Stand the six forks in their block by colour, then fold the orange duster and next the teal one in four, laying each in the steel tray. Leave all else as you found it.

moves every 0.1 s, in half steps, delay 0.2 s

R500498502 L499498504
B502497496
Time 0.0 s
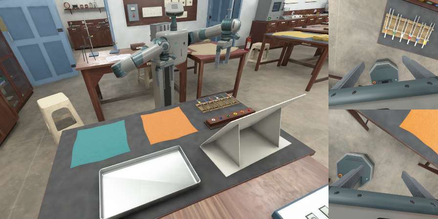C534 R496621530500600500427500431128e419585518 L601596540500600500427500431128e638539615

B509489484
B517477468
B525466453
R497504494 B531457442
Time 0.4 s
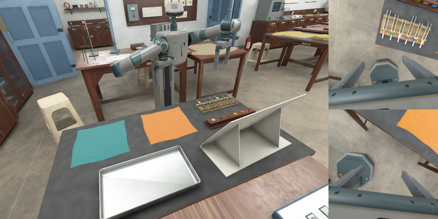C534 R490620526499600500424499435128e411585517 L595595532500600500424499435128e635539604

B536451433
B537448429
B537448428
B535451432
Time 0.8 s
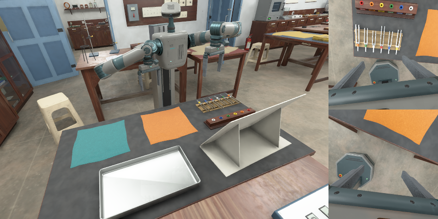C534 R460621508500600500414500449128e382585514 L564596494500600501414500449128e618539559

B531457440
B525465452
B518476466
B509488482
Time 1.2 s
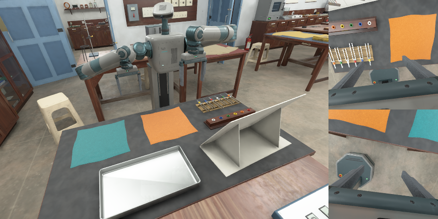C534 R429621497500600500406500465128e354585516 L529596465500600501406501465128e594539521

hold
hold
hold
hold
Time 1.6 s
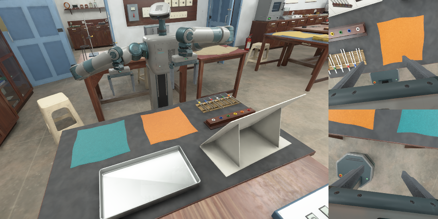C534 R424620497500600500405500468128e349585517 L524595462500600500405500468128e590539514

hold
hold
hold
hold
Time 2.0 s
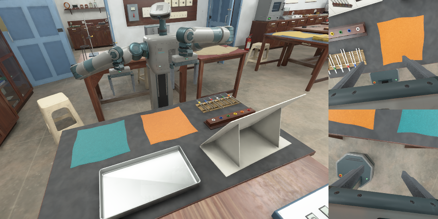C534 R424621496500600500405500468128e349585518 L523596461500600500405500468128e589539514

hold
hold
hold
E512500
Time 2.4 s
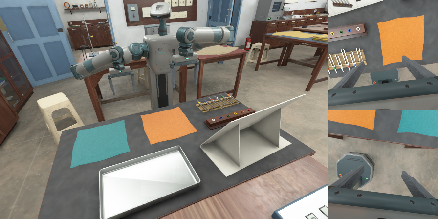C534 R424621496500600500405500468128e349585518 L523596461500600500405500468128e589539514

E539500
E573501
E601501
E613502
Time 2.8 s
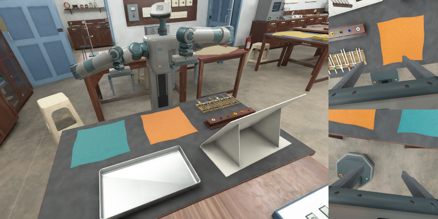C534 R424621496500600500405500468128e349585518 L523596461500600500405500468128e589539514

E604502
E576501
hold
hold
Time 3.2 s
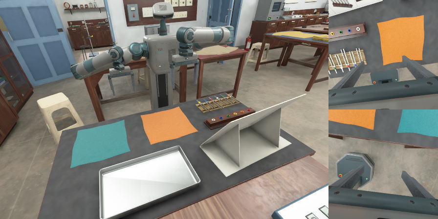C534 R424621496500600500405500468128e349585518 L523596461500600500405500468128e589539514

hold
hold
hold
hold
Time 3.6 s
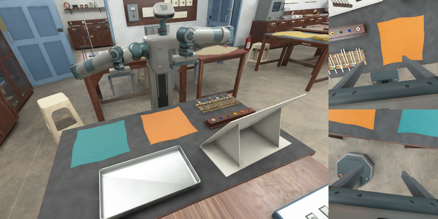C534 R424621496500600500405500468128e349585518 L523596461500600500405500468128e589539514

L507502504502500501500
L535522516508500503500
L568548530517500506500
L594566541523500508500
L605574547526500509500
L605574547526500509500
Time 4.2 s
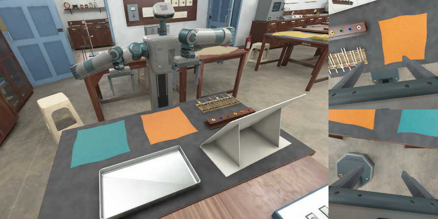C534 R424621496500600500405500468128e349585518 L530600464498600506405500468128e597545516

L603574546526498509487
L603574546525498508500
L605574547525500508470
L605572545523500508500e560552535
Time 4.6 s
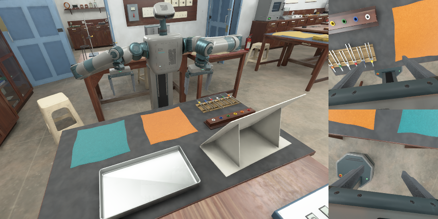C534 R424621496500600500405500468128e349585518 L547613471493598521405500468115e610556521

L605572545523500508476
L603572544523500508500
L603572544523500508475
Re503502497 L603572544523500508500e535532529
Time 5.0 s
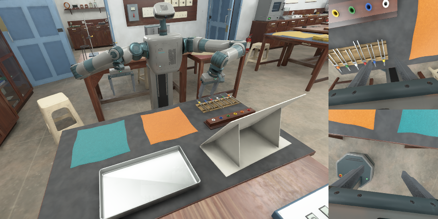C534 R424621496500600500405500468128e349585518 L564625478488593533405500468065e621565527

L600568543521500505500e529522525
L572548531516500503500
L538524517
L513506506502500501500
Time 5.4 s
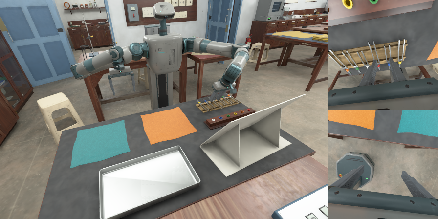C534 R424621496500600500405500468128e349585518 L581638485484588545405500467040e626570532

hold
hold
hold
hold
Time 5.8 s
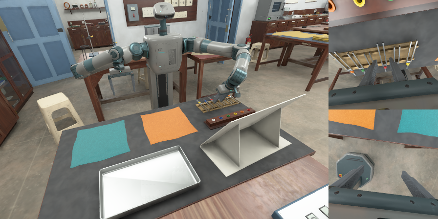C534 R424621496500600500405500468128e349585518 L584639486483587547406500467040e627570533

hold
hold
L501498504
hold
hold
L501498503
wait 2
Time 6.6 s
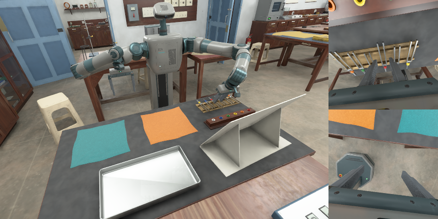C534 R424621496500600500405500468128e349585518 L584639486484587547406500467040e627570533

L495488520
L490480535500498500500
L490480535
hold
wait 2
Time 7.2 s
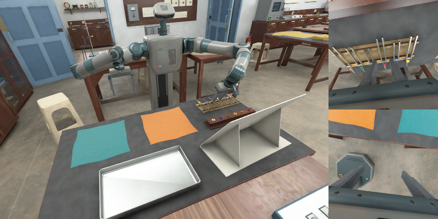C534 R424621496500600500405500468128e349585518 L583637490483587547406500467040e630569535

hold
hold
L501518503
L499538502
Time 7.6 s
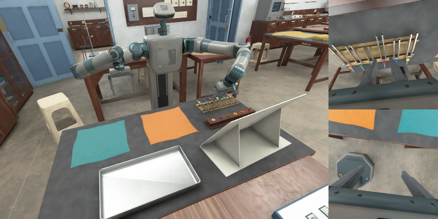C534 R424621496500600500405500468128e349585518 L582637490483587547406500466040e630569535

L499550502
L500546500
L500530500
hold
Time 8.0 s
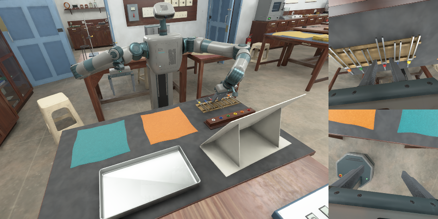C534 R424621496500600500405500468128e349585518 L582643490483586547406500466040e629573535

hold
hold
L501498503500500500468
hold
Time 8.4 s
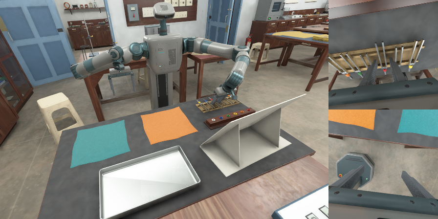C534 R424621496500600500405500468128e349585518 L582646490483587547406500466040e629574535

hold
hold
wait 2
L504472499491500497500
L510446495481500494500
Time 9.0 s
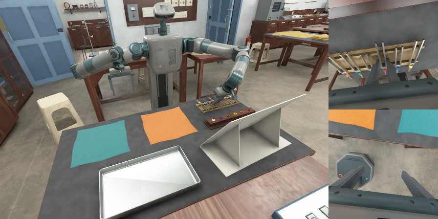C534 R424621496500600500405500468128e349585518 L582646490483587547406500466020e629574535

L524428487468500489500e533440534
L536428481460500486500
L555440470453500484500
L571450461445500481500
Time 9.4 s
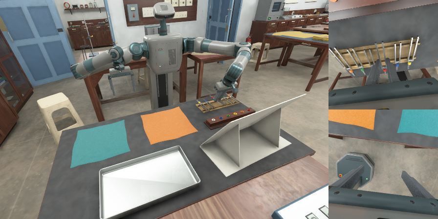C534 R424621496500600500405500468128e349585518 L585636488488593534406500467020e634566540

L581458454439500479500
L586458451434500477500
L588456452434500477500
L589454450432500477500
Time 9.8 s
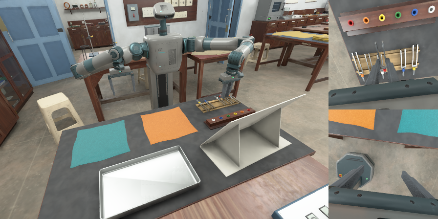C534 R424621496500600500405500468128e349585518 L598629481500600501406500467020e643560552

L587452450432500477500e544498587
L585452449432500477500
L580456447434500477500
L574464445436500478500
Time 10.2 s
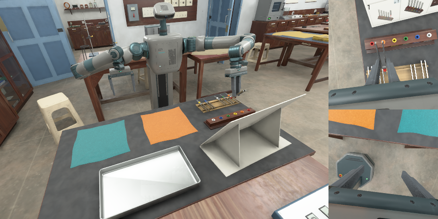C534 R424621496500600500405500468128e349585518 L612622472513592463406500466020e651559567

L564474442438500477500
L556482437440500477500
L545492431442500478500
L537500430447500482500
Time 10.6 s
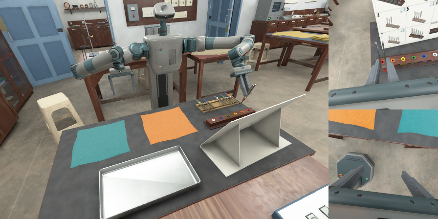C534 R424621496500600500405500468128e349585518 L624617462524571434406500466020e655565577

L521504450462500487500
L511504474
hold
L500498500
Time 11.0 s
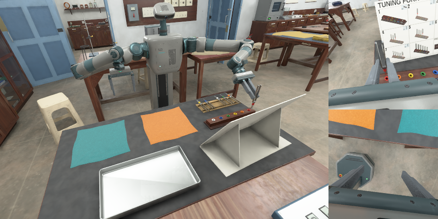C534 R424621496500600500405500468128e349585518 L628617452529551419406500467020e656573578

hold
hold
L495498513
L489498526498498499500
L485498537498496499500
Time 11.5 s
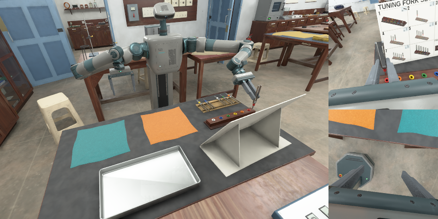C534 R424621496500600500405500468128e349585518 L629617452529550419406500466020e656574578

L487498538498494499500
L491498526
L495498515
hold
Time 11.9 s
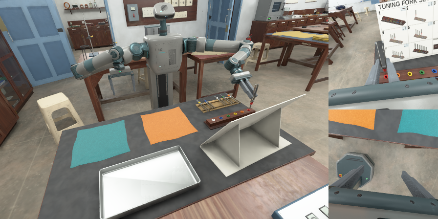C534 R424621496500600500405500468128e349585518 L626617457531550419407500464020e656575580

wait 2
L499500502
L501504498500502500500
L501508496500504500500
L502508494
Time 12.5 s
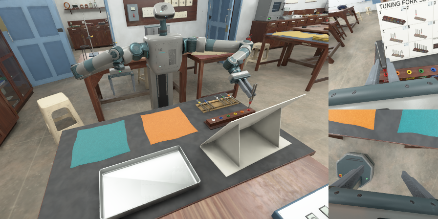C534 R424621496500600500405500468128e349585518 L626617458531550419407500464020e656575580

L504508495500504500500
L502508494500504500500e499496497
L501508496500504500500
L501510498
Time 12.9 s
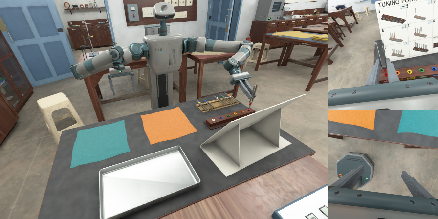C534 R424621496500600500405500468128e349585518 L626619457529550418406500466020e656575580

L499512502
L499512502
L499512502
L500514500
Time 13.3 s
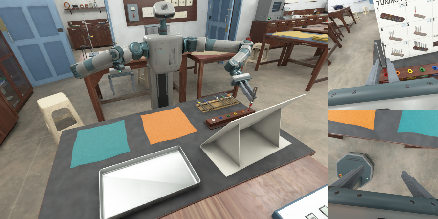C534 R424621496500600500405500468128e349584518 L626621456528550418405500467020e656575580

L500498500
hold
hold
hold
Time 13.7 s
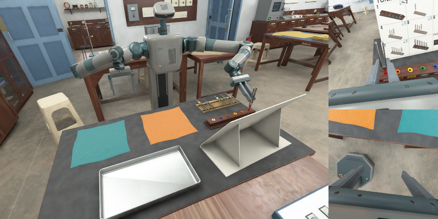C534 R424621496500600500405500468128e349584518 L626622456528551418406500467020e656575580

hold
hold
hold
hold
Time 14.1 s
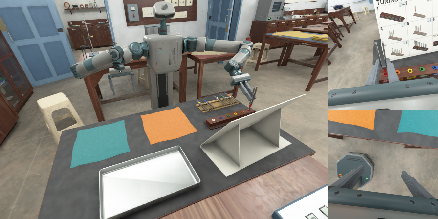C534 R424621496500600500405500468128e349584518 L626621456528550418405500467020e656575580

hold
L501502503
L501506503
L501510503
L499512502
L499510502
L499510502
L499512502
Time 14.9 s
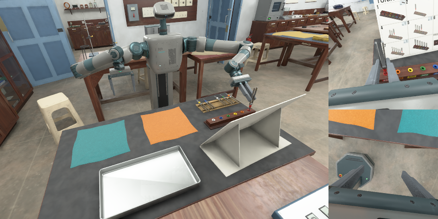C534 R424621496500600500405500468128e349584518 L626623456528550418406500467020e656576580

L499512502
L499512502
L499512502
L499512502
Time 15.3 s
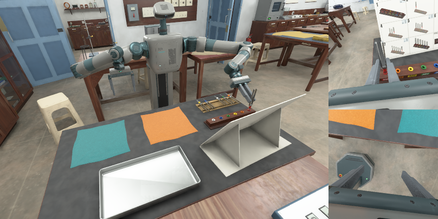C534 R424621496500600500405500468128e349584518 L626625456528550418406500467020e656578580

L499510502
L499506502
hold
hold
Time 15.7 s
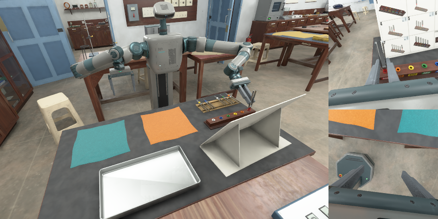C534 R424621496500600500405500468128e349584518 L626627456528550418406500467020e656579580

L499502502
L499504502
hold
L499506502
hold
hold
L499498502500500500500
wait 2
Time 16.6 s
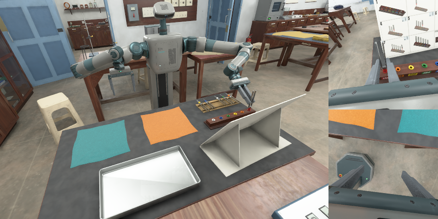C534 R424621496500600500405500468128e349584518 L626627457529549418406500467020e656579580

hold
hold
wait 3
L499498502500500500520
hold
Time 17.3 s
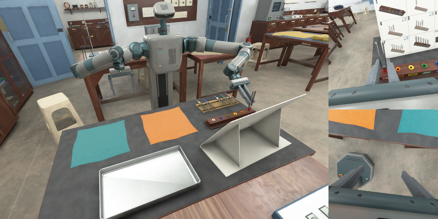C534 R424621496500600500405500468128e349584518 L626627457529549418406500467020e656579580

hold
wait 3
L491498531513500505500
L484496560526500511500
L477494579537500515500
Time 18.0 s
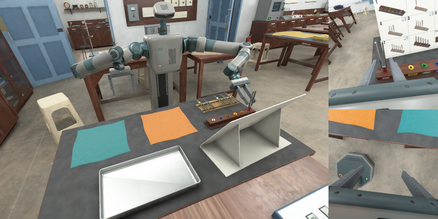C534 R424621496500600500405500468128e349584518 L626627457529550418406500467040e656579580

L476494581543500517500
L481498574549500517500
L485502567555500519500
L489504562561500521500
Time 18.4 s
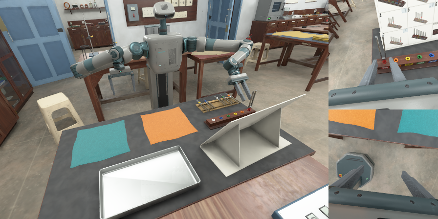C534 R424621496500600500405500468128e348584518 L623627468524567430406500467040e657571583

L490506560562500523500
L490506560564500524500e485460457
L488508559564500524500e483464452
L488512559564500522500
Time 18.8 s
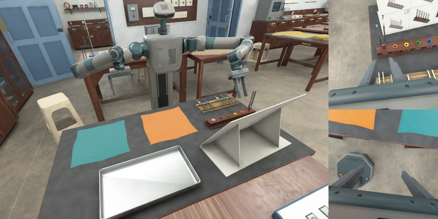C534 R424621496500600500405500468128e349584518 L621628478515588456406500467040e656564580

L489516557562500521500
L491518558562500521500
L491522558562500521500
L491524558562500521500
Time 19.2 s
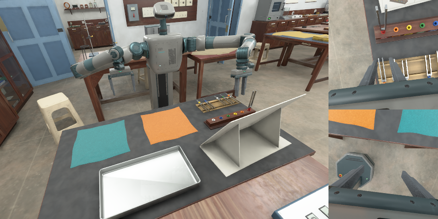C534 R424621496500600500405500468128e349584518 L620630488503599490406500467040e653561571

L491526558562500521500
L491524556562500521500
L493520552559500520500
L495514539542500514500
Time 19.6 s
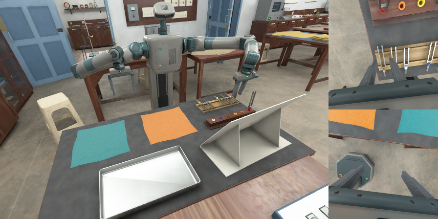C534 R424621496500600500405500468128e349584518 L618635497490596526406500467040e648564560

L497506522
hold
hold
hold
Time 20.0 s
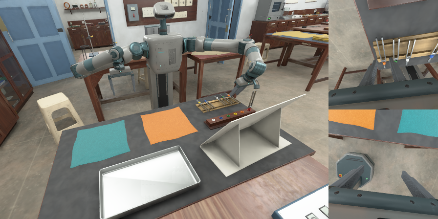C534 R424621496500600500405500468128e349584518 L618637503483587547406500467040e645567555

hold
L502520501
L502540501
L502552501e494518487
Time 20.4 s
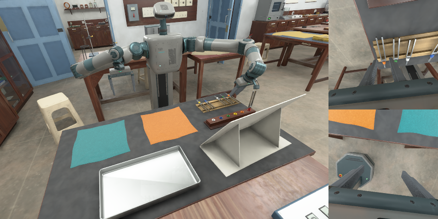C534 R424621496500600500405500468128e349584518 L617638503483587547406500467040e645567554

L500546500e493518489
L500528500
L499514502
hold
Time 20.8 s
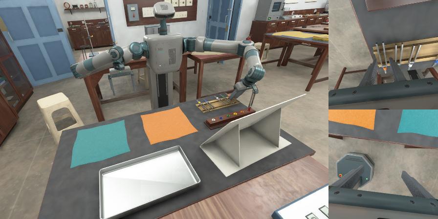C534 R424621496500600500405500468128e348584518 L618646503483587547406500467040e644570553

hold
hold
L499498502500500500468
hold
hold
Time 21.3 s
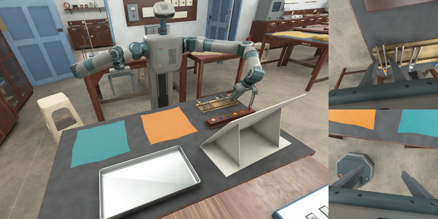C534 R424621496500600500405500468128e348584518 L618646503483587547406500467040e644571553

hold
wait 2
L501472498491500497500
L501446492481500494500
L499428478470500490500
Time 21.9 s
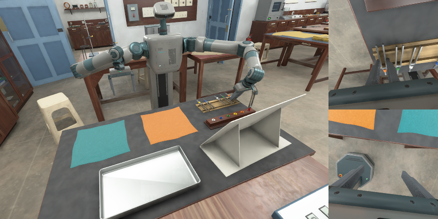C534 R424621496500600500405500468128e348584518 L618646503483587547406500467020e644570554

L494430468462500487500
L489442452453500484500
L487450439443500481500
L486456430438500479500e518472540
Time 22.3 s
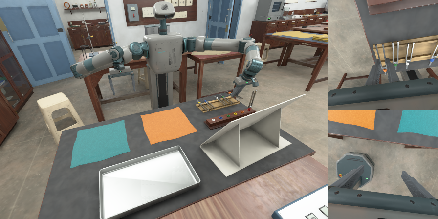C534 R424621496500600500405500468128e348584518 L617636499489594531406500467020e648563560

L486456425433500479500e516474539
L484456423433500479500
L482456422433502479500
L482454422432502477500
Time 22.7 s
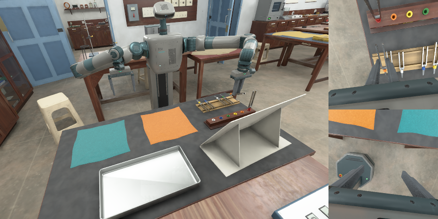C534 R424621496500600500405500468128e348584518 L615629487502600496406500467020e651559567

L484454423432502477500
L486458423434500477500
L492464423435500480500
L499472422437500480500
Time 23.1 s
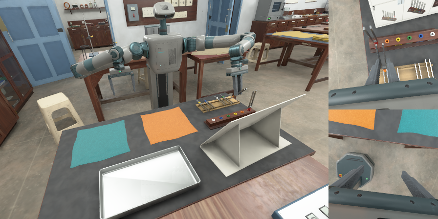C534 R424621496500600500405500468128e349584518 L612622474515590459406500467020e652559570

L508482422439502479500
L515492420441502480500
L519500426447502482500
L516504448462500487500
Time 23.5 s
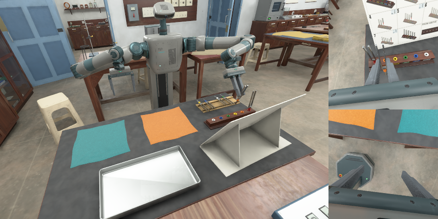C534 R424621496500600500405500468128e349584518 L612617460524568431405500467020e653566570

L511502474
hold
hold
L501498503498500499500
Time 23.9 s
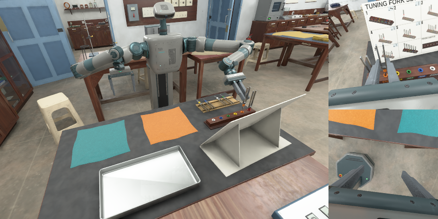C534 R424621496500600500405500468128e349584518 L614618452527551418405500468020e652573569

hold
hold
hold
L501502503
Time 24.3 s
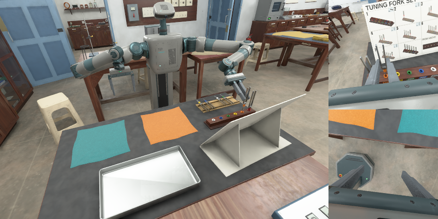C534 R424621496500600500405500468128e349584518 L614618452528550418405500468020e652573569

L501506503
L501510503
L501510503
L501512503e494502492
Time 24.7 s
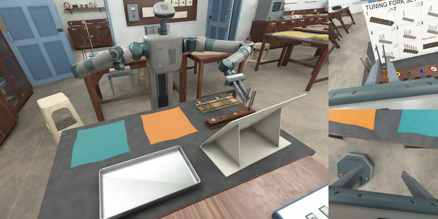C534 R424621496500600500405500468128e349584518 L614619452528550418405500468020e652574570

L499512502
L499512502
L499512504
L501512503
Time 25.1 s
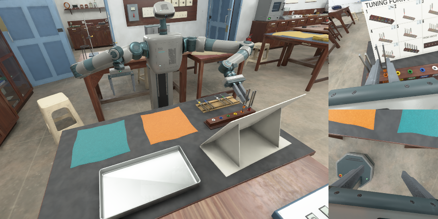C534 R424621496500600500405500468128e348584518 L614621452528550418405500468020e652574569

L499514502
L500512500
L499510502
L501510503
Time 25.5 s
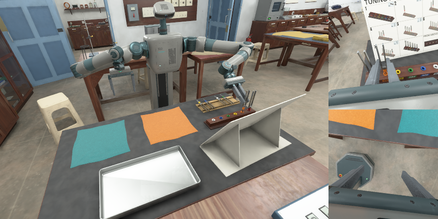C534 R424621496500600500405500468128e348584519 L614624452528550418405500468020e652575569

L501510503
L501512503
L499512502
L499512502
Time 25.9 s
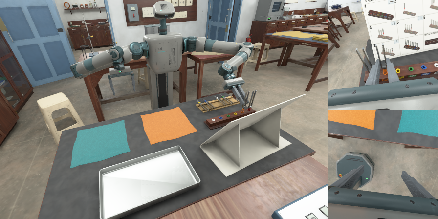C534 R424621496500600500405500468128e348584519 L615626452528550418405500468020e652577569

L499510502
L501508503
hold
L501504503500498500500
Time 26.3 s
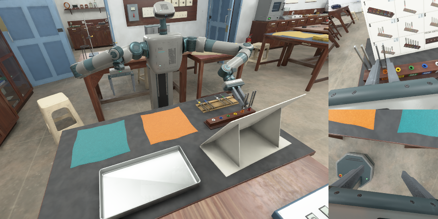C534 R424621496500600500405500468128e348584519 L614628452528550418405500468020e652578569

hold
hold
hold
L501498503500500500500
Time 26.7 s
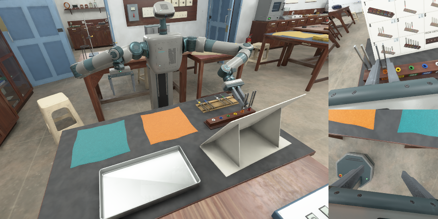C534 R424621496500600500405500468128e348584518 L614628452528550418406500467020e652578569

hold
hold
hold
L501498503500500500520
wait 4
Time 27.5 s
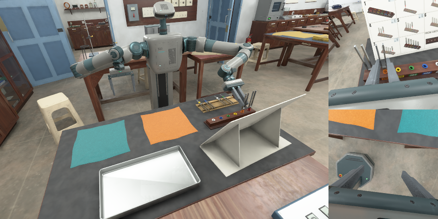C534 R424621496500600500405500468128e348584518 L614628452528550418405499467020e652578569

L499498502
hold
hold
hold
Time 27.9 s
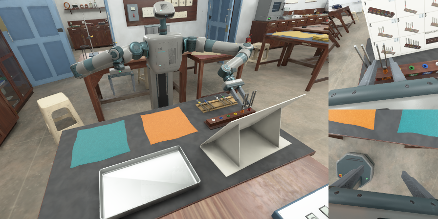C534 R424621496500600500405500468128e348584518 L615628452528550418405500467040e652578569

L488496530511500504500
L474496557525500508500
L460492573538500513500
L450492572545500516500
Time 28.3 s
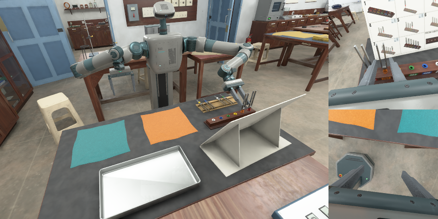C534 R424621496500600500405500468128e348584518 L614628454528552419405500467040e652576570

L439496560551500518500
L431502548555500519500
L421504540559500520500
L416506535562500521500
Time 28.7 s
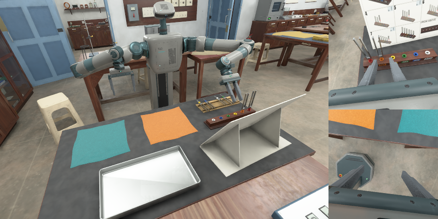C534 R424621496500600500405500468128e348584518 L605627465522573435406500467040e651568566

L412506533562500521500
L412510533564500522500e442470410
L414512534562500521500e438482411
L415514532562500523500e433492411
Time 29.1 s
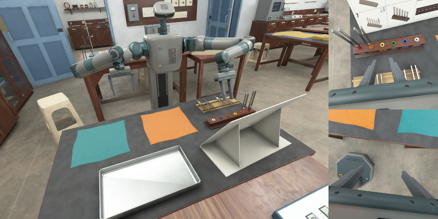C534 R424621496500600500405500468128e348584518 L592628470512593464406500467040e643561552

L417520533562500523500
L417524533562500523500
L417526533562500521500
L417524533561500521500
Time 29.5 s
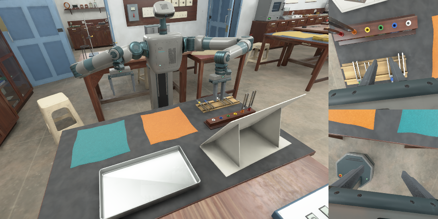C534 R424621496500600500405500468128e348583519 L578631475500600499406500467040e632561538

L419524532561500521500
L424522529556500521500
L446516522541500516500
hold
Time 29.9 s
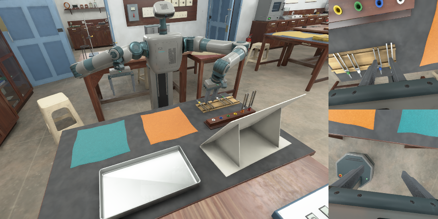C534 R424621496500600500405500468128e348583519 L564636480488593534406500467040e619569526

L491500508
hold
hold
hold
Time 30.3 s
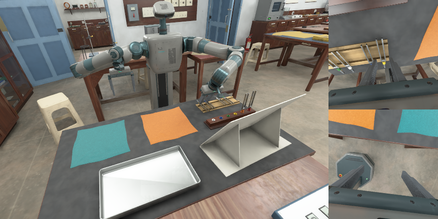C534 R424621496500600500405500468128e348583519 L558637482483587547406500467040e615572523

hold
Re508516490 L504520499
L504538499
L504550499
L503544499
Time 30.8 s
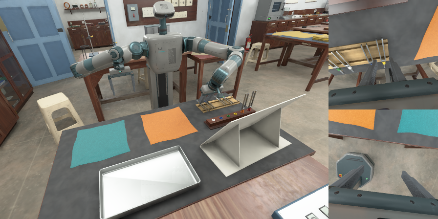C534 R424621496500600500405500468128e349585518 L559639482483587547406500467040e615574523

L502528501500500500500
hold
hold
L501500503
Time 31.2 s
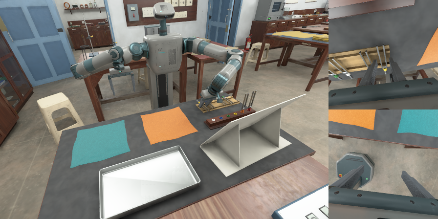C534 R424621496500600500405500468128e349585518 L559646482483587547406500467040e614577523

L501498503500500500468
hold
L501498503
hold
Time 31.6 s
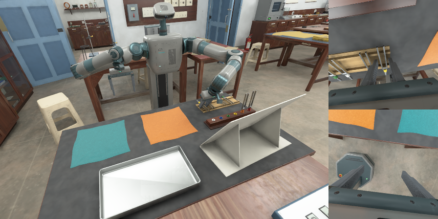C534 R424621496500600500405500468128e349585518 L559646482483587547406500467020e614577523

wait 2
L504472499491500497500
L510446495481500494500
L521426488470500490500
L535428485462500487500
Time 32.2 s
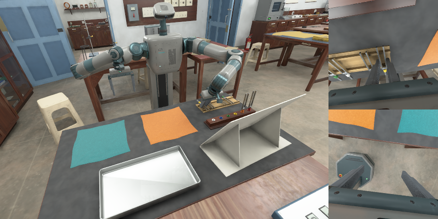C534 R424621496500600500405500468128e349585518 L559643481485589543406500467020e616575523

L551440475453500484500
L566450468443500481500
L576456463438500479500e566450565
L581458460436500478500e566454571
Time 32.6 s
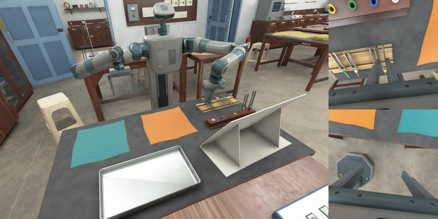C534 R424621496500600500405500468128e349585518 L567633477493598520406500467020e625565531

L581456460434500477500
L581454460434500477500
L579452460434500477500
L580452458434500477500
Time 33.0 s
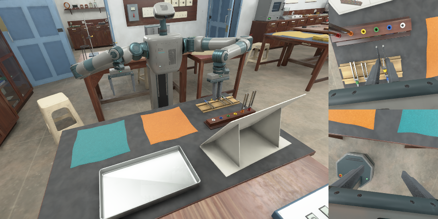C534 R424621496500600500405500468128e349585518 L580626470506598482406500467020e636558543

L575456454434502477500
L569462452436502478500
L561474447438502477500
L554482440439500479500
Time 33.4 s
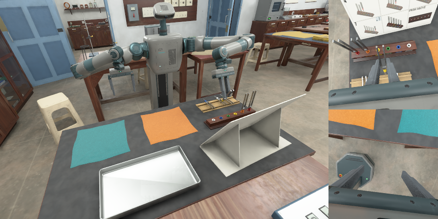C534 R424621496500600500405500468128e349585518 L593619462518583447406500467020e644559554

L544492433441500480500
L534500431447500482500
L523502451462500487500
L511502474
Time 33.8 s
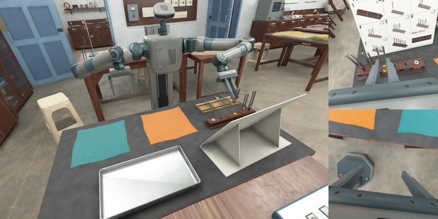C534 R424621496500600500405500468128e349585518 L601617451526558423405500467020e647568558

L504498493491500497500
hold
hold
hold
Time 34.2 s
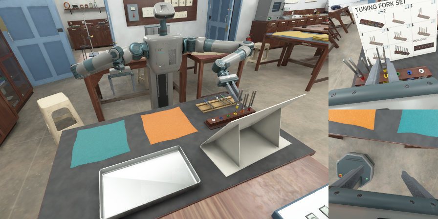C534 R424621496500600500405500468128e349585518 L602617448528550418405500468020e647572558

L502500501
L499504502
L499508502
L499512502
L501512503
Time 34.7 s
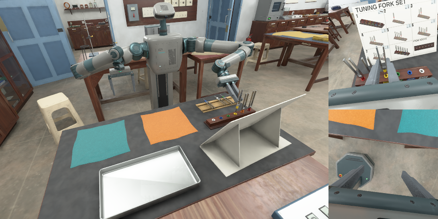C534 R424621496500600500405500468128e349585518 L602618448528550418405500467020e647572558

L501512503
L501512503
L499512502
L499512502
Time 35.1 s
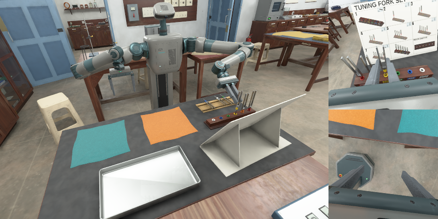C534 R424621496500600500405500468128e349585518 L602620448528550418405500467020e647574558

L499510502
L501510503
L501510503e496500494
L501512503
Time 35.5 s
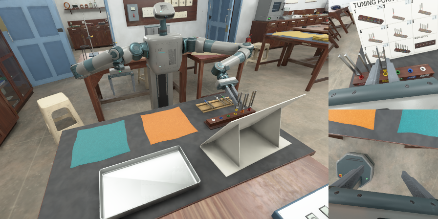C534 R424621496500600500405500468128e349585518 L602622447528550418405500467020e647575558

L501512503
L499510502
L499510502
L499510502
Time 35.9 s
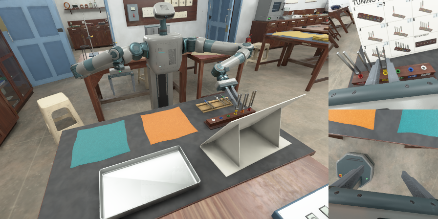C534 R424621496500600500405500468128e349585518 L602625447528550418405500467020e646575557

L501512503
L501510503
hold
hold
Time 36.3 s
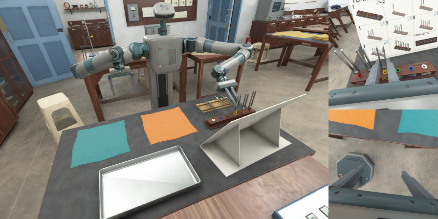C534 R424621496500600500405500468128e349585518 L602627447528550418405500467020e646577557

L501500503500500500520
hold
hold
hold
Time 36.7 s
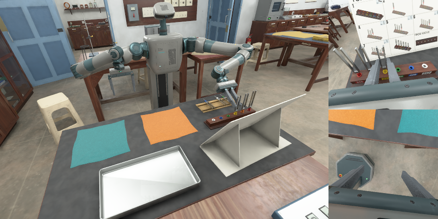C534 R424621496500600500405500468128e349585518 L602628448528550418405500467040e646577557

hold
L499498502
hold
hold
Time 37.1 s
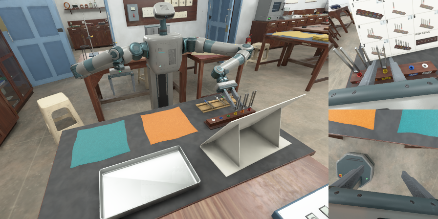C534 R424621496500600500405500468128e349585518 L602628448528550418405500467040e646577557

L491494531511500504500
L484490560525500508500
L480486582536500512500
L483492585544500515500
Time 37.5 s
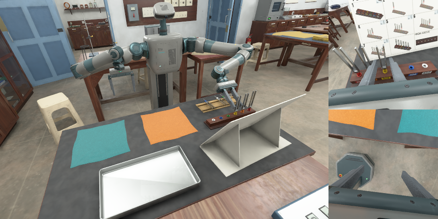C534 R424621496500600500405500468128e349585518 L601627449528553420405500467040e647575558

L494498580551500518500
L500504574557500519500
L508506570561500521500
L510506569562500523500
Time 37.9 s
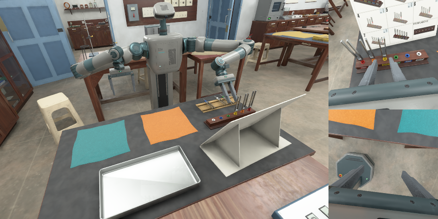C534 R424621496500600500405500468128e349585518 L599626463523573435405500467040e649566561

L513508568562500523500
L511510567562498523500
L511514567562500521500
L511518567562500521500e483488471
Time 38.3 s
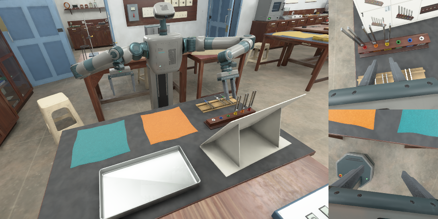C534 R424621496500600500405500468128e349585518 L601628474512592464406500467040e649560562

L511522567562500521500e482502466
L511524565562498521500e479510461
L511524565562498521500e477522456
L511526565562500523500e475526455
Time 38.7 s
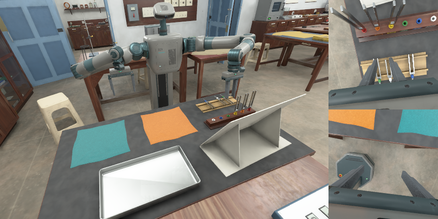C534 R424621496500600500405500468128e349585518 L603631484500600499406500467040e646560558

L510524565562500523500
L511522561559500520500
L506514544542500514500
L504506525
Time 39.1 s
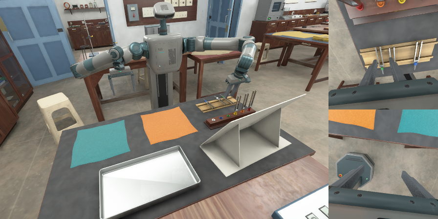C534 R424621496500600500405500468128e349585518 L605636495487593534406499467040e642565551

hold
hold
hold
hold
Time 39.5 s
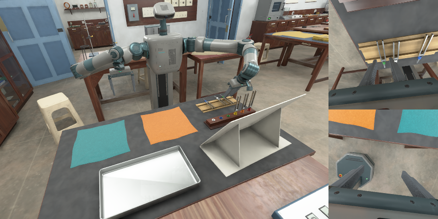C534 R424621496500600500405500468128e349585518 L606637499483587547406499466040e641567549

L502520501
L503538499
L503550499
L503546499
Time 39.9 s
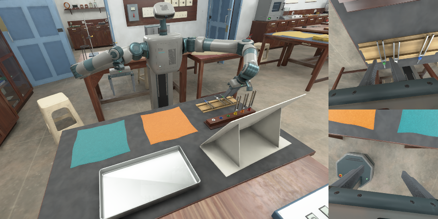C534 R424621496500600500405500468128e349585518 L606640499483587547406500466040e641568548

L502530501
L499516502
L499504504500500500500
hold
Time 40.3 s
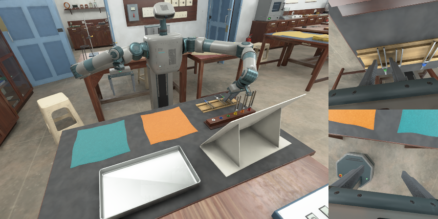C534 R424621496500600500405500468128e349585518 L606646498483587547406500467040e640571548

hold
L500498500500500500468
hold
hold
hold
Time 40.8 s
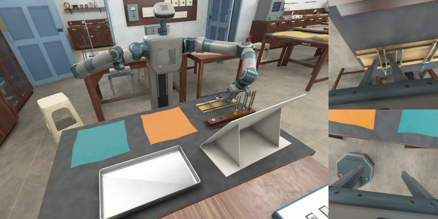C534 R424621496500600500405500468128e349585518 L606646498483587547406500467023e640571547

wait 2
L501472498491500497500
L498446493481500494500
L491428478470500490500e517444529
L484430467462500487500e514442526
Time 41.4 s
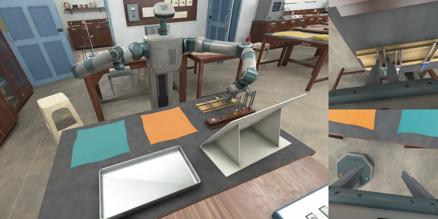C534 R424621496500600500405500468128e349585518 L606645498484588545406500467020e641569549

L474440447453500484500e510450520
L466448431443500480500
L462456421438500479500
L458456418434500477500
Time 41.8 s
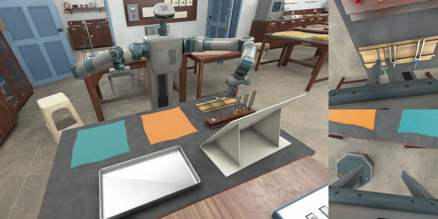C534 R424621496500600500405500468128e349585518 L603634492492597524406500467020e644560553

L455456415433500479500
L456452413431502479500
L456452413433502479500
L457452415434502477500
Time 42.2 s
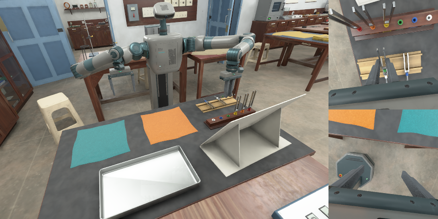C534 R424621496500600500405500468128e349585518 L596627477505599487406500466020e644556554

L463456416434500477500
L472464416436500478500e484508473
L484472418438500479500e488526475
L494480418439502479500e488540475
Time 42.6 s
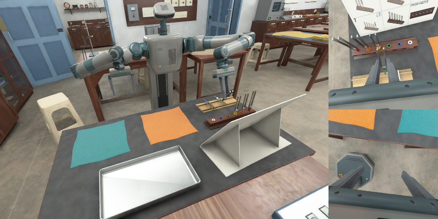C534 R424621496500600500405500468128e349585518 L589619463518585451406500467020e641556551

L508492420441500480500e491556478
L515500425445500481500
L516504448462500487500
hold
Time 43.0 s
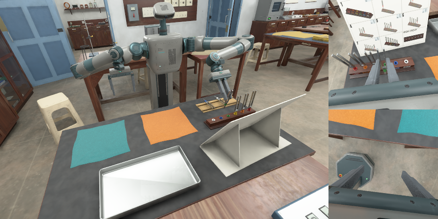C534 R424621496500600500405500468128e349585518 L588617449526562426406500467020e639563547

L506500494492500497500
hold
hold
hold
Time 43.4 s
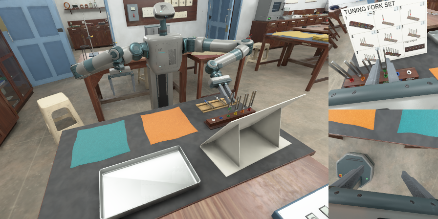C534 R424621496500600500405500468128e349585518 L590617443528550418405500467020e639567546

hold
hold
L501502503
L501506503
L502510501
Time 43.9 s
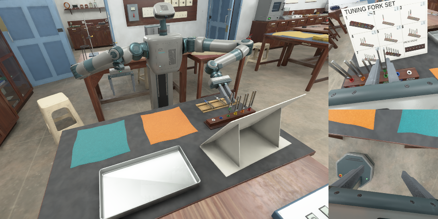C534 R424621496500600500405500468128e349585518 L590617443528550418406500467020e639567546

L502512501498502499500
L502512501
L503512503
L503512503
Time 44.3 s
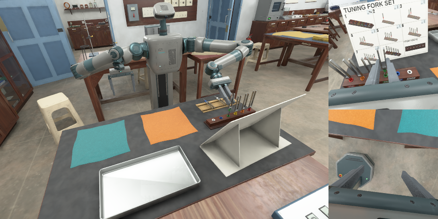C534 R424621496500600500405500468128e349585518 L590620443528550418405500468020e639568546

L501512503
L501512503
L501510503
L501510503
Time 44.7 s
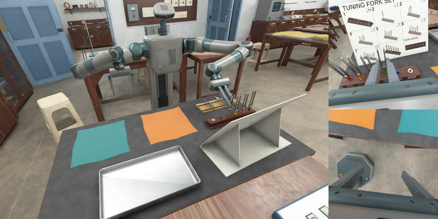C534 R424621496500600500405500468128e349585518 L590622443528550418405500468020e639570546

L501510503
L501512503
L501512503
L501512503
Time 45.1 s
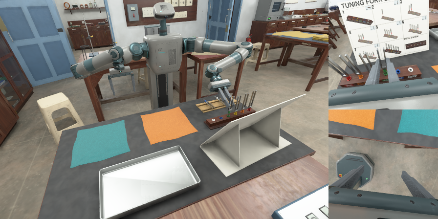C534 R424621496500600500405500468128e349585518 L590624443528550418405500468020e639571546

L501512503
L501512503
L501512503
hold
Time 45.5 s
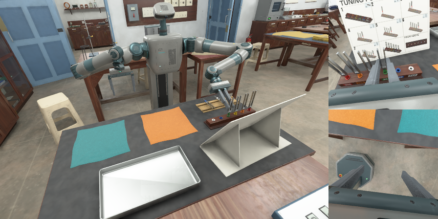C534 R424621496500600500405500468128e349585518 L590626443528550418405500468020e639573546

hold
hold
L501500503500500500520
hold
hold
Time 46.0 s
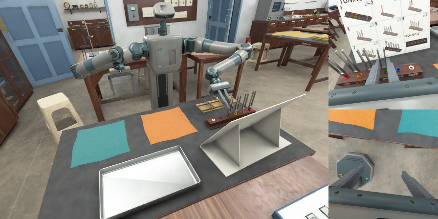C534 R424621496500600500405500468128e349585518 L590627443528550418405500468020e639574546

hold
hold
hold
hold
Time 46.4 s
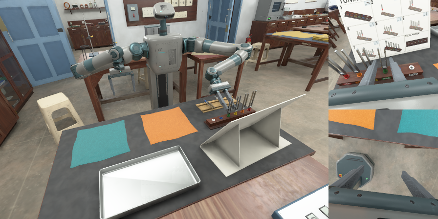C534 R424621496500600500405500468128e349585518 L590628443528550418405500468040e639574546

L490494530513500505500
L480490559525500508500
L473486579538500513500
L472490581544498515500
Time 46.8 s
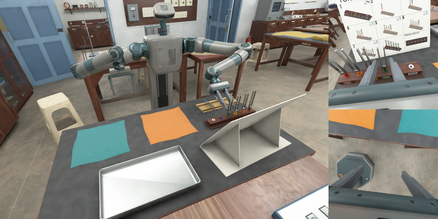C534 R424621496500600500405500468128e349585518 L589627447526555421405500468040e640571547

L473496571551498518500
L474504563555498519500
L474506557559500520500
L473508554561500521500
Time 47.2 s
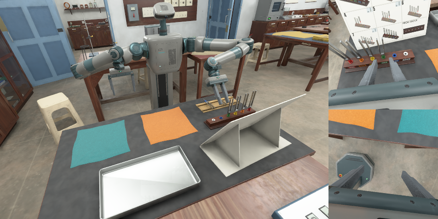C534 R424621496500600500405500468128e349585518 L584627459521576438406500467040e640563547

L473508554562500523500e478466478
L473510554564500524500
L475514555562500523500
L475518555562500521500
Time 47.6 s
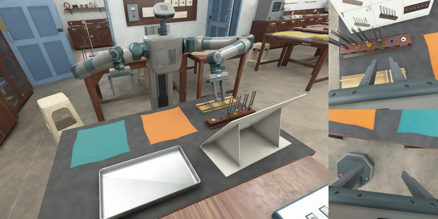C534 R424621496500600500405500468128e349585518 L580628467511594468406500467040e637557544

L473522554562500521500
L474522552562500521500
L474524552562500523500
L475526553562498523500
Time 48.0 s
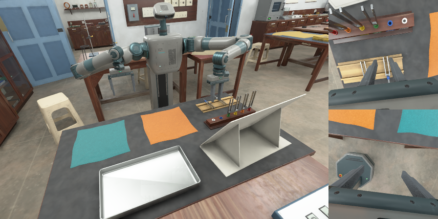C534 R424621496500600500405500468128e349585518 L576632476499600504406500467040e632559538

L476526551562498521500
L477522549559500520500
L484514535542500514500
hold
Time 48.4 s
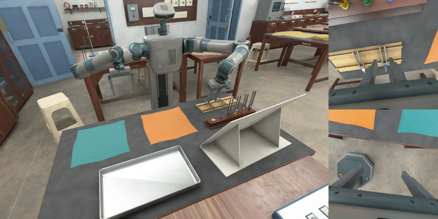C534 R424621496500600500405500468128e349585518 L571636484486591538406500466040e625566531

hold
hold
hold
hold
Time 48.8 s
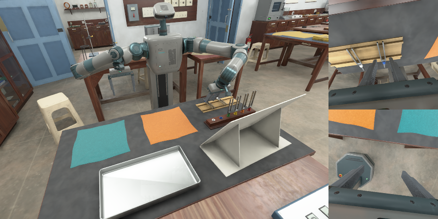C534 R424621496500600500405500468128e349585518 L570637486483587547406500466040e623569529

L502520501
L503540499e492518493
L504552501
L502546501
L501530503
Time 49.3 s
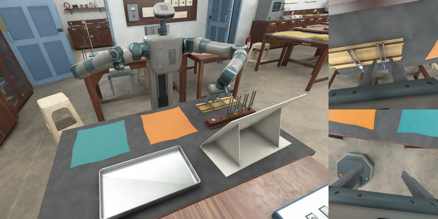C534 R424621496500600500405500468128e349585518 L570641486483587547406500466040e622571528

hold
hold
hold
L502498501500500500468
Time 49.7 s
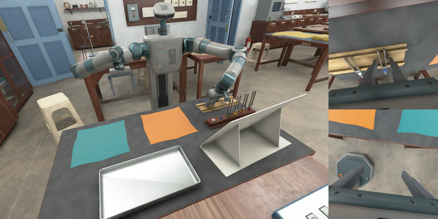C534 R424621496500600500405500468128e349585518 L571646486483587547406500466040e622573528

hold
hold
hold
hold
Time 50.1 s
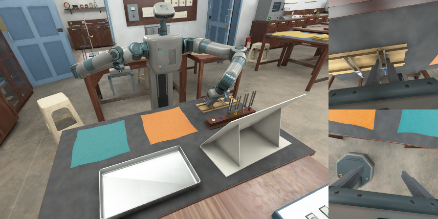C534 R424621496500600500405500468128e349585518 L571646486483587547406500466020e622573528

hold
L501472498491500497500
L502444494481500494500
L502426482470500490500
L503428473460500486500
L504440457453500484500
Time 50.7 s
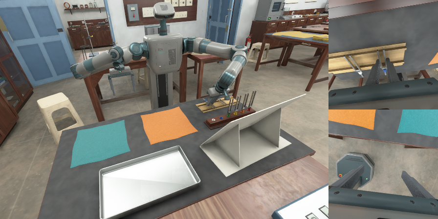C534 R424621496500600500405500468128e349585518 L571641485486590542406500466020e625568530

L506452447445500481500
L507456437438500479500e519446525
L506458434434502477500
L506454432432502477500
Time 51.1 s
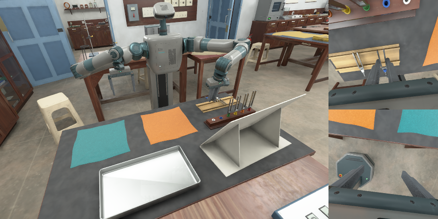C534 R424621496500600500405500468128e349585518 L571632478495599515406500466020e628559534

L506454432434502477500
L506452432433502479500
L506452432433500479500
L508458433434500477500
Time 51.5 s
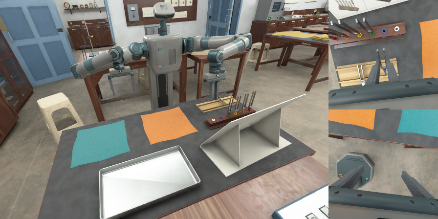C534 R424621496500600500405500468128e349585518 L572625466509597477406501467020e630552538

L511464432436500478500
L514472429438502479500
L517480426439502479500
L522492423441502480500
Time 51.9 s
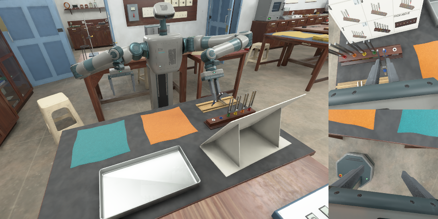C534 R424621496500600500405500468128e349585518 L574618454520580443406500467020e631553538

L523500427447500482500
L518502449462500487500
hold
hold
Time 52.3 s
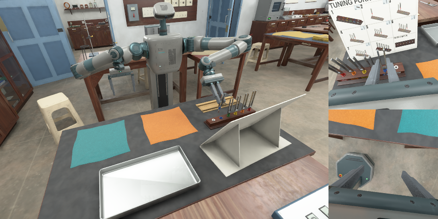C534 R424621496500600500405500468128e349585518 L577617441527555421405500468020e630561536

hold
hold
hold
L502500501498500499500
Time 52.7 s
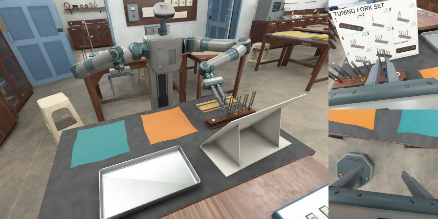C534 R424621496500600500405500468128e349585518 L577617439528550418405500468020e630563536

hold
L501504503
L501506503
L502510501
L502510501
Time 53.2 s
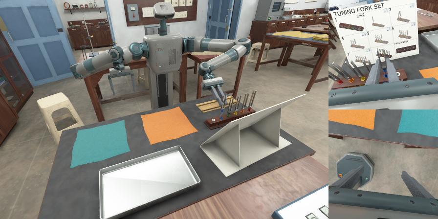C534 R424621496500600500405500468128e349585518 L578618439528550418405500468020e630563536

L502512501e499502497
L501512503
L501512503
L499512502
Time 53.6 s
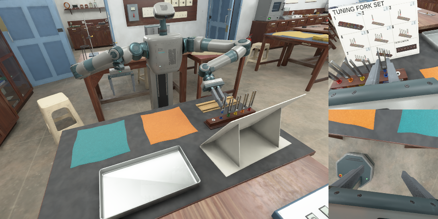C534 R424621496500600500405500468128e349584518 L578620439528550418405500468020e630564535

L499512502
L501512503
L501512503
L501510503
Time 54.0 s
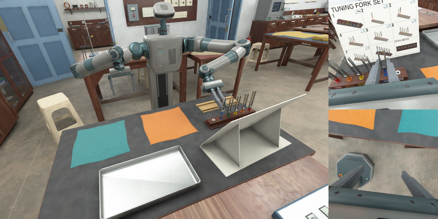C534 R424621496500600500405500468128e348584518 L578623439528550418405500468020e629565535

L501512503
L501510503
L501512503
L501510503
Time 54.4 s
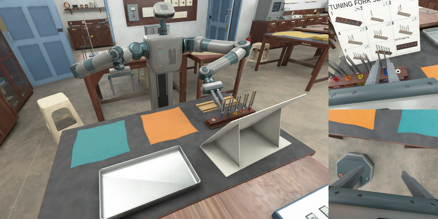C534 R424621496500600500405500468128e348584518 L578625439528550418405500468020e629567535

L501512503
L501510503
L501508503
hold
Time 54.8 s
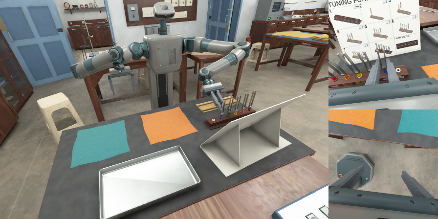C534 R424621496500600500405500468128e348584518 L578627439528550418405500468020e629569535

hold
L501500503500500500520
hold
L501500503
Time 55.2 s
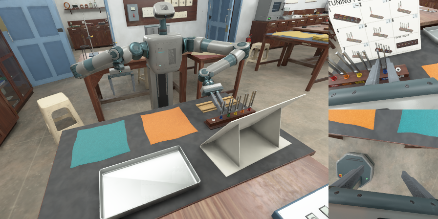C534 R424621496500600500405500468128e348584518 L578628439528549418405500468028e629569535

hold
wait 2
L493494532513500505500
L486490561525500508500
L484486583538500513500
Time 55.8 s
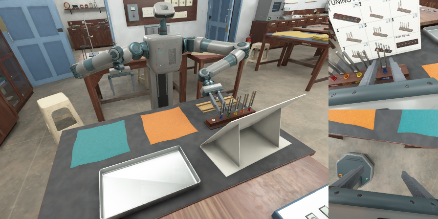C534 R424621496500600500405500468128e348584518 L578628439528550418405500468040e629569535

L491490588544500515500
L507496583551500518500
L519502580555500519500
L526506577558498522500
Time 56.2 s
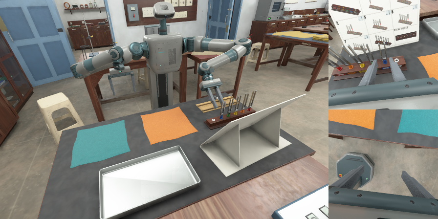C534 R424621496500600500405500468128e348584518 L576626451524567430405500468040e633560539

L531506576562498523500
L532508574562498523500
L532510574564500524500
L532514574562500523500
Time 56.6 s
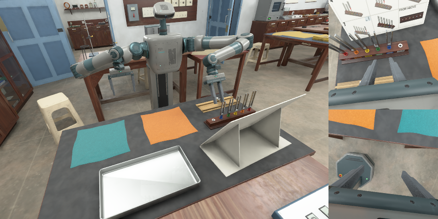C534 R424621496500600500405500468128e348584518 L580628464516588456406500467040e637554545

L533516575562500523500
L532520574562500521500
L532524574562500521500
L530524572562500521500e489528482
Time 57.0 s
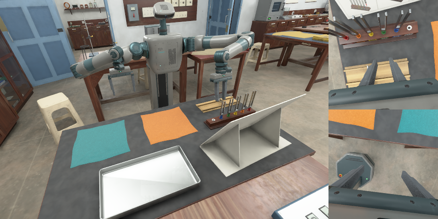C534 R424621496500600500405500468128e348584518 L585630476503599490406499467040e639555547

L530526572562500521500e485532476
L530524572562500521500e482536473
L530522567559500520500
L521514550542500514500
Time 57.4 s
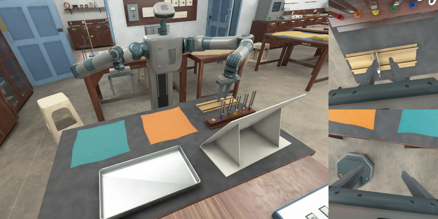C534 R424621496500600500405500468128e349585518 L590635487491596526406500467040e637560544

L512506527
hold
hold
hold
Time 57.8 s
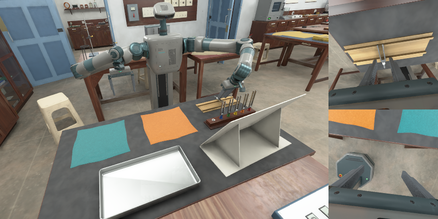C534 R424621496500600500405500468128e349585518 L594637495483587547406499467040e636564542

hold
L504520499
L504540499
L504552499
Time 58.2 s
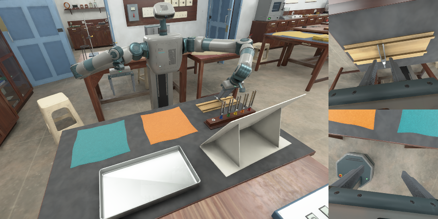C534 R424621496500600500405500468128e349585518 L594638495484587547406500467040e635564542

L502548501
L502530501500500500500
hold
hold
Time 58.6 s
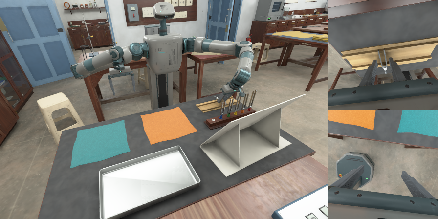C534 R424621496500600500405500468128e349585518 L594646494483587547406500467040e635569541

hold
L499498502500500500468
hold
hold
hold
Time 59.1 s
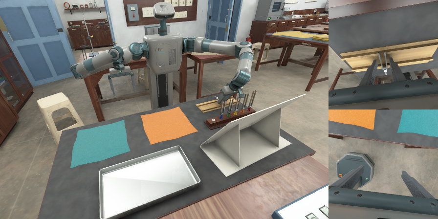C534 R424621496500600500405500468128e349585518 L594646494484587547406500467020e635569541

L501498503
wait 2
L499472497491500497500
L495446490481500494500
L485428476470500490500e512442519
L473430461462500487500
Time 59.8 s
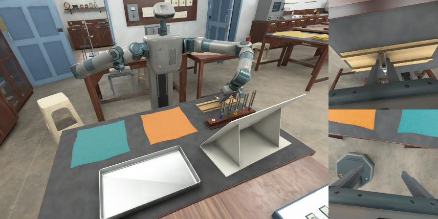C534 R424621496500600500405500468128e349585518 L594643493485589543406500467020e636567542

L456440443453500484500
L445450426443500481500
L434454414437500480500
L431456406433500479500
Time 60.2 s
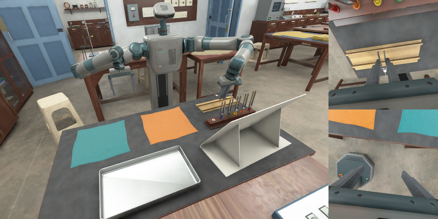C534 R424621496500600500405500468128e349585518 L588633485494598520406501467020e636557544

L429454404433500479500
L429454404431502479500e462460468
L431452406432502477500
L433454407432502477500
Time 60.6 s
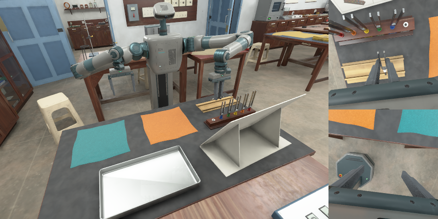C534 R424621496500600500405500468128e349585518 L577626469507598482406500467020e632550541

L441456408434502477500
L451464409435500480500
L467472411437500480500
L483482414439500479500
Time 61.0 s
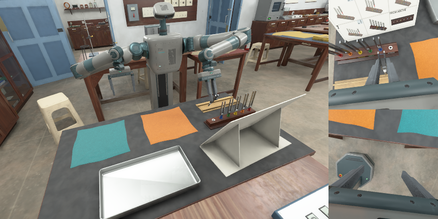C534 R424621496500600500405500468128e349585518 L566619453519583447405500467020e624547533

L501492416441500480500
L511500424445502481500
L514504448462500487500
L511502474479500493500
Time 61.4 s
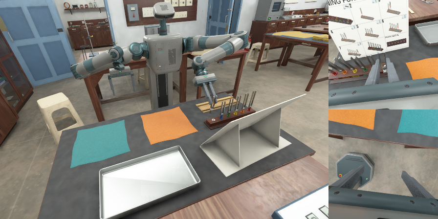C534 R424621496500600500405500468128e349585518 L564617438526558423405500467020e619553528

hold
hold
hold
hold
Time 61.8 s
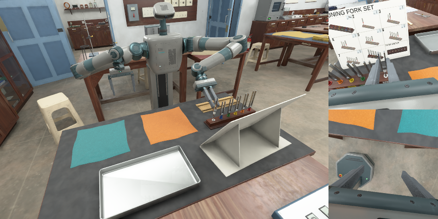C534 R424621496500600500405500468128e349585518 L565617435528550418405500468020e618556526

hold
hold
L503498503
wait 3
L501500503
L501502503498500499500
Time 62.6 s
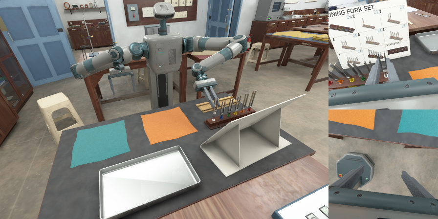C534 R424621496500600500405500468128e349585518 L566617435528550418405500468020e619556527

L499506502
L500510500
L500510500
L502510501
L501510503
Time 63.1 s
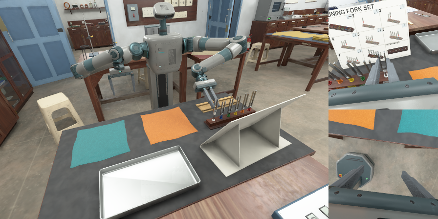C534 R424621496500600500405500468128e349585518 L565619435528550418405500467020e618558526

L501512503
L501512503
L501512503
L501512503
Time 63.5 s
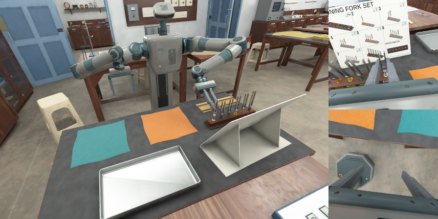C534 R424621496500600500405500468128e349585518 L565621435528550418405500468020e618559526

L501510504
L501510504
L501510504
L501510503
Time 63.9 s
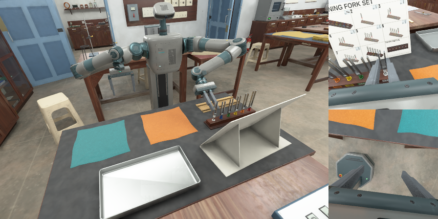C534 R424621496500600500405500468128e349585518 L565623435528550418405500468020e618561526

L501512503
L501512503
L501512503
L501510503
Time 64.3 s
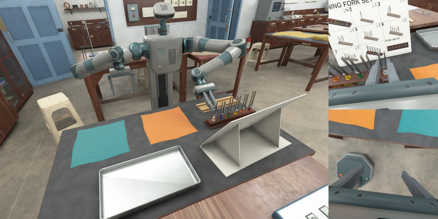C534 R424621496500600500405500468128e349585518 L565625435528550418405500468020e618562525

L501506503
hold
hold
L501500503500500500520
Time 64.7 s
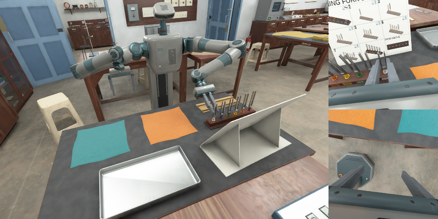C534 R424621496500600500405500468128e349585518 L565627435528550418405500468020e618563525

hold
hold
hold
hold
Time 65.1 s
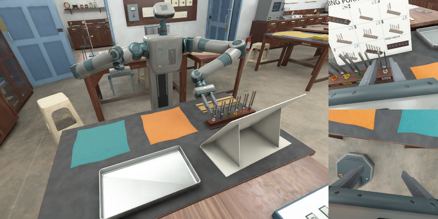C534 R424621496500600500405500468128e349585518 L565628435528550418405500468040e618564525

hold
hold
hold
L499496502
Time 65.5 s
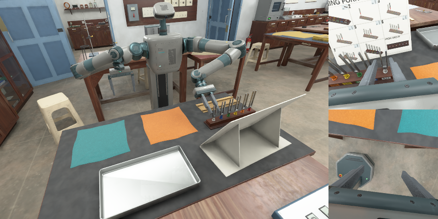C534 R424621496500600500405500468128e349585518 L565628435528550418405500468040e618564525

hold
hold
hold
hold
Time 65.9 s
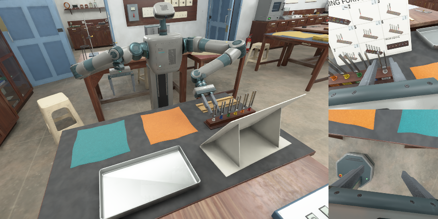C534 R424621496500600500405500468128e349585518 L565627435528550418405500468040e618563525

R524498498500532500500 L492492535511498506500
R548496491500564500500e552542433 L484486566523494514500
R568496485500588500500e570532412 L482482589526482528500
R574494483499596502500e563494416 L488484591522468539500
R574494483500598500500e552468429 L497484588516448552500
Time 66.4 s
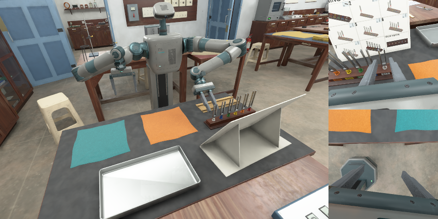C534 R430621495500600500400500495128e355589510 L563626442527558424407497464040e619560526

R574494483500598500500e545448437 L505484584511432561500
R574494483498598499500e541442442 L510486582506420568500
R574494483498598499500e544432445 L513486579502412573500e525528519
R574494483498600499500e550446445 L513488579502410575500
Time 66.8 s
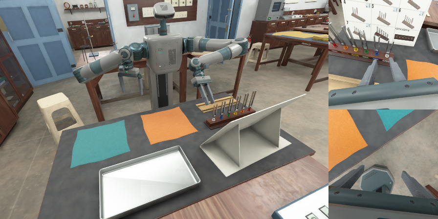C534 R442620491499600500413499549128e364583498 L563623456529573438429473435040e622561529

R571494484501600498492e558466448 L512486576500408574500
R573494485501598498500e560470449 L512488576501406570500
R571496484501598498484e561468453 L512488576501404564500
R574494483498598499500 L513488574503402558500
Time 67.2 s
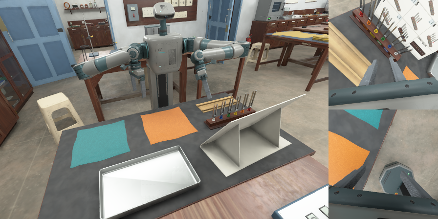C534 R454620488499600501454499589120e373575489 L565621469524585453487454412040e627567533

R574494483498598499484 L512490576505398553500
R574496483498598499500 L512492576507394547500e519460524
R572496482498598499484 L514494577510392539500e521442524
R571496484498598499500 L514492577512390534500e521426526
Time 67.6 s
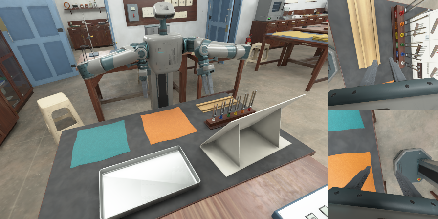C534 R466619485499600500509500600088e384571481 L567620481518593467551463422040e631570537

R571494484498598499484 L513494579514388532500e517456525
R573494485498598499500 L511492578514388532500e523474531
R574494483498598499484 L511494578516388533500
R574496483500598500500 L508494577516388533500
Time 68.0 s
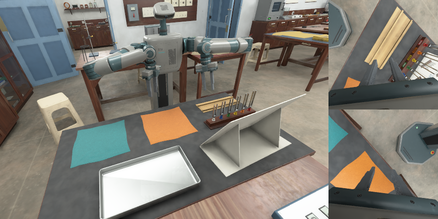C534 R478618482499600500561500579056e396570474 L569619493515598485593481468040e635559542

R569496484500594500500 L508492570515394530500
R548496489499568497500 L504494550512424521500
Re522492493 L501496528507458511500
hold
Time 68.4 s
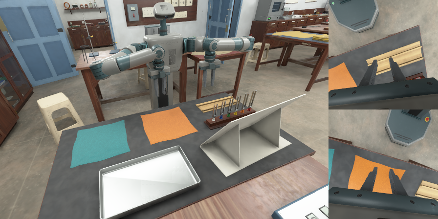C534 R489618479499600501593500537040e407568470 L571618505502600498596499526040e641561550

L497498503
R499498502500500500500
hold
R501498503
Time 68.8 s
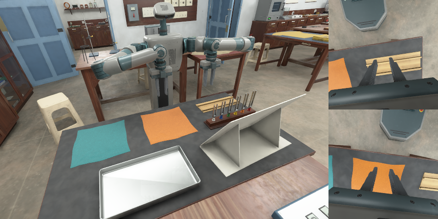C534 R490618478500600500595500532040e408568470 L570618506500600500595500533040e642561550

B501498500
B506491500
B512480500
B518469500
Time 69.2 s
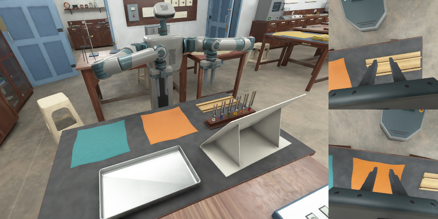C534 R490618478500600500595500532040e407568469 L570618505500600500595500532040e641561549

B524460499
B529453499
B532447500
B534443500
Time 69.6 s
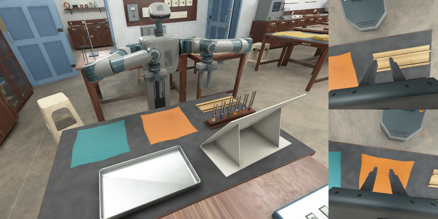C534 R477618464500600500595500532040e395568455 L558618491500600500595500532040e629561535

B536441499
B536441499
B534443499
B531448500
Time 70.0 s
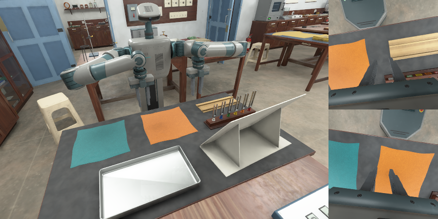C534 R459618442500600500595500532040e377568434 L540618470500600500595500532040e611561514

B528455500
B523462500
B517471499
B511481499
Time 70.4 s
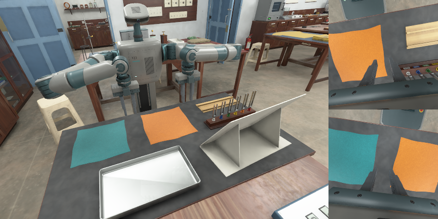C534 R444618425500600500595500532040e362568417 L525618452501600500595499532040e596561497

hold
hold
hold
hold
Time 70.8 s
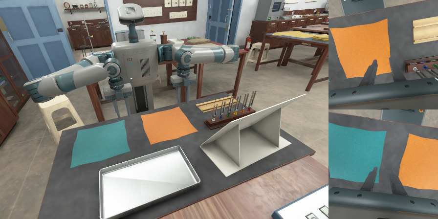C534 R440618421500600500595500532040e358568413 L521618448501600500595499532040e593561492

hold
hold
hold
hold
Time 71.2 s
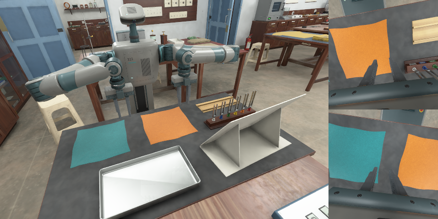C534 R441618421500600500595500532040e358568413 L521618448500600500595500532040e593561492

hold
R504512539504500501500 L478512465
R507526578508500503500 L455526428
R513538610511500504500 L435538398
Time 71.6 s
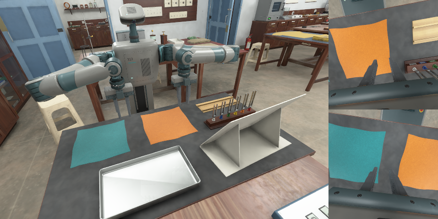C534 R441618422500600500595500532040e359568413 L521618447500600500595500532040e592561491

R514542615511500504500 L427542391
R520542610513500504500 L423544396
R524542605513500504500 L419544403
R529542594513500504500 L414546410
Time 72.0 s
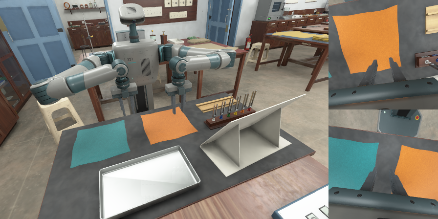C534 R443625440498600506595500532040e366572411 L510625430500600501595499532040e580565476

R532544587515500505500 L408546416
R538546576516500503500 L402546422
R541546567516500503500 L395548431497502501500
R547548556516502503500 L390550438
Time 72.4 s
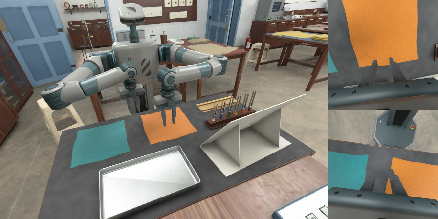C534 R449633454495599514595501532040e377578409 L495633415501600501595499532040e564570463

R549546548513502504500 L392548445
R537534534509500503500 L422536463
L458518481
L487504496
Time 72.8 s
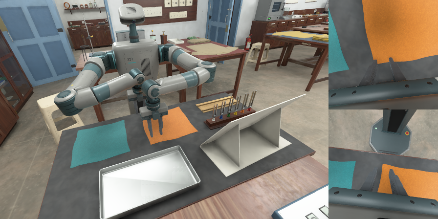C534 R456641463492597522595501531040e388586409 L478641405500600501595499531040e547575454

hold
hold
hold
hold
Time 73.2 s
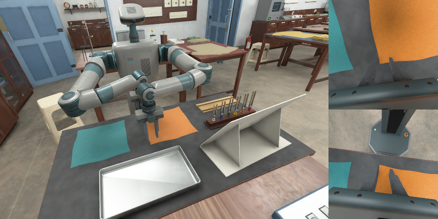C534 R457641463492597523595500532040e388587409 L476642405500600500595500531040e545575454

hold
hold
R499496502
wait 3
R501516504e496508501 L499516504
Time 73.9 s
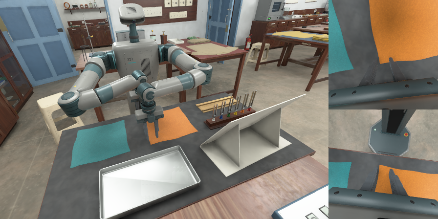C534 R457641463492597523595500532040e388587409 L476642405500600500595500531040e545575454

R501532504e493516502 L498532506
R499542504e492524504 L498540506
R499536504e492524504 L499536504
R499522502e494522504
Re495514503 L499510502
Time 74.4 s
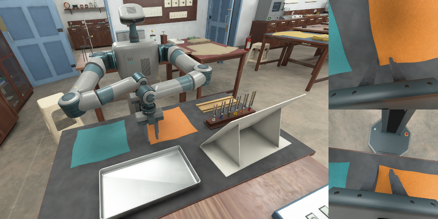C534 R457646463492597523595500532040e388590410 L476647405500600500595500531040e545578454

hold
hold
hold
hold
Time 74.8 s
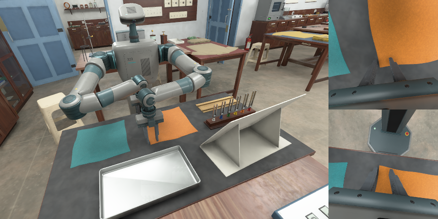C534 R457648463492597523595500532040e387591410 L476649405500600500595500531040e545579454

R501502503 L501500503
L501502503
hold
R499500504
R499502504 L499504502
R499502504500500500493 L499504502500500500493
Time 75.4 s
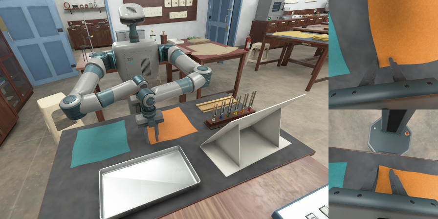C534 R457648464492597523595500532040e388591410 L476649405500600500595500531040e545579454

hold
R499502502502500501493 L499502502499500502493
R499502502502500501493
R497502501500500500493 L499504502499500502493
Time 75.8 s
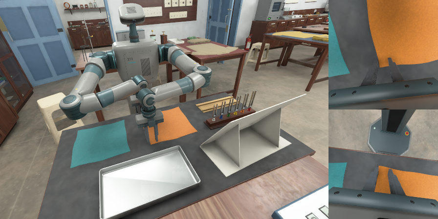C534 R457649464493597523595500532029e387592410 L476649405501600500595499531027e545579454

R497502501
R497502501499500502493 L497504501500500500493
hold
R497504501499500502494 L497504501500500500495
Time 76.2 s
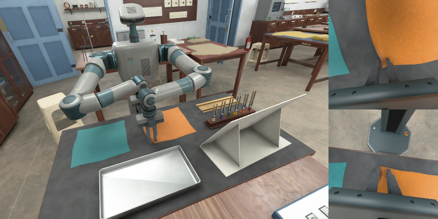C534 R457649464493597523595499532015e387592410 L476649405500600500595500531013e545579454

hold
R497504501500500500497 L499502502499500502497
R497502501
R499502502499500502497 L499504502501500503497
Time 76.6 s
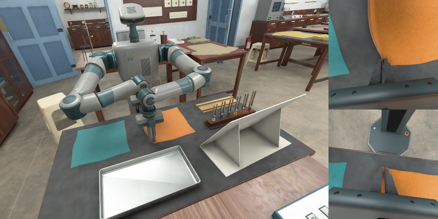C534 R457649464493597523595500532004e387592410 L476649405501600500595499531003e545579454

R499502502499500502500
hold
L499504502500500500504
hold
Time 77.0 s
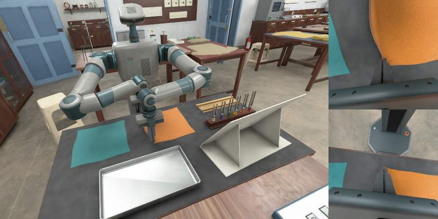C534 R457649464492597523595500532002e387592410 L476649405500600500595500531002e545579454

R499504502500500500504
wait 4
R490490499 L490490499
R482478496 L482478496
R482476496 L482476496
hold
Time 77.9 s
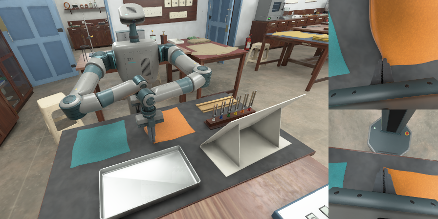C534 R456648463493597523595500532002e386591410 L475649405500600500595500531002e544579454

hold
hold
hold
hold
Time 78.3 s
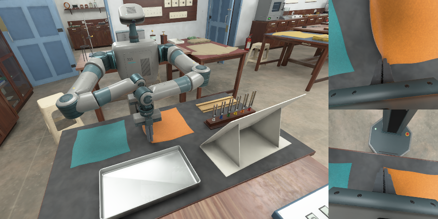C534 R454646463493597523595500532002e385590410 L473646404500600500595500531002e543578453

hold
R520472511 L516470510
R540446518501500503500 L534444518499500502500
R563424526500500506500 L553424524498500506500
R574422531499500510500 L564426530497500509500
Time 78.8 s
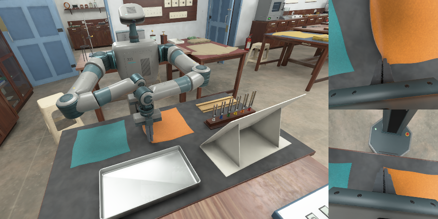C534 R455644463493597523595500532002e388587409 L474645405500600500595500531002e545576454

R583424536496500513500 L571434533497500514500
R586430538495500515500 L576442536497500516500
R592444540494500517500e642432525 L578458537496500518500
R592462540494500519500e638420534 L580472538494500519500e567506544
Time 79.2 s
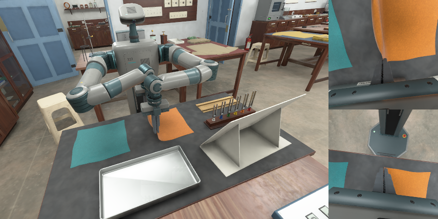C534 R468631468487597522595506532002e409577410 L485633409495600498595506531002e560571461

R594490540493500521500e637436544 L580490538493500521500e598526578
R592512540492502523500 L580508538492500523500e601536589
R590536541492500523500 L578524537491500527500
R585548537490500522500e627488568 L573536533494500525500
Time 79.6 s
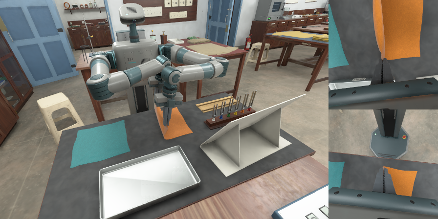C534 R484626474475595518593518531002e433566416 L498628415484599495594517531002e577574473

R575556534491500520500e610488567 L564542530494500523500
R566554529492500516500e595496564 L556544527494500519500
R555552525494500513500e578522556 L547544524494500517500
R548550520494500511500 L542546520495500515500
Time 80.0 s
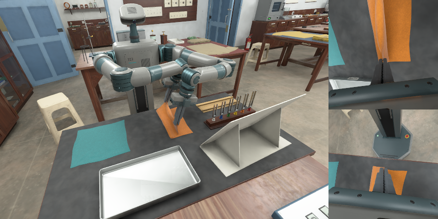C534 R498634480462591514590533530002e453565428 L511634420470595491590531530002e590582489

R542548519494500511500 L539546517496500513500
R539546517494500511500 L533546515496498511500
R527530513 L523530512
hold
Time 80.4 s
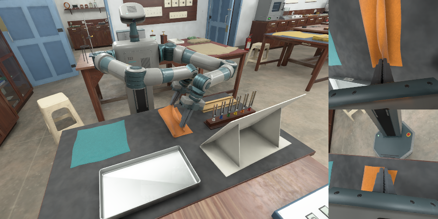C534 R506642484455589512587540529002e464570437 L518642423462592488587540529002e596588500

hold
R496500501
hold
hold
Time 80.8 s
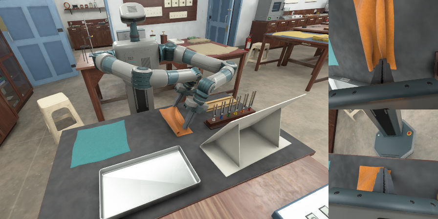C534 R509645485453588511586542528002e466571439 L521645425460591487586542529002e597589502

R499498502
L497498501
L494498500
hold
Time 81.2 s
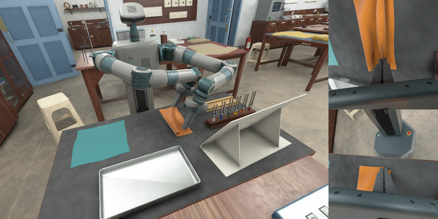C534 R509645485453588511586542528002e467571439 L521645425460591487586542529002e597589502

hold
hold
hold
R497496501500500500514 L497496501498502499514
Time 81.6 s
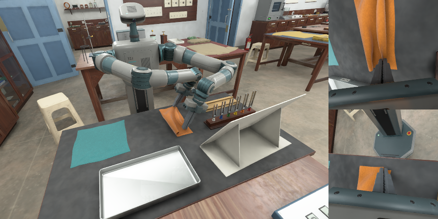C534 R509645485453588511586542528002e467571439 L520645424460591487586542529002e597589502

R497494501500500500527 L497494501500502500527
R497488501 L499488502
R500478500 L499478502500500500500
R501458498 L502458501
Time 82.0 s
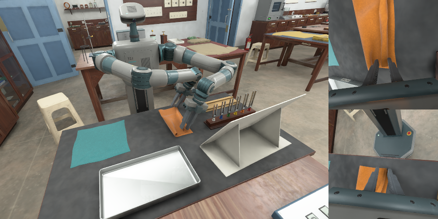C534 R509645485453588511586542528029e467571439 L520645424460591487586542528029e597589502

R501440496500502500500 L504438501500496500500
R493434483499510497500 L508432503503490499500
R482440465495520496500 L509440503505480497500
R462460438494534494500 L512460502510466495500
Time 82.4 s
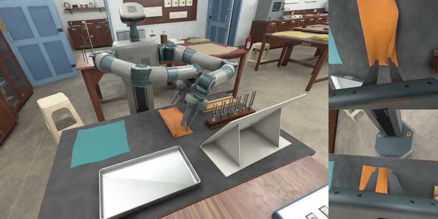C534 R510637484454588511587542527029e466566438 L521637424460591486585542530029e598585502

R446478416491546490500 L511476498515454492500
R434492402489556488500 L513490498518444491500
R430496394489560488500 L513496498520440490500
R429498392489560488500 L516500501520438490500
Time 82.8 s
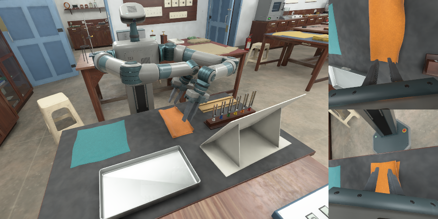C534 R503632472462591517592538504029e451561427 L523632424466593484577537552029e598581501

R429500392487560487500 L516500501518440489500
R433500391487560487500 L516500501518440489500
R442502392487562487500 L512502502518438489500e484480471
R460504394488562485500 L510504501520438490500
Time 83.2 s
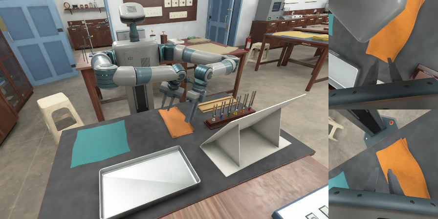C534 R491632453475595521590530469029e427558415 L527632424477596485555525579029e596578498

R480508398488562485504 L507508498520438490507
R507512403487562487500 L501514498520438490500
R530518407487562487503 L495516496518436489504
R554522410487562487500 L491522495518436489500
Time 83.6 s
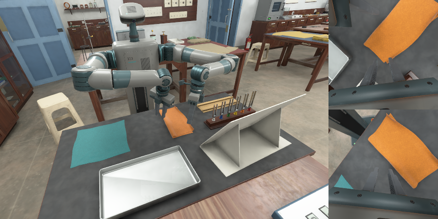C534 R487633436491597521575520437033e409557410 L528633424487599490524513596036e593575493

R570524412486564485503 L487524496520436490505
R579526415486564485500 L485526495520436490500
R580524419486560487500 L485526495520438490500
R557518443489542490500 L488518498513456492500
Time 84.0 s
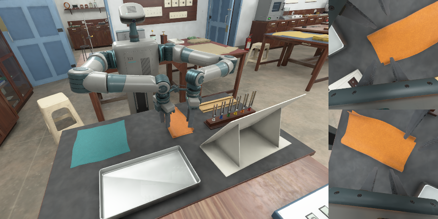C534 R497637421505599515548511413039e409559410 L526638423495600498488501599046e588576486

hold
R509502492497508497500
hold
L497498501500500500500
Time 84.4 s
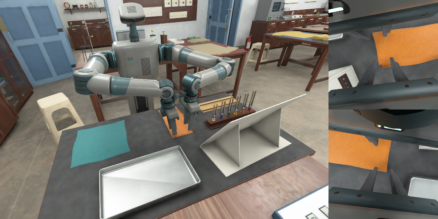C534 R504640413511599509531505405039e413560410 L525640422498600504469496595046e584577482

hold
R504508506500500494500 L498510499
R513526513503502486500 L499532502
R518542517504502482500 L501548503
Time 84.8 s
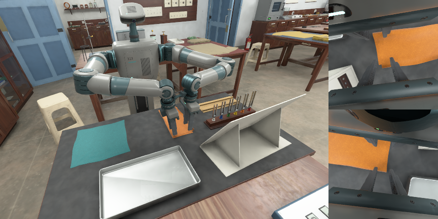C534 R505640413512599509531505405039e412561410 L525640422498600504469496595046e584577481

R514546513503502486500 L501550503
R508538507501500492500 L500538500
hold
R499508502501500498500
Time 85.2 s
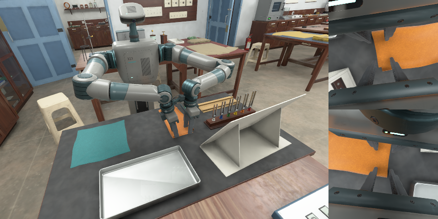C534 R507647415520598510531504405039e410567410 L525648422498600504469495595046e584581482

L499500502
R497498501
hold
hold
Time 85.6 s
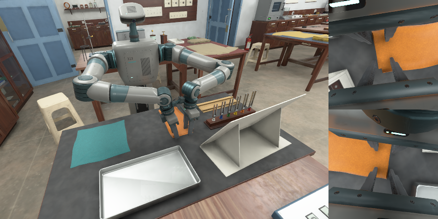C534 R507648415520597510531504405039e410568409 L525649422498600504469496595046e584582482

hold
hold
hold
R497496501
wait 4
R499502502
L499502502
R499504502
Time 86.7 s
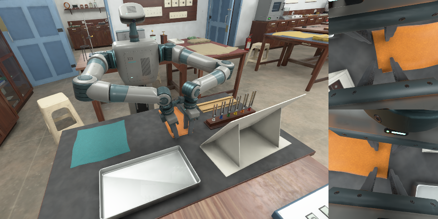C534 R507648415520597510531504405039e410568409 L525649422498600504469496595046e584582482

R499504502
hold
R499504502500500500493 L499504502500502500493
hold
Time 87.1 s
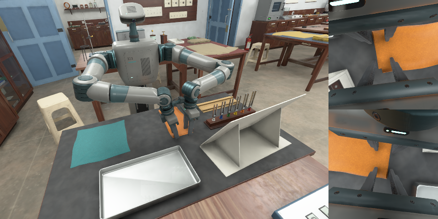C534 R507649415520597510531504405039e410568409 L525649422498600504469496595046e584582482

R500504500498500499493 L497504501500500500493
hold
R500504500500500500493 L498502499500500500493
L500504500
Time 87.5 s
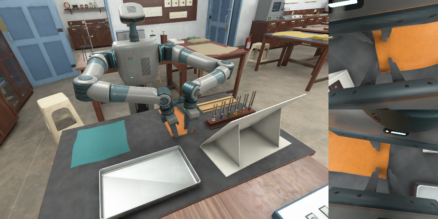C534 R507649416520597510531504405026e410568410 L525649422498600504469496595035e584582482

R497504501500500500493 L500504500498500499493
hold
R497504501498500499495 L500504500498500499493
hold
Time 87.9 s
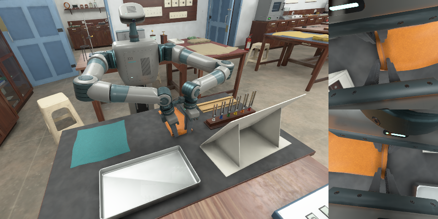C534 R508649416520597510531504405014e410568410 L525649423498600504469496595022e584582482

R498506499500500500496 L501504498500500500494
hold
R498504499 L500504500498500499497
L500504500
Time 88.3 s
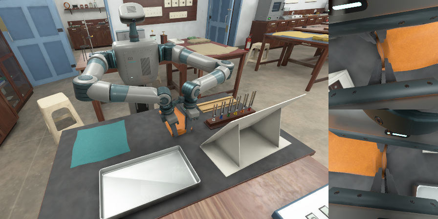C534 R508648416521597510531504405009e410568410 L525649423498600504469495595010e584582482

R498504499500500500497 L500504500498500499497
R498504499500500500497
R498504499500500500497
hold
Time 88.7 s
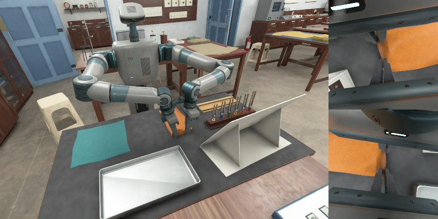C534 R508648416521597511531504405009e410568410 L525649422498600504469496595005e584582482

hold
R498476499 L499476502500500500504
R498446499 L499446502
R497420501498500499497 L499418502
R496412505 L497410501
R496436505 L497436503
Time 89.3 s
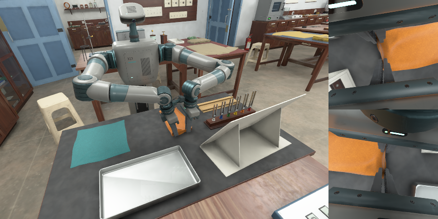C534 R508644415521597511531504405008e409564409 L526645422498600504469496595005e585578482

R497466501 L497464501
R498490499
hold
hold
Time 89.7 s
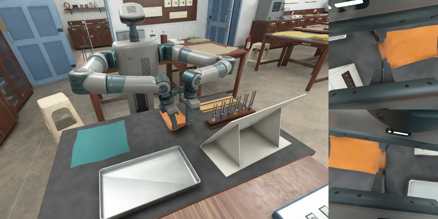C534 R508634416521597510531503405008e409560410 L525635422498600504469496595005e585574482

hold
R467486485496500499500 L467486485495500496500
R438476466492498497500 L438476466491498495500
R412466449489498496500 L411466451489498494500
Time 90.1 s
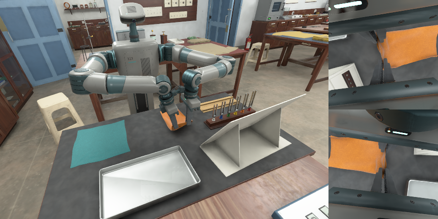C534 R508634416521597510531503405008e408560410 L525635422498600504469496595005e584574481

R404464446487498496500 L404464446487498496500
R406462447487498496500 L406464447487498496500
R408462448487498496500 L408462448484498497500
R410462448489498496497 L408462448485498495500
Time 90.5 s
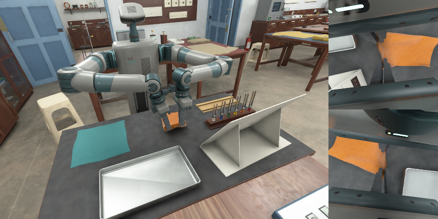C534 R494629407523597504532496405008e392556409 L512630414501600498468502595005e573571470

R410464446488498498500 L408462448485498495500
R416464442486498497497e418482512 L416464444485498495500
R428466440484498497500 L428464440485500495500
R447468431485498495500 L447468433482500496500
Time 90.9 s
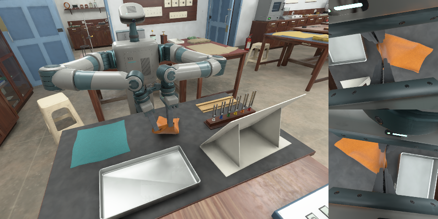C534 R479623398525597497532489406002e376553410 L497624405504599490467511594005e560566461

R466470425483498494504 L466468425482500496500
R488472416481500494500 L488472416480500495500
R506474407479500493500 L506476407479500493500e461480483
R523476402479500493500 L523478402477500492500e472484488
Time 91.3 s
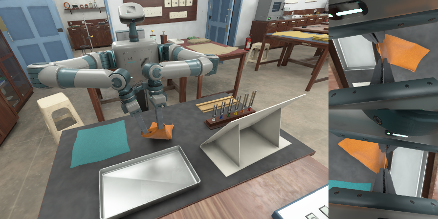C534 R470618387528595489533480408003e368552412 L488618394506598481467520592004e550563456

R533478397479500493500 L532478399477500492500e472482488
R536480398479500493500 L536480398479500493500e475492492
R538482401479502493500 L538482401479500493500
R536486407481502494500 L538486405481500494500
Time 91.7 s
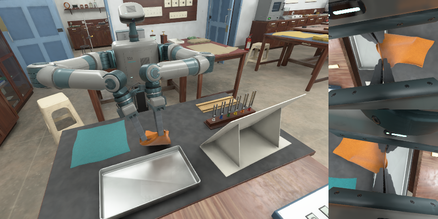C534 R473615370532592479532469411003e372552411 L491615377511595471468531590004e545559454

R535488410481500494500 L535488408481500494500
R533490414483500494500 L536490413483500494500
R533492416483500494500 L534494417483500494500
R532496418485502495500 L532496418485500495500
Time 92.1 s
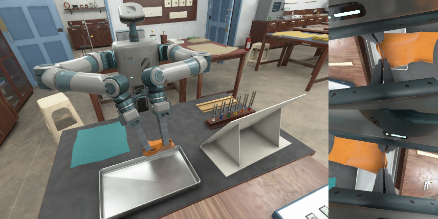C534 R479613354535589470531459414003e379554410 L496613361514591462469541586004e540559452

R533496420485500495500 L533496420485500495500
R531496420487500496500e560512497 L531496420485500495500
R531494422487500496500e562516498 L533496422485500495500
R531494422487500496500e566520499 L531496422487500496500
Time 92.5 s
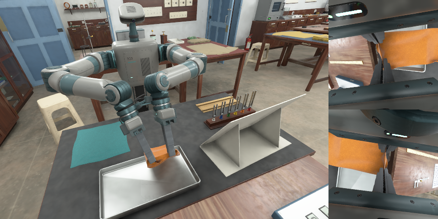C534 R484612339538585463530452418003e387556409 L501613347516588455471548583004e533560450

R529496427487502496500e565520501 L529496425487500496500
R522498448e552518503 L522498448
L513498473492500497500
R506494494496500499500
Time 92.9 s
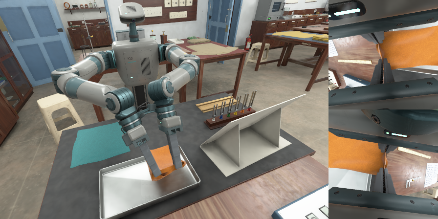C534 R489612326540582458529446421003e397558409 L506612333518584449472554579004e523562447

L503496503
hold
hold
hold
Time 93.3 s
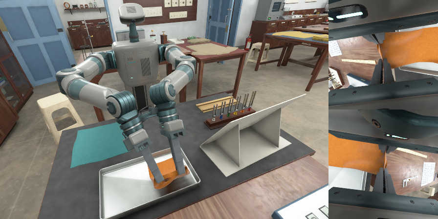C534 R490612324540581456528444422003e397559409 L507612331519583447472556578004e522562447

hold
R503498505 L502498507
L504498508
hold
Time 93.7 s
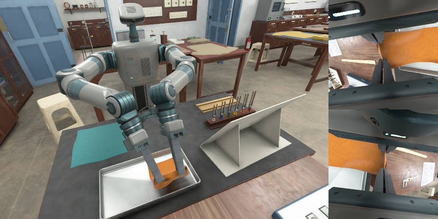C534 R490612324540581456528444422003e397559409 L507613331519583447472556578004e522562447

hold
hold
hold
R497520514 L497518516499500502500
R494542523502500501500 L495540526501500503500
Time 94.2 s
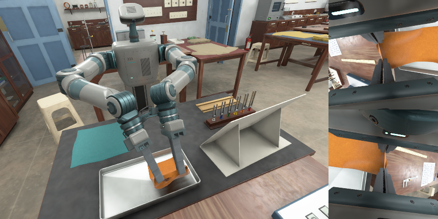C534 R490612324540581456528444422003e398559409 L508613331519583447472556578004e523562447

R492560537 L491556539503500503500
R490562543504500501500 L489558545
R485558556506500502500 L485554556506500502500
R480550565508500503500 L482550566508500503500
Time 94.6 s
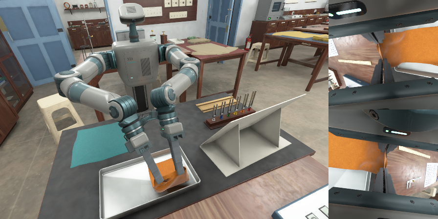C534 R489620328540581457528445421003e393562408 L506620336518584448472555579004e530566449

R478546573 L478544573
R477542575506500502500 L478542577506500502500
R477542575 L479540575506500502500
R480540571506498502500 L478538573
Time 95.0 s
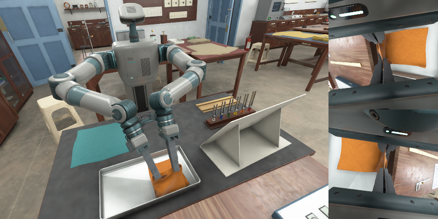C534 R486629339539583459528447420003e385564408 L503629346517585451471552580004e539570451

R479538567 L479538567e528520512
R482536559 L481536561504500501500e527516513
R484532554502500501500 L484534554
R485534550 L486532548
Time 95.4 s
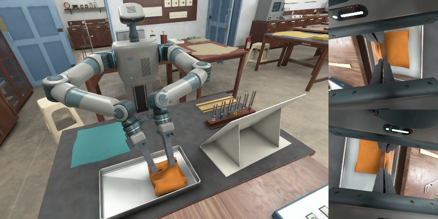C534 R482635350538584461529449419003e378566409 L499635358517586452471551581004e545573454

R487532546504500501500 L489532545504500501500
R488530542e492510499 L488530542
R492520529 L492520531
L496510518
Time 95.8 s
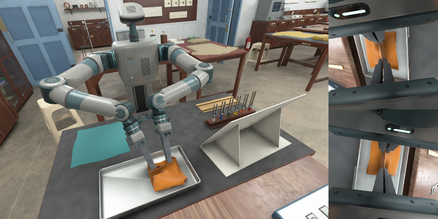C534 R480641358538585463529451418003e375569409 L497641365516587454470549582004e548576455

hold
hold
hold
hold
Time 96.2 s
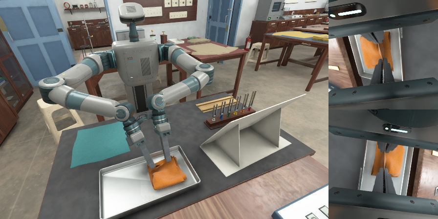C534 R479643359538585463529451418003e374568409 L496643367516587454470549582004e549577455

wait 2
L502496501
hold
R499498504 L500496500
L499496502
hold
R501498503
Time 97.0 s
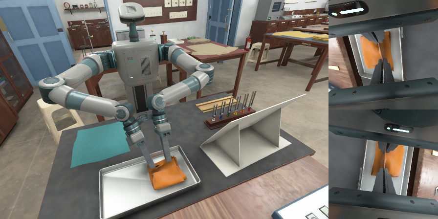C534 R479643359538585463529451418003e374568409 L496642367516587454470549582004e548577455

hold
R501498503499500502514 L501496503500500500512
R501496503
R499490502500500500513 L501490503500500500515
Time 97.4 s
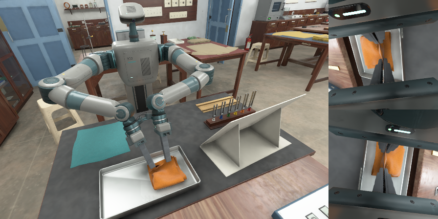C534 R479643360538585463530451418017e374568409 L496642367516587454470549582015e548576455

R499484502 L501484504
R496468505 L500468506
R495446509 L499446508
R490432516499496504500 L502432520503506499500
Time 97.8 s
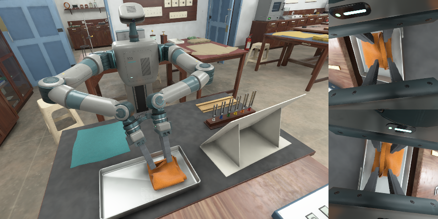C534 R479641360538585463530451418030e373567409 L496640367516587454470548582030e549575455

R486428529499488508500 L505428535505514497500
R476438547499476515500e485452506 L514438558511526493500
R466452564499462523500 L523454582518540489500
R455464576497452528500 L532464599522550486500
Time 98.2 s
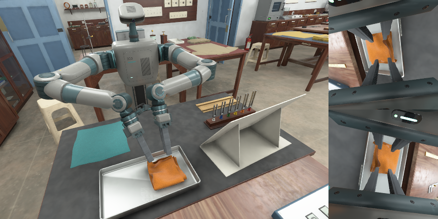C534 R477630363537586465536452420030e371561410 L497629372514588455477547585030e553569457

R452472585498448531500 L534472611526558486500e568464542
R449474588497446533500 L537474616527560484500e569462546
R448476590499444534500 L538476618529562484500
R446478590499442534500 L537478620529562484500
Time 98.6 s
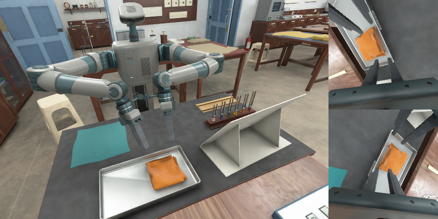C534 R469625376531591473564459435030e365553412 L502624388509592463508536593030e564562464

R446480590502442532500 L537480620528562486500
R446482590503442528503e484470511 L538482618525562489503
R446484590506440527500 L538486618524564491500
R446488590506440525500 L538488618523564493505
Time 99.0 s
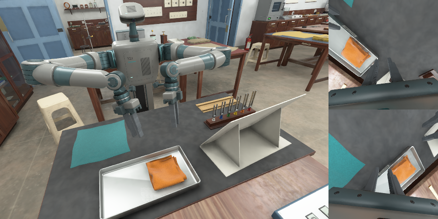C534 R460621391522596481588472461033e362548414 L509621408506596474543521588030e575558472

R446490590508440526500 L536490620525564496500
R446494590509440524505 L536492618524564498500
R446494590509438522500 L536494620524566498500e553496562
R446492590509438522500 L538494618524566498505
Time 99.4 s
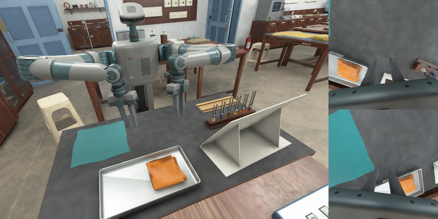C534 R451620405513599490599487493038e358544416 L515619427502599485573509568035e585557483

R445492589509440522500e498484506 L537492620524566498500
R454494573508450520500 L532494599520554498500
R469496547 L521496564513534500500
R487498521504486506503
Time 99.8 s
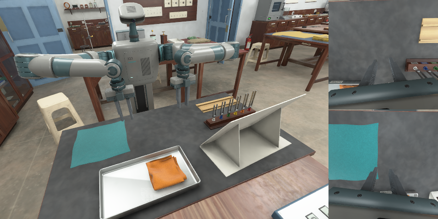C534 R443619419503600497596498526038e357542417 L521618446500600497593501538040e593556493

R496498505
hold
hold
L499498504
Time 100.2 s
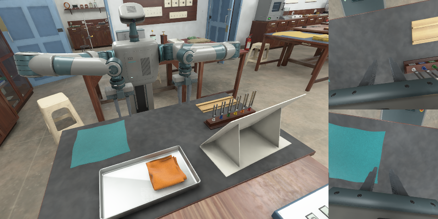C534 R441618422500600499595500532041e357542417 L522618449500600499595501532040e594557495

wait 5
L497500501
hold
hold
hold
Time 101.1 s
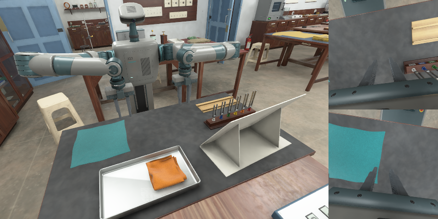C534 R441618422500600500595500532041e357542417 L522618449500600500595500532040e594557494

B500499500
B500493500
B500482500
B501469500
B501457501
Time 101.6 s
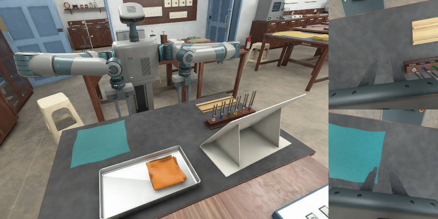C534 R440618421500600499595500532041e354542416 L521618449499600500595501532040e591557493

B501447501
R496500501 B501439501
B501434501
B501432501
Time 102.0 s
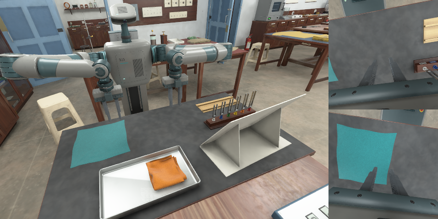C534 R422618415500600500595500532041e335542409 L503618442500600500595501532040e571557486

B501434501
B501437500
B501444500
B501452501
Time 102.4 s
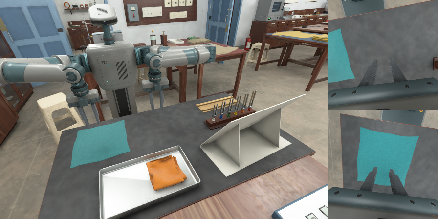C534 R397618406500600500595500533041e310542400 L477618433500600500595500532040e546557478

B500463501
B500475500
hold
hold
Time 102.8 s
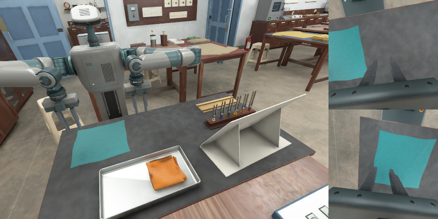C534 R379619399501600500595499533041e294542394 L460618427500600500595500532040e531557473

hold
hold
hold
hold
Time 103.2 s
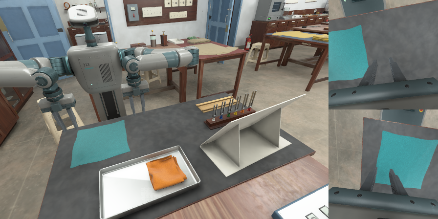C534 R379618399500600500594500533041e294542394 L460618427499600500595501532040e531557473

hold
hold
hold
R492508525502500501500 L472508471
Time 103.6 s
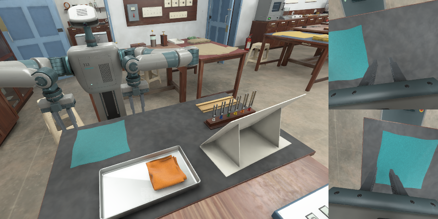C534 R378618399500600500595500533041e294542394 L459618427500600500595500532040e530557473

R482518547506500502500 L442518440
R474526563508500503500 L420526413
R471528566509500503500 L412528404
R472526569509500503500 L412528404
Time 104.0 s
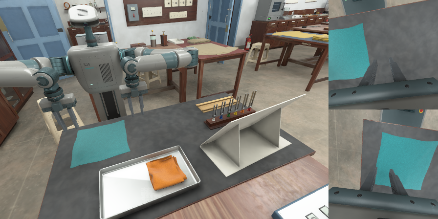C534 R377620404500600501595500533041e293543394 L454620421500600500595500532040e524558464

R474526569509500503500 L411528408
R476526564509500503500e494514498 L410528412
R478528558509500503500e494512498 L407528415
R480528552509502503500e497516497 L403530420
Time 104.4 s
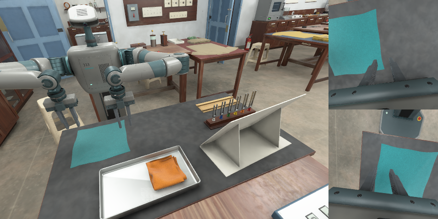C534 R372625414498600506595500533041e292546394 L439625405500600501595500532040e509561448

R481530549509502503500 L401530424
R483528543509500503500 L398530427
R485528537509500503500 L395530430
R487528531509500503500 L393530436
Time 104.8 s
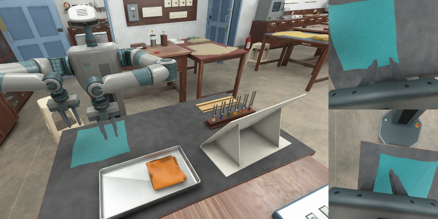C534 R369630423496599511595500532041e291548393 L423630392500600501595500532040e492564437

R488530528509500503500 L389532441498502499500
R490530522509500503500 L387532446
R492530518509500503500 L384532450
R493530514509502503500 L383530451
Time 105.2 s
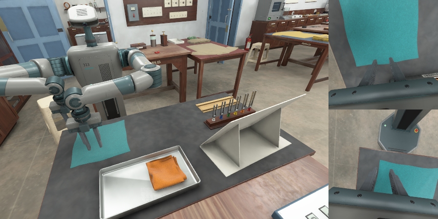C534 R366635428494598517595500532041e291552393 L405636381500600501595499532040e472567428

R494528511509502503500 L388530455
R497520509 L420520468
hold
hold
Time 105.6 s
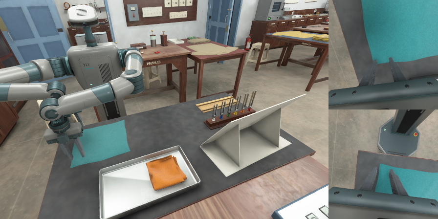C534 R365640430492597522595500531041e291557392 L386641373501600501595499532040e451571424

hold
hold
hold
R501516503 L505516504
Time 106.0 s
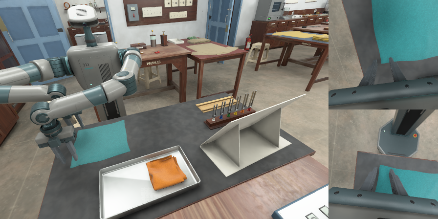C534 R365641430492597523595500531041e291557392 L383642371500600500595500532040e450571424

R503532503500498500500 L511532504
R503540503e510526495 L513540505
R504536501e506520496 L508536503
R501522503 L501520503
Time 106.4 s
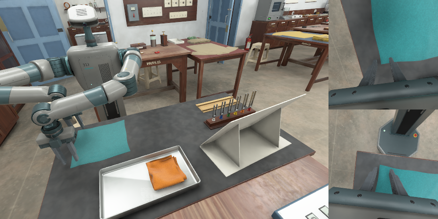C534 R365644430492597523595500532041e292560391 L384645372500600500595500532040e451573424

hold
hold
hold
hold
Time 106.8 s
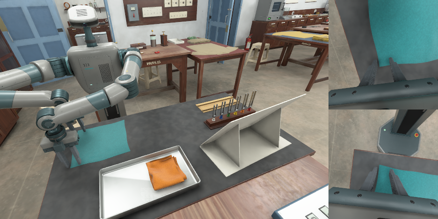C534 R365648430492597523595500532041e293561391 L384649372500600500595500532040e451575424

hold
hold
L503498503
hold
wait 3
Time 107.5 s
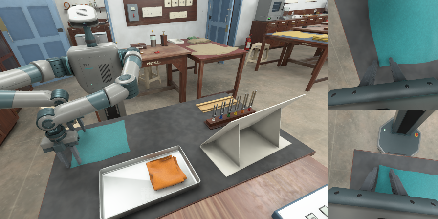C534 R365648430492597523595500532041e293561391 L384649372500600500595500532040e451575424

R501500503 L501500503
R501502503 L501502503
L501504503
R501502503 L501504503
R501504503
R501504503500500500493 L501504503499498502493
R501502503
R499502502500500500493 L501504503499500502493
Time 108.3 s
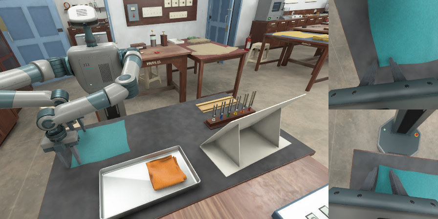C534 R365649430493597523595500532034e293562391 L384649372501600500595499532033e451575424

hold
R497502501499500502493 L499504502500500500493
hold
R497504501499500502493 L499504504499500502493
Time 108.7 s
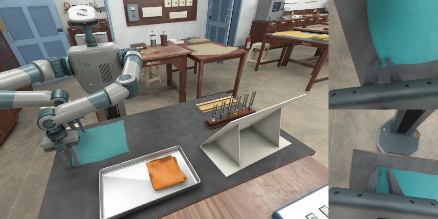C534 R366649430493597523595499532020e292562391 L385649372500600500595500532020e451575424

L499504504499500502500
R499502502499500502495 L499504504499500502495
hold
R497502501499500502497 L497504501500500500497
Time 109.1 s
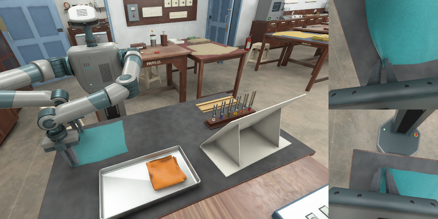C534 R366649430493597523595499532008e292562391 L385649372500600500595500532008e451575424

hold
R499502504500500500497 L499502502499500502497
hold
L499504502
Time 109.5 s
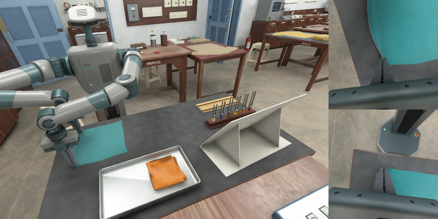C534 R365649430493597523595500532002e292562391 L385649372501600500595499532002e451575424

R499504502499500502504 L499504502500500500504
hold
hold
R499504502502500501500
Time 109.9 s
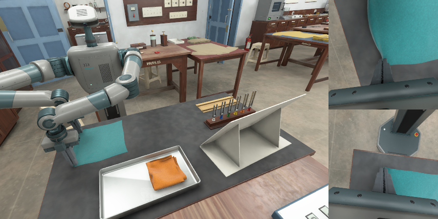C534 R365649430492597522595500532002e293562391 L385649372501600500595499532002e451575424

hold
hold
hold
hold
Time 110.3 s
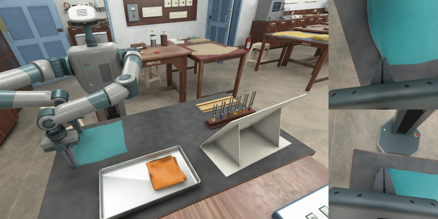C534 R365649430492597523595500532002e292562391 L385649372501600500595499532002e451575424

R516474510 L514472509501500503500
R533444516499500502500 L529442514501500504500
R551418524497500503500 L546418520500500506500
R564412530497500508500 L557412526497500508500
R575416534496500511500e611426485 L565422531496500511500
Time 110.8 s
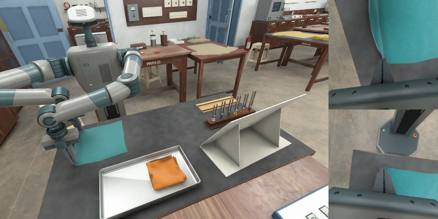C534 R369642432492597523595500532002e297557390 L388642373499600500595501532002e457571425

R583422535497500514500 L573432534497500514500
R591436538494500517500 L581448536496500518500
R596452541493500519500 L582460537495500520500
R597478544492500523500 L584480538495500521500
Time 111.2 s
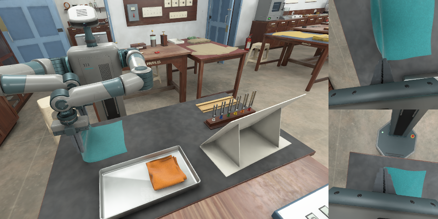C534 R382629437485597520594508532002e318545388 L399631378492600497594509532002e475566429

R597502544492500523500 L584498539494500523500
R594528541492500525500 L584520539493500525500
R590546539492500525500 L581536536492500525500
R583556535492500523500 L573544534492500523500
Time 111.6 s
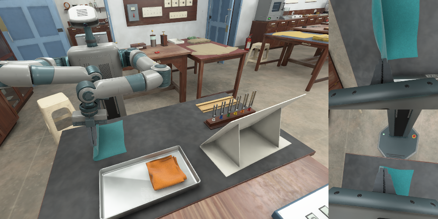C534 R398627444472595516592522531002e348541391 L413629384479598493592522532002e496570439

R574558532492500518500 L564548528493500521500
R560554527493500514500 L553546525493500519500
R549552523494500513500 L543548521495500515500
R543550521494500513500 L538548519495500513500
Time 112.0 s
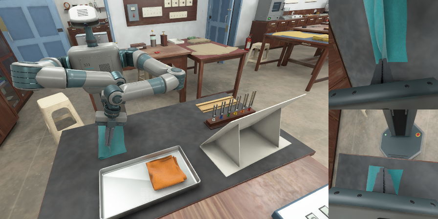C534 R412637449460591512589535530002e372548397 L425637389467594489589535530002e512580451

R540546518494500511500 L532546517495500513500
R527532514 L523532512
hold
R501504503500500500500
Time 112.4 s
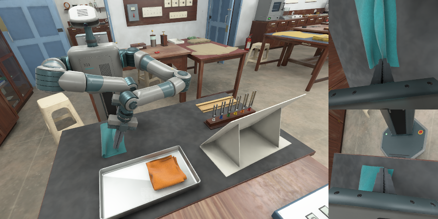C534 R419645452453588510586542529002e384554403 L432645392460590487586543529002e519588460

hold
L497500501
hold
hold
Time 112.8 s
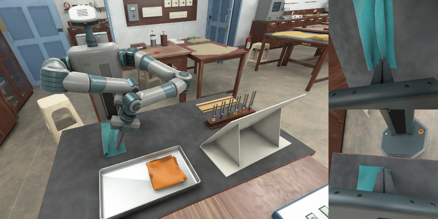C534 R419645452453588510586542529002e385554403 L432645392459590486585543529002e520588460

hold
L496498501
R496498501
L496498499
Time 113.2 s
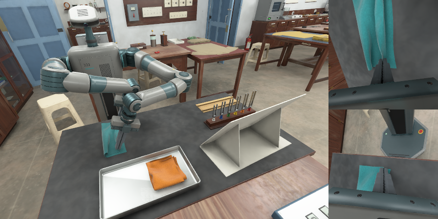C534 R420645452453588510586543529002e385554403 L432646392459590486585543529002e520588460

hold
hold
L497498501
hold
R497498501500500500514 L497498501500500500514
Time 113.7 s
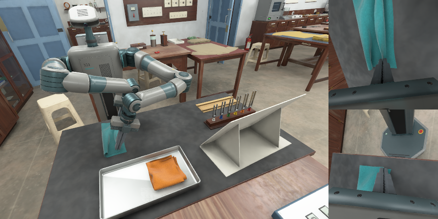C534 R419645452453588510586542529002e385554403 L432646392459590487585543529002e519588460

L497496501
R497492501500500500514 L497492501500500500525
R500486500 L497484501
R502468501 L499468502
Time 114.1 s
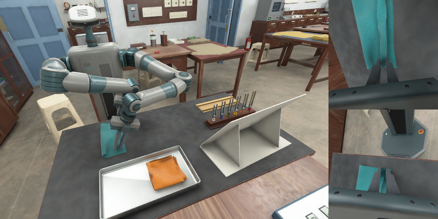C534 R419645452453588510586543529030e385554403 L432645392459590487585543529030e519588460

R503448499 L503448503
R499434491498506499500 L505434504501496498500
R489436477497514497500 L508434503505486498500
R471450454494526494500 L510448501508474494500
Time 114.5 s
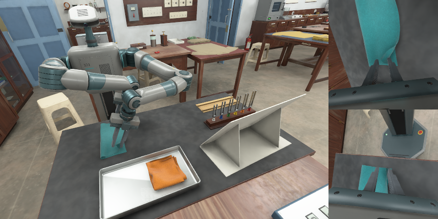C534 R420638451453588510586542528030e384550403 L432639392459590486585543530030e520584460

R455470429492540491500 L511468498513460494500
R441484408489550490500 L513484498515450493500e493470489
R434494397489558488500 L515492499518442491500e490470486
R431496394487560487500 L517496500518440489500e490472486
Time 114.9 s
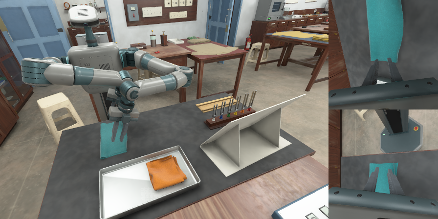C534 R414632441460590515591539509030e369543397 L434632392465592485579538548030e520579459

R429498393487562487500 L516498501520438490500e487472483
R431498392486562487500 L515498501518438489500e482480479
R438500392486560487500 L515500501520438490500e477478475
R452502393486560487500 L511502499518438489500
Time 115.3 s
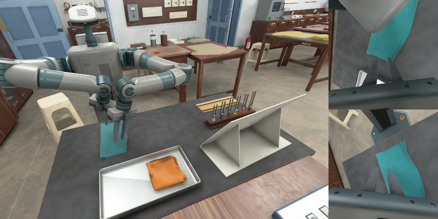C534 R403632423473594520591532474030e343540390 L438632391476596484558527577030e518574457

R472506397487562487500 L509506499520438490500
R496512401487562487504 L504512499520438490506
R520516405486562487500 L501514496520438490500
R542518409486562487504 L495518496518438489507
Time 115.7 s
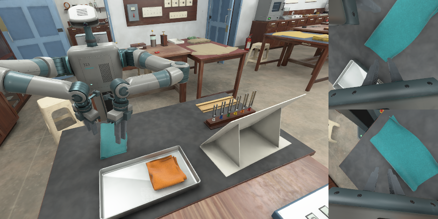C534 R397633406488597520578522441033e325540389 L439633391486598489528515595034e514571452

R562522413484564486500 L491522495519436488500
R575524416486564485503 L487526495521436488505
R584526417484564484500e542516495 L485526495520436490500
R572520432487552487500e541510497 L487522495516448491500
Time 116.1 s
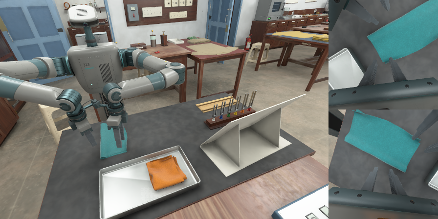C534 R406636391502599514552511415040e324542388 L438637390495600497492503600046e507571446

R546512459490532492500 L492514499508468494500
R520504484495514496500 L495504502503486497500
hold
hold
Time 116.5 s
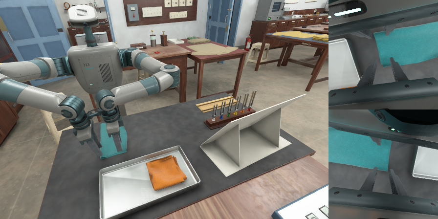C534 R415640381509599508532505405040e329543388 L437640389499600504469496595046e502571442

hold
R512520508501498496500 L509520510500498500500
R523540514502496494500 L516540516500496500500
R524552517502496494500 L518554517
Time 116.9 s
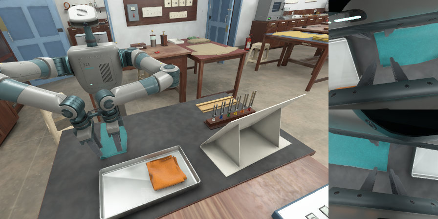C534 R415640381510599507532504405040e329543388 L436640389499600503469496595046e502572442

R517546512 L513548511500496500500
R506530506 L506532506
hold
R499502502501500498500
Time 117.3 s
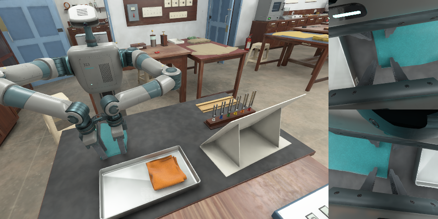C534 R419648383512599509533504406040e332549387 L439649391499600504467496594046e504577444

hold
R499500502
hold
hold
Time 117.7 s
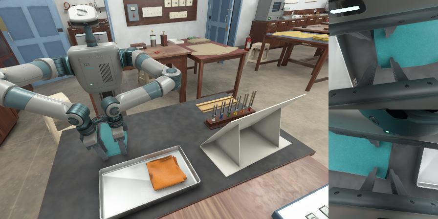C534 R419649383513599509533504406040e332549387 L439649391499600504466496594046e504577444

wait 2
R499500502 L499502502
R499504502 L499504502
R499506502 L499506504
R499508502 L499508504
L499506502
R499506502500498500493 L499506502500500500493
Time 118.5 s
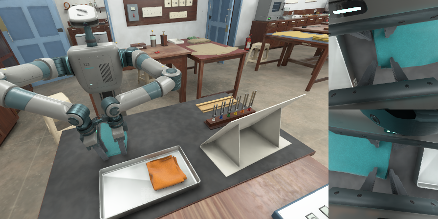C534 R419649383513599509533504406040e332550387 L439649391499600504466496594046e504577444

hold
R499504502500500500493 L499506502500500500493
hold
R500504500500500500493 L500504500498500499493
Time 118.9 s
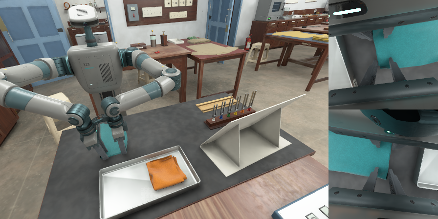C534 R419649384513599509534504406028e332550387 L439649392499600504466496594033e504577444

hold
R499506502500500500493 L503504499498500499493
hold
R499504504500500500494 L503504499500500500493
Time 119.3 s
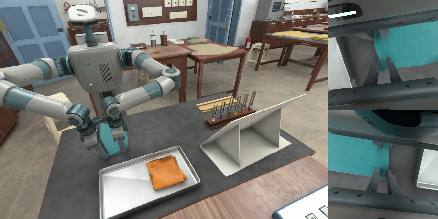C534 R419649383513599509533504406016e332550387 L439649392499600504467496594020e504577444

hold
R498504506500498500496 L502504501498500499495
hold
R498506506500500500497 L502504501498500499496
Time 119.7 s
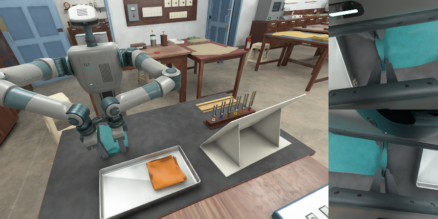C534 R419648383513599508534504406008e332550387 L439649392498600504467495594010e504577444

hold
R497508503
hold
R497508503502500501497 L502504501500500500497
hold
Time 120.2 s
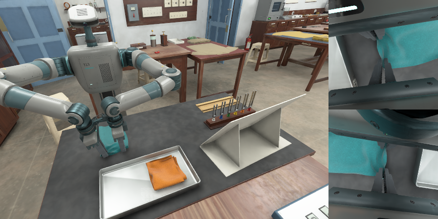C534 R419648383514599508533503406006e331549387 L439649392498600504467496594009e504577444

hold
R497482501 L502476501
R497452501499500502500 L502446501
R497426501 L500420500498500499497
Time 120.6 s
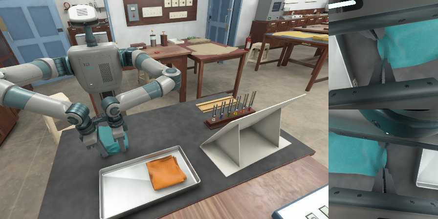C534 R419648383514599509534504406005e331549387 L439649392498600504467496594008e504577444

R499414502 L499412504
R497434503500500500497 L499436504
L501464503
L502490501503500499497
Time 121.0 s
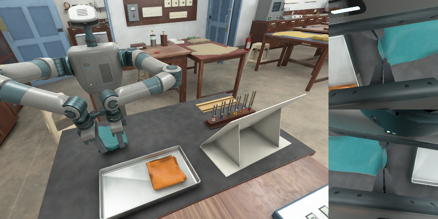C534 R419637383513599509533504406003e329542388 L439637391498600503467496594005e505570444

R500498500499500502504 L502498501501500498504
hold
L501498504500500500500
hold
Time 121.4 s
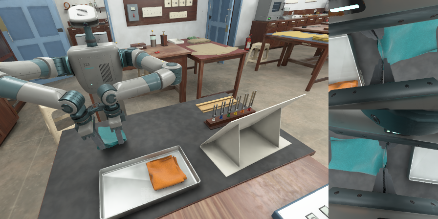C534 R419634383513599509533504406003e329542389 L439635391499600504467496594005e504569444

hold
hold
R517472487489500496500 L519468488487500495500
R537444473477500492500 L537438473476500490500
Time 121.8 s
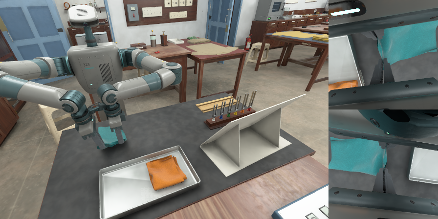C534 R419634383513599509533504406003e330542389 L439635392498600504467496594005e505569444

R553422457468500489500 L552414454469500487500
R555424445466500488500 L555416445469500487500
R554436430468500489500 L552430429470500490500
R550448416470500490500 L550444416470500490500
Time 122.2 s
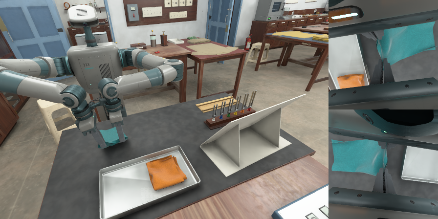C534 R425626379517598497533491406003e332534391 L445626386503600491467509594005e508562447

R546460404474500491500 L546458404472500490500
R542468396474500491500 L544466397474500491500
R540476391475500492500e536512500 L542472392476500490500
R540480391477500492500e539518498 L540478391478500490500
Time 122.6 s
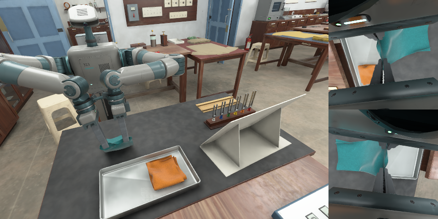C534 R433617364523596481533474409003e337532392 L453617372508597476468526591005e508558447

R536486394479500493500e541524497 L536482394480500491500
R535488398479500493500e539530497 L534486400479500493500
R533492404481500493500e539534497 L533490405481500493500
R532494407483500494500e546536497 L533492410483500494500
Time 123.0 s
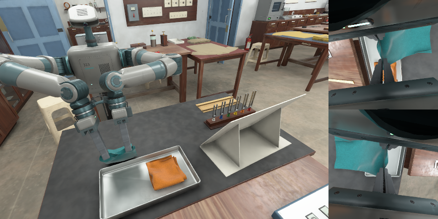C534 R440614346527592470531463413003e343535392 L460613354513593465469537588005e503558444

R531496411485500495500 L532494412483500494500
R530498413485500495500 L530496413485500495500
R529498415485500495500 L530498413485500495500
R529498415485500495500 L529498415485500495500
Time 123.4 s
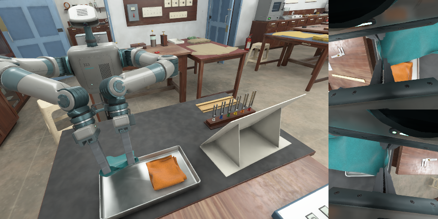C534 R446613331530588463530454417002e350540391 L465612339515589457470546584005e498559440

R529498415485500495500 L531496416485500495500
R528498419485500495500 L530496419485500495500
R520498443 L520496443
R509498469 L510498470
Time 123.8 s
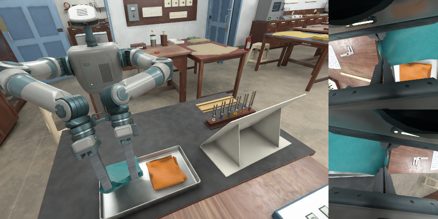C534 R451613316532584456529447420002e359547392 L470612324517585451472552580005e490561436

hold
hold
hold
hold
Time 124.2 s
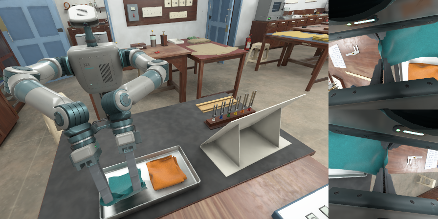C534 R453613310533582453529444422002e361549392 L472612318518583448472556578005e488561435

hold
hold
hold
hold
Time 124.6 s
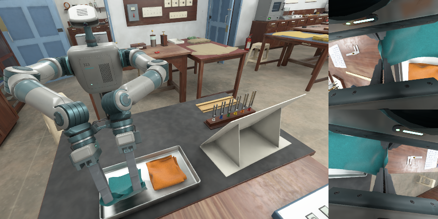C534 R453613310533582453529444422002e361549392 L472612318518583448472556578005e488561434

hold
R494518511501502498500 L496520511
R490538518503502499500 L492544518502500501500
R485554531 L488562530e514528503
R483556538504500501500 L484562539504500501500
R479554554506500502500 L480556552506500502500
R476548564508500503500 L476550564508500503500
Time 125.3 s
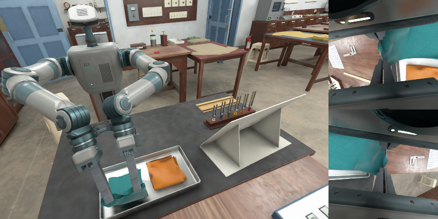C534 R452620313533582454528445421002e358551391 L471619321518584448472555579005e491565436

R473544571 L474546569
R473542573506500502500 L473542573506500502500
R473540573e470488496 L473540573
R474538569506500502500e475490498 L474538569504500501500
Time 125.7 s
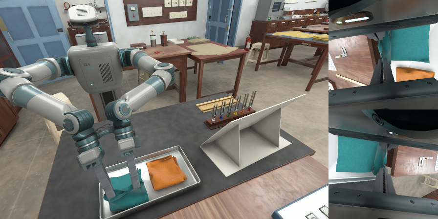C534 R448628323532584456528447420002e351549389 L468628331518585451471552580005e498568440

R476536564 L476538564504500501500
R478534558 L480534557504500501500
R480534552504500501500 L481534550504500501500
R482534547e484524492 L482532547
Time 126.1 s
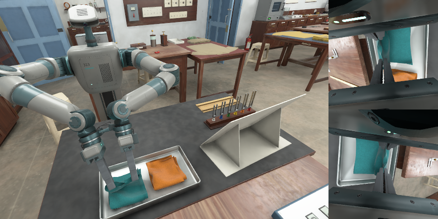C534 R444635334532585458529449419002e347547389 L464635342517586452471551581005e503571443

R482532545e478534490 L482532545
R484530541502500501500 L484530541502500501500
R488520530 L490520530
L494510517
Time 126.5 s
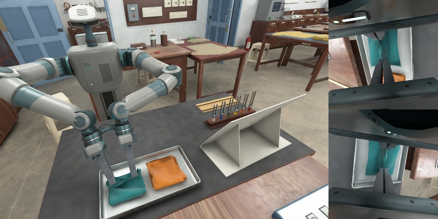C534 R441641342531586459529450418002e343550388 L461640349517587453471550582005e506574445

hold
hold
hold
hold
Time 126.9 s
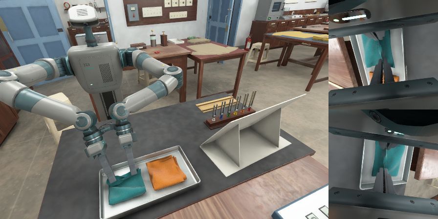C534 R440643344531586460529451418002e342551388 L460643352516587454471549582005e506575446

R499496502500500500514 L499496502500500500512
R499494502500500500527 L499494502500500500525
R499486504 L499484502
R496474505 L499474504
R493450508 L497450508e499472497
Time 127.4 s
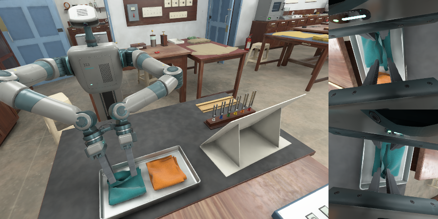C534 R440642344531586460529451418029e342550388 L460642352516587454471549582030e506575446

R487430513502500501507 L499430516502500501507e506458502
R471418524506500502500 L505418535506500502500
R450422536509500503511 L513420560509500503511
R425430552515500505500 L525428587515500505500
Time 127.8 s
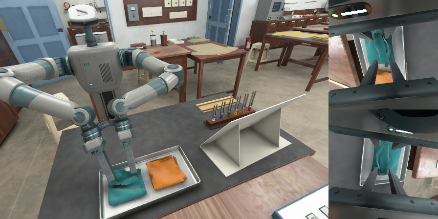C534 R439634345531586460529451418036e339544389 L460634353516588454471548582037e508569447

R406436565519500507511e414452511 L535436607520500505511
R392440573523500508500e404454514 L542442622523500506500
R385442577525500508512e403458517 L542442629525500508511
R385444577526500509500 L543444633526500509500
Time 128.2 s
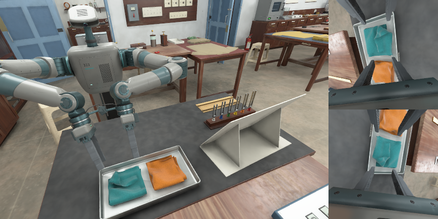C534 R427623354529590467530459414058e325535390 L464623367514591462470541586059e516562455

R390446574525500508500 L541446626525500508500
R422462554519500507500 L530462591520500505500
R456478529 L517478550
hold
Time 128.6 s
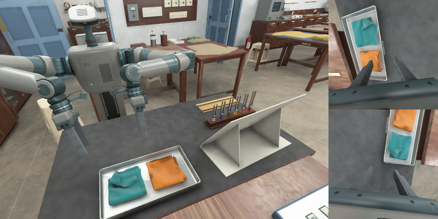C534 R408614366525595479531472409070e308530394 L471614388509596474468528591069e526557466

hold
R499500502
hold
hold
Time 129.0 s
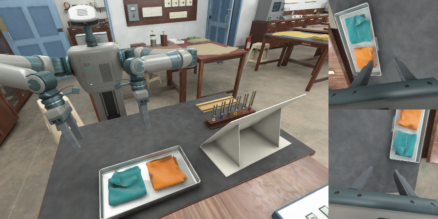C534 R405612368524596482532475408070e307530395 L473612392509597477468524592069e526556467

hold
R499498504
L499498502
hold
hold
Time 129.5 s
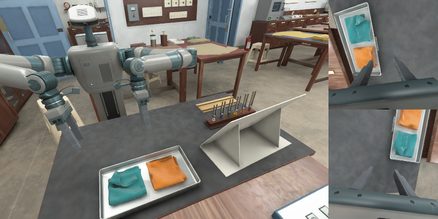C534 R405612368524596483532475408070e307530395 L473612392509597477468524592069e526556467

L481510470499500502493e478502471
L461522434
L446534405502500501493
L440536397
L440536397500500500493
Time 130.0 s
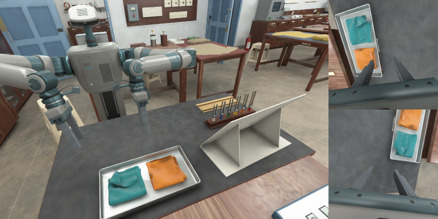C534 R405612369524596482532475408070e307530395 L469614386508597478468524592058e521557460

L442536399
L442536399499500502493
L442536398
L443536396500500500493
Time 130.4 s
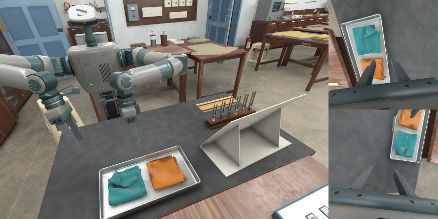C534 R405612368524596483532475408070e307529395 L460621369508598479467522592044e507561447

L443538396
L443536396498500499493
L447534403
L462522432
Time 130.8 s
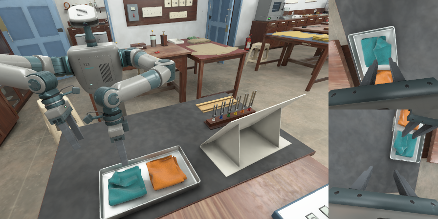C534 R405612368524596482532475408070e307529395 L450627351507598481467521592030e489564435

L480510466
L495500490
hold
L501498503500500500497
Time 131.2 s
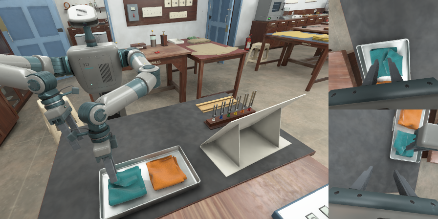C534 R405612368524596483532475408070e307529395 L444631340507598481467521592030e478566430

L499498502500500500497
L499498502
hold
hold
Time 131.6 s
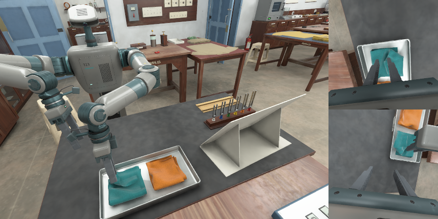C534 R405612368524596483532475408070e307529395 L444632340508598480467521592027e477566430

hold
hold
L501496503
L504496501
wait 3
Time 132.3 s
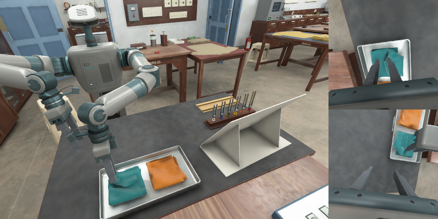C534 R405612368524596483532475408070e307529395 L444631340508598480467521592027e477566430

L518508496504500501493
L536520489508500503500
L550528483509500505493
L552532484509500505500
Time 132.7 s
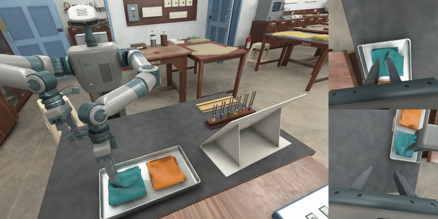C534 R405612368524596483532475408070e307529395 L446632339507598481467520592020e476567429

L547532487508500503495
L535532491506500502500
L521534495504500501500
L511536498
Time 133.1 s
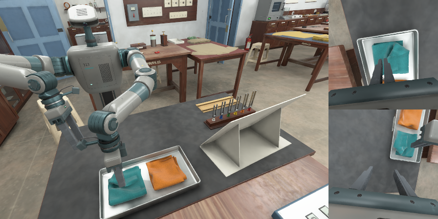C534 R405612368524596483532475408070e307529395 L454638336505599487467514593006e471570428

L503534503
L501526511
L494516523498500499504
L493506533500500500497
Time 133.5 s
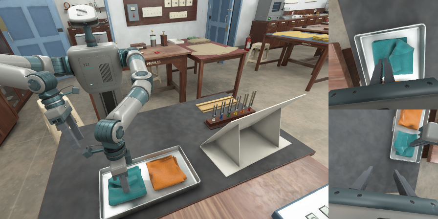C534 R405612368524596483532475408070e307529395 L455644335504599488467512593006e470573427

L488500540500500500497
L488498542
L486498542
L486498542
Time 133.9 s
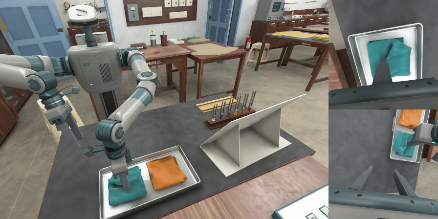C534 R405612368524596483532475408070e307529395 L454645340504599488467513593004e478574430

L486496542
L486496542
L486496540
L484496539
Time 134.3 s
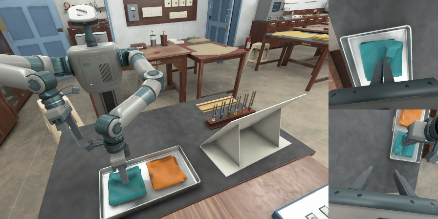C534 R405612368524596483532475408070e307530395 L452645346505599488467513593004e485574433

L485490537
L482482534
L482466521
L480452508500500500507
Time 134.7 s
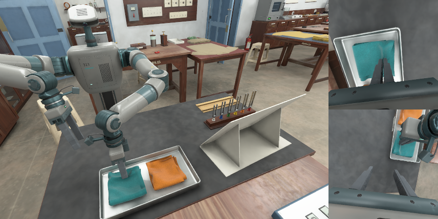C534 R405612368524596483532475408070e307530395 L449644352505599488467513593004e489574435

L477440486498500499500
L476434466494500498517
L475436443489500496500
L477442431485500495500
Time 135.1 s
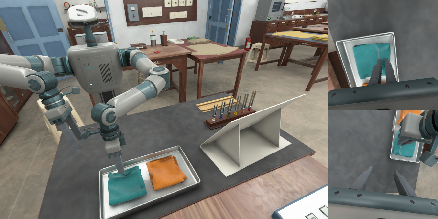C534 R405612368524596483532475408070e307529395 L446637353505599487467514593025e487569434

L485460444
L493478470492500497500
hold
hold
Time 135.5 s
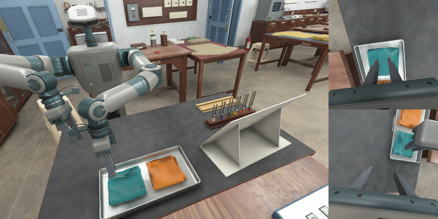C534 R405612368524596483532475408070e307529395 L442628343507598481467520592028e478565430

hold
hold
L512486534498500499508
L523474563498500499517
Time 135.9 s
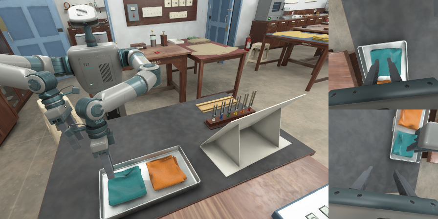C534 R405612368524596483532475408070e307529395 L442628342507598480467521592028e479565430

L535462590
L538460598498500499508e591472548
L538460600e589474554
L536460597500500500508
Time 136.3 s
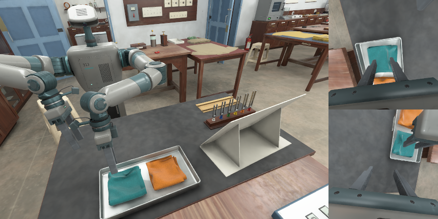C534 R405612368524596483532475408070e307530395 L446624351508597479467523592053e492562437

L536460599500500500500
L536458599500500500509
L538458600
L535462595500500500500
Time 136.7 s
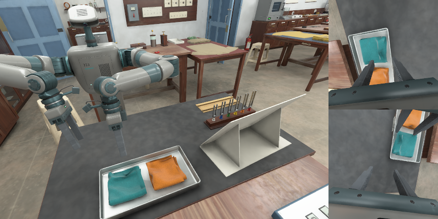C534 R405612368524596483532475408070e307530395 L452618367508597477467524591070e506558446

L525472568
L512484538
hold
hold
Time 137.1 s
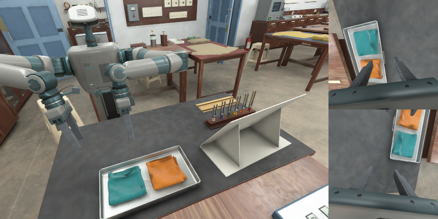C534 R405612368524596483532475408070e307530395 L457612381508597476467526591070e515555454

hold
hold
hold
hold
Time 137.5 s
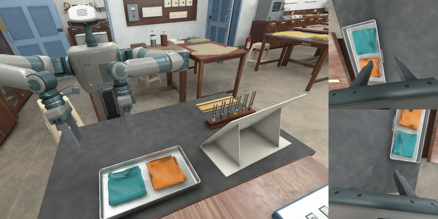C534 R405612368524596483532475408070e307530395 L457612381508597477467525591070e515555454

hold
hold
hold
hold
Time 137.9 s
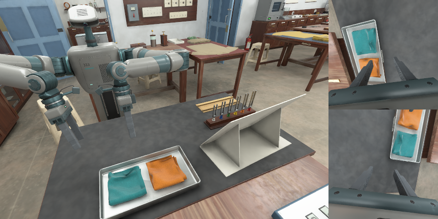C534 R405612368524596483532475408070e307530395 L457612381508597477467525591070e515555454

hold
hold
hold
hold
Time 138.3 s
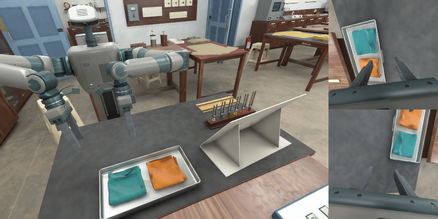C534 R405612368524596483532475408070e307530395 L457612381508597477467525591070e515555454

done
